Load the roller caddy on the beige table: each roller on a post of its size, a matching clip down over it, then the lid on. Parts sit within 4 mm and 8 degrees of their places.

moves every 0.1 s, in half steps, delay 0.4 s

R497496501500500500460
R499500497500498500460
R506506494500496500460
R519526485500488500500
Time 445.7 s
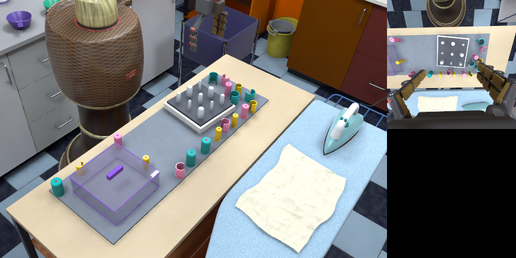C544 R523681540500600500559500581132e450549583

R539548473500478500500
R560574460501468498460
R578586449501460498460
R584594445499456497460
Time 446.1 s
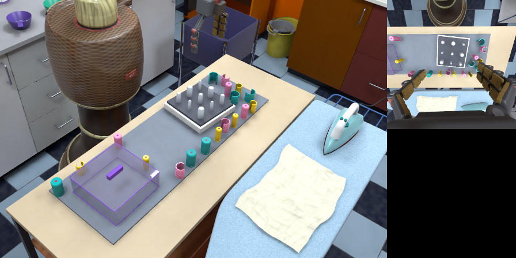C544 R524683539500600500557501582129e451550582

R586594446499454497460
R573594453499458497460
R558592461497466496460
R537586474497478496460
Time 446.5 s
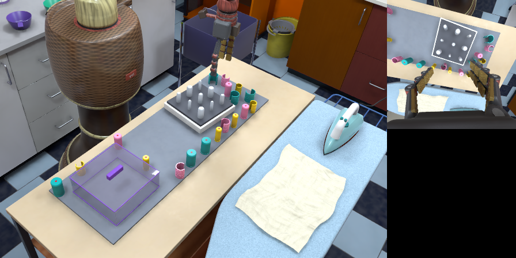C544 R539699530499600501535500594096e467559572

R518574487499490497468
R505554496
R498530499
R497510501
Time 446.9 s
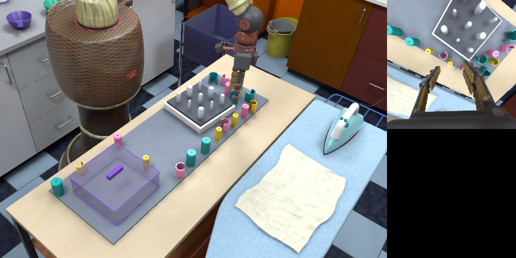C544 R553720521499600501508499600059e485577561

hold
hold
hold
hold
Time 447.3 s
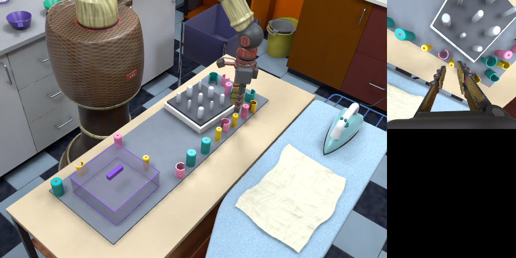C544 R555730520499600501506499600032e491585558

hold
R496494500
R494492499
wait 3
R498502499
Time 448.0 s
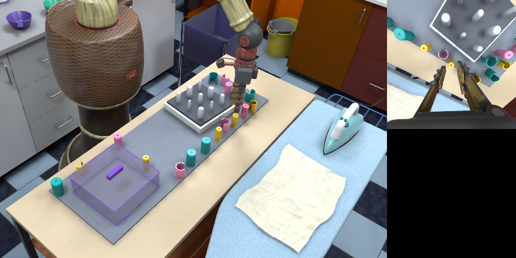C544 R555730520500600500506500600032e491585558

R500510500
R500526500
R500540500
R498548499
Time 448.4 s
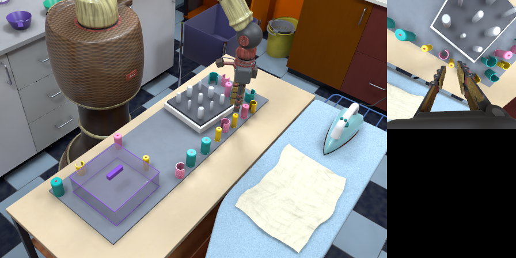C544 R555730520500600500506500600032e491585558

R498544499
R497530501
R497514501
R498502499
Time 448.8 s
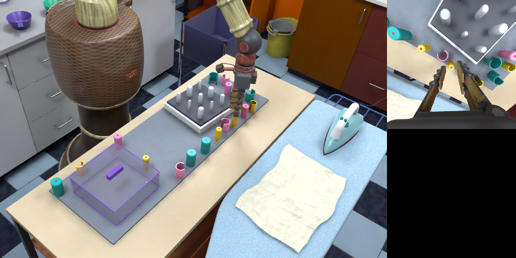C544 R555737520499600501506499600032e493589556

hold
hold
hold
R497496501500500500486
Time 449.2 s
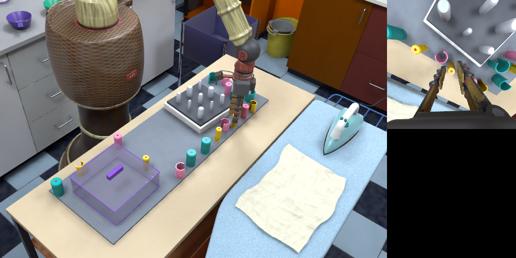C544 R555743520499600500506500600032e495593555

hold
hold
hold
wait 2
R496492500
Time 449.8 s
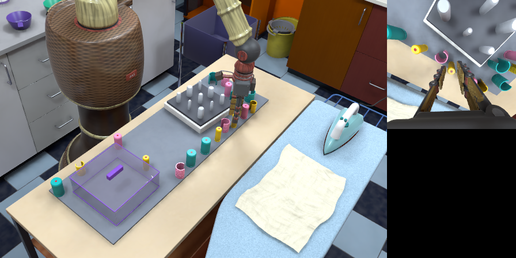C544 R555743520499600500506500600031e496594555

R496482500
R494456503498500499496
R490424510
R475400530
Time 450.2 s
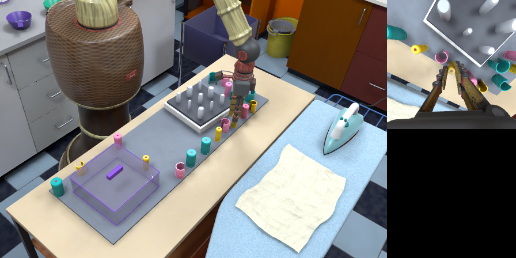C544 R555743520499600500506500600020e496594555

R455394555
R435410579
R421440596502498501500
R414472606
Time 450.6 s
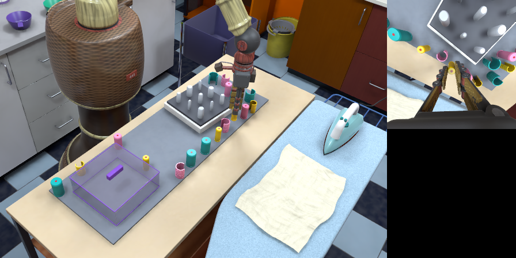C544 R554732521500600499506501600020e492587558

R412492609
R416504600
R429508586502500501500
R448508563
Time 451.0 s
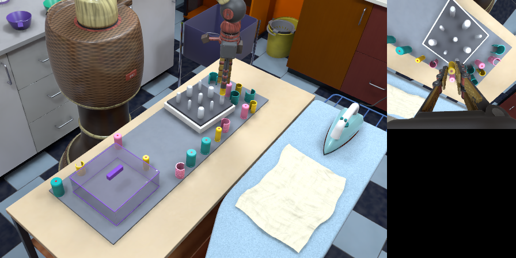C544 R540716538501600499505501600020e479570569

R468506535
R485504515
hold
hold
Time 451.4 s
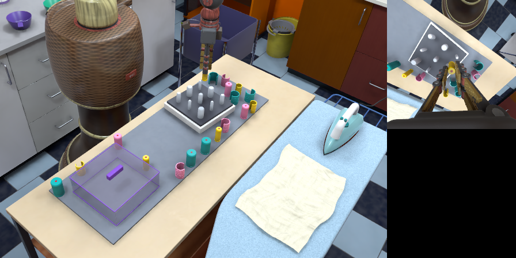C544 R525717558501600499505501600020e469562580

hold
hold
hold
R497506501
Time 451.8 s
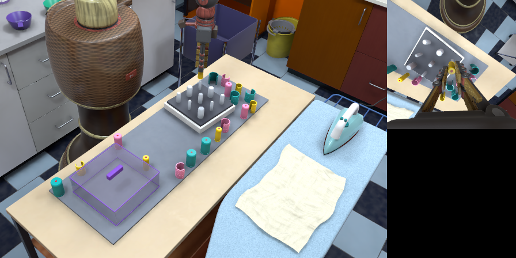C544 R522718561500600500505500600020e468561582

R499516502
R499520502
R500520500
R498524499
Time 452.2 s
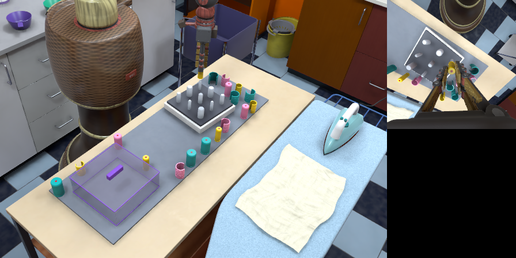C544 R522718561501600500505500600020e468561582

R498530499
R498536499
R498540499
R496532500
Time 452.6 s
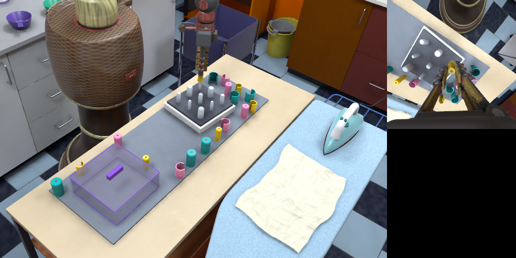C544 R522724562500600500505500600020e471564581

R497520501
hold
R496502500
hold
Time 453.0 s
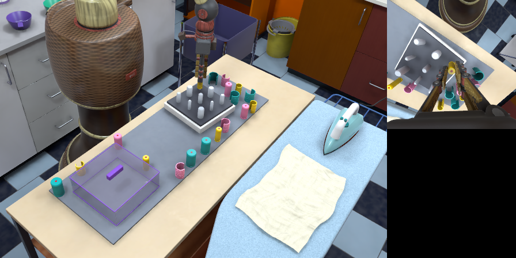C544 R522732562500600500505500600020e476569579

hold
R496502500500500500511
hold
hold
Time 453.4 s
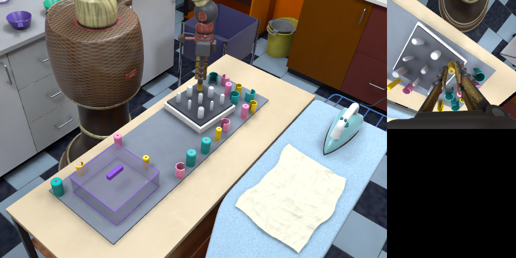C544 R522733562501600500505500600020e478570579

hold
hold
hold
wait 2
R497490501
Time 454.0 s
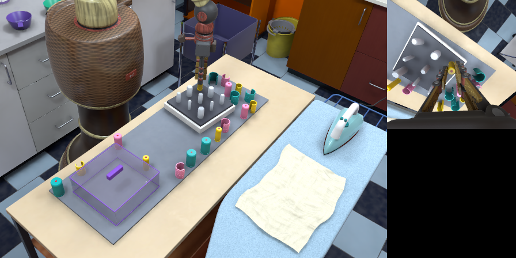C544 R522734562501600500505500600023e478570578

R497480501
R498462499
R498442499
R499440488
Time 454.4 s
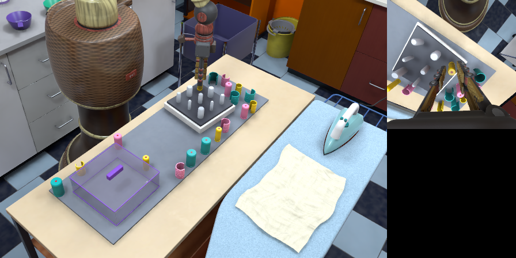C544 R522734562501600500505500600031e478570578

R504458472
R512480448
R520494420
R525498398
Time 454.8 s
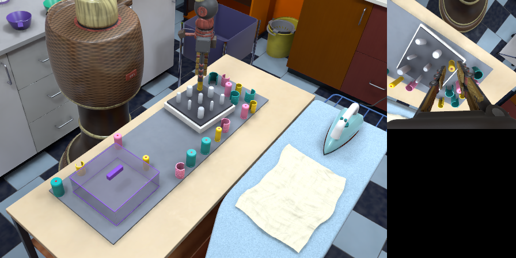C544 R522727562501600500505500600031e473566580

R528498388
R528494385
R528496385
R529504384
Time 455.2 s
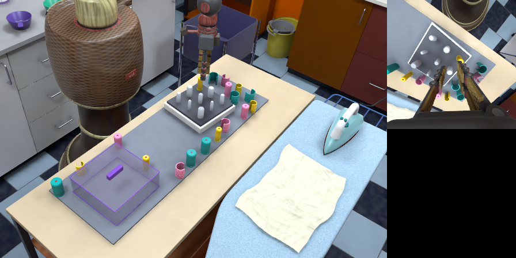C544 R525722551501600500505500600031e472565576

R529518384
R526536393
R522552409
R516552436
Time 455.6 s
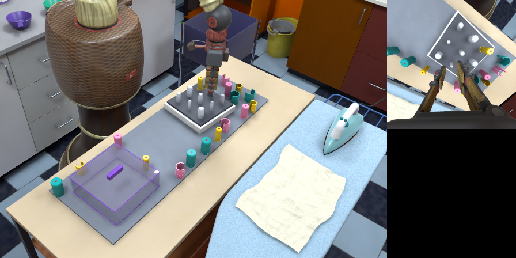C544 R532722528500600501505499600031e475571564

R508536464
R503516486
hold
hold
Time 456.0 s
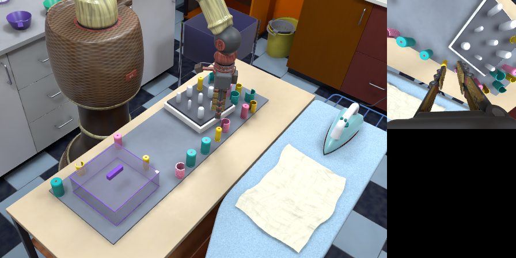C544 R537729505500600501505499600031e481582550

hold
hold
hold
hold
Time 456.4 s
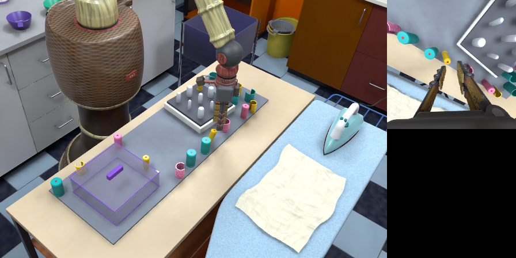C544 R539735500500600500505500600031e483587546

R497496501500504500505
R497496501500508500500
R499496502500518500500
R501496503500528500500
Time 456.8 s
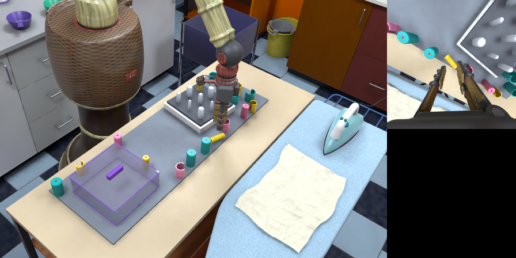C544 R539735500500600500505500600031e484587546

R501496503500540500500
R504494502500548500500
R504494502501552498500
R503494504501552498500
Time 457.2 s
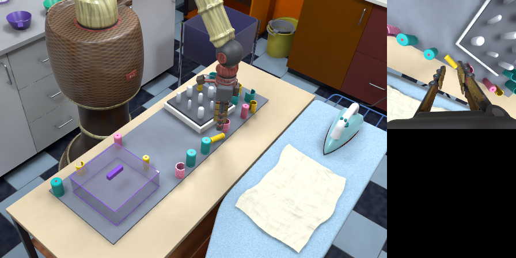C544 R539735500500600500512500599036e484587547

R501496503500552500500
R503496504502552501500
R503496504502552501500
R503496504500552500500
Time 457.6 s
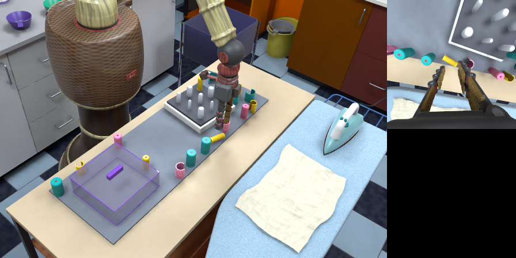C544 R540734501500600500543500590036e484587547

R503496504500552500500
R502496505500554500500
R503496504500554500500
R503496504500552500500
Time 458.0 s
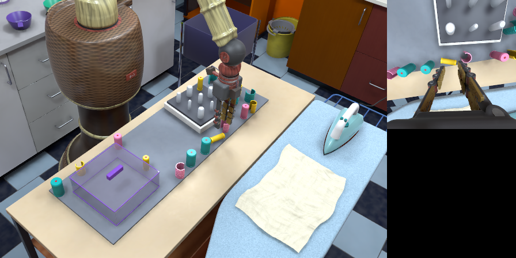C544 R541734502500600500574500567036e484588547

R503496504500552500500
R503496504500552500500
R503498504501552498500
R503498504500552500500
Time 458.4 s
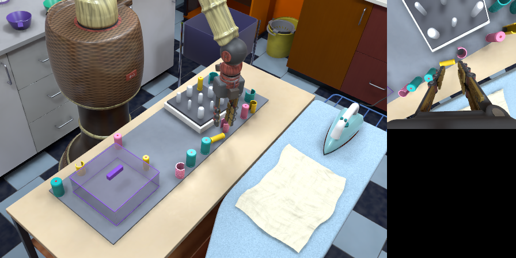C544 R542734502500600500594500534036e485588548

R501500503493550505500
R501502503484548509500
R501506503480548512500
R501506503480548512500
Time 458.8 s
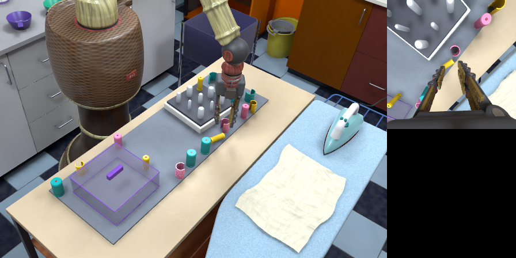C544 R543734503500600500600500497036e485588548

R502504501482548513500
R501504503482548513500
R501504503480548512500
R499504502480546512500
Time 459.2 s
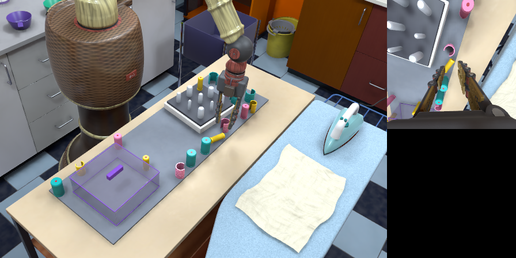C544 R544735503493599492592503461036e489589551

R499502502484540509500
R499502502488532509500
R497500501493520505500
R497498501496510503500
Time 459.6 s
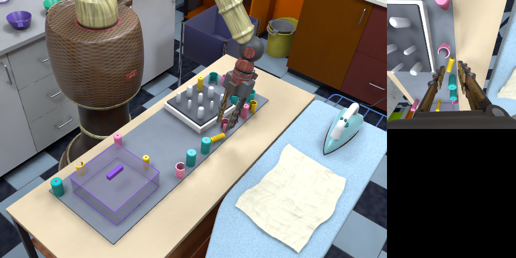C544 R544737504480597483573504432036e495594554

hold
hold
hold
R498500499
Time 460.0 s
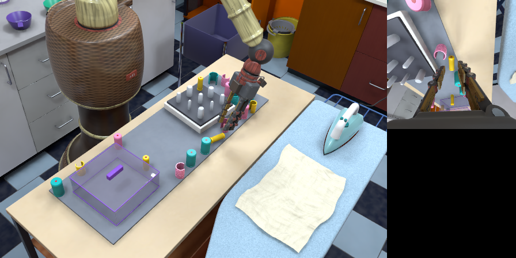C544 R545738504469593480555501416036e499599555

R498502499
R495508497
R491516495
R488524493
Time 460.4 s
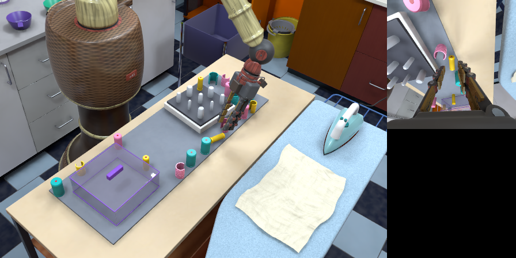C544 R545738504469593480554500416036e500600555

R488528493
R486530492
R486530492
R488526493
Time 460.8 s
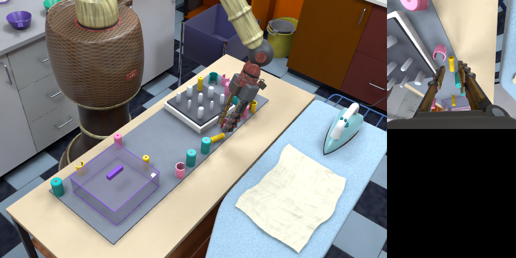C544 R544740504469593480554500416036e500601555

R489520494
R493512496
R495504497
hold
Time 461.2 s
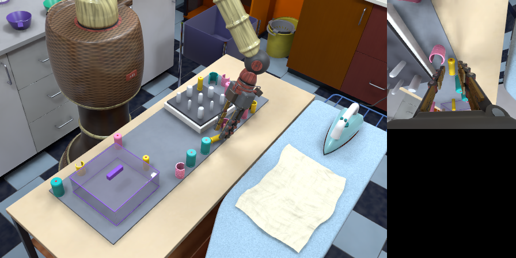C544 R542747502468593481554501416036e501605553

hold
hold
R497498501500500500481
hold
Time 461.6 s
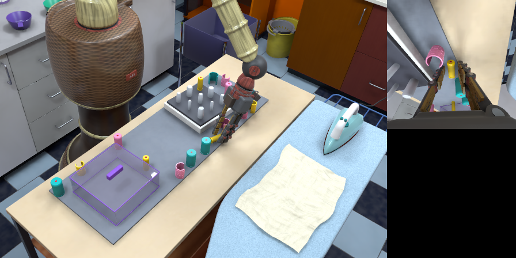C544 R541751501469593480554500416036e501608551

hold
hold
hold
hold
hold
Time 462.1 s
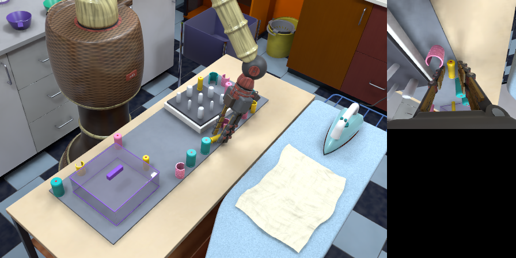C544 R541751501469593480554500416036e501608551

R498496499498500499493
hold
R497496501
R497494501
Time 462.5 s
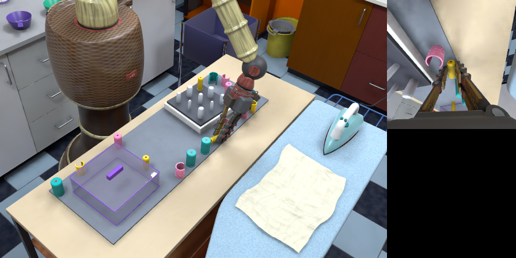C544 R541751501469593480554500416021e501608551

R497490501
R496476500
R496456500
R488444501504502493500
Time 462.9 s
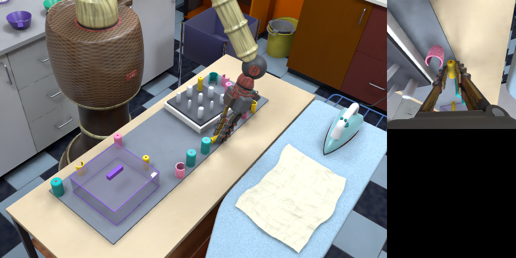C544 R541751501469593480554500416021e501607552

R476448503512506482500
R463460505519508469500
R456472506522508459500
R452478506524510456500
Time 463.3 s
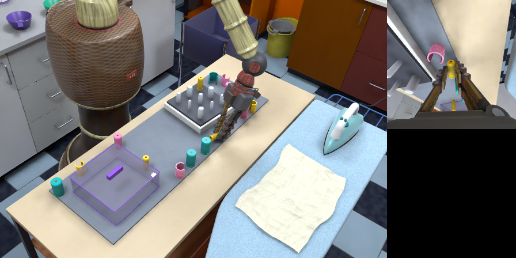C544 R541746501469593480554499416021e500604553

R451482507524512456500
R453482507524512456500
R452482506524510456500
R452482504525510454500
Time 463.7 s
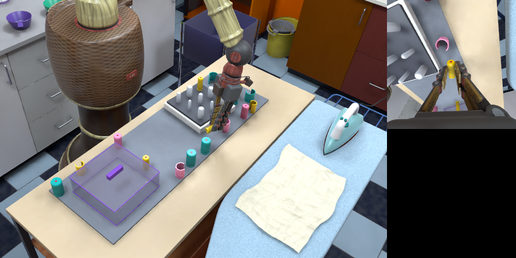C544 R535738503487599491550498413021e487590550

R452486504523510453500
R452492504519510451500
R452500504517510452500
R452508504515510451500
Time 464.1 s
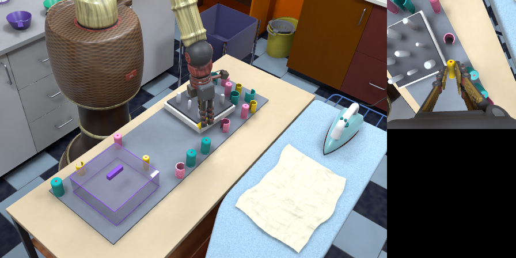C544 R525735504518598507542499409021e470581545

R452510504515510451500
R452510506515510451500
R452508506514512453500
R452512506514512453500
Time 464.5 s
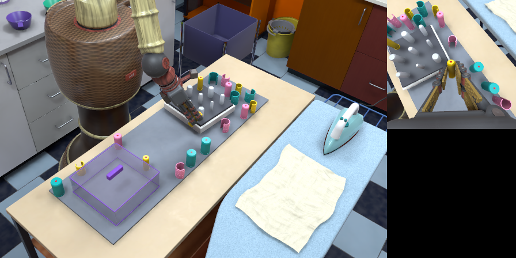C544 R514734505550585518535499406021e453585540

R454514505514510453500
R465524506511508463500
R479538505506504480500
R492538507
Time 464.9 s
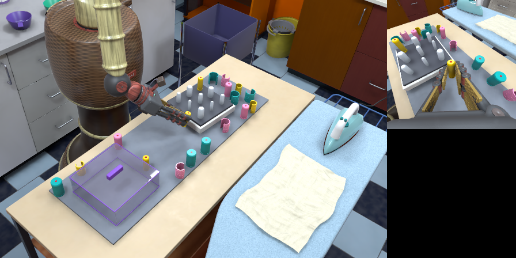C544 R505736506577560521527499404021e439598531

R497524505500500500500
R500510504
hold
hold
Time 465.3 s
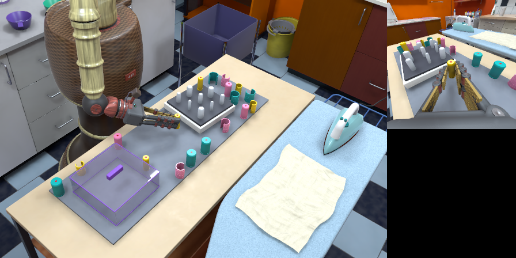C544 R497742506591537520522500402021e430615522

hold
hold
hold
R502496505
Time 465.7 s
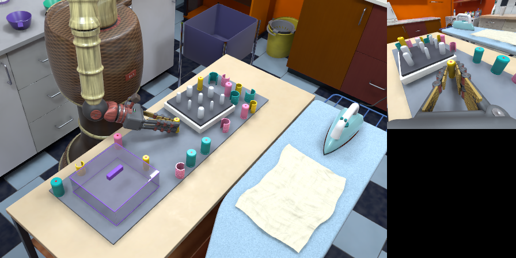C544 R497745507591537520522500402021e430619520

hold
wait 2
R499498502
R499500502
R501502503
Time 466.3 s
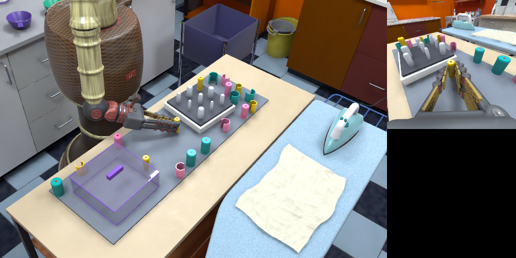C544 R497745507591537520522500402021e430618520

R501504503
R501508503
R499510502
R499510502
R499506502
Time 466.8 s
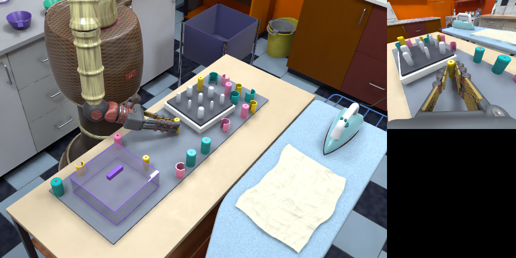C544 R497746507591537520522500402021e430619520

R499506502
hold
hold
R501506503499500502513
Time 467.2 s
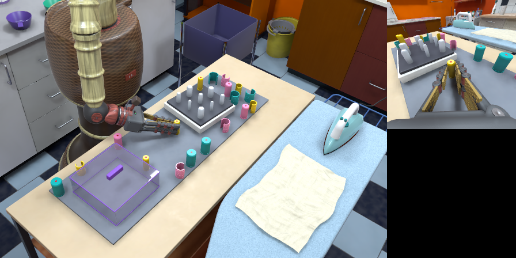C544 R497748507591536520522500402021e430621519

hold
hold
hold
R499496502
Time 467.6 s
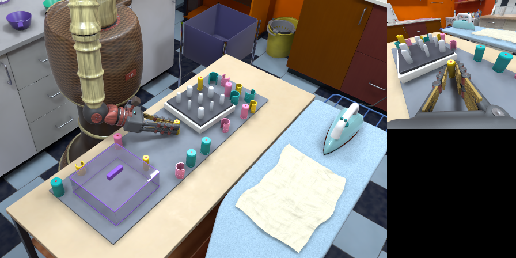C544 R497748507591536520522500402021e430622519

hold
R498492504
R499490502
R499476502
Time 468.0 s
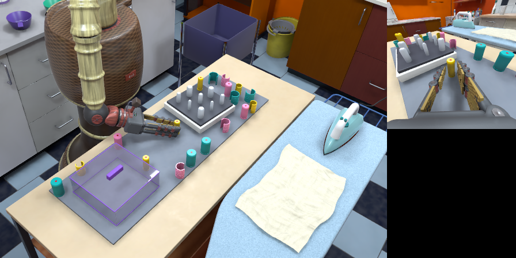C544 R497750507591536520522500402034e430623519

R501454503
R503440504499500506500
R506438506495500518500
R512448507493500530500
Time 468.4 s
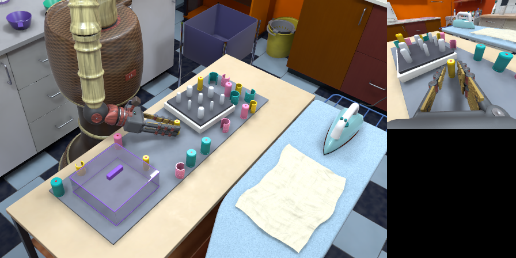C544 R497748507591537520522500402034e430622519

R517460507491500543500
R519470508490498549500
R517472507489498551500
R515476506491500550500
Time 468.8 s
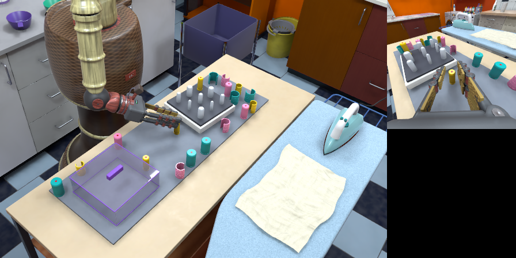C544 R498737507587545519521500402034e431609524

R512480504491500550500
R504490505489500551500
R501500503489500551500
R496506503490500549500
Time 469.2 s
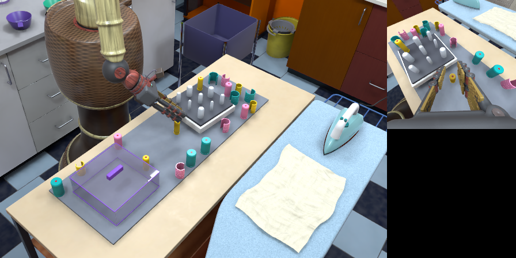C544 R502731508567573514521500402034e439588538

R496508500491498545500
R495508502493498539500
R494508503492500536500
R494506503493500535500
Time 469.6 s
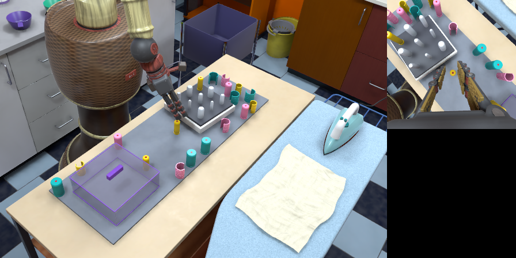C544 R503730508536593508521500402034e449575547

R495504502496500525500
R494502499497500514500
hold
hold
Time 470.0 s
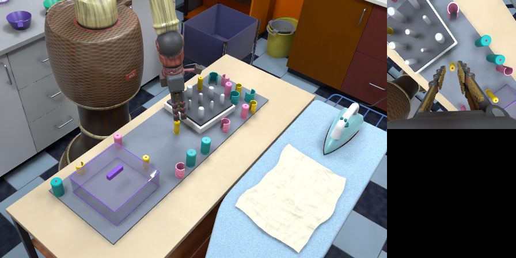C544 R502732508510600502521499402034e462570546

hold
hold
hold
hold
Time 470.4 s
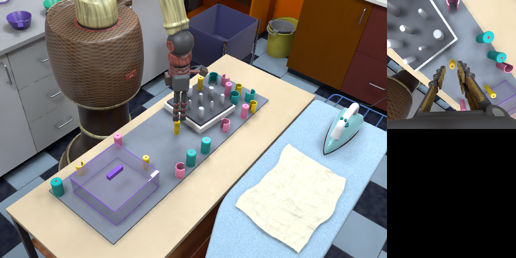C544 R502732508501600500521499402034e466571547

hold
R496498503
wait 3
R498502499
R497508496
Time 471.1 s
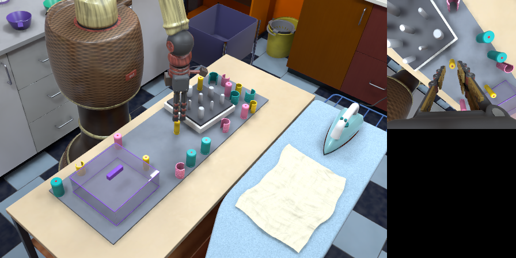C544 R502732508501600500522499402034e467571547

R497522496
R497534496
R497540501
R500536500
R499526502
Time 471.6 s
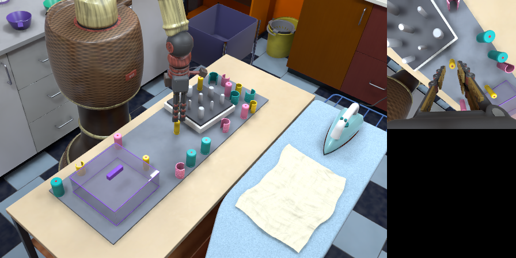C544 R502734508501600500522500402034e467572546

R497514501
hold
hold
R499498502
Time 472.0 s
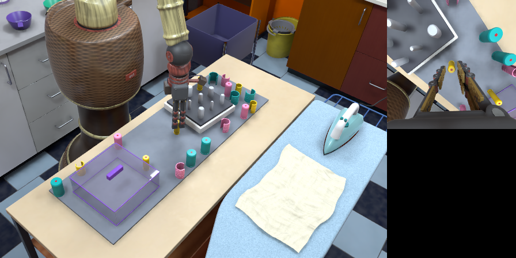C544 R502742507501600500522500402034e470578542

hold
hold
hold
R499496502500500500484
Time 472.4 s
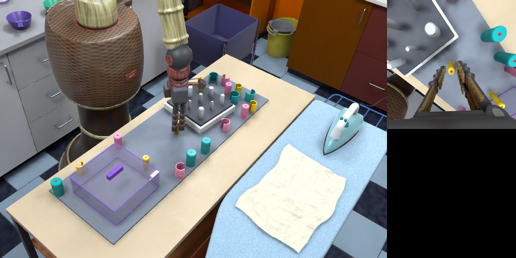C544 R502744507501600500522500402034e471579541

hold
hold
hold
hold
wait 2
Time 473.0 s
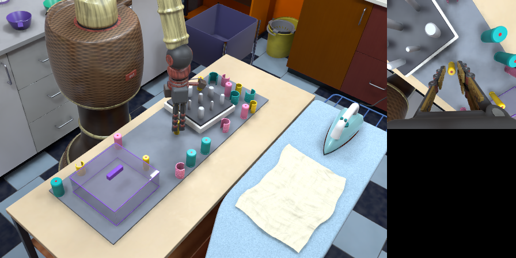C544 R502744507501600500522500402034e471579541

hold
hold
R497496501500500500496
R497492501
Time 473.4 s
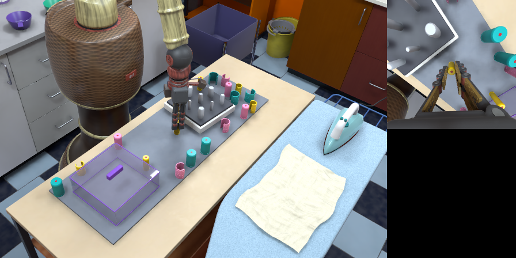C544 R502744507501600500522500402020e471579541

R499482502
R503456511
R510424524
R521402545
R532396572
R539414584
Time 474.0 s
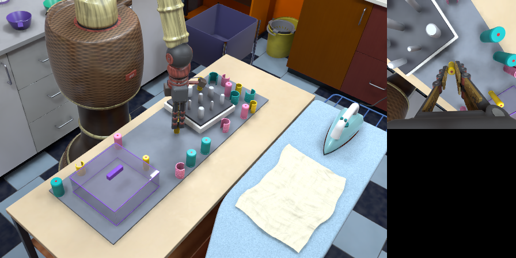C544 R502742507501600500521500402020e470578542

R538444582
R529474564
R518490539
R507496517
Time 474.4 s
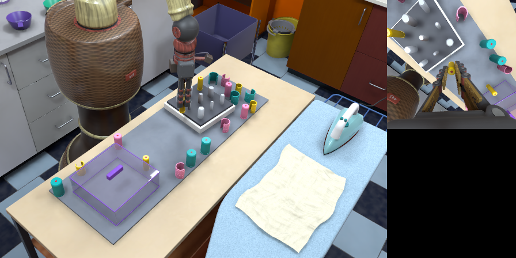C544 R507722518501600499521498402020e466566555

hold
hold
hold
hold
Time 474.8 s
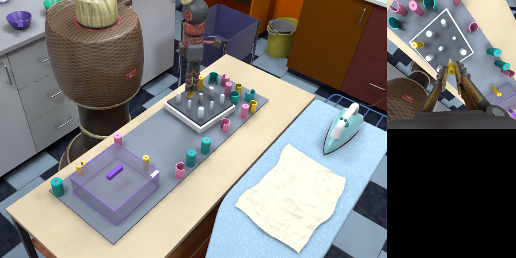C544 R512718530500600499522499402020e465561565

hold
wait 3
R498508499
R498520499
R497528501
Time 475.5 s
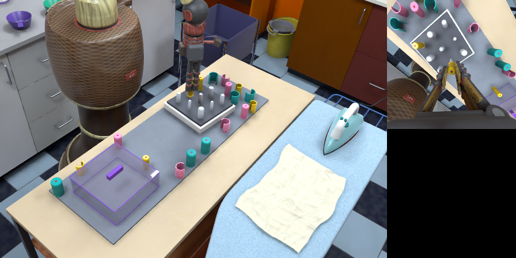C544 R513717530501600500522500402020e465560565

R496528503
R496528503
R497530501
R498538499
R498542499
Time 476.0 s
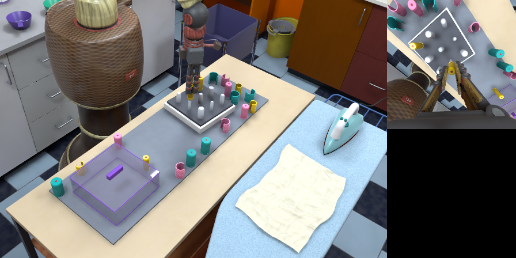C544 R513721530500600500522500402020e468563564

R498536499
R498522499
R498508499
R498502499
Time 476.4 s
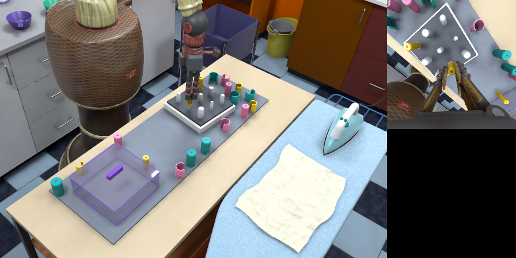C544 R513729530500600500522500402020e472567561

hold
hold
R498502499500500500512
hold
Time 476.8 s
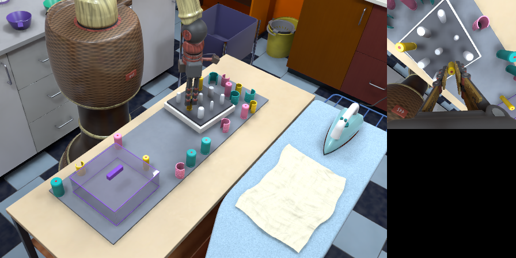C544 R513734530501600500522500402020e475571558

hold
hold
hold
hold
hold
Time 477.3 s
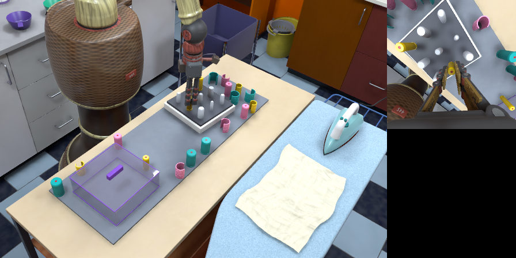C544 R513734530500600500522500402020e475571558

hold
R497490501
R497480501
R498460499
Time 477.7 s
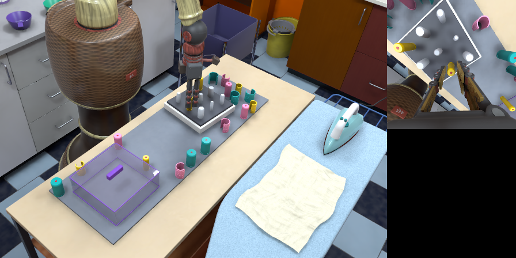C544 R513735530501600500522500402032e475571558

R496438498
R492436489500496500500
R485456476500490500500
R474480452500482500500
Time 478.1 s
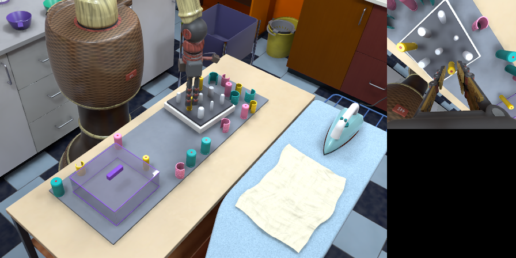C544 R513733530501600500522500402032e474570559

R461494425500472500500
R452504404499464502500
R445508395499460502500
R441512394499458502500
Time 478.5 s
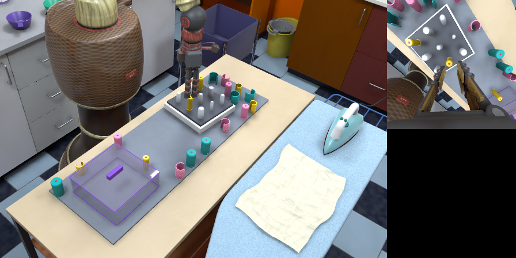C544 R511722527501600500526499404032e467563562

R441514391500456500500
R442516392497456501500
R442516392497456501500
R444514393497458501500
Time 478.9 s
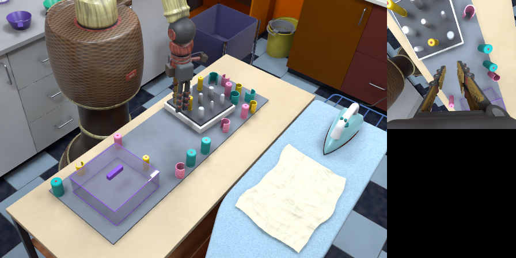C544 R501723507501600500551500414032e463566552

R444514393497458501500
R448514402497460501500
R456512417497466501500
R470508441497476501500
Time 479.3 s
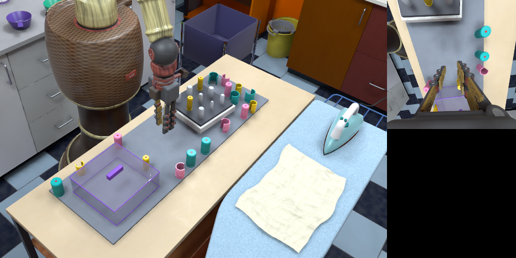C544 R489727484501600501575500434032e457572539

R483502468497486501500
R492500489497494501500
hold
hold
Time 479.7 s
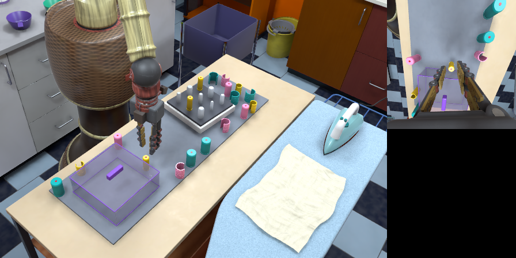C544 R479731464501600501590500456032e452579527

R501496503
hold
hold
hold
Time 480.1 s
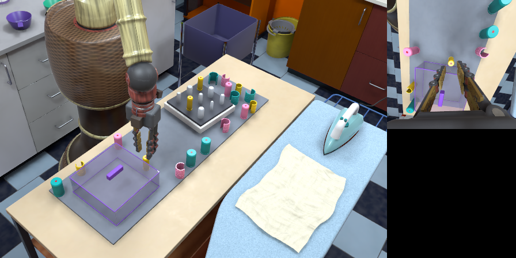C544 R478731461500600500592500460032e450581524

R502496505
hold
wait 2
R500500504
R499508506
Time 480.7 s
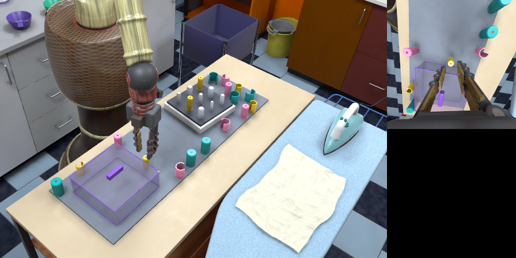C544 R478731461500600500592500460032e451581524

R500524509
R500536509
R499544506
R499542502
R499530502
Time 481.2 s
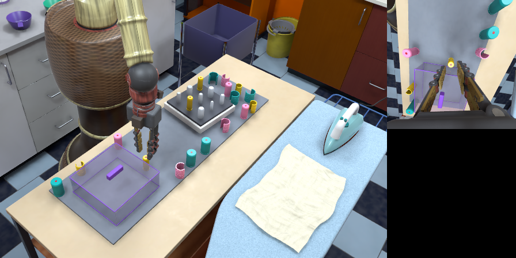C544 R478733462500600500592500460032e451582524

R501514503
R500502504
hold
Re507502483
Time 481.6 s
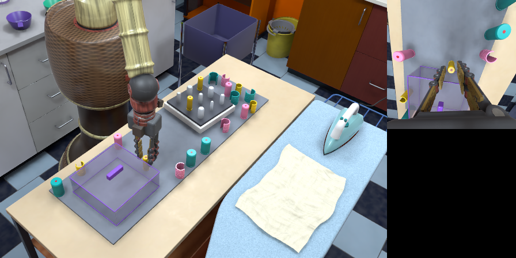C544 R478742462500600500592500460032e453587521

hold
hold
hold
R499496502500500500486
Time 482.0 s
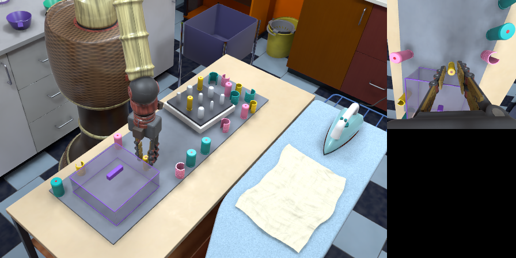C544 R478744463500600500592500460032e453589520

hold
hold
hold
hold
hold
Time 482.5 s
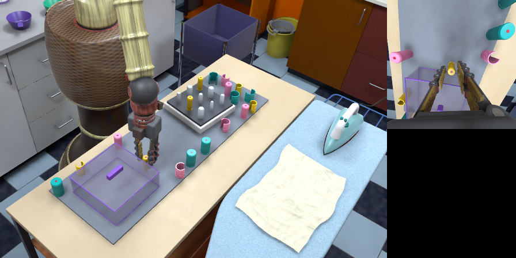C544 R478744463500600500592500460032e453588519

R501494503500500500495
R501486503
R499470502
R498440504
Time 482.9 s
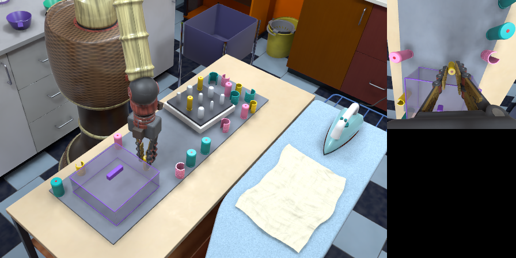C544 R478744462500600500592500460021e453589519

R500410504
R506394510
R515400524
R534426543
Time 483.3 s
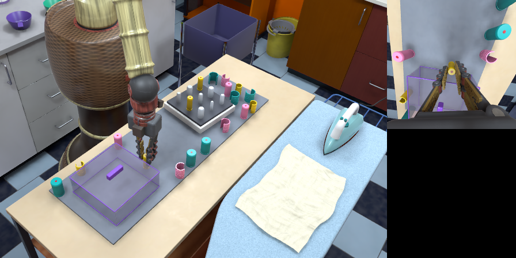C544 R478740462500600500592500460020e453587520

R552456564
R568480584
R576492595
R577496598
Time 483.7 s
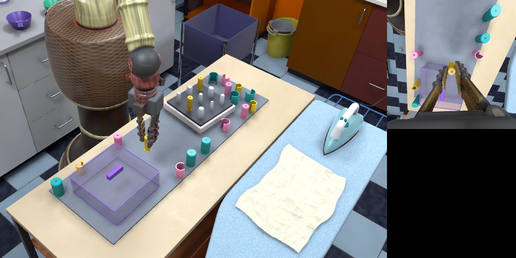C544 R480720465500600499592499460020e450575529

R577498598
R577498598
R578498599
R578498601
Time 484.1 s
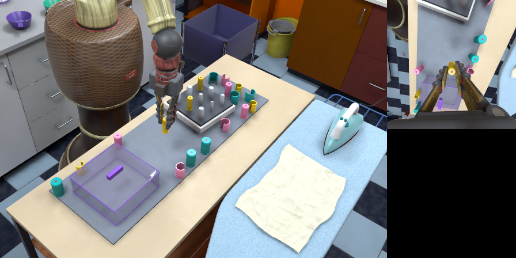C544 R495717483500600499592500460020e456568540

R578498599
R577498598
R574500594
R565500582
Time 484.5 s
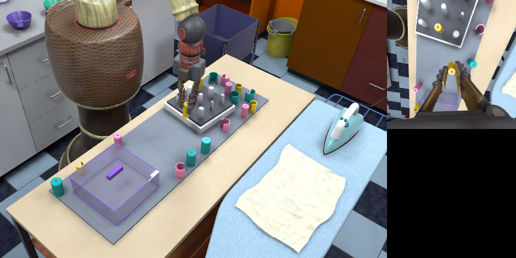C544 R511717503499600499592500460020e464566551

R551498566
R532498542
R516498520
hold
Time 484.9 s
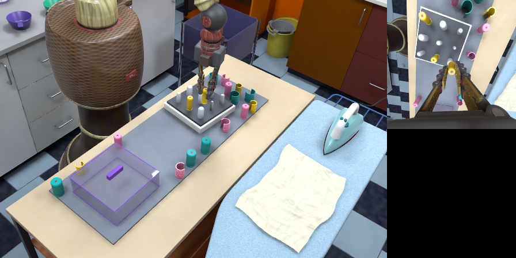C544 R527717523499600499592500460020e472566561

R500496500
hold
R497496501
hold
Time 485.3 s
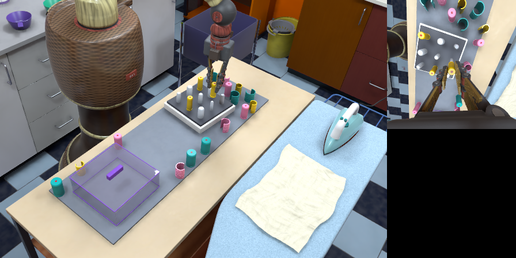C544 R534717531500600500592500460020e476566566

hold
R496498498
R495498497
hold
R496496498
hold
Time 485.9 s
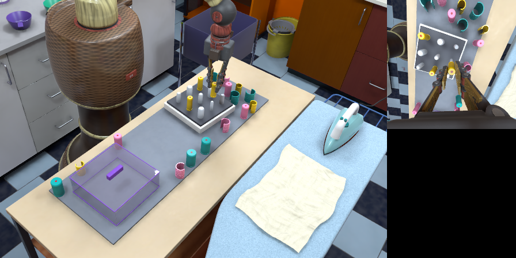C544 R534717531500600500592500460020e476566566

hold
R497508501
R497520501
R497528501
R498528499
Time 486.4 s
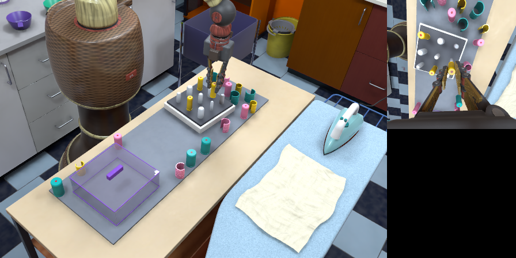C544 R533717530500600500592500460020e476566565

R497528501
R497530501
R496536500
R496544500
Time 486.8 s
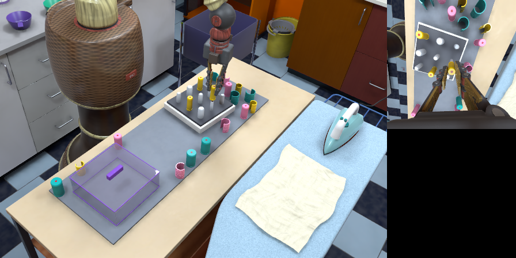C544 R533721531500600500592500460020e478568564

R498536499
R498524499
hold
R498502499
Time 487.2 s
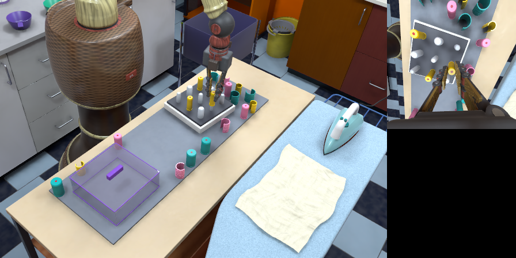C544 R533729531500600500592500460020e482573562

hold
R498502499
R498502499500500500517
hold
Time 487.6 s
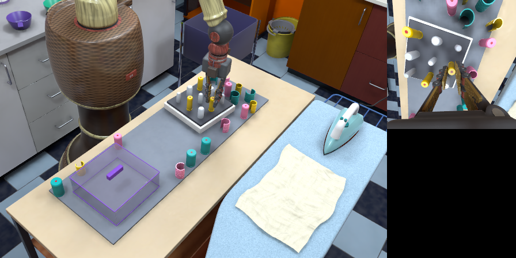C544 R533734531500600500592500460020e484576560

hold
Re514498494
hold
hold
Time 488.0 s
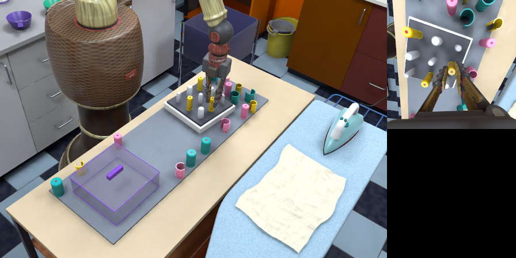C544 R533734531500600500592500460020e485577560

hold
hold
R496494500
R498486499
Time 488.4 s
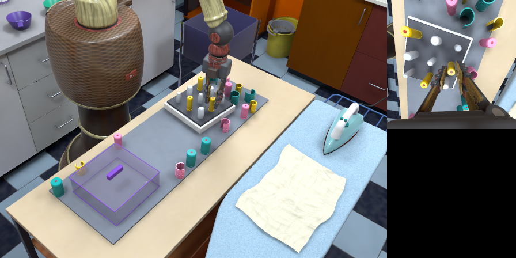C544 R534735530500600500592500460031e486577560

R498472499
R497450501
R499436502
R509448500
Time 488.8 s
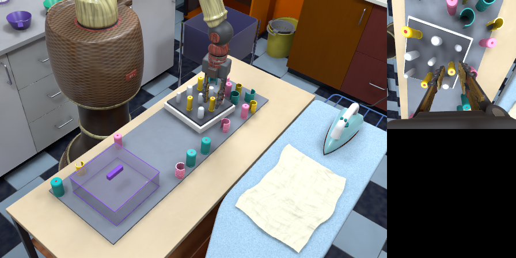C544 R533735531500600500592500460037e485576560

R523474503
R554496504
R588508506
R606526509
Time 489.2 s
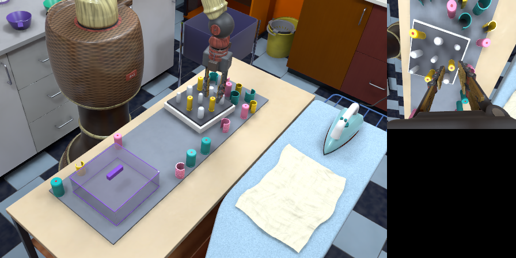C544 R534726531500600500592500460037e481571563

R607538512
R588540509
R562536506
R530524503
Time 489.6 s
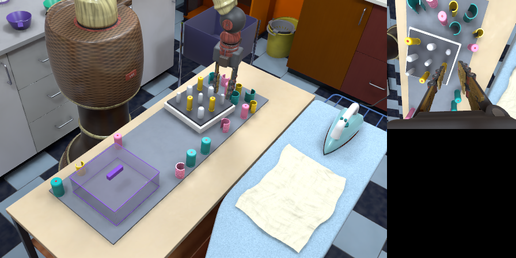C544 R545724531500600500592500460037e486573564

R509510500
R498500499
R497498501
hold
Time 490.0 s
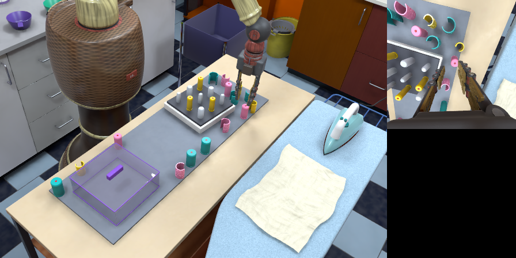C544 R564733533499600500592501460037e499586564

hold
R498500499
R498506499
R497516501
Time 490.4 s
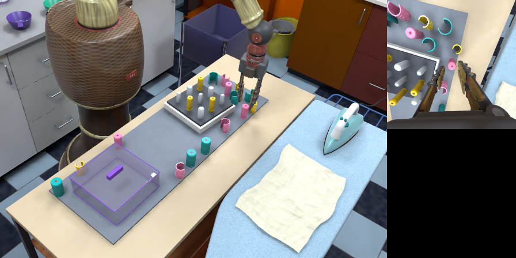C544 R566735534500600500592500460037e500588564

R497526501
R497530501
R498528499
R498520499
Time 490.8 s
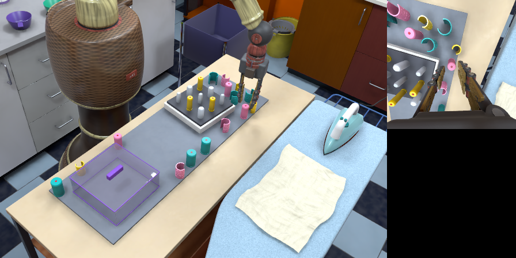C544 R566736534500600500592500460037e500588564

R496510500
R497502501
hold
hold
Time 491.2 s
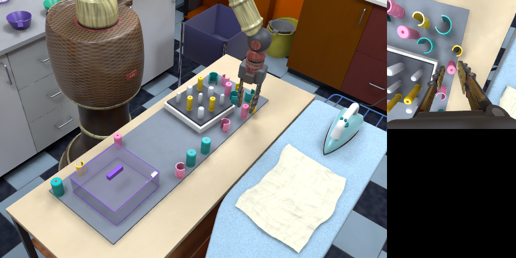C544 R566742534500600500592500460037e503593563

hold
R498496499500500500486
hold
hold
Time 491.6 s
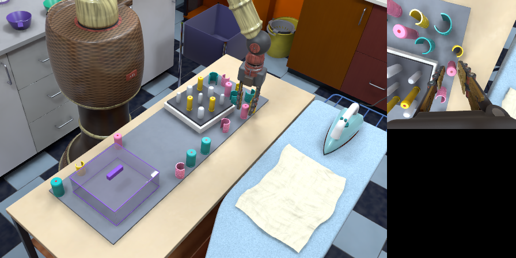C544 R566744534500600500592500460037e503594562

hold
hold
hold
hold
hold
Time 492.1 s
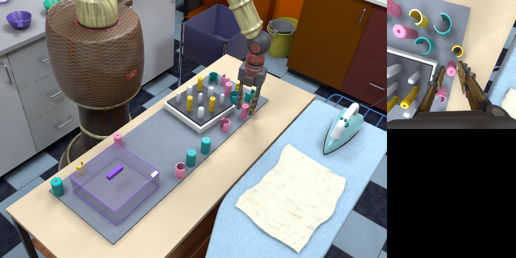C544 R566744534500600500592500460034e503594562

R496490500498500499496
R496480500
R492456502
R484426505
R464400512
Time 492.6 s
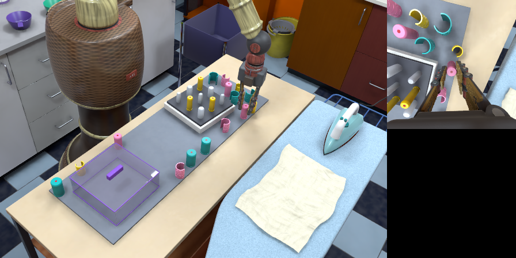C544 R566744534500600500592500460026e503594562

R432394520502500501500
R413412526
R411444527
R429474523
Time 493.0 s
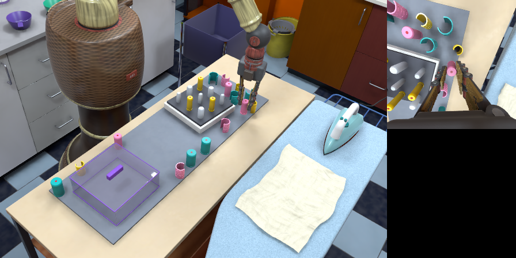C544 R565736534501600499592499460026e499587564

R457492513
R479498505
hold
hold
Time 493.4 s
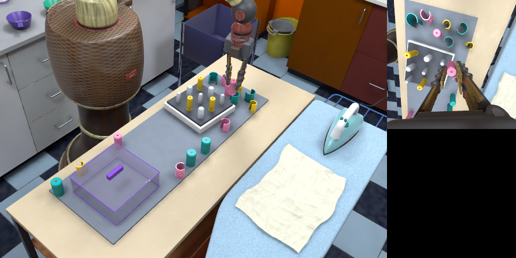C544 R549718539501600499592498460026e485570570

hold
Re509498496
hold
R497504501
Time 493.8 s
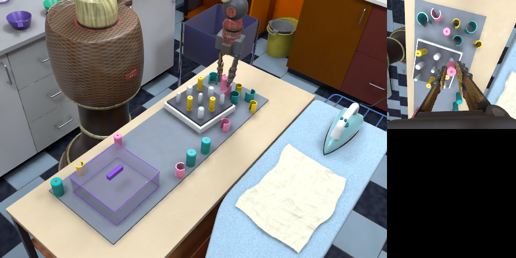C544 R544718541500600500592500460026e482568571

R497514501
R497522501
R498528499
R498530499
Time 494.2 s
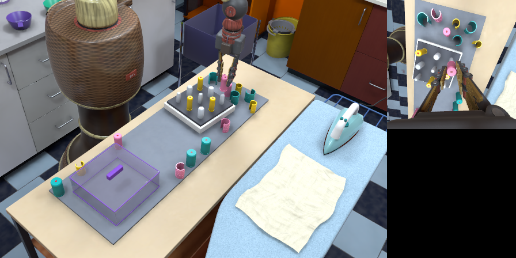C544 R544717541500600500592500460026e482567571

R497530501
R496532500
R498540499
R498540499
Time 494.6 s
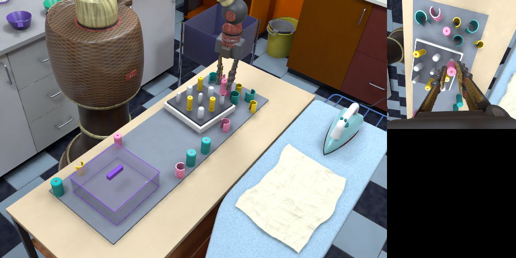C544 R544722541500600500592500460026e484570570

R497532501
R497516501
hold
hold
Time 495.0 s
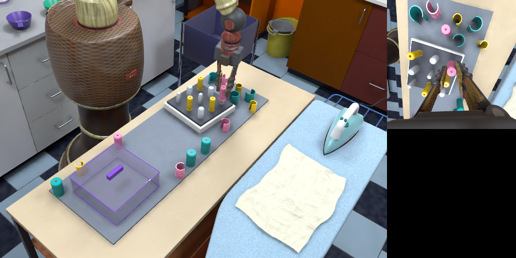C544 R544730541500600500592500460026e488575568

R498502499500500500511
hold
hold
hold
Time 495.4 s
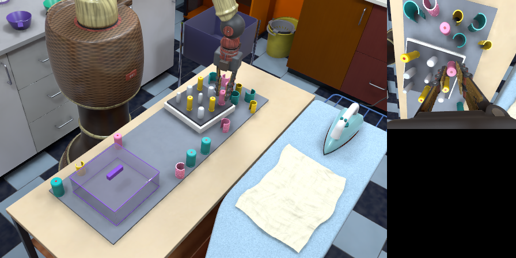C544 R544734541500600500592500460026e491577567

hold
hold
R496494500
hold
R496490500
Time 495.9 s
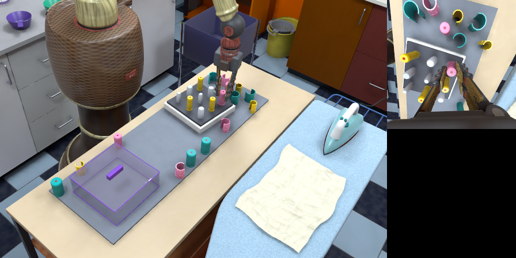C544 R544735541500600500592500460029e491578567

R497480501
R498460499
R497438501
R492434498
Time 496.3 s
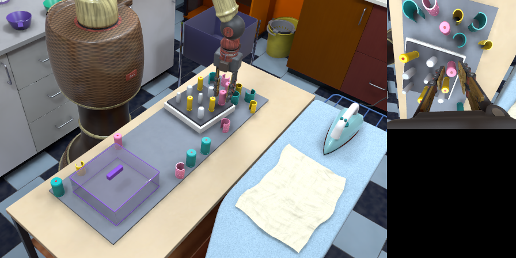C544 R544735541500600500592500460037e491578567

R482452491
R462478477
R437494461
R413500446
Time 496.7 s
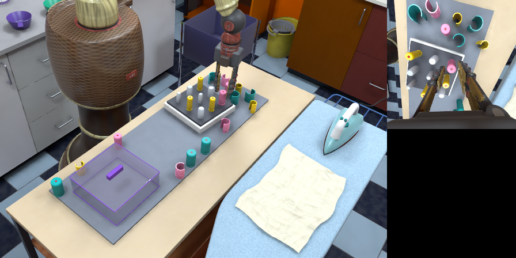C544 R544728541500600499592500460037e487573568

R394504436
R385508431
R383510430
R385510431
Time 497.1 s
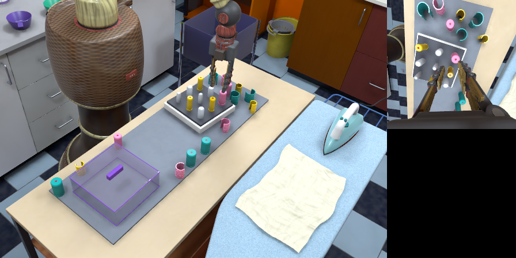C544 R537722537500600500592500460037e480568567

R385510431
R383510430
R383512430
R384510429
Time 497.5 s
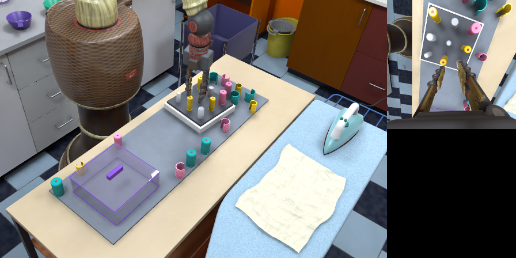C544 R514724523501600500592499460037e470566559

R383510430
R385510431
R387512432
R395510437
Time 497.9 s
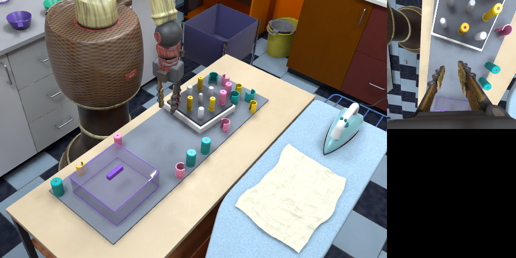C544 R490727508501600500592499460037e458566549

R410508447
R434506462
R463502480
R486498492
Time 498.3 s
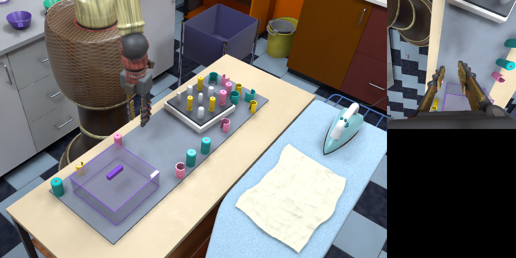C544 R466729494501600500592499460037e445568539

hold
R499498502
hold
hold
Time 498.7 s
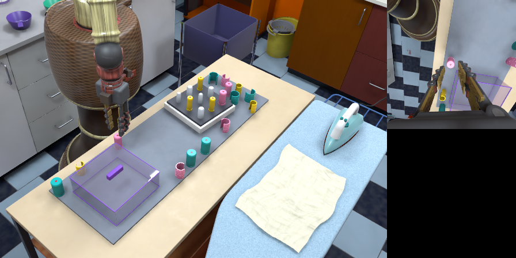C544 R452731485501600500592499460037e437570534

hold
hold
R503496504
hold
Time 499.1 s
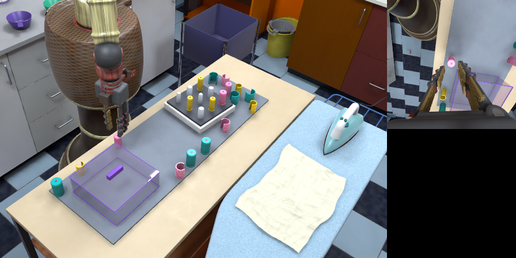C544 R451731485500600500592500460037e437570534

hold
R500496504
hold
hold
R500502504
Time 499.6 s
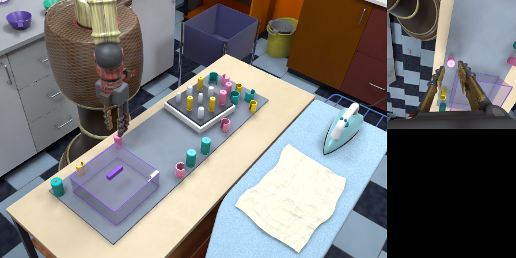C544 R451731485500600500592500460037e437570534

R500510504
R501524507
R501536507
R501544507
R501542503
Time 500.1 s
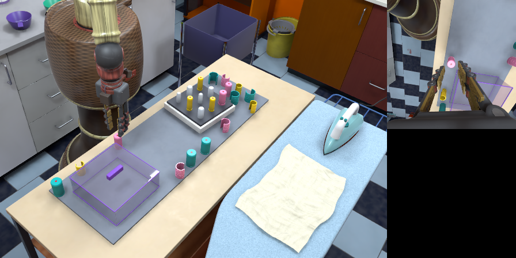C544 R452732485500600500592500460037e437570534

R501528503
R499514502
hold
R498498504
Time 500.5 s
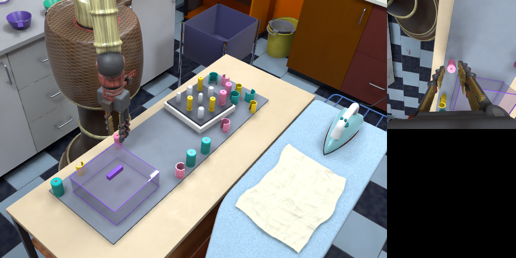C544 R452740486500600500592500460037e439575529

hold
hold
R501498503500500500486
hold
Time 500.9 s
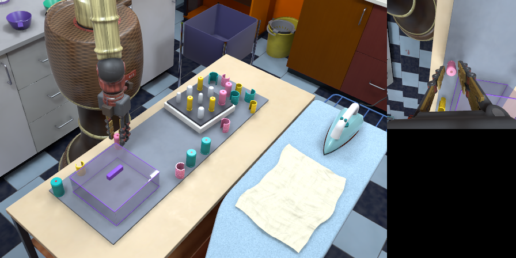C544 R452744486500600500592500460037e440578527

R499496502
hold
R499496502
hold
hold
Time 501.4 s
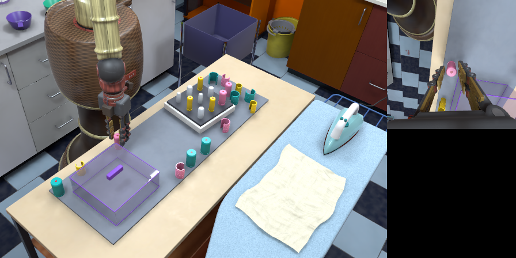C544 R452744486500600500592500460037e440578527

R501496503500500500496
hold
R499486502
R499472502
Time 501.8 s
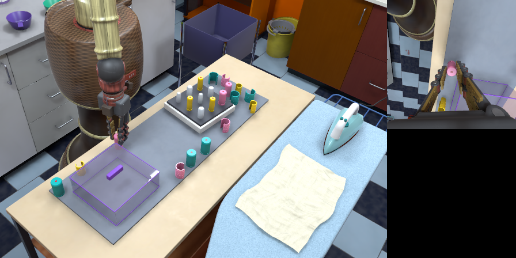C544 R452744486500600500592500460026e440578527

R499440502
R500412504
R506394510
R515400522
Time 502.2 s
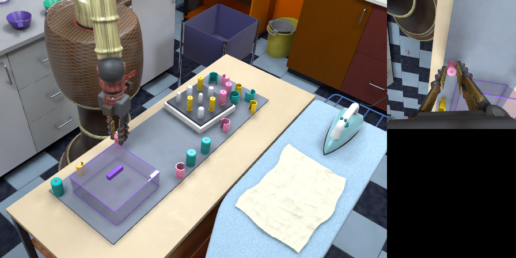C544 R452743486500600500592500460026e440578527

R536424540500504500500
R555456562502506501500
R573480580502506501500
R581492589501506498500
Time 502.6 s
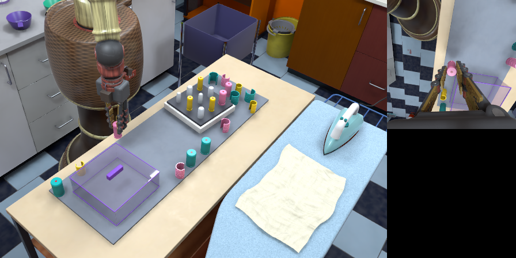C544 R452728487500600499592500460026e437567537

R583498595501508498500
R581498594501508498500
R581500594501508498500
R583500595502508496500
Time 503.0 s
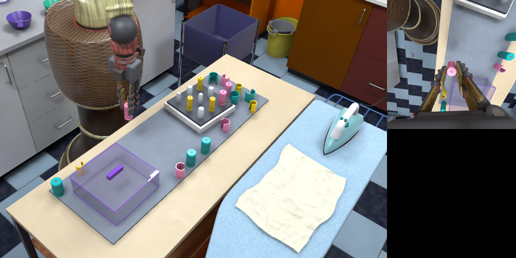C544 R463717498499600499590500457026e440559550

R584500593504506497500
R581498591504506497500
R571498579501506498500
R556498564501506498500
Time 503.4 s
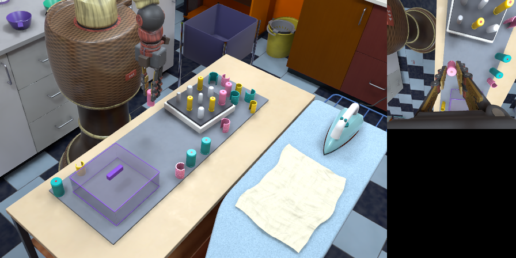C544 R480717517499600498588500452026e449557560

R535498541
R516500520
R503500506502502496500
hold
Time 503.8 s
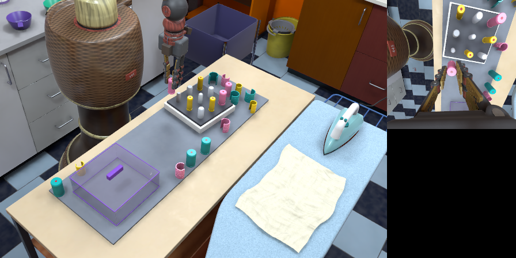C544 R497717535499600499585500448026e457557569

hold
hold
hold
hold
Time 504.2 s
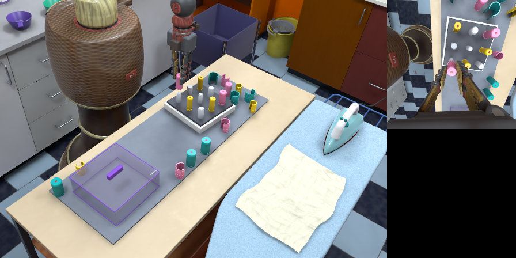C544 R502717541500600499584500446026e459557572

R496496498
hold
R496498498
R496498498
hold
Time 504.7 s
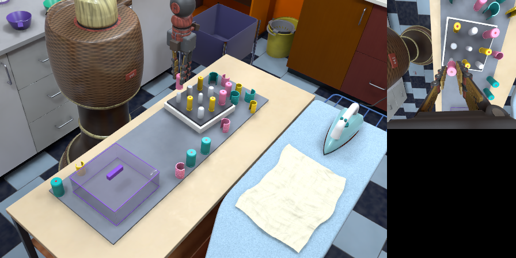C544 R502717541500600499584499446026e459557572

hold
R497508501
R496520503
R496528503
R497528501
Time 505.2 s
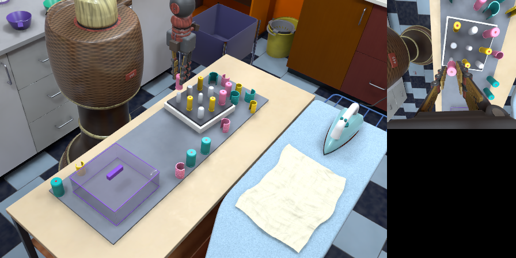C544 R502717540500600499584499446026e459557571

R497528501
R497530501
R497538501
R498544499
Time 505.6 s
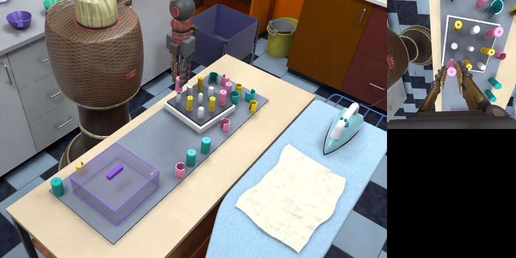C544 R502721541500600500584500446026e462559570

R498538499
R498524499
R497508501
hold
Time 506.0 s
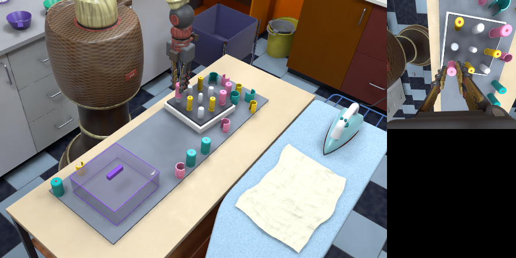C544 R502729541500600499584499446026e466564566

hold
R496502500500500500511
hold
hold
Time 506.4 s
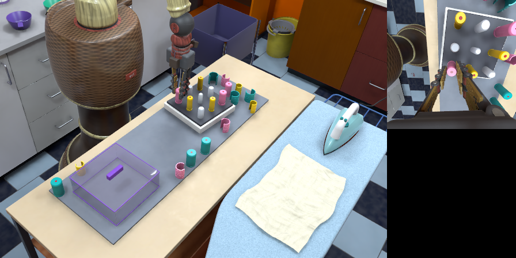C544 R502734541500600500584499446026e470567564

hold
hold
R498498499500500500500
hold
R497496501
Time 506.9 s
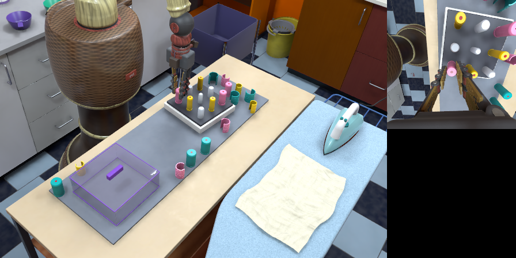C544 R502734541500600499584499446027e470567564

R497490501
R497480501
R498460499
R497438501
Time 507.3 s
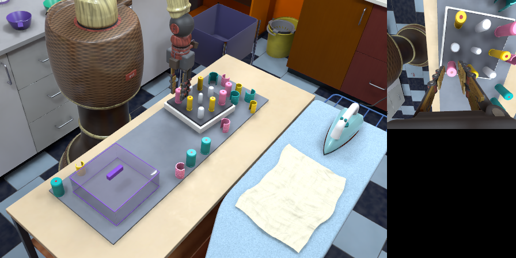C544 R502735541500600500584500446037e470568563

R505436503500492500500
R515456510500480500500
R533478518502460501500
R554492527502440501500
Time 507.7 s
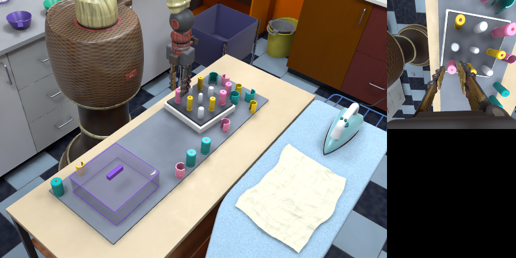C544 R502730541500600499584499446037e468565565

R565498535500426500500
R571498541500416500500
R573496542500412500500
R576496541501412498500
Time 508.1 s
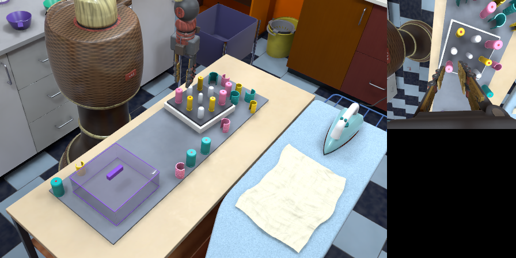C544 R507722544500600500593500464037e464560571

R576496541501412498500
R576496541501412498500
R576504541501412498500
R576518541501412498500
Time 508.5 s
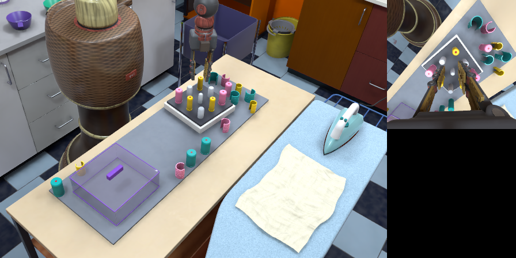C544 R523722552499600499597501525037e472562575

R569538537502420501500
R559554530500432500500
R541552522501450498500
R520534513502472496500
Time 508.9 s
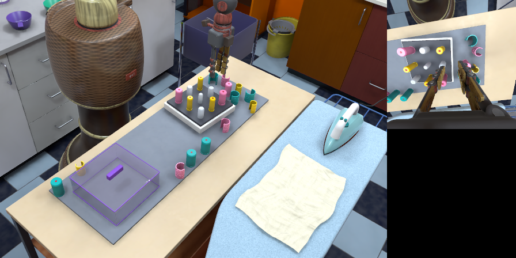C544 R539723561500600499563501578037e480566580

R507514504502488496500
hold
hold
hold
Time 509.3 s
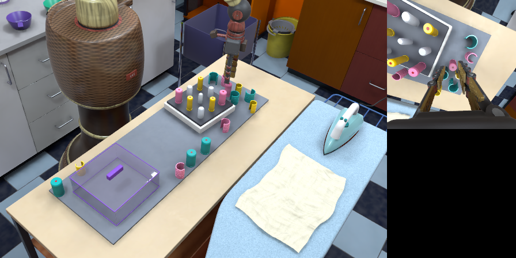C544 R551734567499600499523501597037e493576582

hold
R498496499500492500500
R498496499500482500500
R498496499498464499500
R497496501498448499500
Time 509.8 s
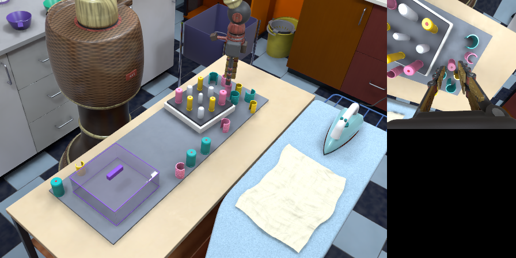C544 R551735567500600500520500598037e494578582

R497496501500438500500
R498498499500436500500
R498498499500436500500
R498496499500436500500
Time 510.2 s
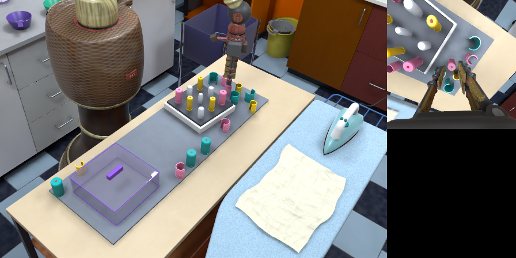C544 R552735567500600500507500600037e494578582

R497496501500434500500
R497496501500434500500
R498500499500436500500
R500506500501438498500
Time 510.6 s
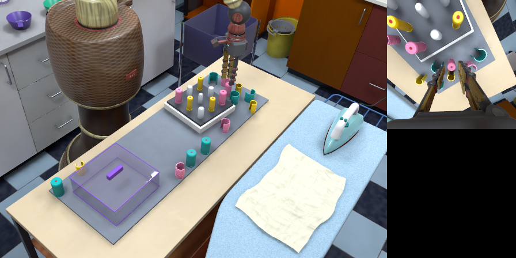C544 R552735567500600499462501592037e494578582

R498516499501450498500
R498524499500464500500
R497530501500480500500
R497530501500492500500
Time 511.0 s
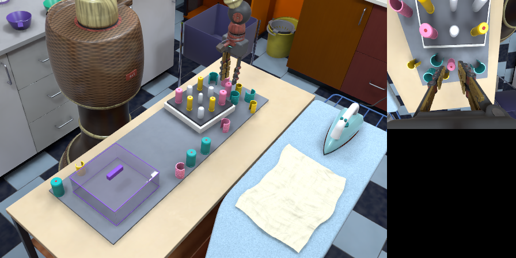C544 R552735567500600500423500564037e494578582

R496520500
R498510499
hold
hold
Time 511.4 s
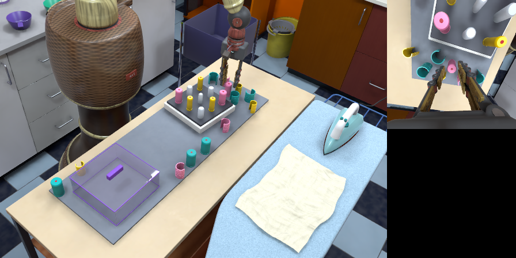C544 R552740567500600500409500540037e497582581

hold
hold
R497496501500500500486
hold
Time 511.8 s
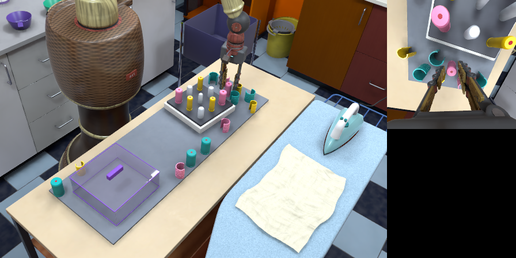C544 R552744567500600500408500540037e499584581

hold
hold
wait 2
R496494498
R496486498500500500496
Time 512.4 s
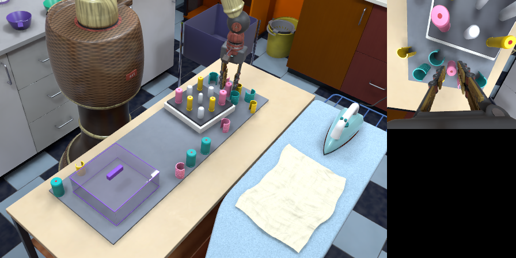C544 R552744567500600500408500540032e499584581

R496472498
R492440494
R481412485
R455396465
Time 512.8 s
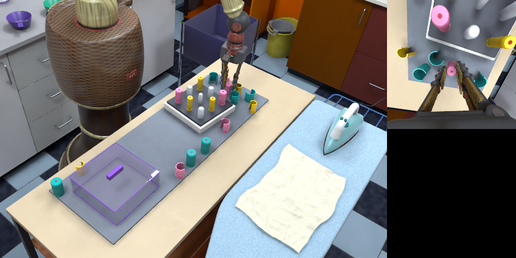C544 R552744567500600500408500540026e498584581

R431400442
R413426421
R403458414
R409484419
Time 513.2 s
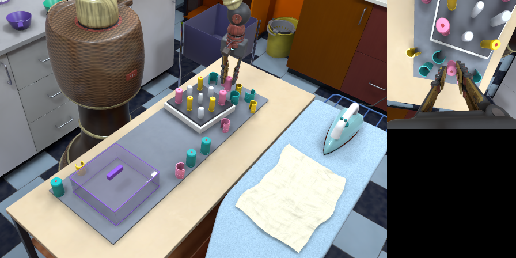C544 R551733565500600500408500540026e492576581

R424494434
R450498457
R472500480
R490498493
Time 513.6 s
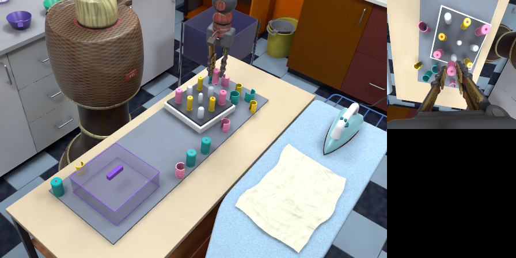C544 R534718551501600501408501540026e475564576

Re510500494
hold
hold
hold
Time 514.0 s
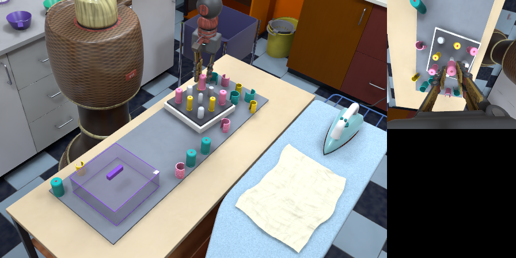C544 R523717541500600500408500540026e470562572

hold
R496508500
R496520498
R498528499
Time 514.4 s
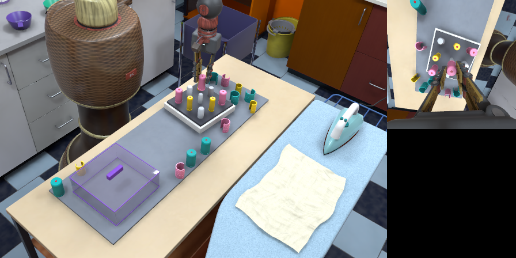C544 R523717541500600500408500540026e470562571

R498528499
R497528501
R496530500
R497536501498500499500
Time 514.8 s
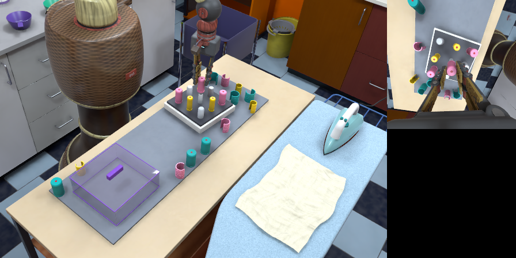C544 R523721541500600500408500540026e472563570

R498542499
R498536499
R498524499
hold
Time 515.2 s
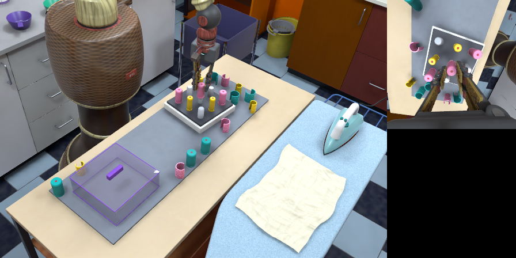C544 R523728541500600500408500540026e475567568

hold
R496502500500500500517
hold
hold
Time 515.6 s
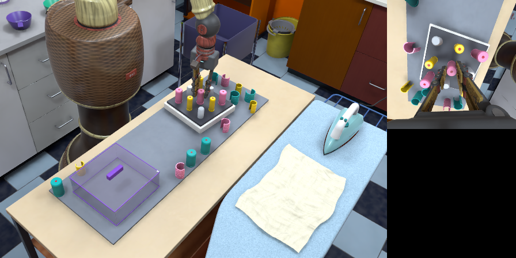C544 R523734541500600499408500540026e480572566

hold
R498494499
hold
hold
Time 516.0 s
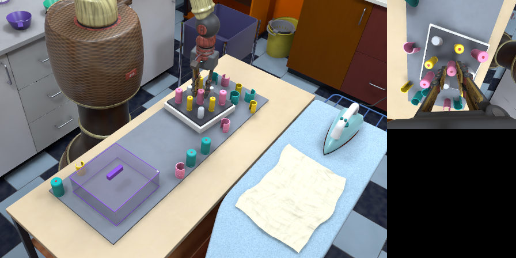C544 R523735541500600499408500540029e480572566

R497486501
R498472499
R498448499
R497434496
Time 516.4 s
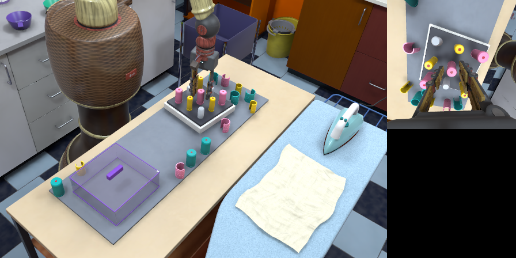C544 R523735541500600499408500540043e480572566

R500444479
R500468457
R502492424
R507504395
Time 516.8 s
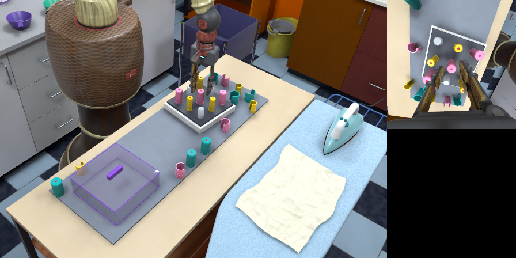C544 R523728541500600499408500540043e477569567

R507516377
R508524370
R508534371
R507536372
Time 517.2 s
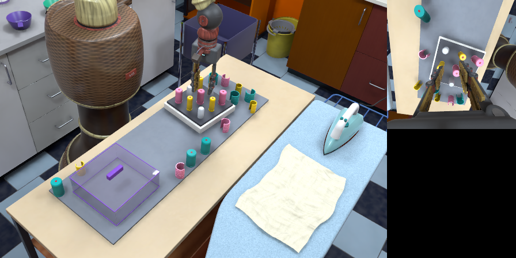C544 R524722529500600500408500540043e473566565

R506534387
R505528410
R504518443
R501508473
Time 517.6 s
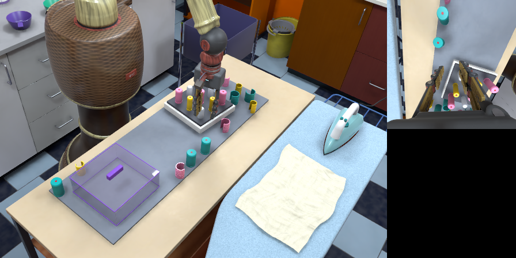C544 R526729502500600500408499540043e476576549

R499500493
hold
hold
hold
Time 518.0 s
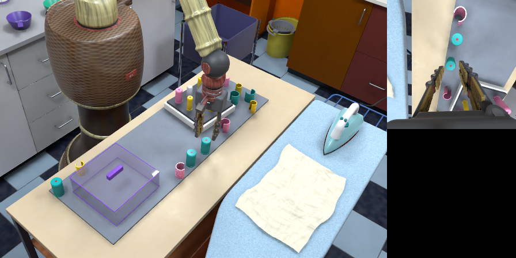C544 R527735485499600501408499540043e478587538

hold
hold
hold
R501496503
hold
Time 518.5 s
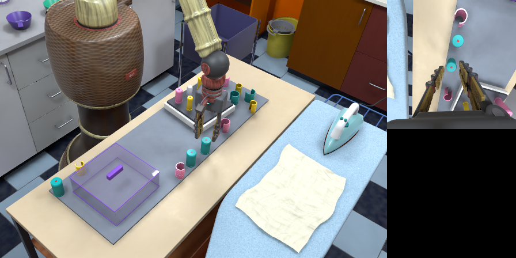C544 R527735485500600499408500540043e478587537

R499496502
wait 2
R497500501
R497506501
R498516504
R498526504
R499532502
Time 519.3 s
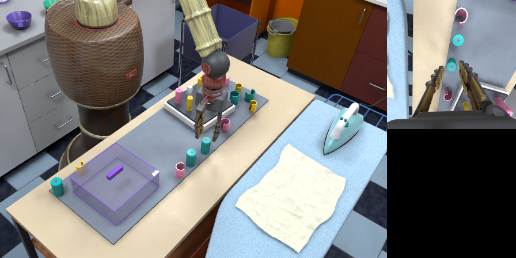C544 R527735485500600499408500540043e478587537

R497530501
R497520501
R499508502
R499502502
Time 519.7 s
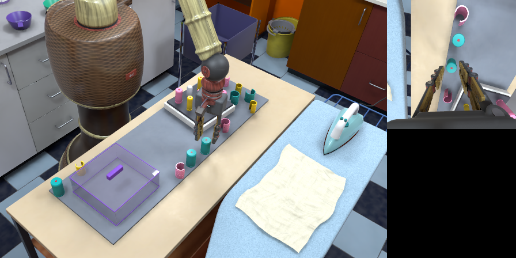C544 R527738485500600499408500540043e479590536

hold
hold
hold
R497496501500500500486
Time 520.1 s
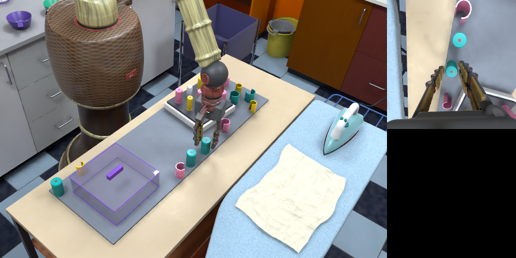C544 R527744485500600500408500540043e481593535

hold
hold
R499496502
hold
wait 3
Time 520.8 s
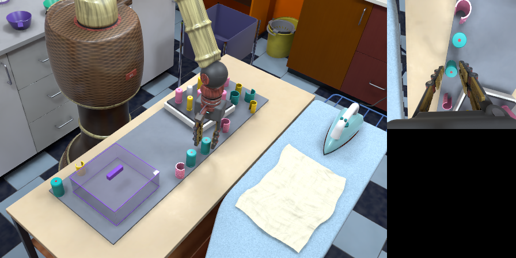C544 R527744485500600500408500540043e481593535

hold
R499496502501500498496
R499490502
R498482504500500500500
R499456518500498500500
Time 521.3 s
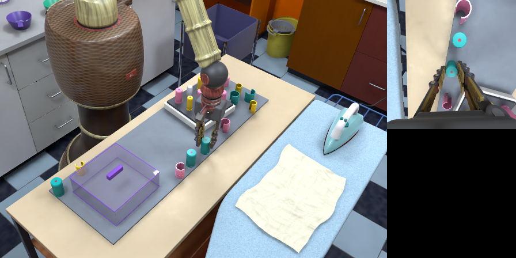C544 R527744485500600499408500540032e481593535

R502424539500494500500
R505398566500488500500
R506390594500482500500
R509400614500480500500
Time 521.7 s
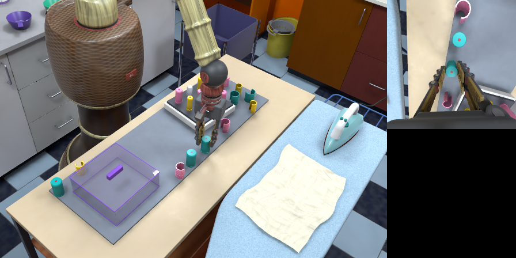C544 R527742486500600500408500540032e480592535

R509420623502478501500
R509450623503478504500
R509478623504478502500
R509498623504478502500
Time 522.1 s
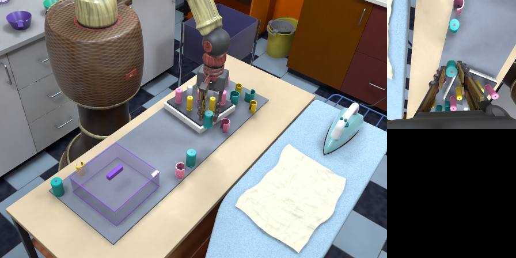C544 R529722501501600499405502531032e476577547

R507508622502476501500
R507512613503478499500
R505516596503482499500
R504514568503488499500
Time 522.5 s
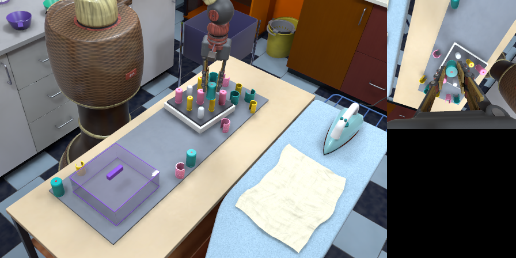C544 R531713526500600499401500516032e472565564

R502510539
R499504518501496498500
hold
hold
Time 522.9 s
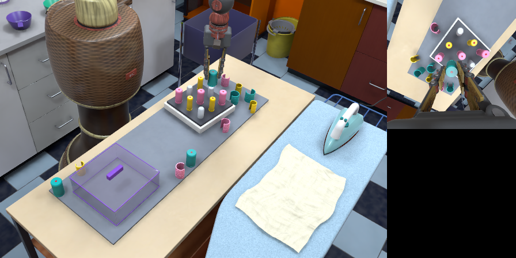C544 R533716548500600499400500502032e474563575

hold
hold
hold
R496496498
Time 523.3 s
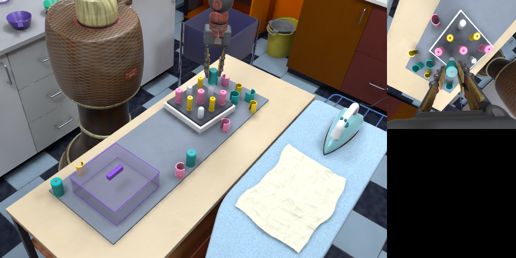C544 R533717552501600499400501499032e475563577

hold
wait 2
R496508498
R496520498
R496528498
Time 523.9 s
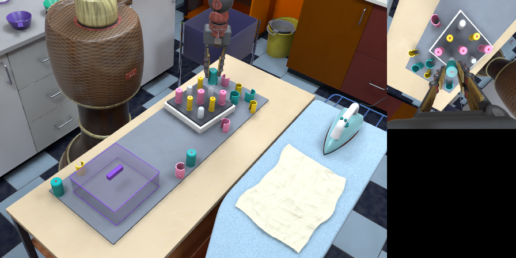C544 R533717552500600499400500499032e475563577

R499528497
R498528499
R497530501
R497536501
R496542500
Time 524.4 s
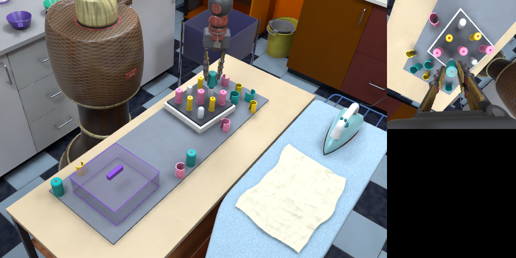C544 R533721551500600500400500499032e477566576

R498536499
R498524499
hold
R496502500
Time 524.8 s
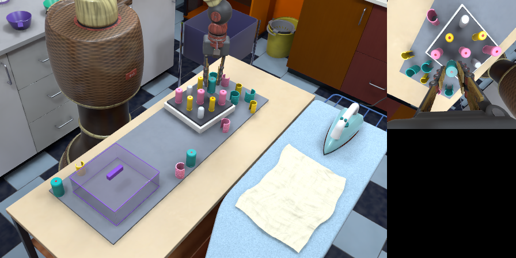C544 R533729551500600500400500499032e481570574

hold
hold
R496502500500500500511
hold
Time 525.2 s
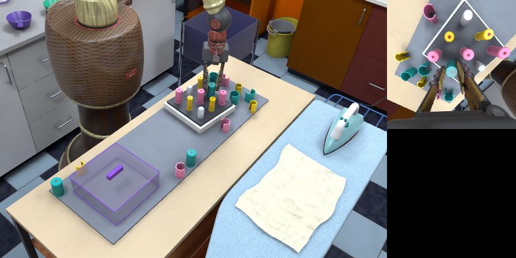C544 R533734551500600499400500499032e484574572

hold
hold
hold
hold
R496490500
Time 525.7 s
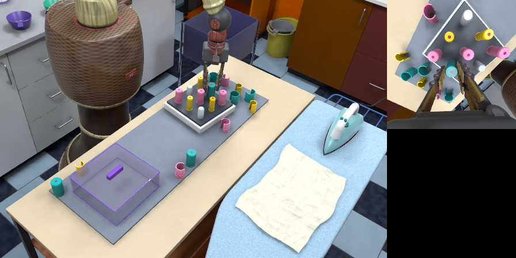C544 R533734551500600499400500499033e484574572

R497480501
R498460499
R498438499
R495436488
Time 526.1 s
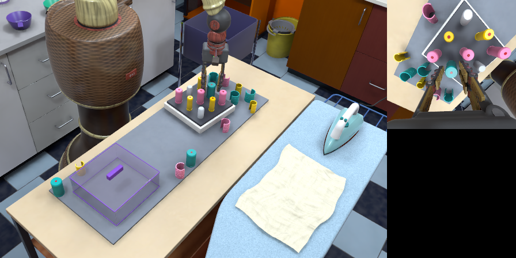C544 R533735551500600499400500499043e485574572

R491454470
R484480441
R480494410
R474504388
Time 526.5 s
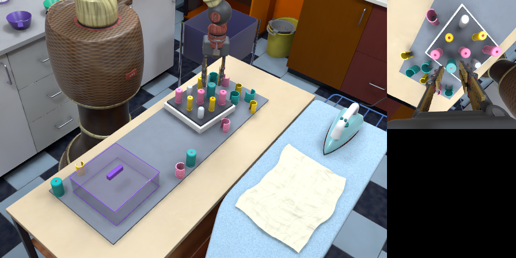C544 R533726551501600499400501499043e480569574

R471510377
R466518373
R467520371
R469522372
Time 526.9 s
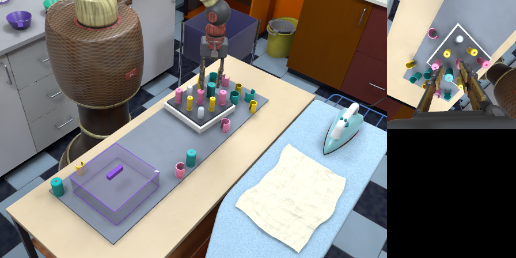C544 R530722537500600500400500499043e476567569

R469522372
R469522372
R470522370
R470520382
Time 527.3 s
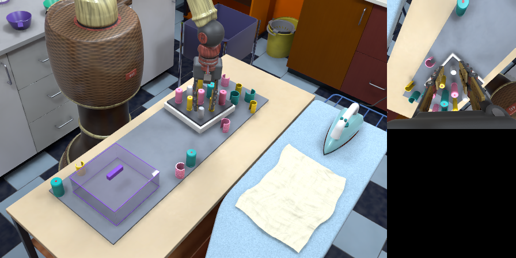C544 R524727510500600501400500499043e474573554

R474518400
R483512430
R491506461
R497500485
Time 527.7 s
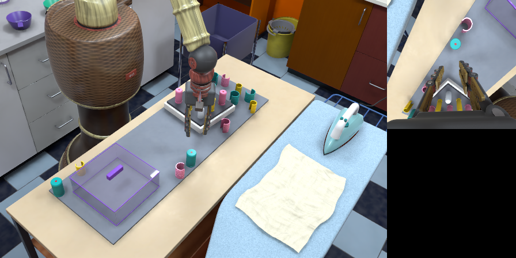C544 R518732483500600501400500499043e472582539

hold
hold
hold
hold
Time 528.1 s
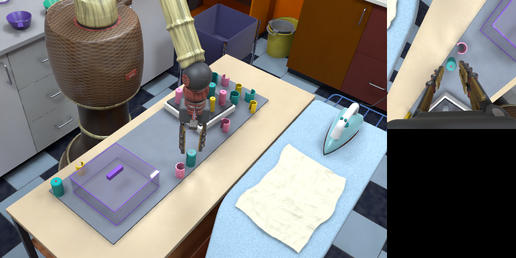C544 R515735470500600500400500499043e471589530

hold
R501496503
R503496504
hold
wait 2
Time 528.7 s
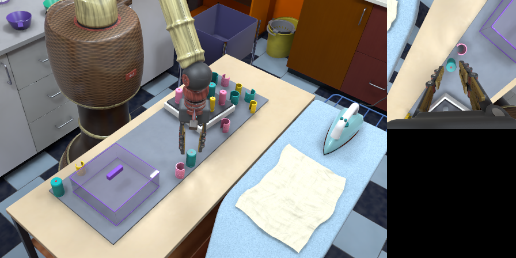C544 R514735469500600500400500499043e471590529

R498500504
R498504504
R498516504
R499524502
R499532502
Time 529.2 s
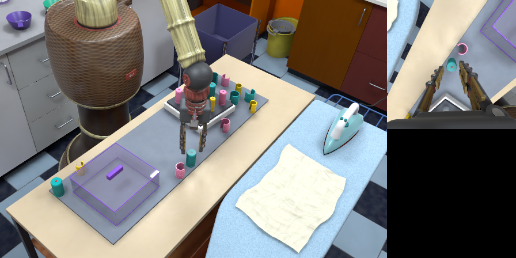C544 R515735470500600500400500499043e471590529

R499528502
R498520504
R499510502
hold
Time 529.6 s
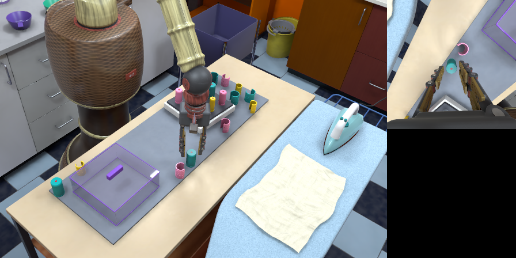C544 R515739470500600500400500499043e472592528

hold
hold
R498496504500500500486
hold
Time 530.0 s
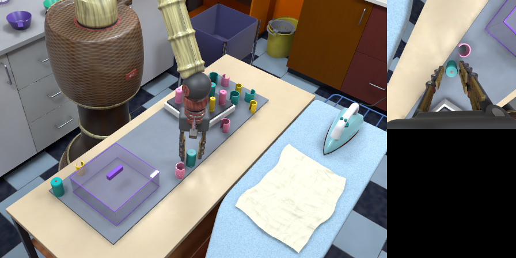C544 R515744470500600500400500499043e473595527

hold
hold
hold
hold
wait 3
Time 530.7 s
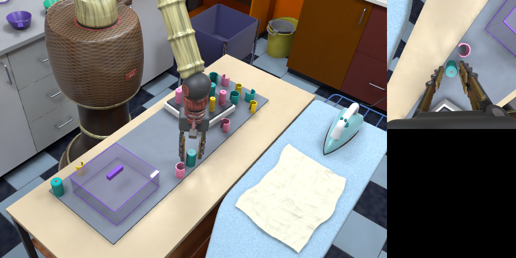C544 R515744470500600500400500499042e473595527

R499496502500500500496
R499490502
R499482502
R501456507
R500424516
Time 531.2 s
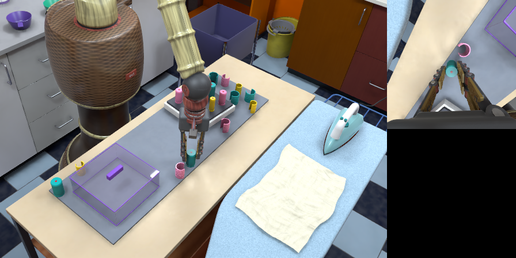C544 R515744470500600500400500499032e473595527

R505400537
R511394567
R518410598
R520440620
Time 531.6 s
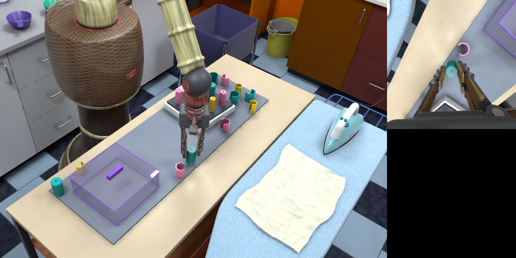C544 R515738470500600500400500499032e472593528

R520470631
R521490634
R520498622
R516502606
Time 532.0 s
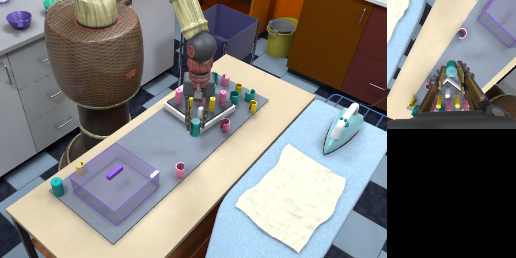C544 R517719486501600499400501499032e468576541

R511500576
R504500543
R501500519
hold
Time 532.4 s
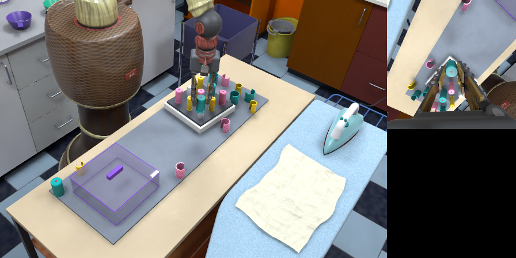C544 R522717512500600499400500499032e469568556

hold
hold
hold
hold
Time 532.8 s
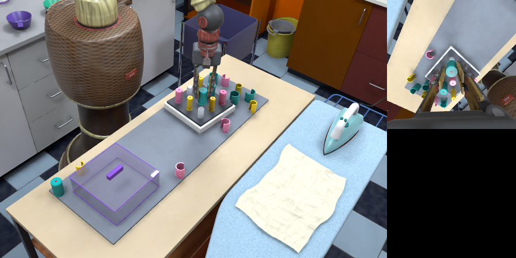C544 R523717520500600500400500499032e470566561

hold
R495496497
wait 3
R498508499
R498520499
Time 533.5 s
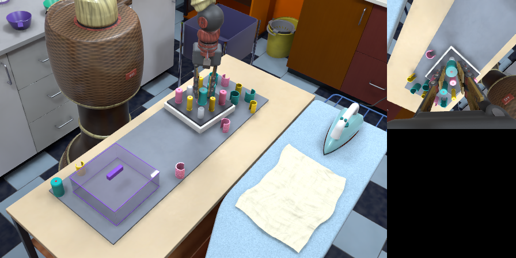C544 R523717520500600500400500499032e470566561

R498530499
R498530499
R496530500
R496528500
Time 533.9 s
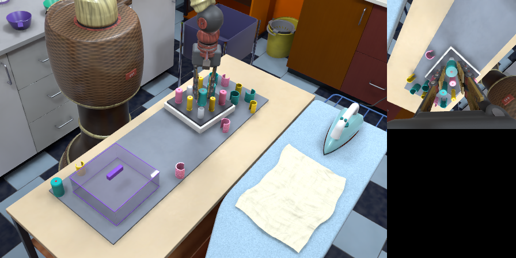C544 R523719520500600500400500499032e470567561

R497536501
R497544501
R498538499
R498524499
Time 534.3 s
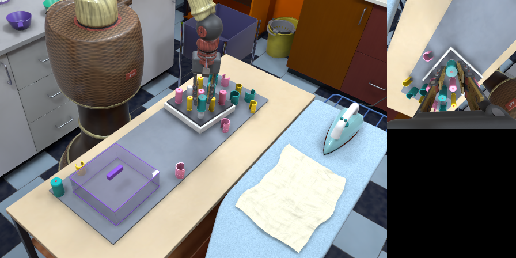C544 R523725520500600500400500499032e473571558

R497508501
hold
hold
R496504500500500500511
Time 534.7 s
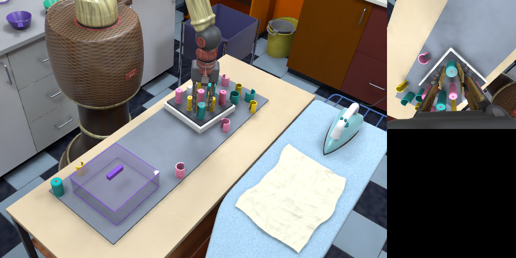C544 R523734520500600500400500499032e477576555

hold
hold
hold
hold
hold
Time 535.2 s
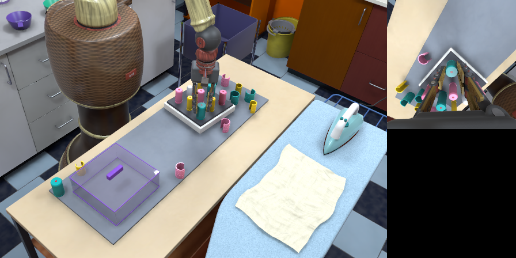C544 R523734520500600500400500499032e477577555

R497488501
R497480501
R498460499
R498438499
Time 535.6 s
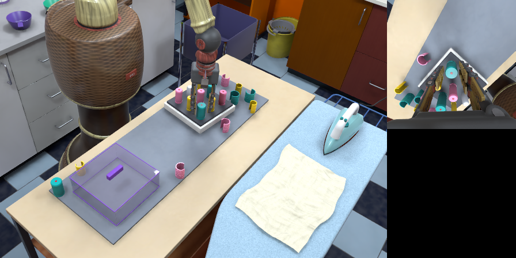C544 R523735520500600500400500499043e478577555

R490434493500502500500
R473454483500504500500
R451480465502506501500
R428494443502508501500
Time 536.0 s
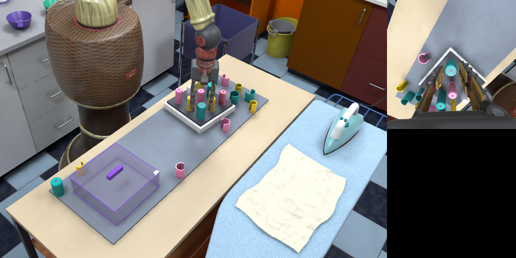C544 R523732520500600500400500499043e476575556

R410500427500510500500
R398502420500512500500
R393504420500514500500
R391506419499514502500
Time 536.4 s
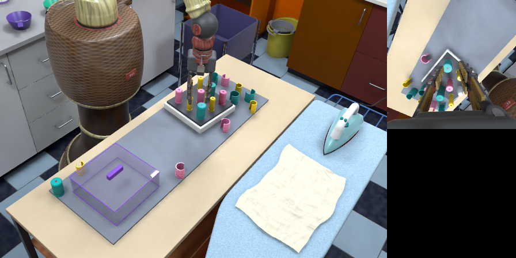C544 R518722516500600500400500502043e469569557

R394508418499512502500
R394508418497512501500
R394508418497512501500
R395506421498514504500
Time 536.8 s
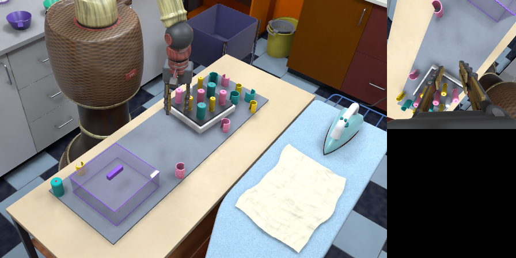C544 R498723500501600501401501510043e459568549

R395506421498514504500
R396506419499512502500
R396506419497512501500
R396506419497514501500
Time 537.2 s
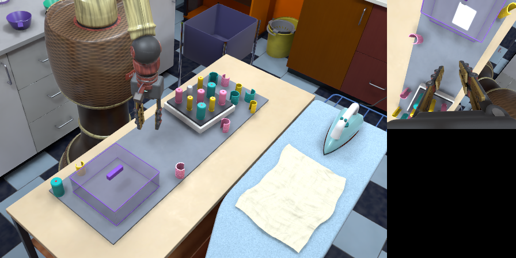C544 R476725483501600500402501519043e448571539

R396506419498514504500
R396506419498512504500
R396508419499512502500
R395506421497512501500
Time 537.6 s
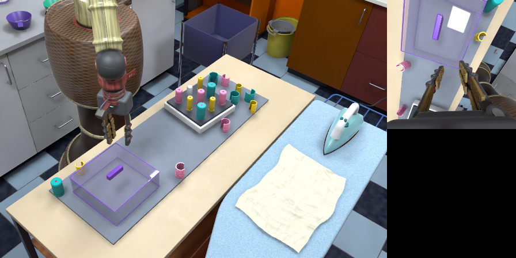C544 R454727465501600501404501528043e437575529

R404504426497512501500
R420504439499510502500
R444502456498508504500
R468500476
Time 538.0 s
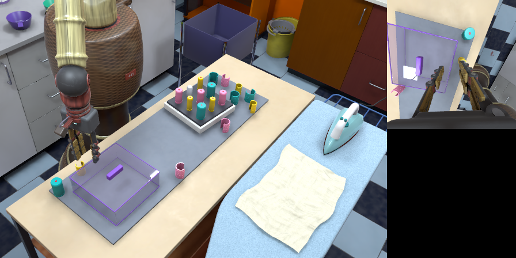C544 R432729448501600501407500537043e425583519

R487496491497502501500
R496496500
hold
hold
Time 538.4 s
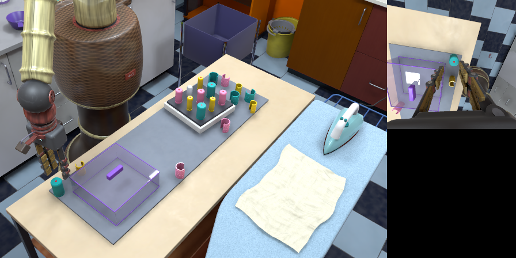C544 R415731435501600501410500544043e416590512

hold
hold
R502496505
hold
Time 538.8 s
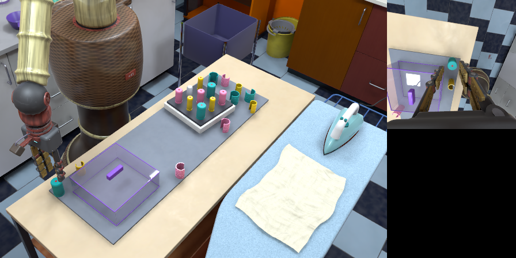C544 R413731433500600500411500545043e415591511

hold
R501496503
hold
hold
R498500504
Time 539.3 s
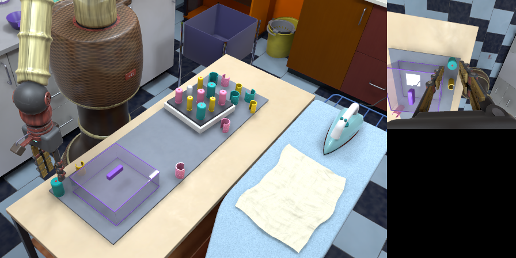C544 R413731434500600500411500545043e415591512

R497508505
R497524505
R497536505
R497544505
R498542504
R501530503
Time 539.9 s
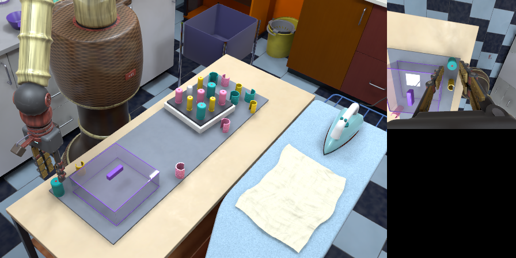C544 R413733434500600500411500545043e415591511

R501514503
hold
hold
hold
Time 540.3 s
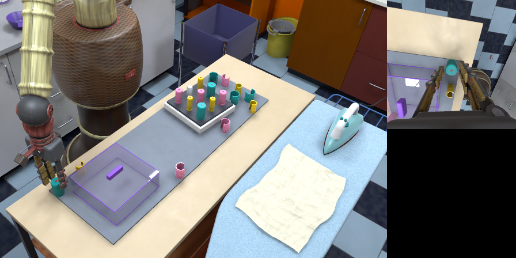C544 R413743434500600500411500545043e415597508

hold
R499496502500500500486
hold
hold
hold
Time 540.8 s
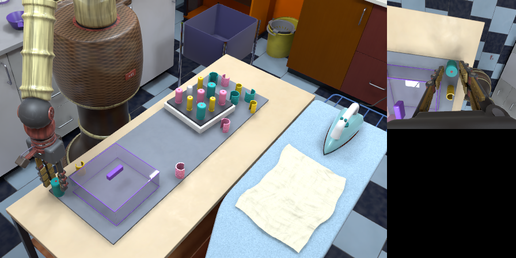C544 R413744434500600500411500545043e415598508

hold
hold
hold
R501496503500500500496
hold
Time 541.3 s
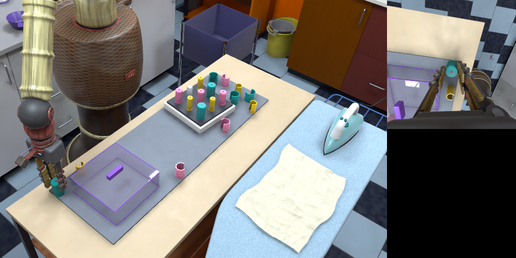C544 R413744434500600500411500545033e415598507

R501486503
R498470504
R498438504
R500412504
R508392511
R519390524500498500500
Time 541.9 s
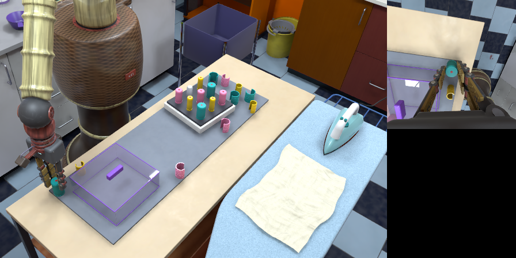C544 R413743434500600500411500545032e415598508

R537406545
R558432570502496501500
R574464590502496501500
R584484602503494499500
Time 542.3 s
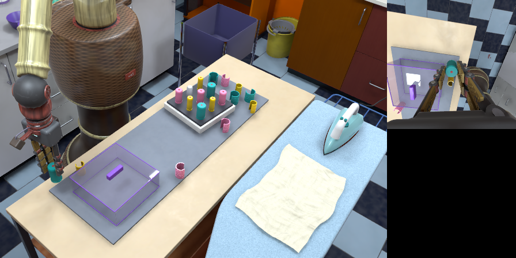C544 R414725435500600500411500545032e416587514

R588498606501494498500
R588500606501494498500
R587502608503494499500
R587502608503494499500
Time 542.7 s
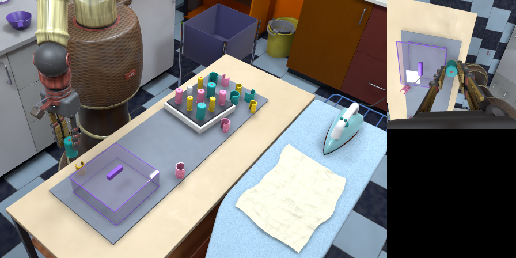C544 R427713450499600499410500543032e421573527

R588502606
R588502606501496498500
R588504606501494498500
R587504608501494498500
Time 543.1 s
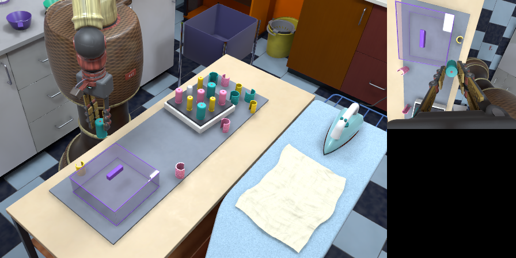C544 R445713472499600499408499538032e430565539

R588502606501494498500
R590502607504494497500
R590504607504494497500
R588504606501494498500
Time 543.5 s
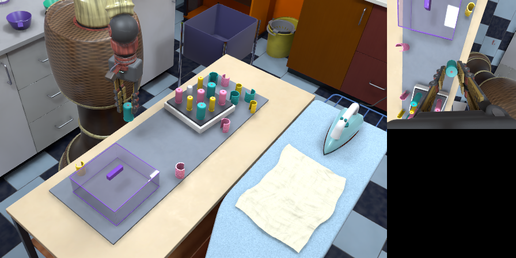C544 R464714494499600499406499535032e438561551

R589502605501494498500
R588502606504494497500
R588502606504494497500
R586502603
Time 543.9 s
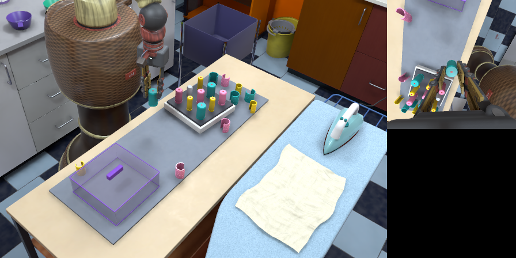C544 R482715516499600499405499531032e447559561

R574502590502496496500
R559502572502496496500
R537500545
R520500522
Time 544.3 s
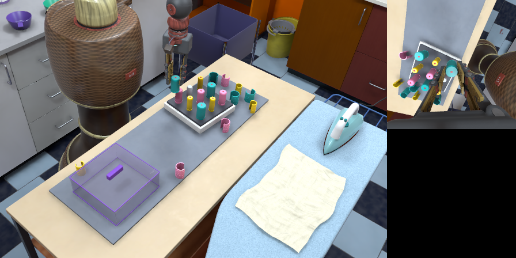C544 R501716538499600499404499527032e455558571

R505498507503500499500
R499498502
hold
hold
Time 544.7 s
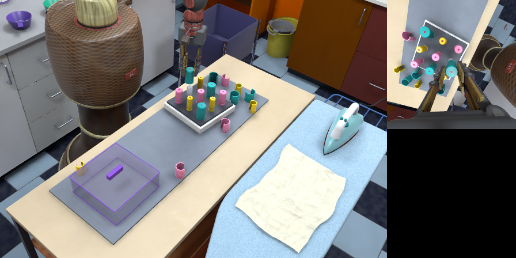C544 R512717551500600499403500526032e461559578

hold
hold
R496498498
hold
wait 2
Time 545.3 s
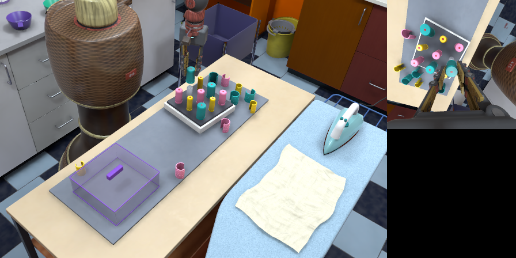C544 R512717551500600500403500526032e462559578

R498508499
R496518498
R496528498
R499528497
R498528499
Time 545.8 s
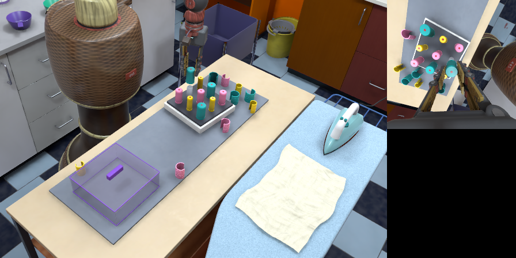C544 R512717551500600500403500526032e462559578

R498528499
R496538500
R496544500
R498536499
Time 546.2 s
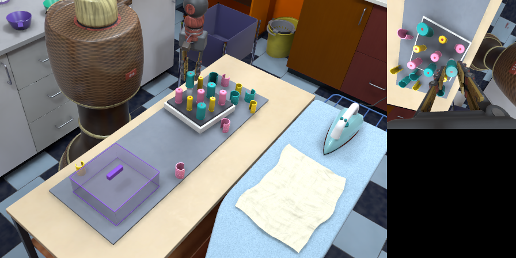C544 R512723551500600500403500526032e466563576

R498524499
hold
hold
R498502499500500500517
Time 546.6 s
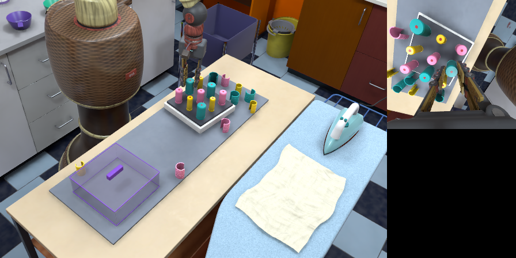C544 R512731551500600500403500526032e471568573

hold
hold
hold
hold
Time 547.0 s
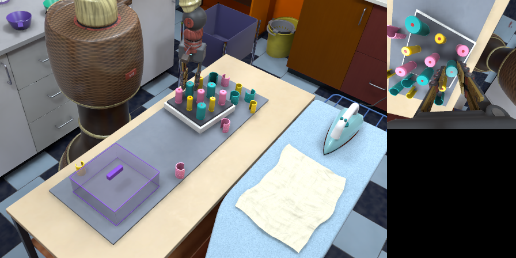C544 R512734551500600500403500526032e473570572

hold
R496494500
R496486500
R497472501
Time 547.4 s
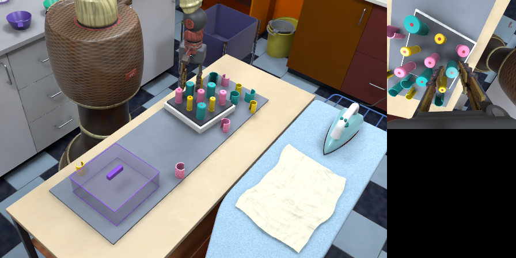C544 R513735551500600500403500526046e474570572

R499450502
R500434504500502500500
R508446515500508500500
R521468532500516500500
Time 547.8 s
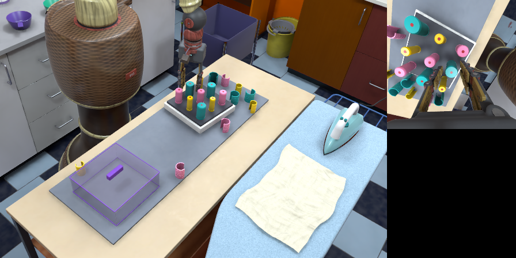C544 R512734551500600500403500525049e473569572

R539488558502530501500
R558496579500542500500
R567500595500548500500
R570504599501550498500
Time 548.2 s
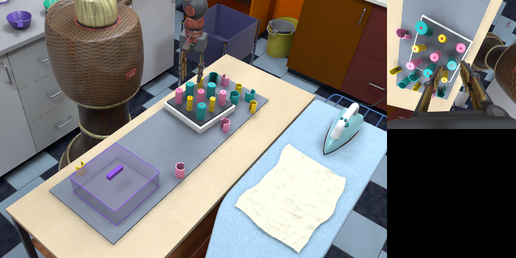C544 R513723552501600499404501528049e466563576

R563522593503548499500
R553544579503542499500
R537562554503530499500
R522566530502516496500
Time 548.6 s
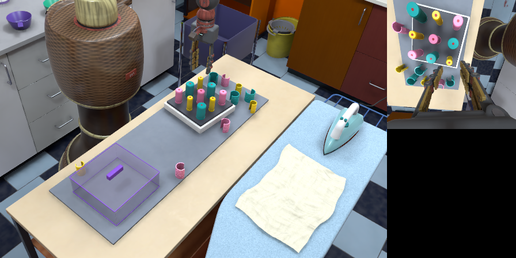C544 R524722567500600499415500553049e472563585

R507548513502506496500
R498526504501502498500
R496508498
hold
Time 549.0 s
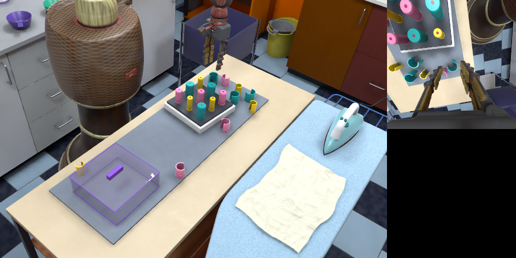C544 R536731584499600499434500575049e483571592

R498498499
hold
hold
R497500501
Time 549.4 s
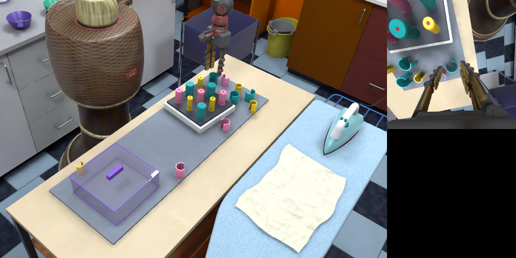C544 R537738586500600499437500577049e488576592

R497504501
R497514501
R497522501
R497526501
R498524499
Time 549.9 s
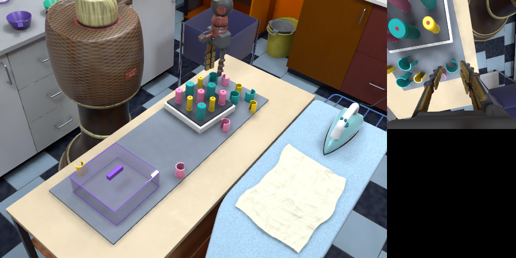C544 R537738586500600500437500577049e488576592

R498516499
R498508499
hold
hold
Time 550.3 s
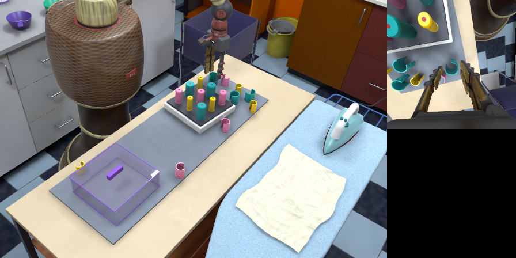C544 R538743586500600500437500577049e491579592

hold
R497496501500500500486
hold
hold
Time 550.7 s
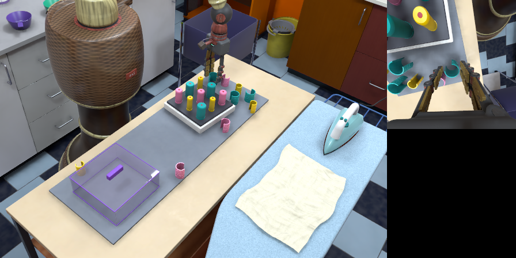C544 R538746586500600500437500577049e493582592

hold
hold
hold
hold
R498498499501500498495
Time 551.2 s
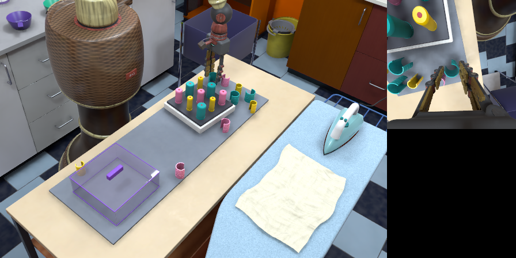C544 R538746586500600500437500577041e493581592

R498492499
R498482499
R496456498
R493424496500502500500
R483400484500506500500
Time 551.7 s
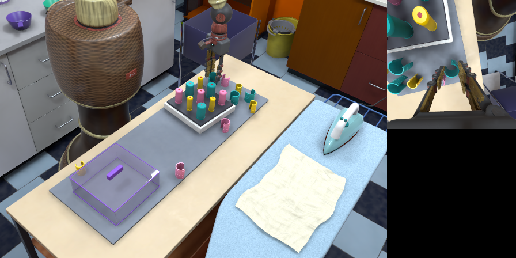C544 R538746586500600500436500577038e493581592

R471390466499512502500
R456400442501520503500
R440424418501528503500
R431454404499532502500
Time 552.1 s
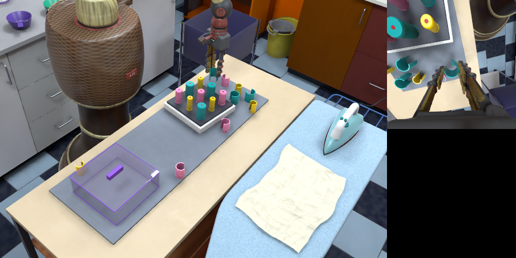C544 R537738586501600500437501578038e487575592

R426480401499534502500
R429500408499532502500
R438516421499528502500
R456520442497520501500
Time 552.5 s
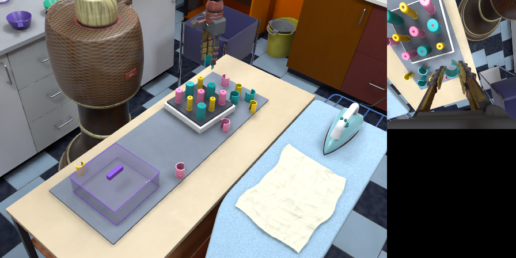C544 R529718574501600500448500585038e471562588

R472516467497512501500
R487506486497506501500
R493502496
hold
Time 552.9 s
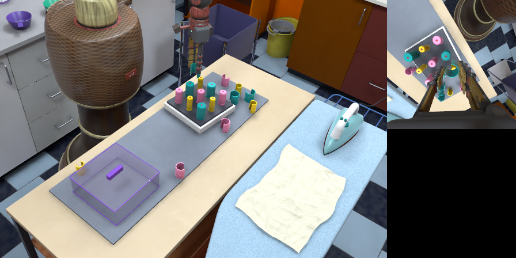C544 R516717556501600501468499595038e463560580

hold
hold
R498504499
R498514499
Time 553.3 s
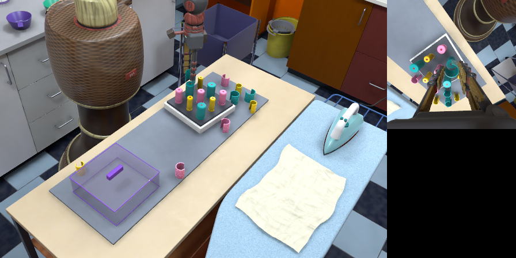C544 R512720551500600500474500596038e463561577

R498520499
R498524499
R498534499
R497544501
R497552501
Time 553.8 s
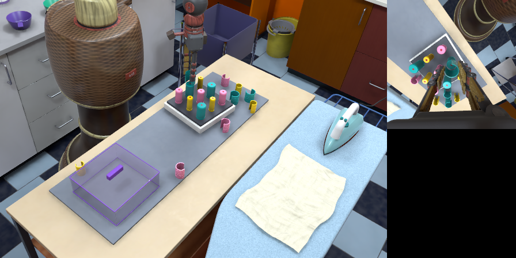C544 R512721551500600500473500596038e465562577

R498550499
R498538499
R496524498
R496512500
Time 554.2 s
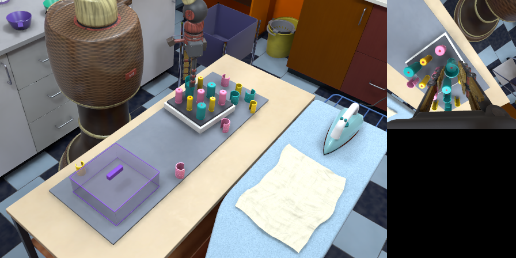C544 R512729551500600500473500596038e469566574

hold
hold
hold
hold
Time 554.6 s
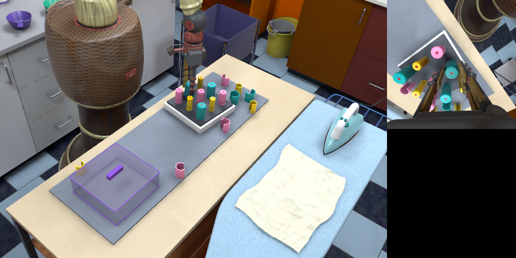C544 R512737551500600500473500596038e474571571

R497506501
R497508501
R497510501
hold
hold
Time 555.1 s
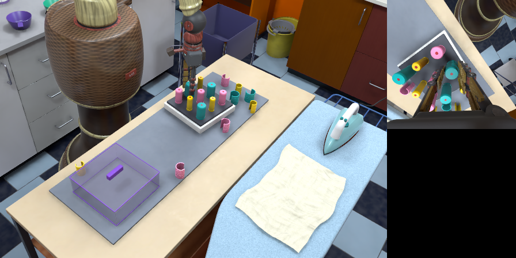C544 R512737551500600500473500596038e475572571

hold
R497504501
R497506501
R497508501
R497510501
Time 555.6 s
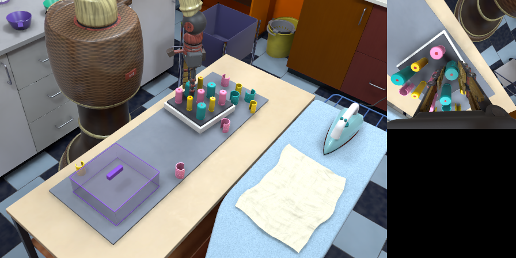C544 R512738551500600500473500596038e475572571

hold
hold
hold
R497504501
R497506501
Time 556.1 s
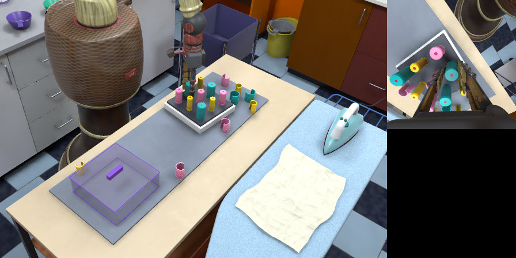C544 R512739551500600500473500596038e476573571

R497508501
R497508501
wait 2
R497504501
hold
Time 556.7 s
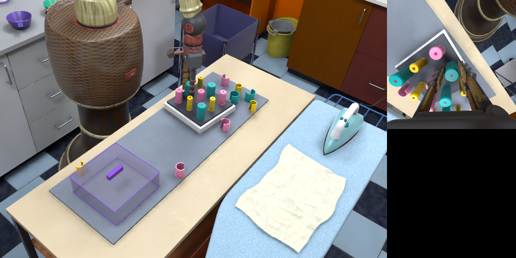C544 R512740551500600500473500596038e476574570

R497504501500500500511
hold
hold
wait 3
R496494498
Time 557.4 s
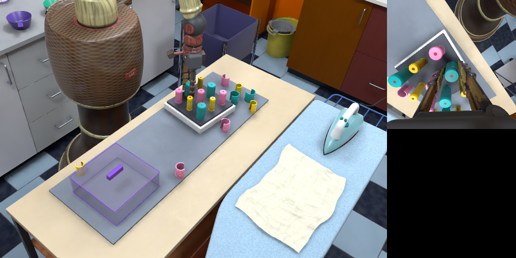C544 R512740551500600500473500596038e477574570

R496486498
R498472499
R497442501
R497418501
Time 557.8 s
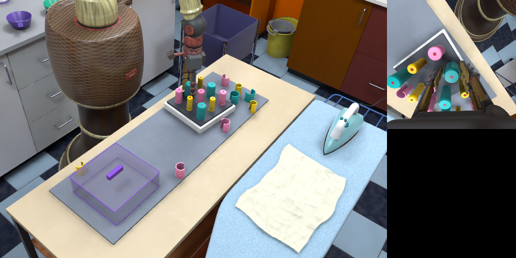C544 R512741551500600500473500596049e477574570

R498416499
R502436501
R520464501502498501500
R541486504502494501500
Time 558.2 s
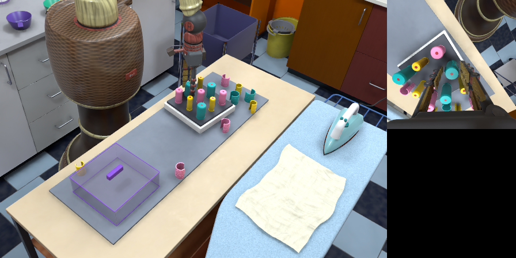C544 R512735551500600500473500596049e473570572

R570496506500490500500
R591498508500488500500
R605496511500486500500
R609496513500484500500
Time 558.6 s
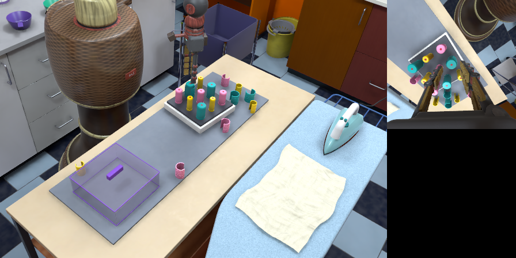C544 R514722551500600500473501596049e466562576

R607496512501484498500
R599496510501486498500
R578498508501490498500
R553504503499494497500
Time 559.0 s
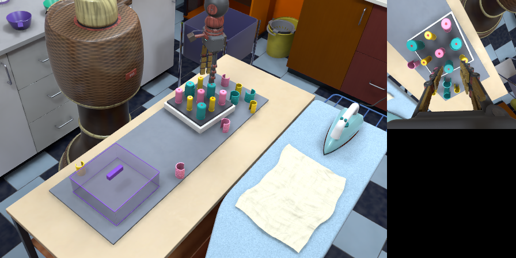C544 R532722553499600500465500594049e476567577

R526522503500496496500
R508542502
R498560499
R498564499
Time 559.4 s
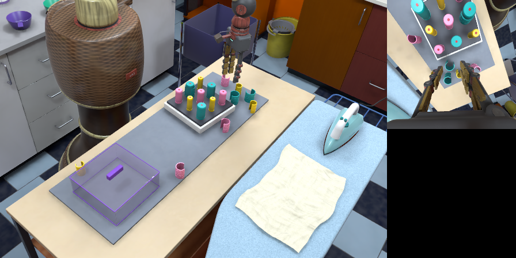C544 R553722555498600500456499590049e487574578

R496550498
R498526499
hold
R496498500
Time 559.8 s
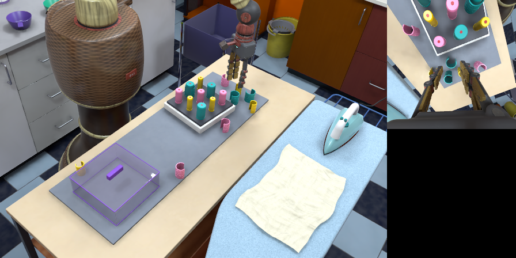C544 R557731556500600500454500589049e493580577

R496496500500500500500
hold
R500498500
R500500500
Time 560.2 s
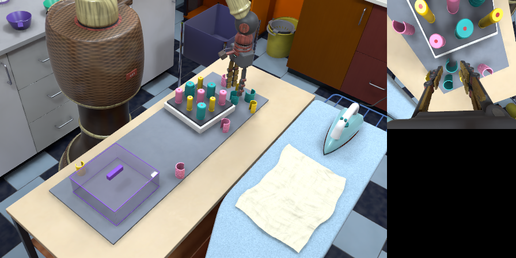C544 R557738556500600500454500589049e496585576

R498504499
R497512501
R497522501
R498526499
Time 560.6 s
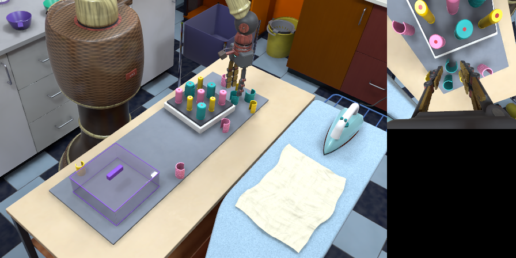C544 R557738556500600500454500589049e496585576

R498524499
R496516498
R496508500
hold
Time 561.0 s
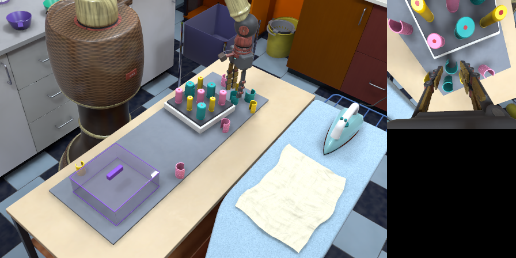C544 R557742556500600500454500589049e498587575

hold
hold
R498498499500500500486
hold
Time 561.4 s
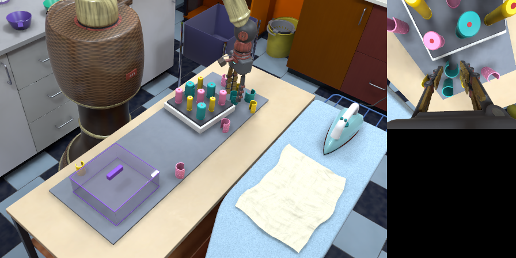C544 R557746555500600500454500589049e499590575

R497496501
hold
hold
hold
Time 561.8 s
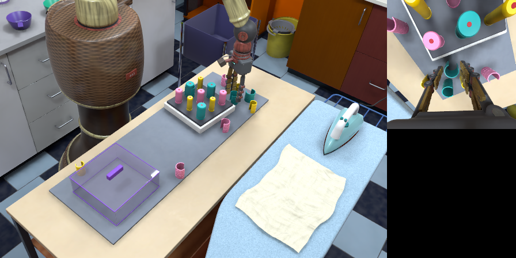C544 R557746555500600500454500589049e499590575

hold
hold
hold
R498496499500500500496
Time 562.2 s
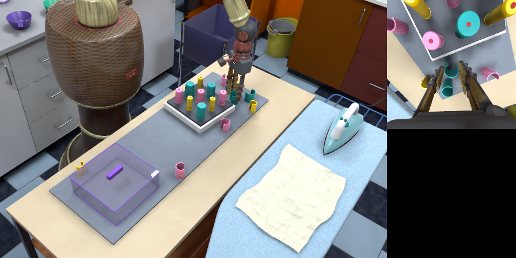C544 R557746556500600500454500589038e499590575

R498492499
R498482499
R497456501
R497424501
R496400500
R492390498500502500500
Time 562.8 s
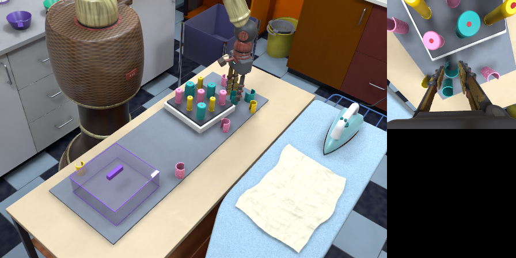C544 R557746556500600500454500589038e499590575

R480404496500510500500
R458430493502520501500
R438460489502530501500
R422482485500538500500
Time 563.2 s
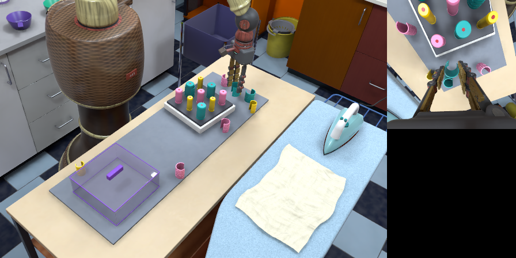C544 R557732556500600500454500589038e493581577

R415500486499540502500
R423508488499536502500
R444510490501526503500
R469508495501516503500
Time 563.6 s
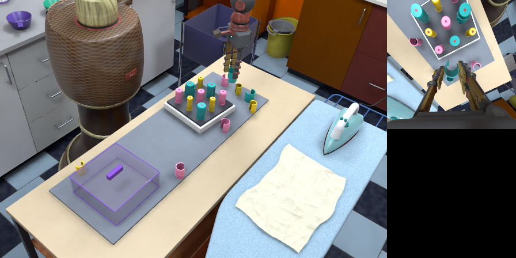C544 R550717554501600500466500594038e482570578

R486504497
R494500499500502500500
R496496500
hold
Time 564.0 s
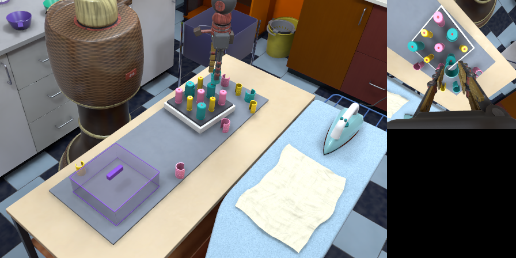C544 R535719552500600500491500600038e475566577

hold
hold
R498506499
R496514498
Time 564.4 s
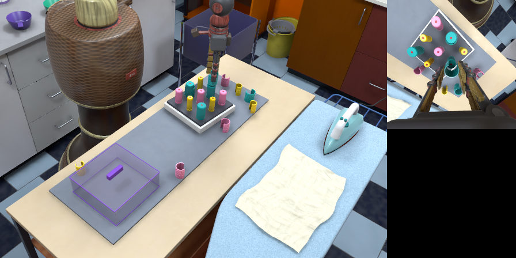C544 R533720551500600500494500600038e475566577

R496520498
R496522498
R496532500
R497546501
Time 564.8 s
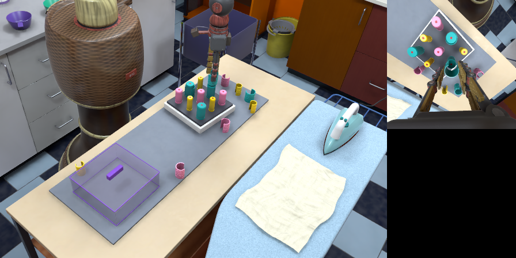C544 R533720551500600500494500600038e475567577

R497556501
R497554501
R496542500
R496528500
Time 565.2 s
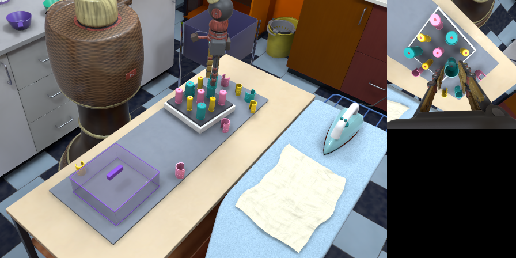C544 R533725551500600500494500600038e478570575

hold
R496504500
hold
hold
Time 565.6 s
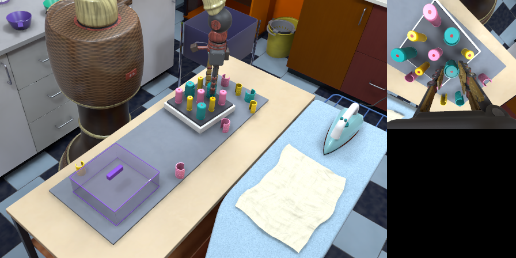C544 R533735551500600500494500600038e483576573

R496500500500500500511
hold
hold
hold
hold
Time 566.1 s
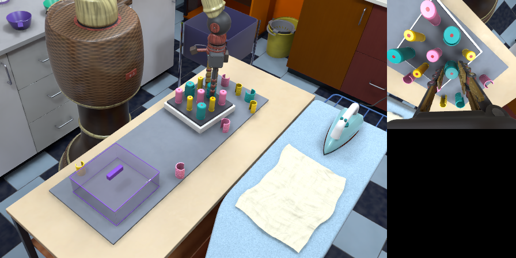C544 R533737551500600500494500600038e484577572

hold
R498488499
R498478499
R498458499
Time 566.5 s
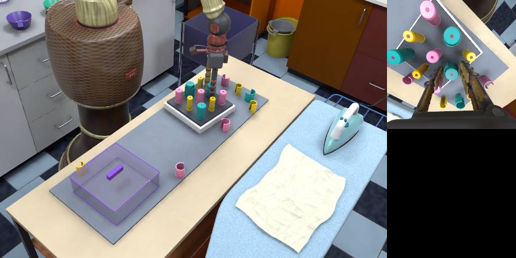C544 R533738551500600500494500600049e484577572

R496434500
R497428501500502500500
R503444504500504500500
R520468506500512500500
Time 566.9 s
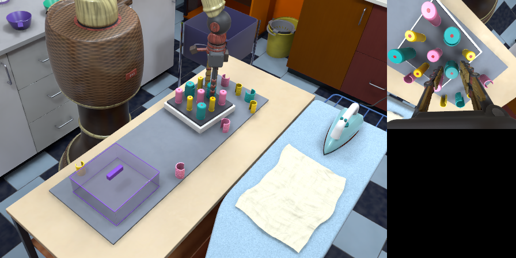C544 R533736551500600500494500600049e483576573

R544486510499526502500
R571496516502542501500
R592500522502556501500
R603512524500564500500
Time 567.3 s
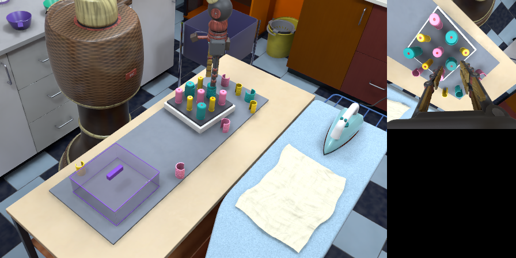C544 R533723551501600500495500600049e477568576

R608532527498566499500
R600552524501560498500
R585564519502552496500
R559558513500538496500
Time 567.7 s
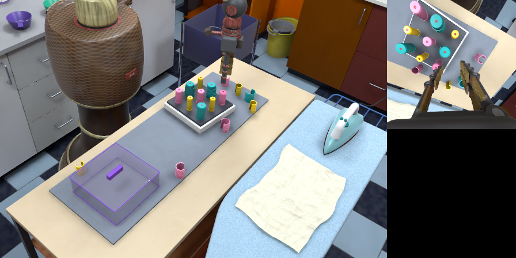C544 R548722554499600500523500597049e484572577

R532536508499522497500
R512514504499510497500
hold
hold
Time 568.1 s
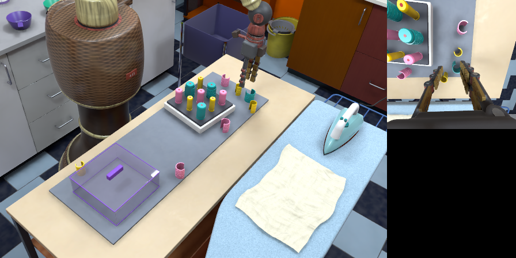C544 R569733559499600500562501578049e499586579

R498496499
hold
R498498499
R498500499
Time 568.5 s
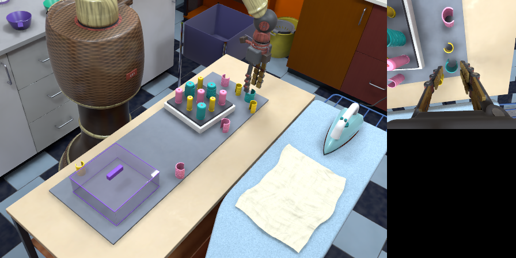C544 R574738561499600500570501571049e504592579

R498508499
R498518499
R498524499
R498526499
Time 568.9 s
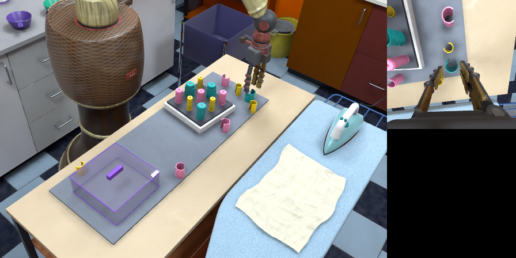C544 R574738561500600500570500571049e504592579

R498520499
R496512500
R496504500
hold
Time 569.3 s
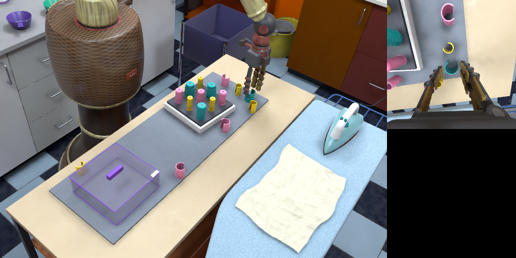C544 R574742561500600500570501571049e505595579

hold
hold
R497496501500500500486
hold
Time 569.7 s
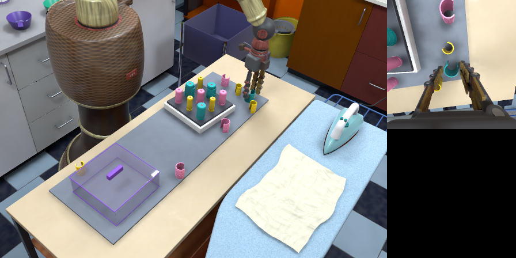C544 R574746560500600500570500571049e506597578

hold
hold
hold
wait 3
R498490499501500498496
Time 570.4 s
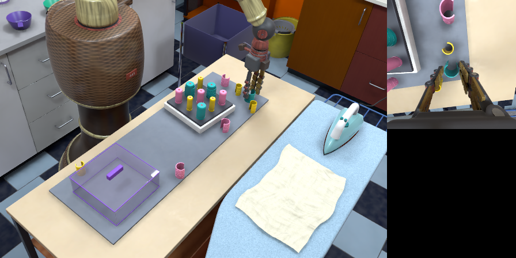C544 R574746561500600500570501571042e506597578

R498482499
R496456498
R492424498500502500500
R480398487500508500500
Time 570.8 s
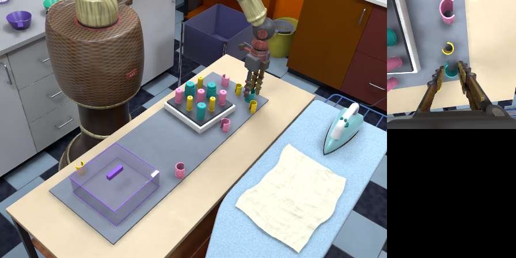C544 R574746561500600500570500571038e506597578

R456390467499516502500
R432398445501526503500
R410418427502538501500
R393450415502544501500
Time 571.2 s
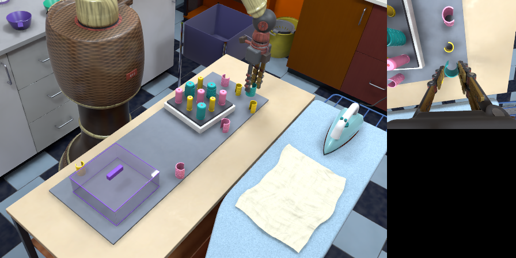C544 R573735560501600500571500570038e503591579

R385478409499546502500
R383498410498546504500
R386510412499546502500
R394514418499544502500
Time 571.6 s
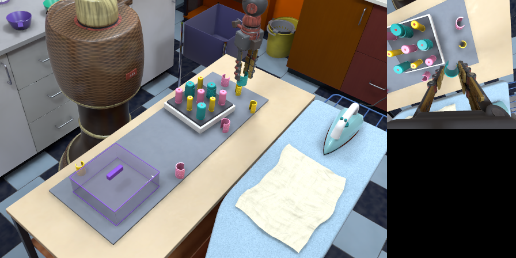C544 R559716548501600500585499553038e488575576

R409518428499538502500
R433514448499526502500
R460510469499516502500
R483504486
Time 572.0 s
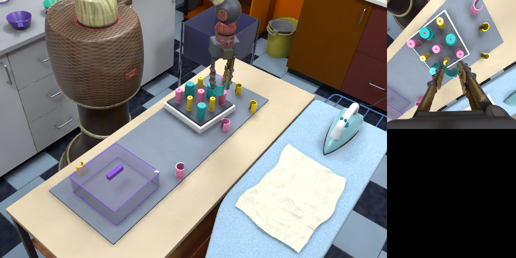C544 R535716529501600500597499523038e475569568

R493500496
hold
hold
R496506500
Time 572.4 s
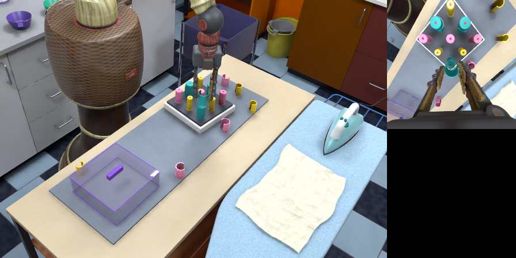C544 R524719520501600500600499506038e470569561

R496514500
R496520500
R498522499
R497534501
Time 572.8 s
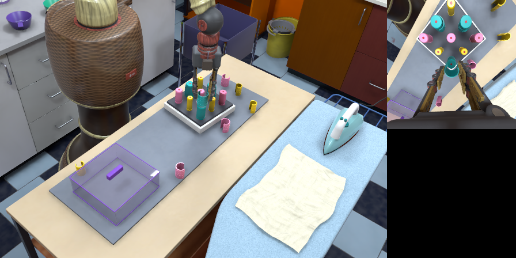C544 R523719520500600500600500506038e470569561

R497546501
R497554501
R497552501
R497540501
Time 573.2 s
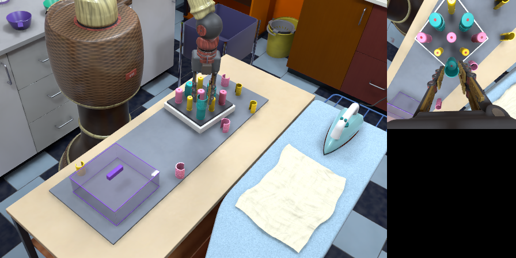C544 R523724520500600500600500506038e471571560

R496526500
R497512501
hold
R496504503
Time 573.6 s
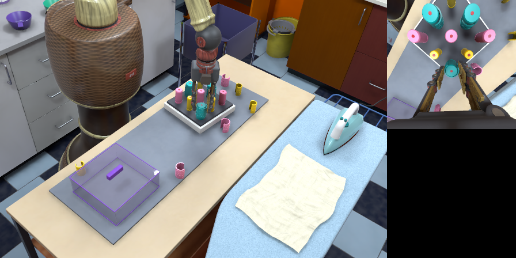C544 R523735520500600500600500506038e476577556

hold
R496504503500500500510
R496504503500500500507
hold
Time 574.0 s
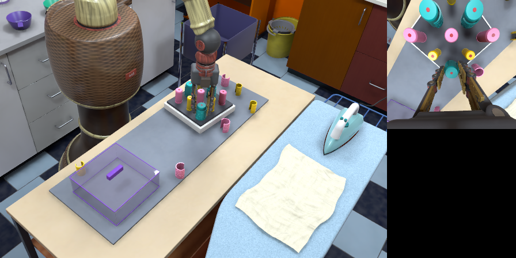C544 R523736520500600500600500506038e477579555

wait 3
R496494500
R496486500
R497472501
R498446499
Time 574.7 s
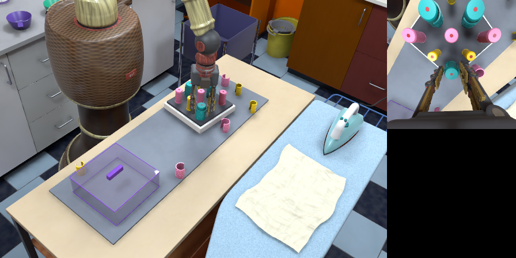C544 R523738520500600500600500506045e477580555

R500430500
R500440500500498500500
R503464499502494501500
R514484496502480501500
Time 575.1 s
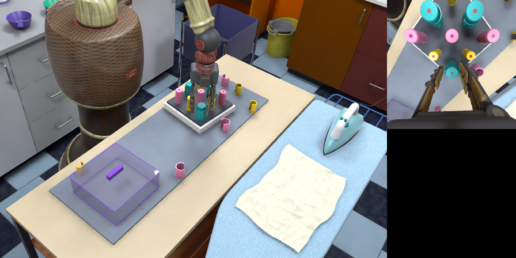C544 R523735520500600500600500506045e476578556

R525494491500464500500
R535498489500448500500
R543496487500436500500
R548496487500430500500
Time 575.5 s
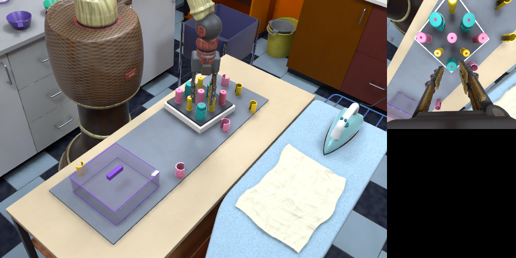C544 R523724520500600500600500508045e472572560

R548496487498430499500
R548496487499430497500
R545500488501432498500
R538518489500444500500
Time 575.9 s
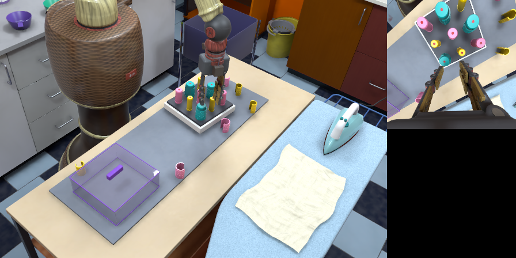C544 R531724518500600500591500542045e476574558

R527536492500458500500
R514554496498476499500
R505558498499490497500
R498546499
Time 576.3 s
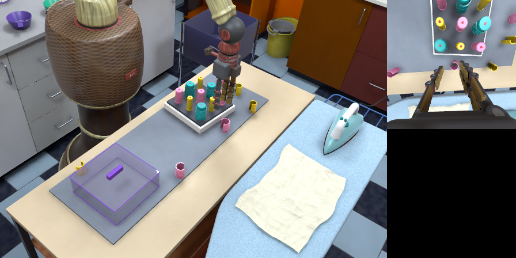C544 R541724515500600500559500581045e481578557

R496524498
R496508500
hold
R497496501500498500500
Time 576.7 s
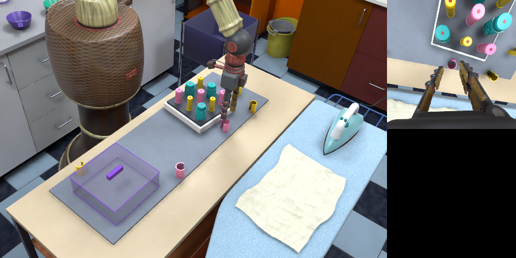C544 R546735514499600500540500591045e487586554

hold
R498498499500500500500
hold
R498500499
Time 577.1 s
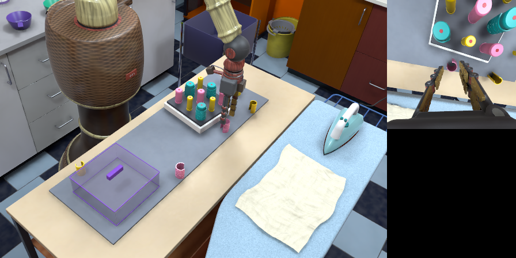C544 R546738514500600500541500591045e488589553

R497504501
R497512501
R497522501
R498526499
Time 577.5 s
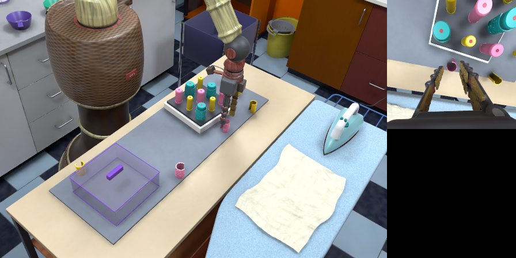C544 R546738514500600500540500592045e488589553

R497526501
R498516499
R497508501
hold
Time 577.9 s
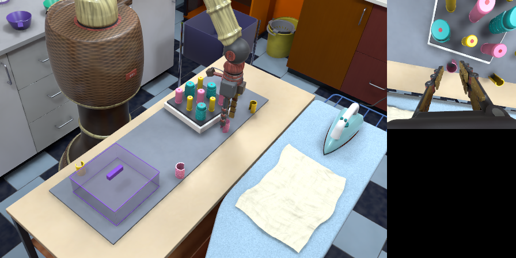C544 R546741514500600500540500592045e490591552

hold
hold
R498498499500500500484
Re510502494
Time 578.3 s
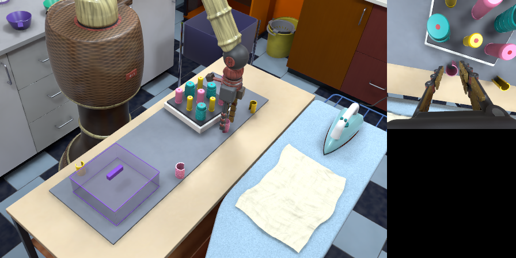C544 R546746514500600500540500592045e491594551

R497496501
hold
hold
hold
hold
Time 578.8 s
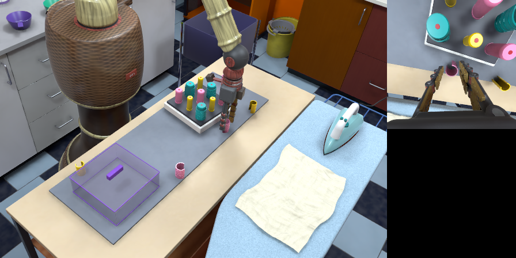C544 R546746514500600500540500592045e491594551

hold
R498492499500500500496
R498482499
R498456499
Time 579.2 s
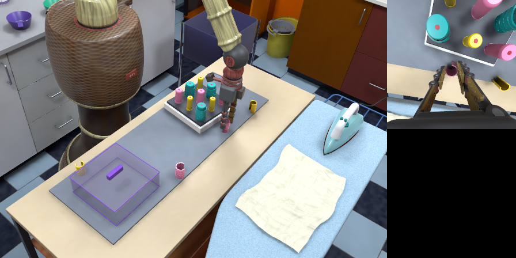C544 R546746514500600500540500592032e491594551

R497424501
R495400509
R493390521
R492404548500498500500
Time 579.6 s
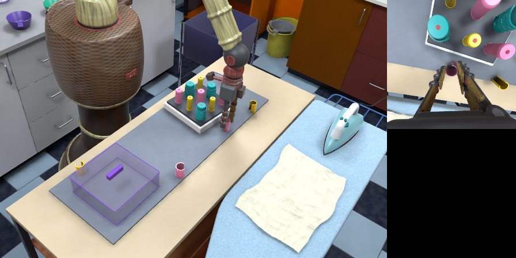C544 R546744514499600500540500592032e491593551

R492428578500494500500
R492462600502494501500
R491492602502494501500
R489510583
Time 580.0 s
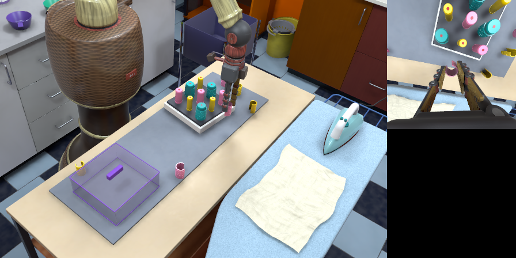C544 R546724517500600499540501592032e484581557

R493512551502498501500
R496504520
R494502506
hold
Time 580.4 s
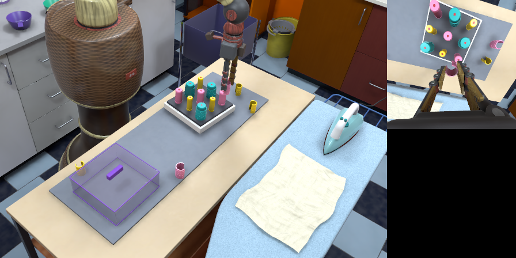C544 R544718537500600499536501593032e480571569

hold
hold
R500506500
R498514499
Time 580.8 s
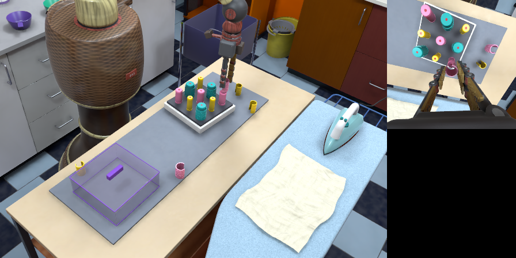C544 R544720541500600500536500593032e480571571

R498520499
R498522499
R498532499
R498546499
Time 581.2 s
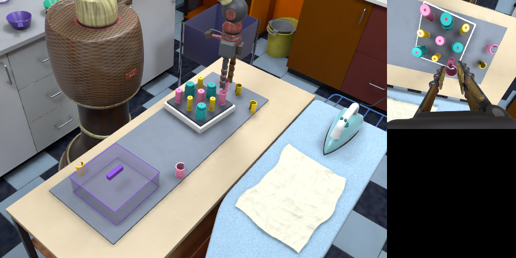C544 R544721541500600500536500593032e481571571

R498554499
R498552499
R496540500
R497526501
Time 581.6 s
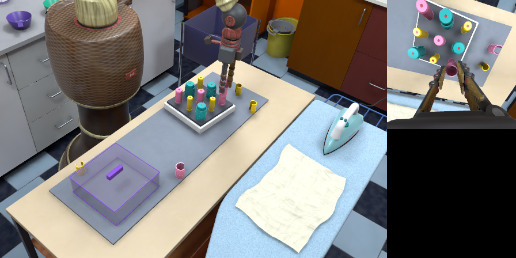C544 R544727541500600500536500593032e484574570

R496512500
R496504498500500500505
hold
R498504499500500500500
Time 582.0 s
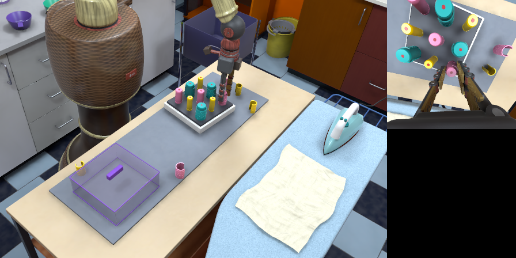C544 R544736541500600500536500593032e488581568

hold
hold
hold
R496504498500500500511
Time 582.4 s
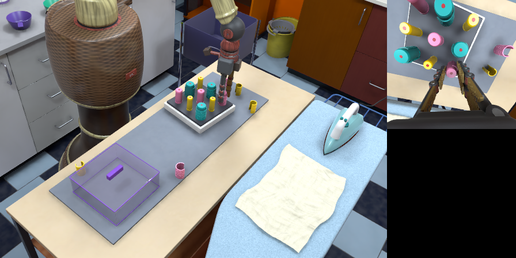C544 R544737541500600500536500593032e489582567

hold
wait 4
R496492503
hold
R498490499
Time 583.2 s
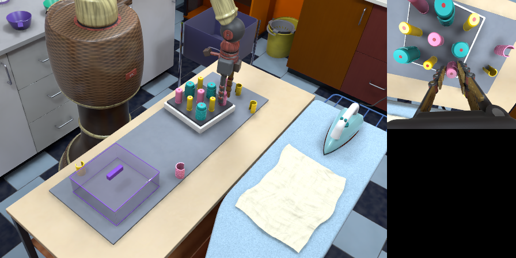C544 R544738541499600500536500593037e489582567

R498482499
R498458499
R497430501
R498424504500498500500
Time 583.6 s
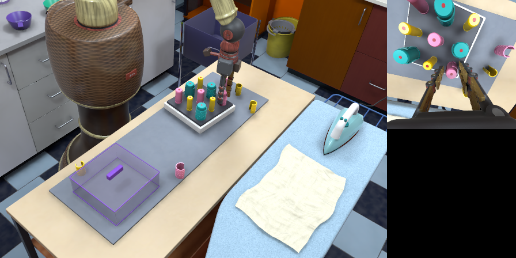C544 R544737541500600500536500593043e489582567

R496444507500496500500
R502468522500486500500
R505486546500474500500
R507498576500458500500
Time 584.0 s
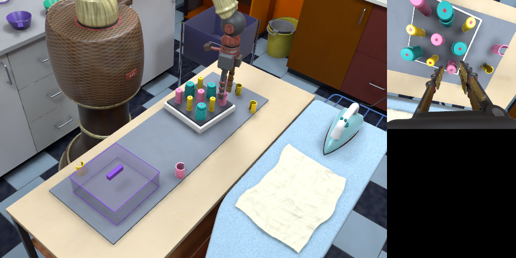C544 R544730541500600500536500593043e485577569

R510500601500444500500
R514512614500438500500
R513532619500436500500
R512554609502438501500
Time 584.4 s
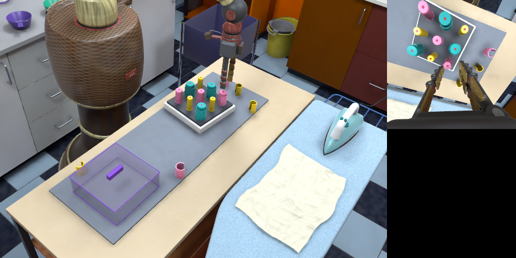C544 R545722546500600500526500597043e482572573

R510566592503446499500
R506560565503462499500
R501538537503478499500
R499516515501490498500
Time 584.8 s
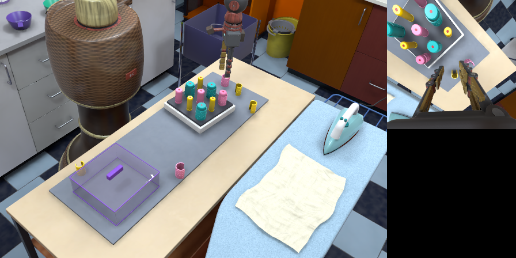C544 R548725569500600499483501599043e485572585

hold
R497498501
hold
hold
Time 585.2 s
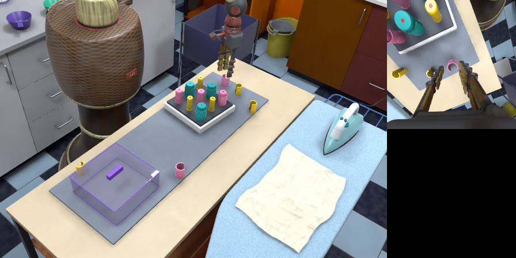C544 R550737584499600499455500589043e493579591

R501500498
R501504498
R501514498
R500522500
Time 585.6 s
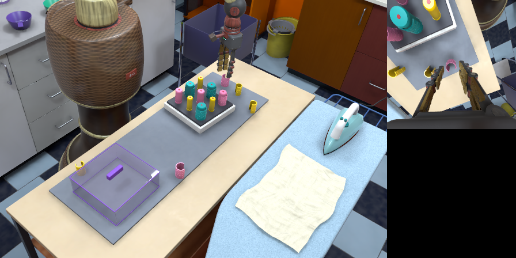C544 R550738584500600499454501589043e493580592

R498526499
R498524499
R498516499
R497508501
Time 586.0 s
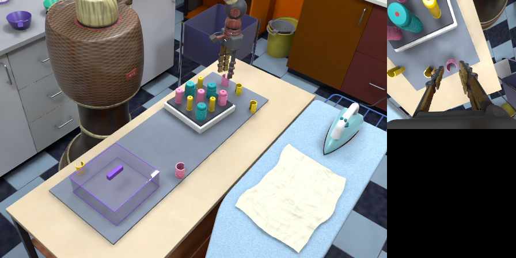C544 R550740584500600499454500589043e494581591

hold
hold
hold
R498496499500500500486
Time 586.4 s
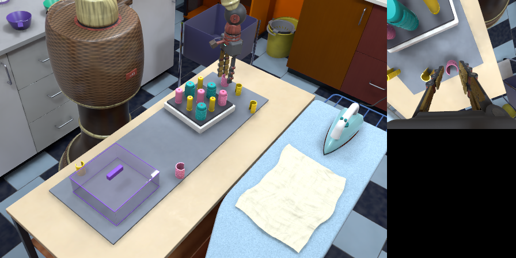C544 R551745584500600500454500589043e497585591

hold
hold
R496498500
hold
hold
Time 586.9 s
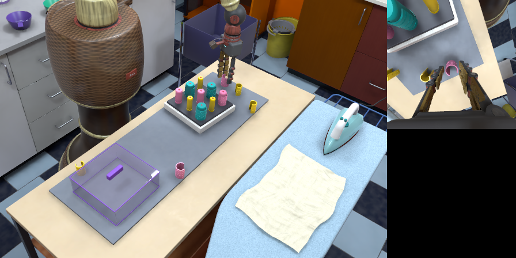C544 R551746584500600499454500589043e498585591

R498490499
R498480499500500500496
R493456492501494498500
R484426480500484500500
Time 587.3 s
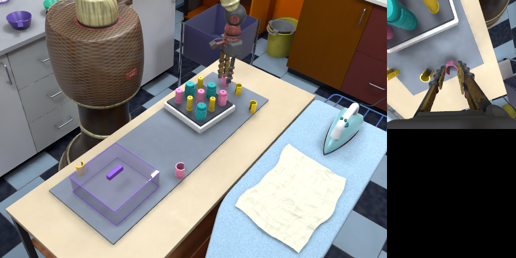C544 R550746584500600499454500589032e498585591

R470400459500468500500
R454388434500448500500
R441398411502430501500
R434420399499420502500
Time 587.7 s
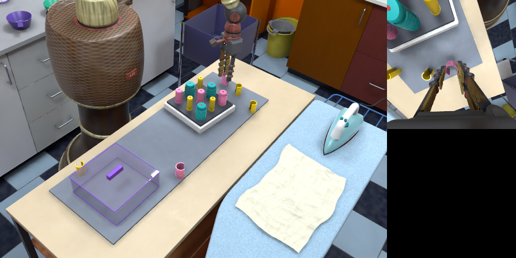C544 R550742584500600500453500588032e495583591

R434452394498416504500
R434480394496416503500
R437502402497422501500
R443514417497434501500
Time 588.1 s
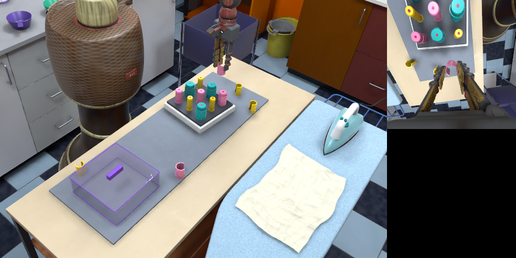C544 R542721571501600500425501566032e479568586

R458518439497452501500
R475516466499472502500
R488508484499486502500
R496502495
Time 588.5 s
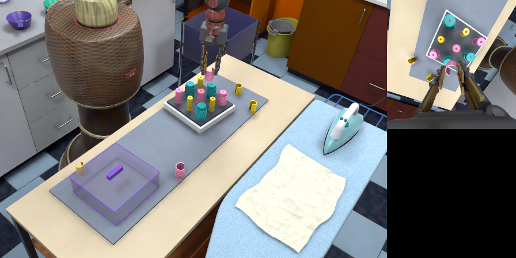C544 R529716550501600501401501514032e470563577

hold
hold
hold
R498504499
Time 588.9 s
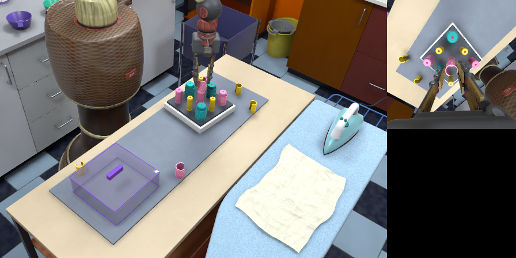C544 R523719541500600500401500489032e469565572

R498514499
R497520501
R497522501
R498532499
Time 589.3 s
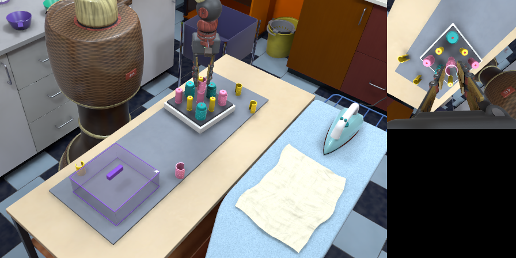C544 R523720541500600500401500489032e469565572

R497544501
R498552499
R497550501
R497540501
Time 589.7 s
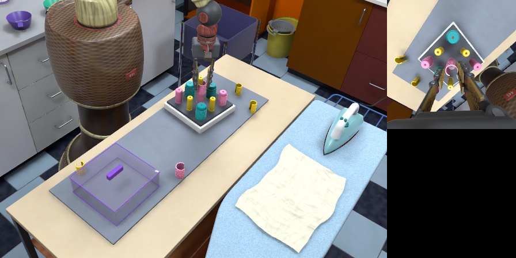C544 R523724541500600500401500489032e472567570

R497524501
R497510501
R497504501499500497505
hold
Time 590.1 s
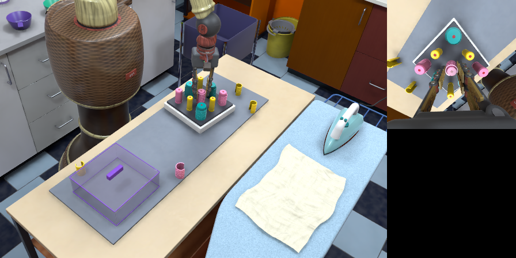C544 R523735541499600500401499489032e477574567

hold
hold
hold
hold
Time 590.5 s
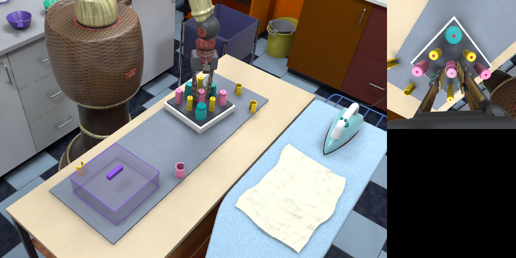C544 R523737541500600499401500489032e479575566

hold
R497504501500500500511
hold
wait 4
R496488500
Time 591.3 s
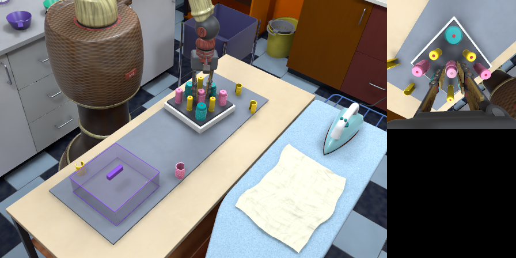C544 R523737541500600499401500489032e479575567

R496478500
R498458499
R498432499
R497426496
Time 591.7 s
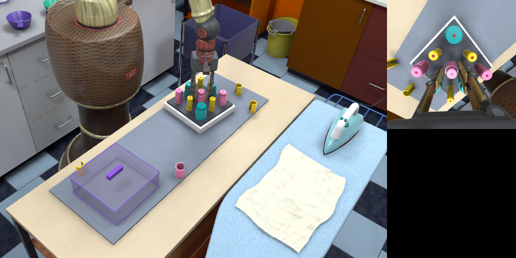C544 R523738541500600500401500489043e479576566

R495442493502504501500
R492468477502514501500
R491486450500526500500
R484496421500542500500
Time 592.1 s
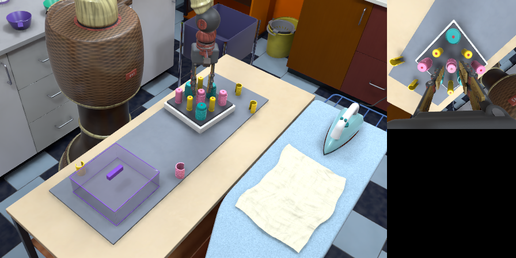C544 R523727541501600499401500489043e474571569

R476498396500556500500
R473498381500562500500
R471500376500566500500
R473508377500566500500
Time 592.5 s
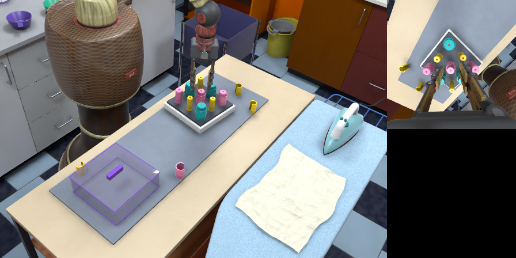C544 R522722534500600500400500502043e470567568

R473518377497568501500
R473528377497568501500
R474534375497566501500
R473538377497566501500
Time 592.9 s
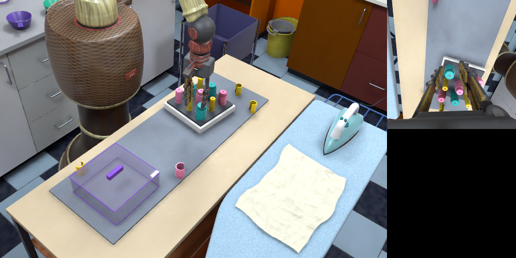C544 R517722509501600501412500547043e468571556

R475540378497566501500
R477534387497562501500
R480532405497552501500
R486522433498538499500
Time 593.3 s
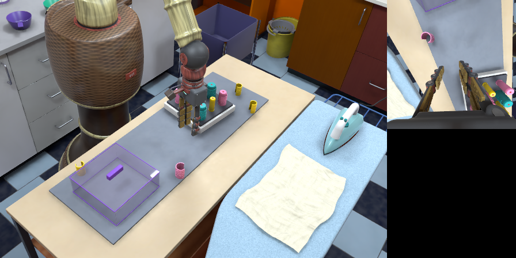C544 R511729483500600501444499583043e467580540

R492512464498522499500
R497502485496510500500
hold
hold
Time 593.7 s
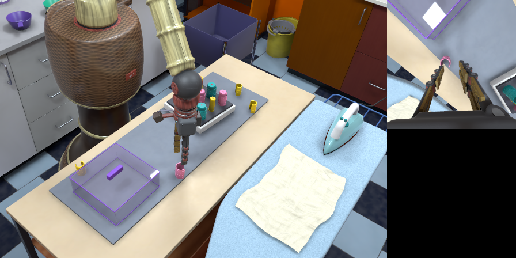C544 R507737460500600501482499598043e466593526

hold
hold
hold
hold
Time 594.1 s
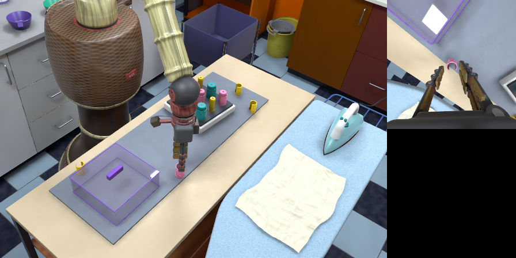C544 R506738457500600500489500599043e466596523

R502494505
hold
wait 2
R499500502
R499504502
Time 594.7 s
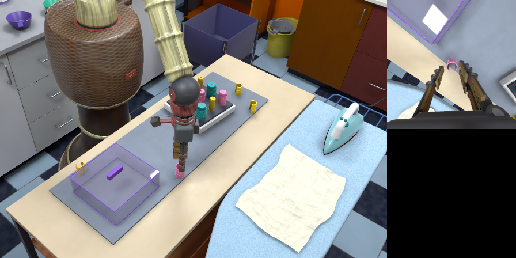C544 R506738457500600500489500599043e466596523

R498514504
R498522504
R498526504
R499522502
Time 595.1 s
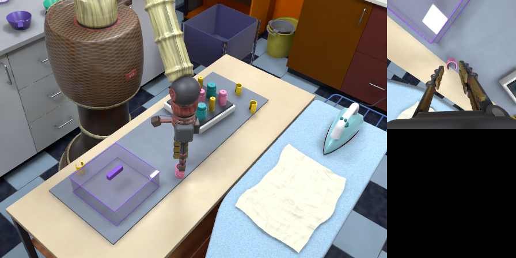C544 R507739457500600500489500599043e466596523

R499516502500500500500
R499508502
hold
hold
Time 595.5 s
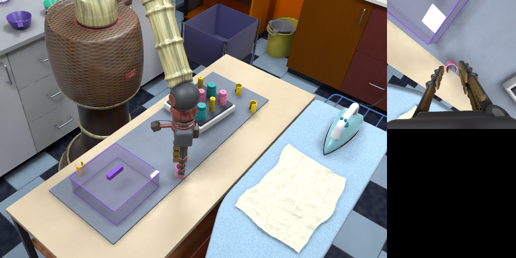C544 R506744457500600500489500599043e467599521

hold
R500496504500500500486
hold
hold
R499496502
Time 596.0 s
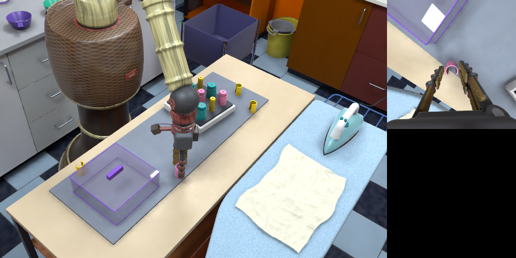C544 R506746457500600500489500599043e467601521

hold
hold
hold
hold
R499496502500500500495
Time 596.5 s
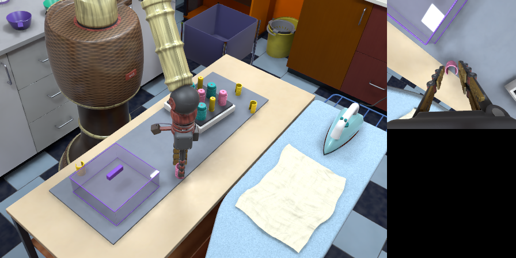C544 R506746457500600500489500599036e467601521

hold
R500490504
R499482506
R499456520
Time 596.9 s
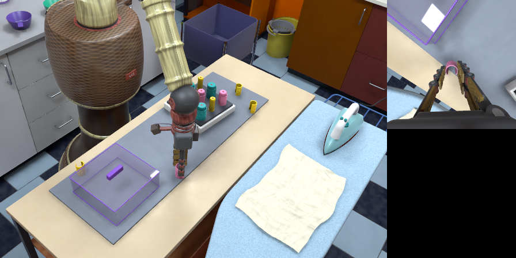C544 R506746457500600500489500599032e467601521

R498424542500498500500
R496398571
R493388601500496500500
R492400621502496501500
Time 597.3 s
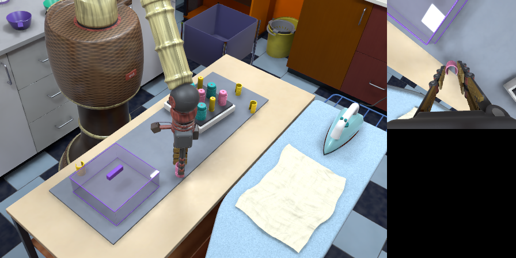C544 R506744458500600500489500599032e467600521

R494420629502496501500
R493452630504496502500
R493478630504496502500
R491496631504494502500
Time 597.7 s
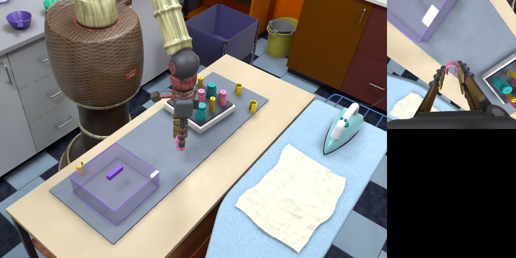C544 R505724474501600498487502599032e463582534

R492504630
R492508630503496499500
R492512630503496499500
R490514620503496499500
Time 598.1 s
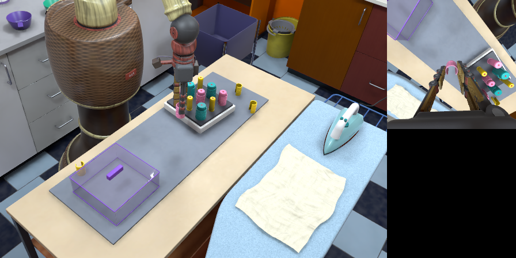C544 R504715501500600499484501599032e459567552

R493512601503496499500
R495508572503496499500
R495504543
R497502519
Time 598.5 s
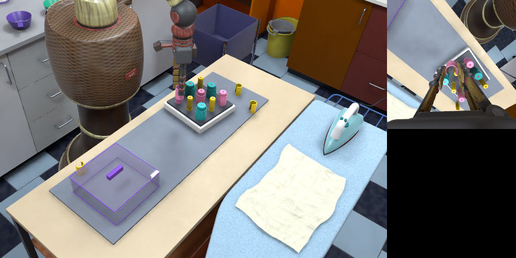C544 R503717527500600499481501598032e458562565

R497500505
hold
hold
hold
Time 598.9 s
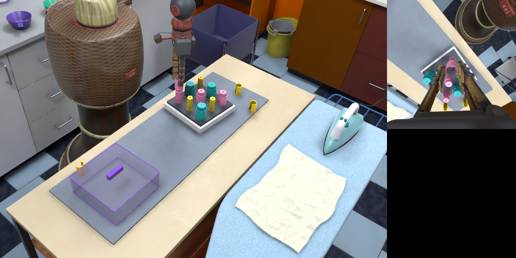C544 R502719541500600500479500598032e457560573

hold
R496498498
hold
R496498498
R496496498
hold
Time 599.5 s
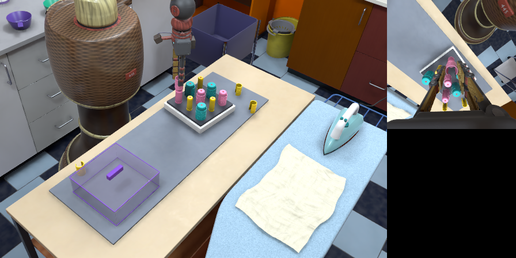C544 R502719541500600500479500598032e458560573

hold
R497506501
R500514500
R500520500
R498522499
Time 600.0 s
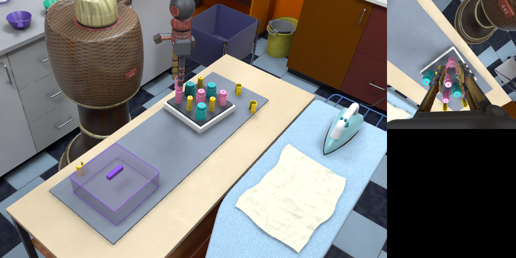C544 R502719540500600500479500598032e457560572

R496534500
R497546501
R497552501
R498550499
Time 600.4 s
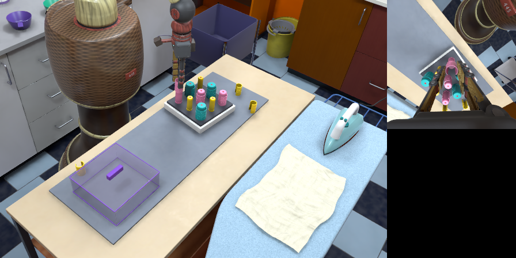C544 R502722540500600500479500598032e459562571

R498540499
R497526501498500499500
R497512501
hold
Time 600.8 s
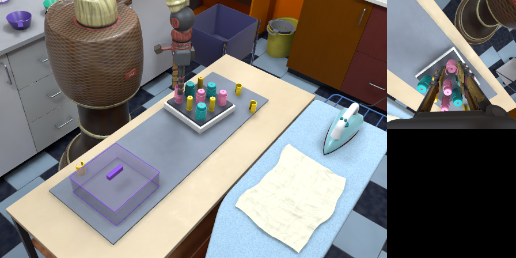C544 R502731541500600500479500598032e465567567

R498504499
R498504499
R498504499500500500510
R498504499500500500507
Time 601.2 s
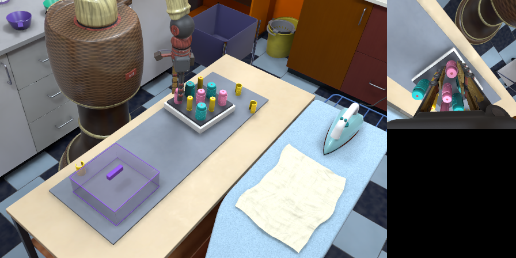C544 R502736541500600500479500598032e468571565

hold
hold
hold
hold
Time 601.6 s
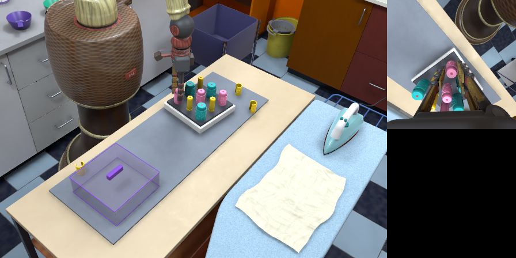C544 R502736541500600500478500598032e468571565

R497494501
R497486501
R498472499
R498444499
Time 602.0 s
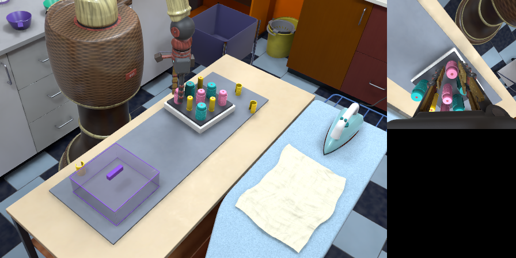C544 R502738540500600500478500598039e468572565

R497426501
R501432503
R509454505
R533478515
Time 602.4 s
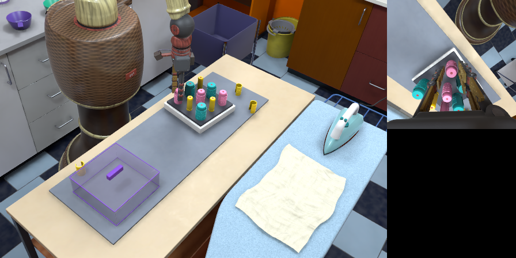C544 R502735541500600500478500598039e467570566

R557492529500502500500
R582498542
R601498550501504498500
R609496554
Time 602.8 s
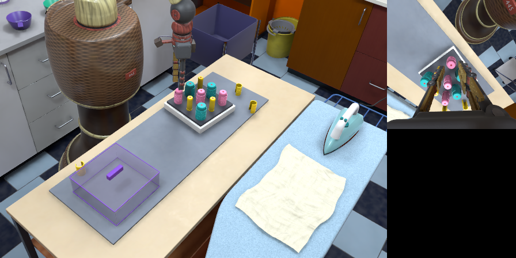C544 R503722541500600499478501598039e460562572

R610496557501502498500
R611498555501502498500
R609504554
R608522553501504498500
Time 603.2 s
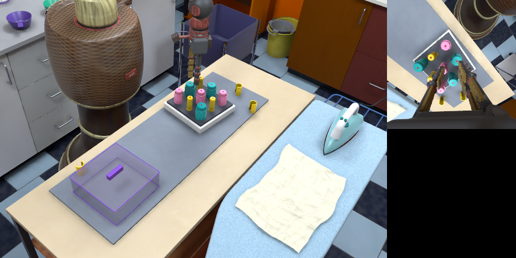C544 R519722549500600499480501598039e468564576

R599544549
R579562538
R554564527
R525548513502500496500
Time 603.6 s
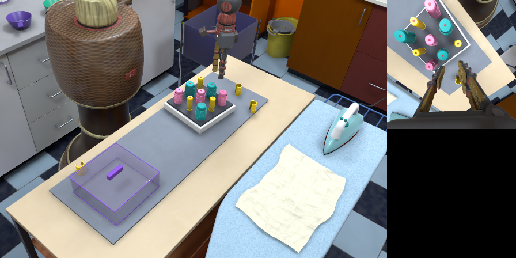C544 R543722561499600499482501598039e481570581

R507524504
R498506499
hold
hold
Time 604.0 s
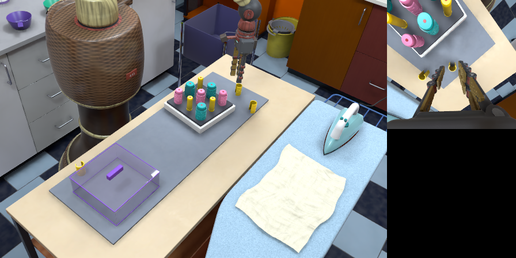C544 R561734569499600499483501599039e496583584

R498498499
hold
hold
R498500499
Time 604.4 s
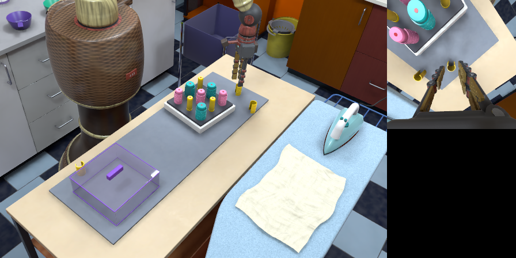C544 R562738570500600500483500599039e498585584

R498504499
R501512498
R501520498
R500526500
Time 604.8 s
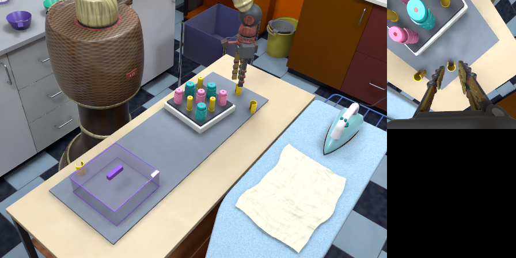C544 R562738570500600500483500599039e498586584

R498526499
R498516499
R496508500
hold
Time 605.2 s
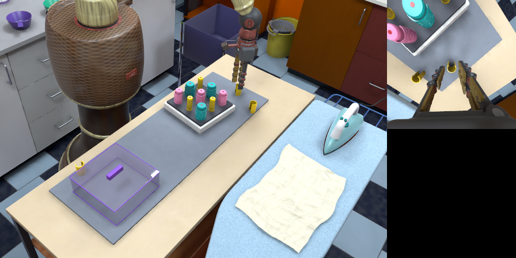C544 R563742570500600500483500599039e500588583

hold
R498496499
hold
R498496499500502500484
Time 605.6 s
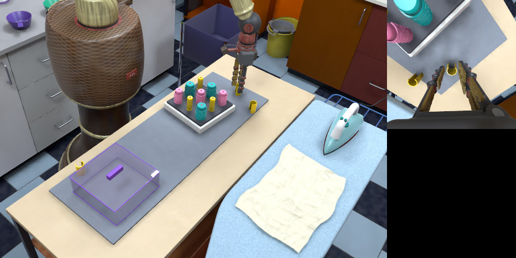C544 R563746570500600500483500599039e501591583

hold
R497496501500500500500
hold
hold
hold
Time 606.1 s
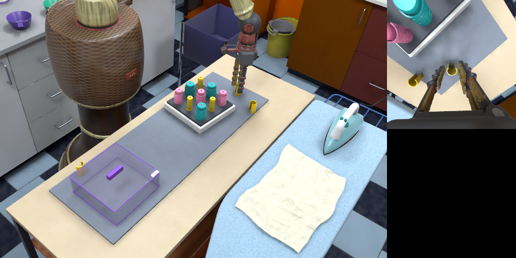C544 R563746569500600500484500599039e502591583

hold
R498496499500500500495
Re511500497
R496486500
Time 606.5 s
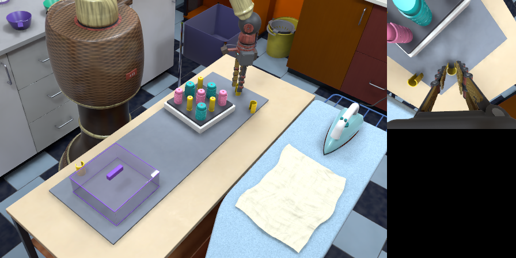C544 R563746570500600500484500599027e502591583

R489472499
R472440494
R447412489
R418392483
R394392482
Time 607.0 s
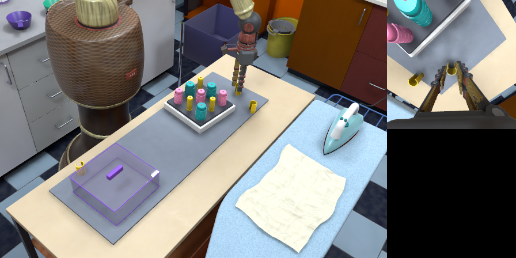C544 R563745570500600500484500599026e502590583

R384410479
R383438478
R398478479
R418506483
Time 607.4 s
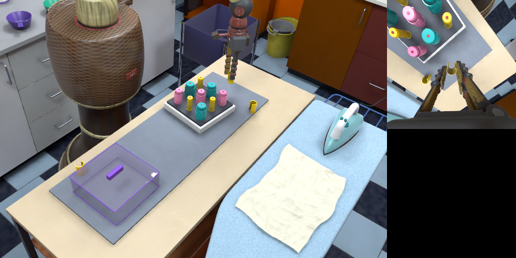C544 R550727567501600500484501599026e489576583

R447518489
R472512494
R488504498
R493498501
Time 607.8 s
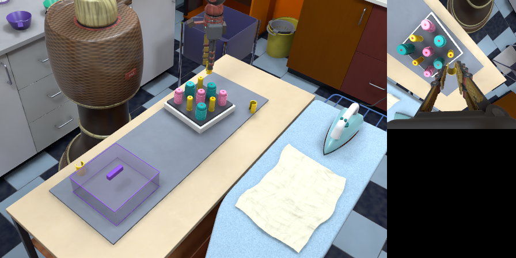C544 R528717563501600500484500599026e470562583

R496496500
hold
R498498499
R498506499
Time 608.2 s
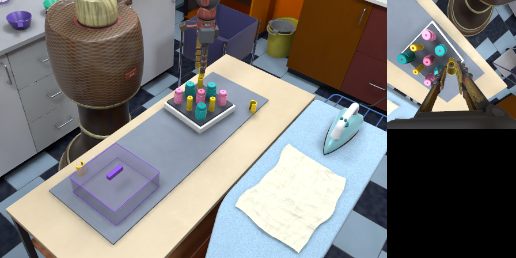C544 R523720562500600500484500599026e468562582

R498514499
R498518499
R498522499
R498534499
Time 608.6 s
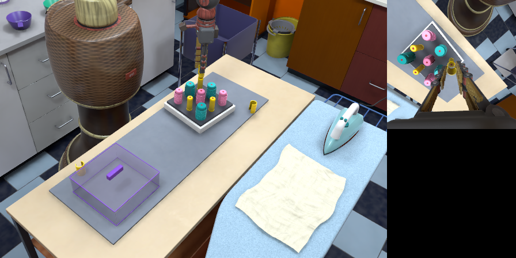C544 R523720562500600500484500599026e468562582

R496546500
R496552500
R498550499
R498538499
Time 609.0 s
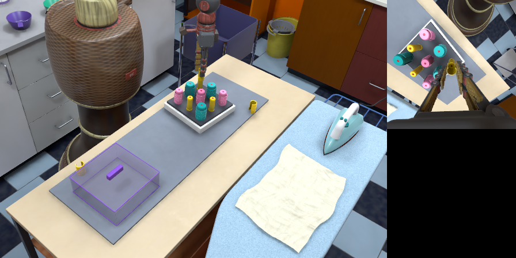C544 R523724562500600500484500599026e471565581

R496526500
R496512500
hold
hold
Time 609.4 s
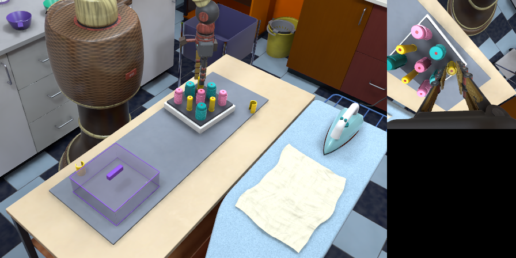C544 R523734562500600500484500599026e478571579

R496504500500500500511
hold
hold
hold
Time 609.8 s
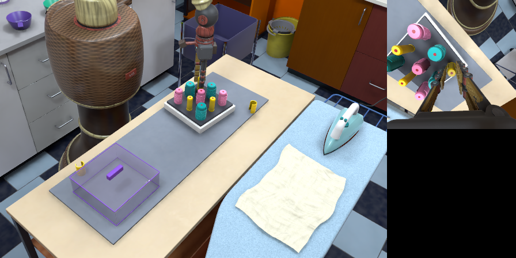C544 R523736562500600500484500599026e479573578

hold
hold
R497490501
R498480499
R498458499
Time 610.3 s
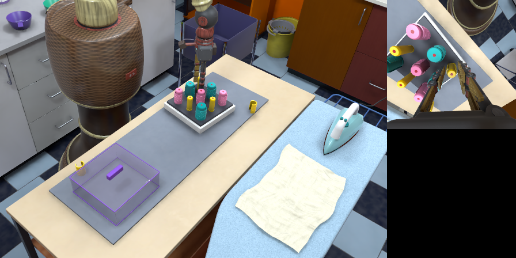C544 R523737562500600500484500599038e480573578

R498432499
R500426500
R504444497
R521470491
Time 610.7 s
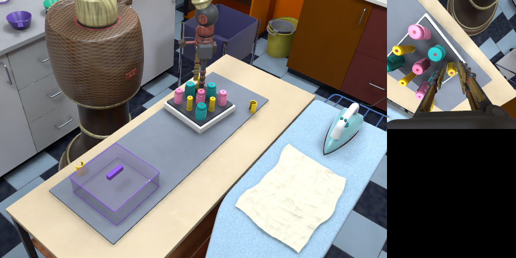C544 R523735562500600500484500599037e479572578

R549486481500502500500
R579496472
R600498463500502500500
R614498457500504500500
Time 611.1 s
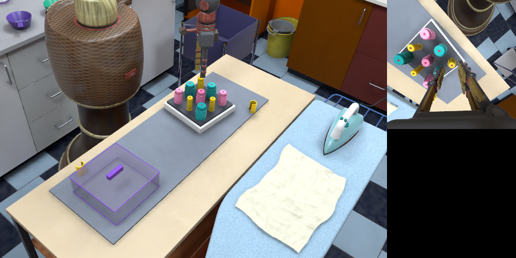C544 R523722561500600500484500599037e471564581

R619498455
R619510457501504498500
R613532459
R597554464499504497500
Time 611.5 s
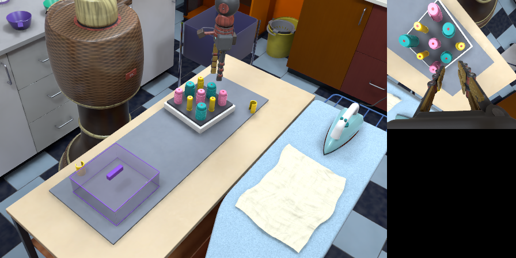C544 R542722555500600500485500599037e479569578

R572566473
R543556484
R517536493
R503514499
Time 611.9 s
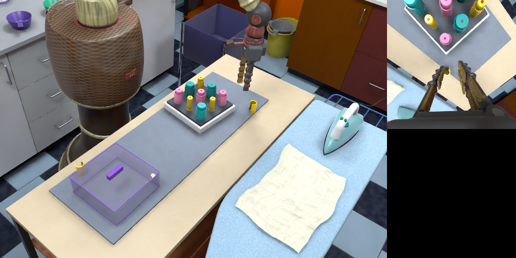C544 R567727546499600501488499599037e494582573

R496502500
hold
hold
hold
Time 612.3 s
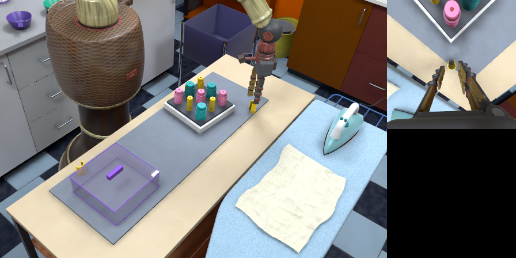C544 R575738543499600500489500599037e503595569

R497500501
R497504501
R497514501
R496520500
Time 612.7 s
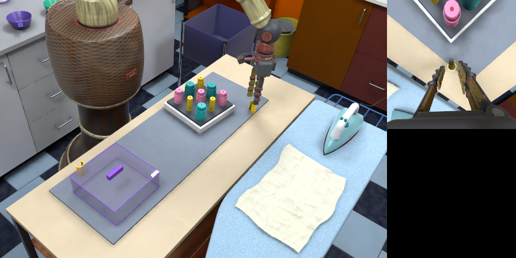C544 R575738543500600500489500599037e503595569

R496526500
R496524500
R497518501
R497508501
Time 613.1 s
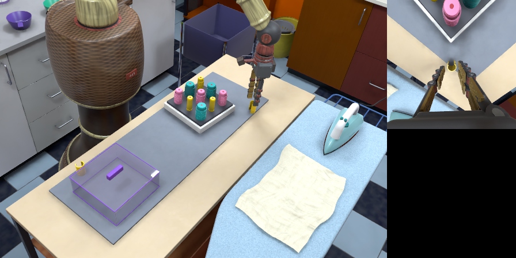C544 R575741543500600500489500599037e504596569

hold
hold
hold
hold
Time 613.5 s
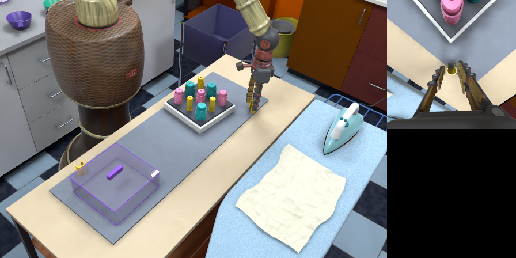C544 R575746543500600500489500599037e506600569

R498496499500500500486
hold
hold
hold
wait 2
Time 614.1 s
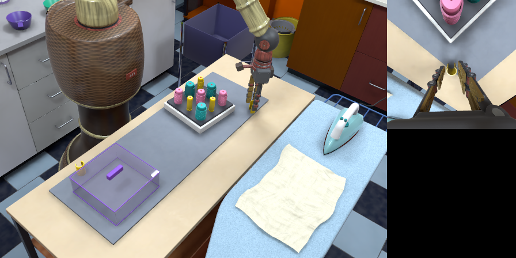C544 R575746543500600500489500599037e506600569

R497494501
R496486500500500500495
R489472499
R471440491500502500500
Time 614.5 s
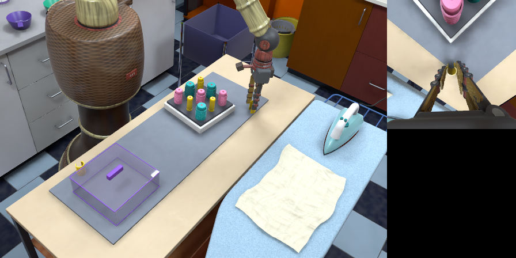C544 R575746543500600500489500599027e506600569

R445410484500504500500
R416390475500506500500
R393390467502508501500
R381410463502508501500
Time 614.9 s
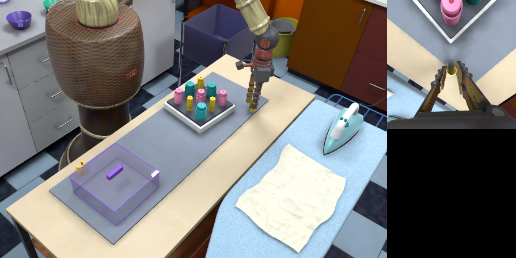C544 R574744543500600500489500599026e505598569

R378438464501508503500
R392478469500508504500
R414506474500508504500
R443518483
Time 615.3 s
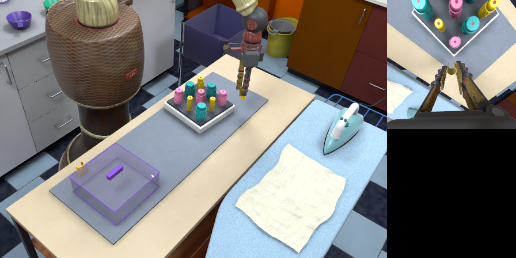C544 R559724538501600500493500600026e490579569

R472512489
R486504497
R493500501
hold
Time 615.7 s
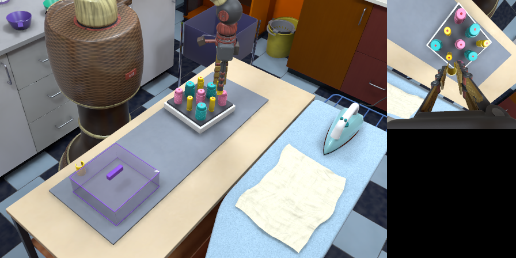C544 R537718532500600500499500600026e476570567

hold
R498506499
R499514497
R498520499
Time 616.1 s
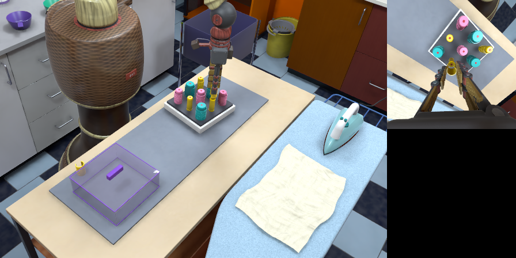C544 R533719531500600500499500600026e475570566

R498522499
R497532501499500497500
R497546501
R498554499
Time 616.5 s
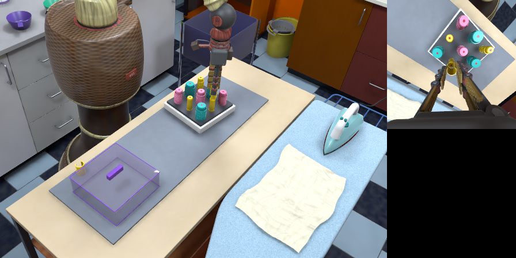C544 R533721530499600500499500600026e476571566

R496552500
R496540500500500500500
R496526500
R496514500
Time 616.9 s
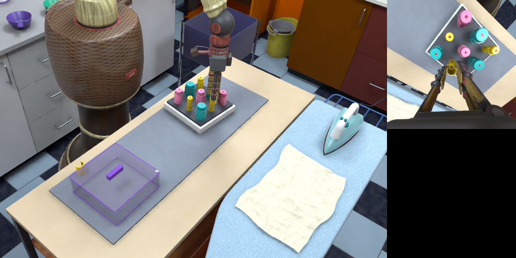C544 R534728530500600500499500600026e479575564

R496506500
hold
hold
R496506500500500500511
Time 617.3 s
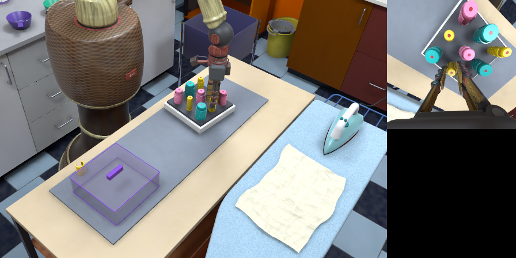C544 R534736530500600500499500600026e483580562

hold
hold
hold
hold
hold
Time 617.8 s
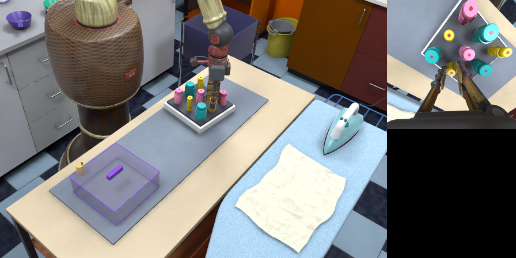C544 R534736530500600500499500600026e483580562

R497488501
R498480499
R498458499
R497432501
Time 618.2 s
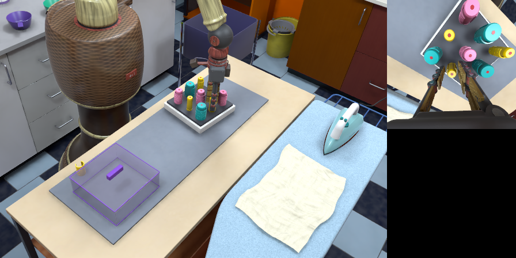C544 R534738530500600500499500600037e483581561

R496426498
R491442495
R475468484502504501500
R455486469502510501500
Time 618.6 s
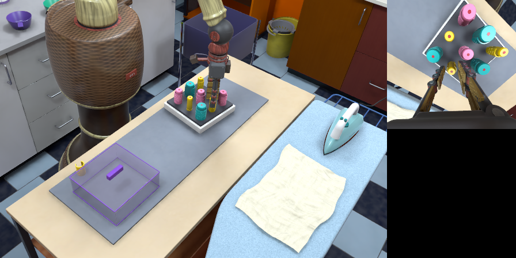C544 R533732530500600500499500600037e481578562

R429498450500514500500
R407504436500518500500
R394504427500520500500
R389506424499520502500
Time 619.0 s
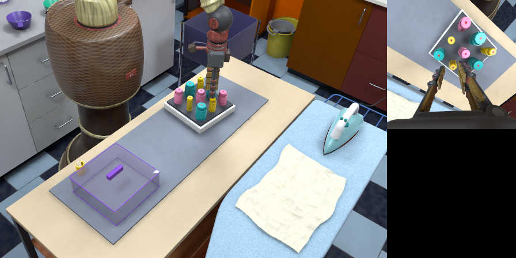C544 R530722528500600500501500600037e475571565

R388508421499522502500
R390508422499522502500
R390508422499522502500
R390508422497522501500
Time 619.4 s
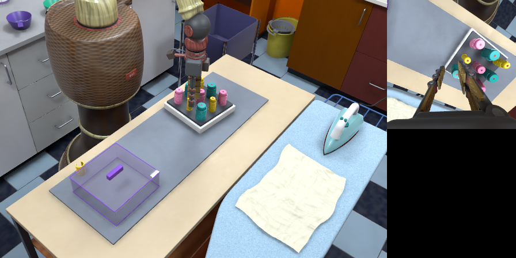C544 R511723515501600501514499599037e466569558

R388508421497522501500
R390508422499522502500
R390508422498520504500
R389508424498520504500
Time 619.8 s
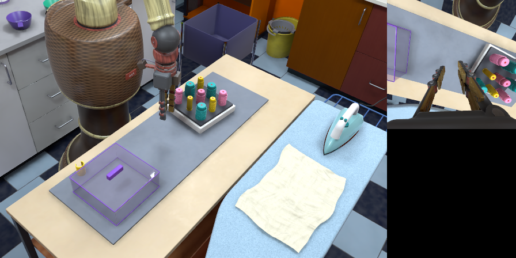C544 R488725498501600501530499595037e455569549

R391506423499522502500
R390508425499522502500
R391508423496522503500
R391508423496522503500
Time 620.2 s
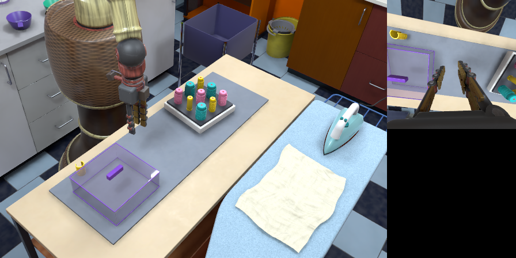C544 R465728482501600501544499590037e444572539

R401506431499520502500
R415504443499516502500
R439502458499512502500
R465500477
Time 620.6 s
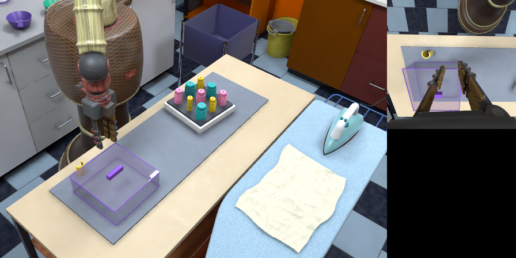C544 R442730466501600500558499582037e432576530

R484498491
R496496498496502503500
hold
hold
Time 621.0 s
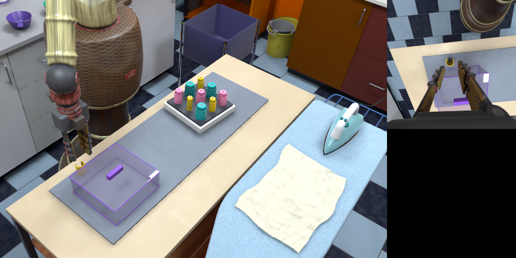C544 R426731454501600501566498575037e423581523

hold
hold
hold
R503496504
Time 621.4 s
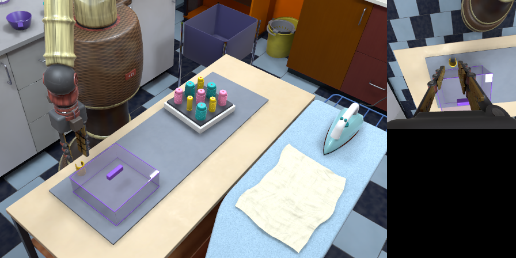C544 R425731454500600500567500574037e422582522

hold
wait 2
R499500506
R498506508
R500518509
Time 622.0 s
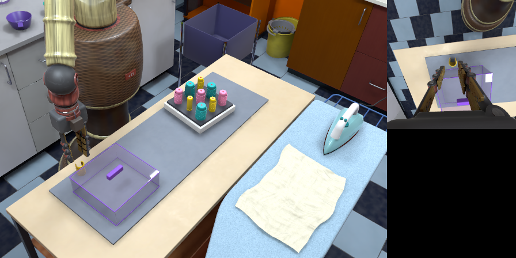C544 R426731454500600500567500574037e422582522

R500530509
R499536506
R498538504
R499536502
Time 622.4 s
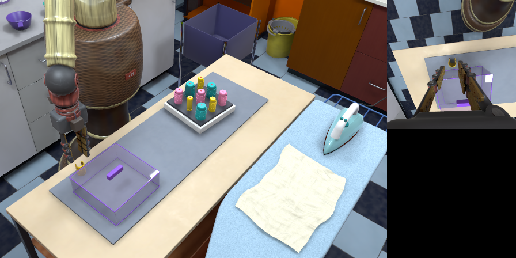C544 R426733454500600500567500574037e422582522

R501534503
R500522504
R500510504
R499502502
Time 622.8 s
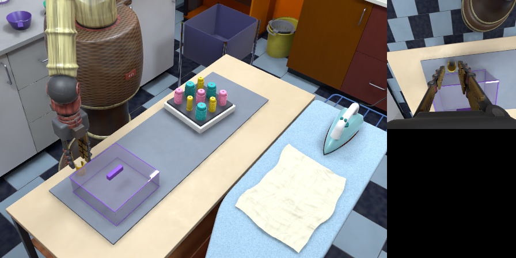C544 R426741455500600500567500574037e422587519

hold
hold
hold
R501496503500500500486
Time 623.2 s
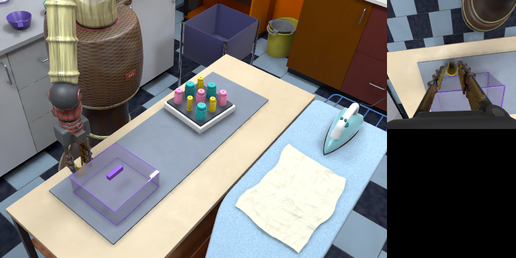C544 R426746455500600500567500574037e422590517

hold
hold
hold
R498496504
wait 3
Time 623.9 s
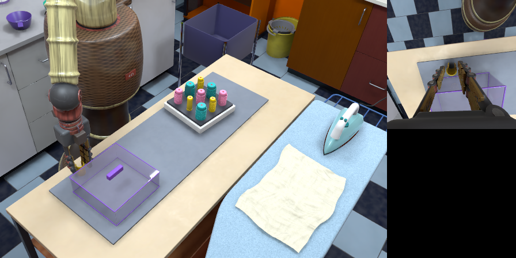C544 R426746455500600500567500574037e422591516

hold
R499496502500500500494
R499490502
R501480503
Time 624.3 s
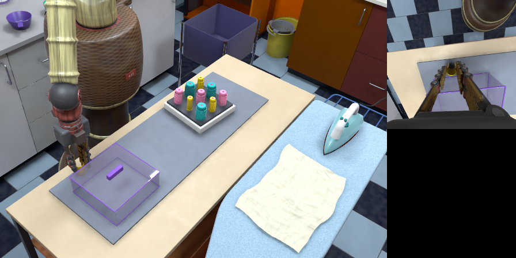C544 R426746455500600500567500574027e422591516

R501456503
R501426503
R501398503
R505388507
R519398519
R539422537
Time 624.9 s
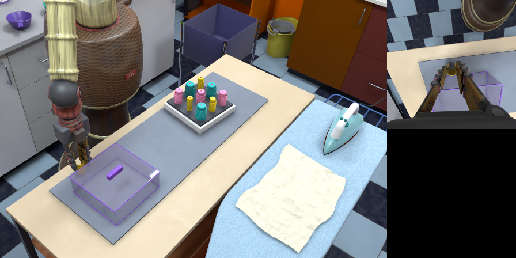C544 R426742455500600500567500574027e422588518

R561450556
R582476571
R591494583
R596500588
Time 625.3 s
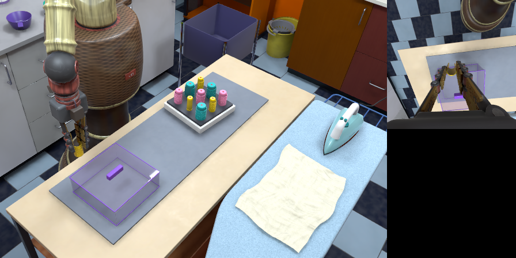C544 R427721457500600499567501574026e423575529

R598502589
R597502586
R596504588
R598504589
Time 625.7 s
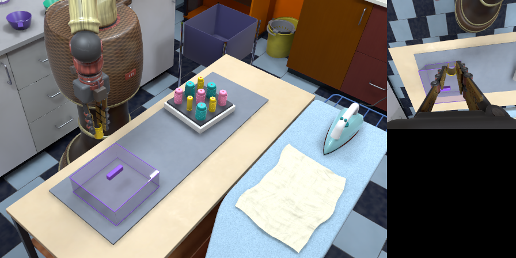C544 R443715470499600499567501574026e430567539

R599504587
R599504587
R598504589
R598504589
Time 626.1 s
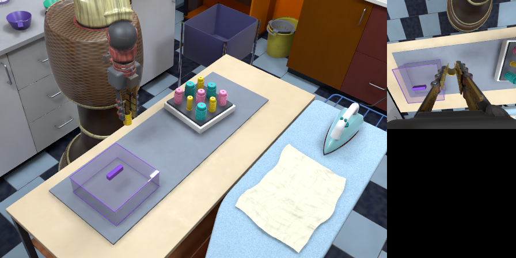C544 R464716488499600499567501574026e440564548

R599504587
R598504584
R590504578
R578502567
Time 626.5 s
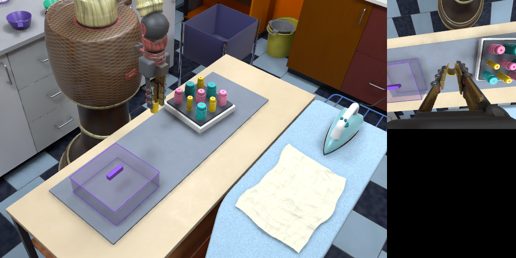C544 R484718506499600499567501574026e449563557

R556502548
R530500528
R510498510
hold
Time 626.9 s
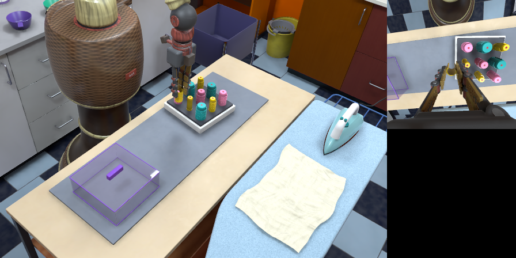C544 R504719523499600499567502574026e460564564

hold
R500498500
hold
hold
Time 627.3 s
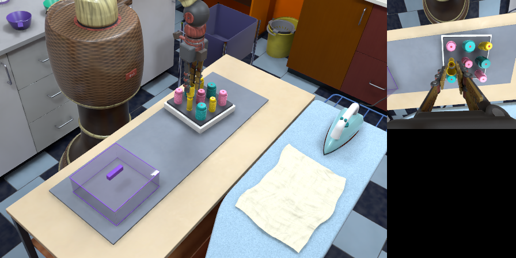C544 R513719531500600500567501574026e464564567

hold
R495496497
hold
hold
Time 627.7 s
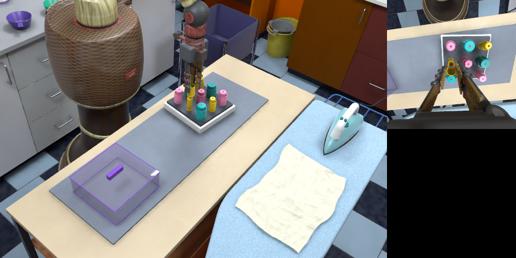C544 R513720530500600500567500574026e464565567

R497498501
hold
hold
R497506501
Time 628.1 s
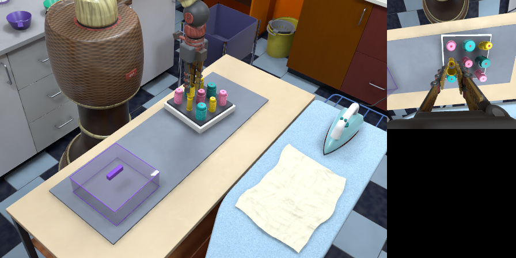C544 R513719530500600500567500574026e464564567

R496514500
R496520500
R498522499
R497532501
R497544501
R497552501
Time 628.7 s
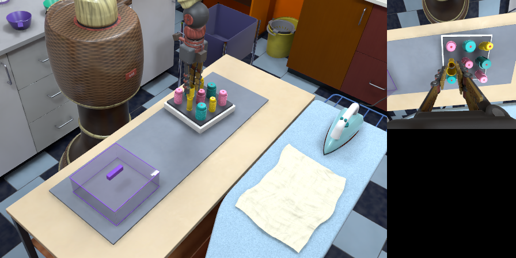C544 R512721530500600500567500574026e464565566

R497554501
R497540501
R496526503
R495512502
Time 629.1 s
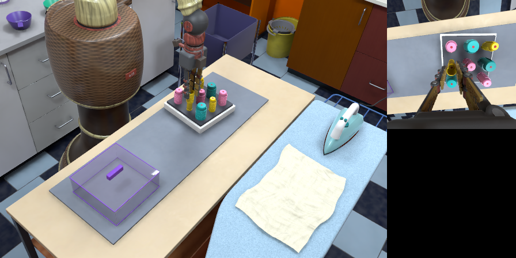C544 R513728530500600500567500574027e468569564

hold
hold
R495504502500500500510
R495504502500500500506
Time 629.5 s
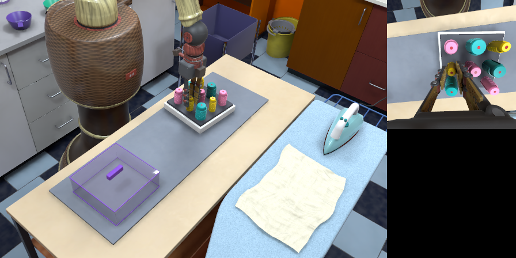C544 R513736530500600500567500574027e472575561

hold
hold
hold
hold
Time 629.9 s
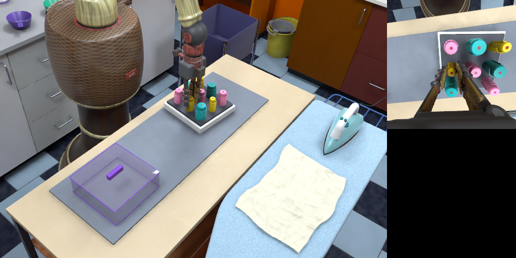C544 R513737530500600500567500575026e472575561

R497490501
R498480499
R498458499
R498432499
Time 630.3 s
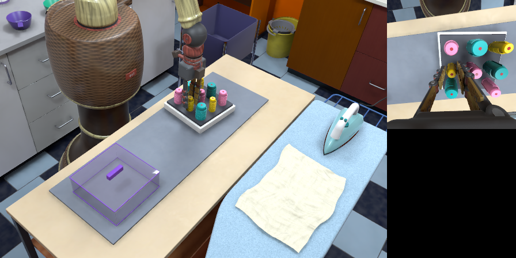C544 R512738530500600500567500575033e472575560

R496426498
R494442494502502501500
R485468478502510501500
R471488453500522500500
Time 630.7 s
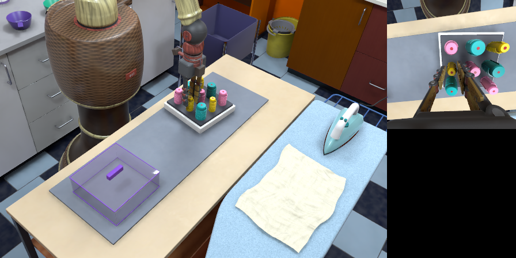C544 R512734530500600500567500575033e470573562

R452498424500534500500
R438498403500546500500
R430498390500552500500
R426500385499554502500
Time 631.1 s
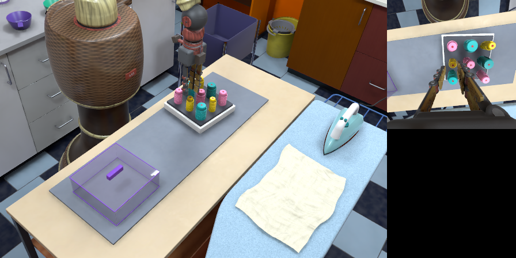C544 R511722529500600500569500573033e464566565

R426502385499554502500
R426502385499556502500
R427502383497556501500
R427500383497556501500
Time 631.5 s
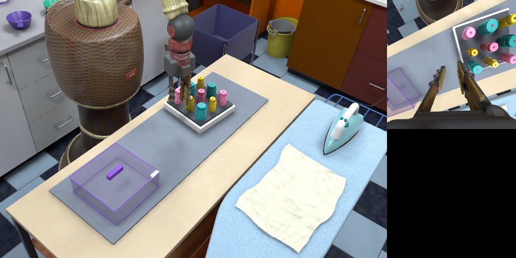C544 R500722510501600500587499548033e458567555

R427500386497554501500
R427500386499554502500
R430502385499556502500
R430502385496556503500
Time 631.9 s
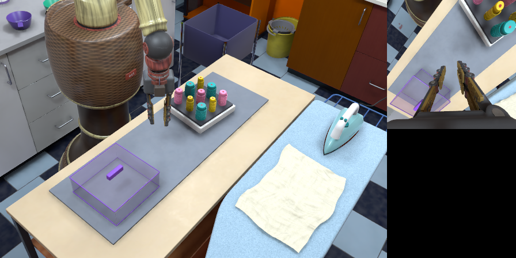C544 R485723485501600501599499510033e451572542

R436500395496550503500
R444498413497542501500
R461498438497530501500
R478498465497518501500
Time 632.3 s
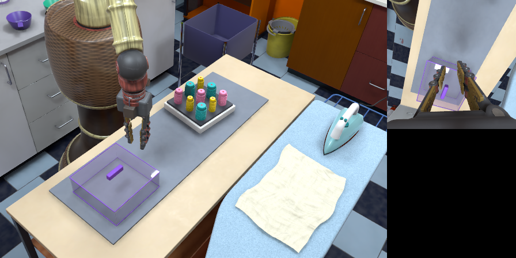C544 R470724461501600501596500471033e444579529

R491496486497508501500
hold
hold
hold
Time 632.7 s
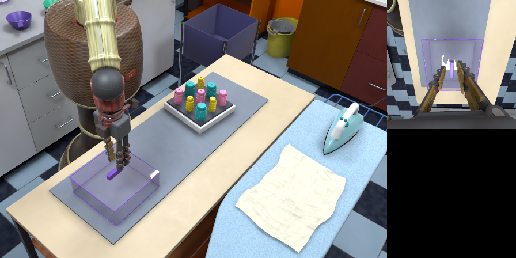C544 R458725442501600501582500443033e438586519

hold
hold
hold
R502496505
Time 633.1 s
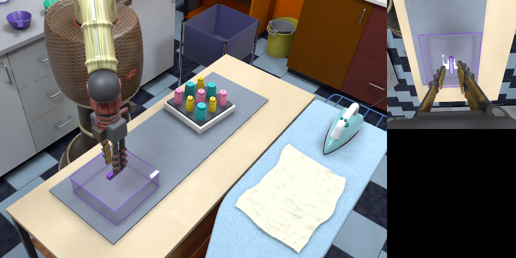C544 R457725440500600500580500440033e438587518

hold
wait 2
R498500504500500500496
R498504504
R499514502
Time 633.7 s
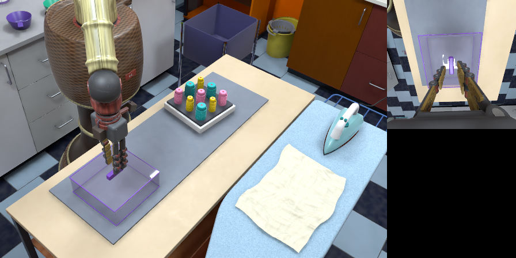C544 R457725440500600500580500440033e438587518

R499522502
R499528502
R498528504
R498520504
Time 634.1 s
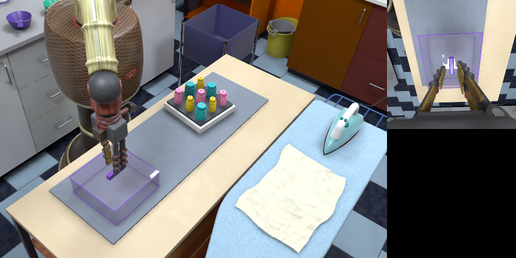C544 R457726440500600500580500440032e438587518

R498508504
hold
hold
hold
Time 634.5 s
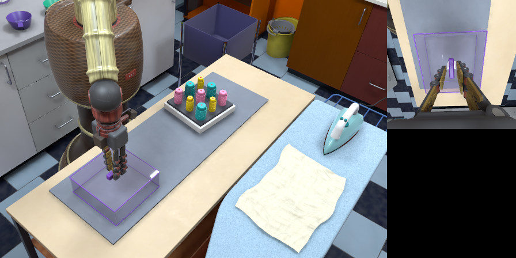C544 R457732440500600500580500440029e438591516

hold
R501496503500502500481
hold
hold
R499496502
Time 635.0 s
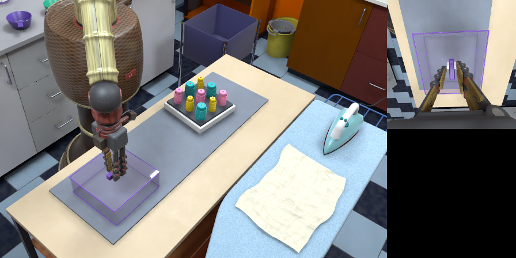C544 R457733440500600500580500440029e438592515

hold
hold
hold
hold
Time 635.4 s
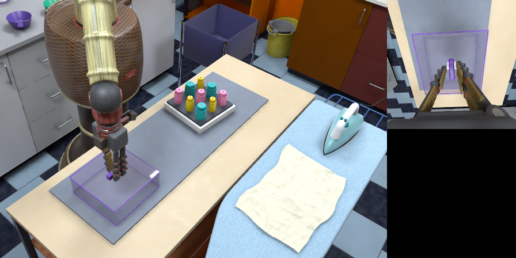C544 R457733440500600500580500439028e438592515

hold
hold
R501496503500500500490
hold
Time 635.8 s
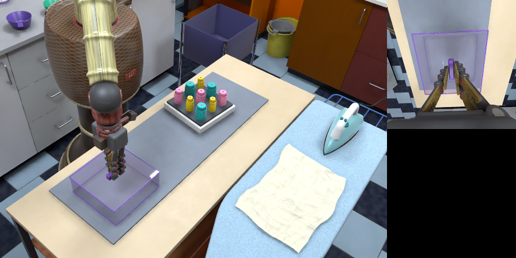C544 R457733440500600500580500439015e438592515

R500490504
R502480505
R510456519
R523422537
R540396565500502500500
R557384592500504500500
R570396610
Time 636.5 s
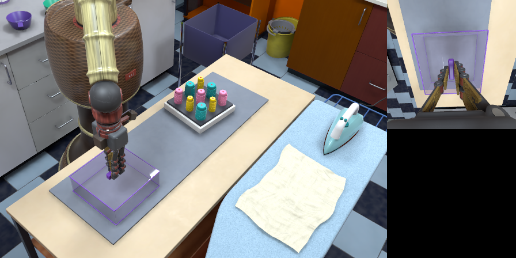C544 R457732440500600500580500439015e438591516

R575418618502504501500
R576448620
R577476619503504499500
R576494620503504499500
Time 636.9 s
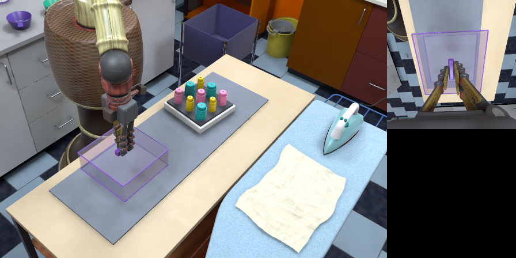C544 R465714452500600499579499438015e440575530

R576500620503504499500
R576500620503504499500
R576502620503504499500
R576504620501504498500
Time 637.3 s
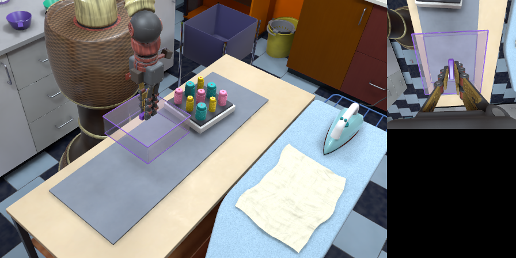C544 R481702476500600499577499437015e445563548

R576506620501504498500
R576506620503504499500
R577504619503504499500
R568504609503504499500
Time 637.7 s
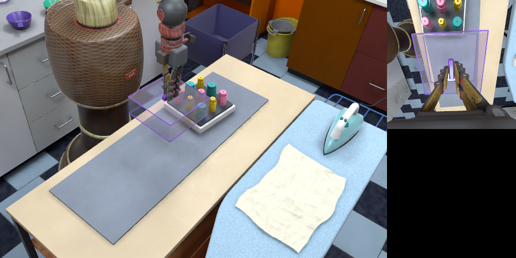C544 R497703501499600499575500434015e450559560

R559502593502504496500
R541502567
R523500537
R508498515
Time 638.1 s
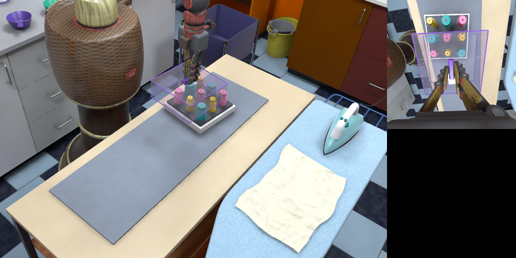C544 R513705526499600499573500432015e457558571

R503498504
hold
hold
hold
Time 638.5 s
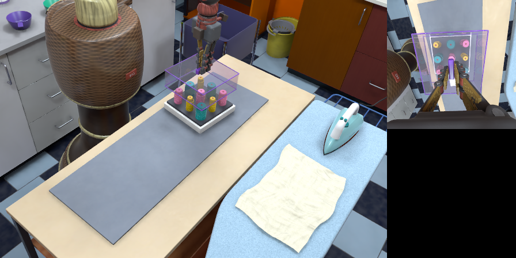C544 R523705541500600499572499431015e460558577

hold
R496494498
R495496497
R495496497
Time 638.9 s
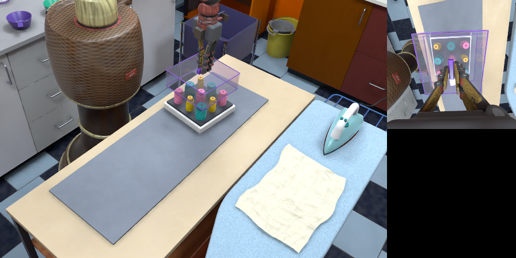C544 R523706541500600500572499431015e461559577

Re516498491
hold
hold
R496508500
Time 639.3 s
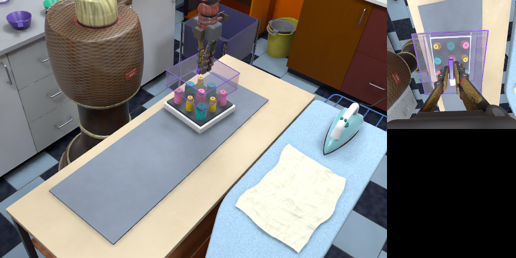C544 R523706541500600500572499431015e461559577

R496524500
R496546498
R498558499500502500500
R498560499
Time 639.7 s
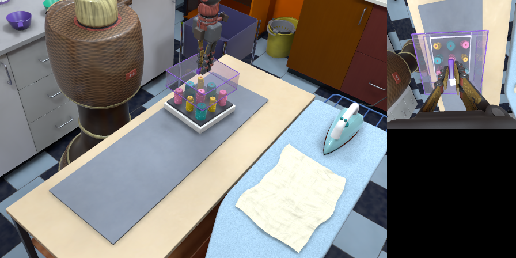C544 R523706541500600500572499431015e461558576

R497550501500500500500
R496536500
R497522501
R497516501
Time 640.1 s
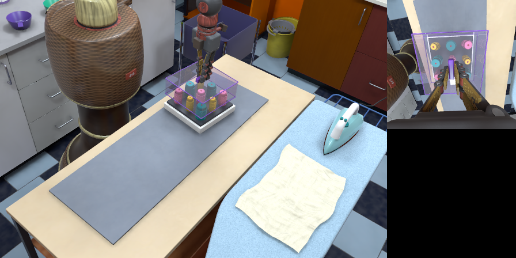C544 R523717541500600500572500430015e467563573

R497514501
R498508499
hold
hold
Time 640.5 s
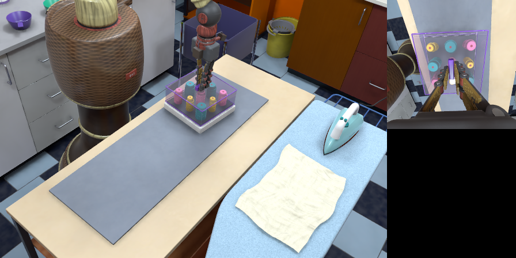C544 R523725541500600500572500430015e472568570

R498508499500500500515
hold
hold
hold
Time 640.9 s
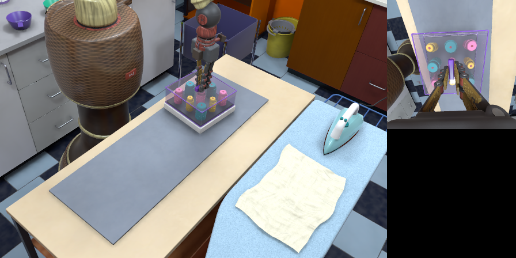C544 R523725541500600500572500430015e473569570

R496500500
hold
hold
hold
R496496500
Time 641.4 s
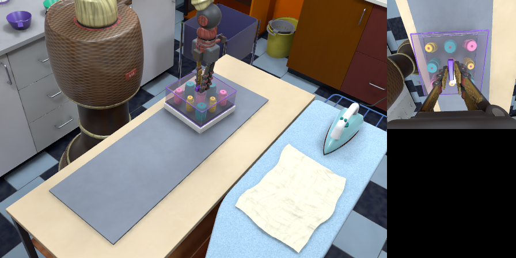C544 R523726541500600500572500430023e473569570

R496490500
R496472500
R495444502
R490422506
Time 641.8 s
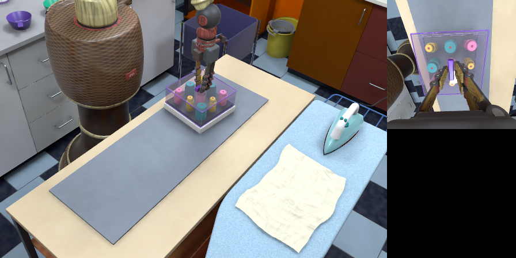C544 R523726541500600500572500430028e473569570

R478410515
R467410523
R460416528
R463436526
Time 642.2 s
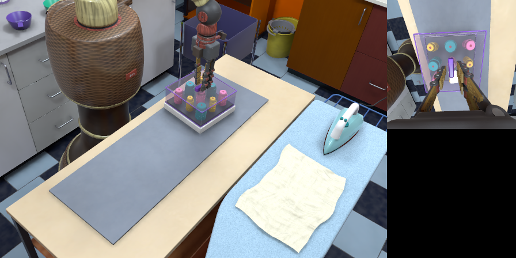C544 R523721541500600500572500430030e469566572

R474460518
R486482509
R496492500
hold
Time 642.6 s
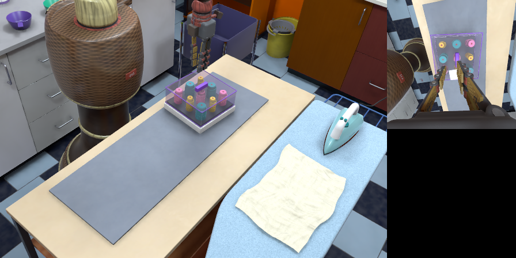C544 R517703545501600499572499430030e456555580

hold
hold
hold
hold
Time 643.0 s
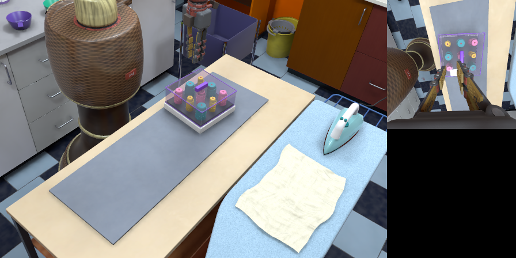C544 R514698548500600499572500430030e451552583

hold
hold
hold
hold
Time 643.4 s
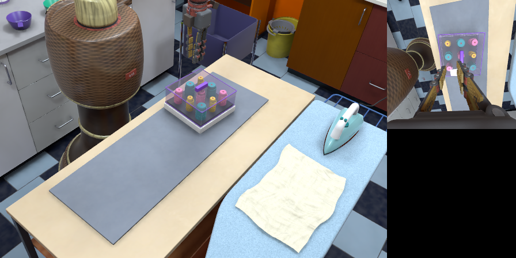C544 R514698548500600500572500430030e451552583

hold
hold
hold
hold
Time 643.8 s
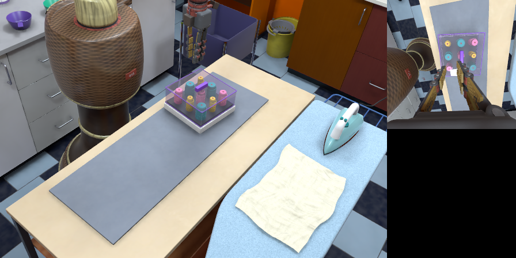C544 R514698547500600500572500430030e451552583

hold
hold
hold
hold
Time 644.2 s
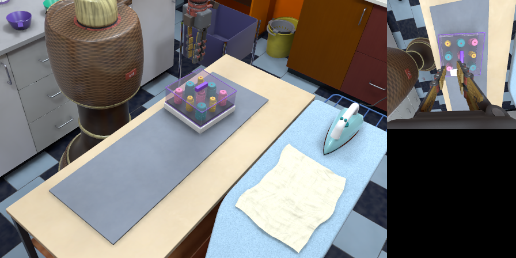C544 R514698548500600500572500430030e451552583

done
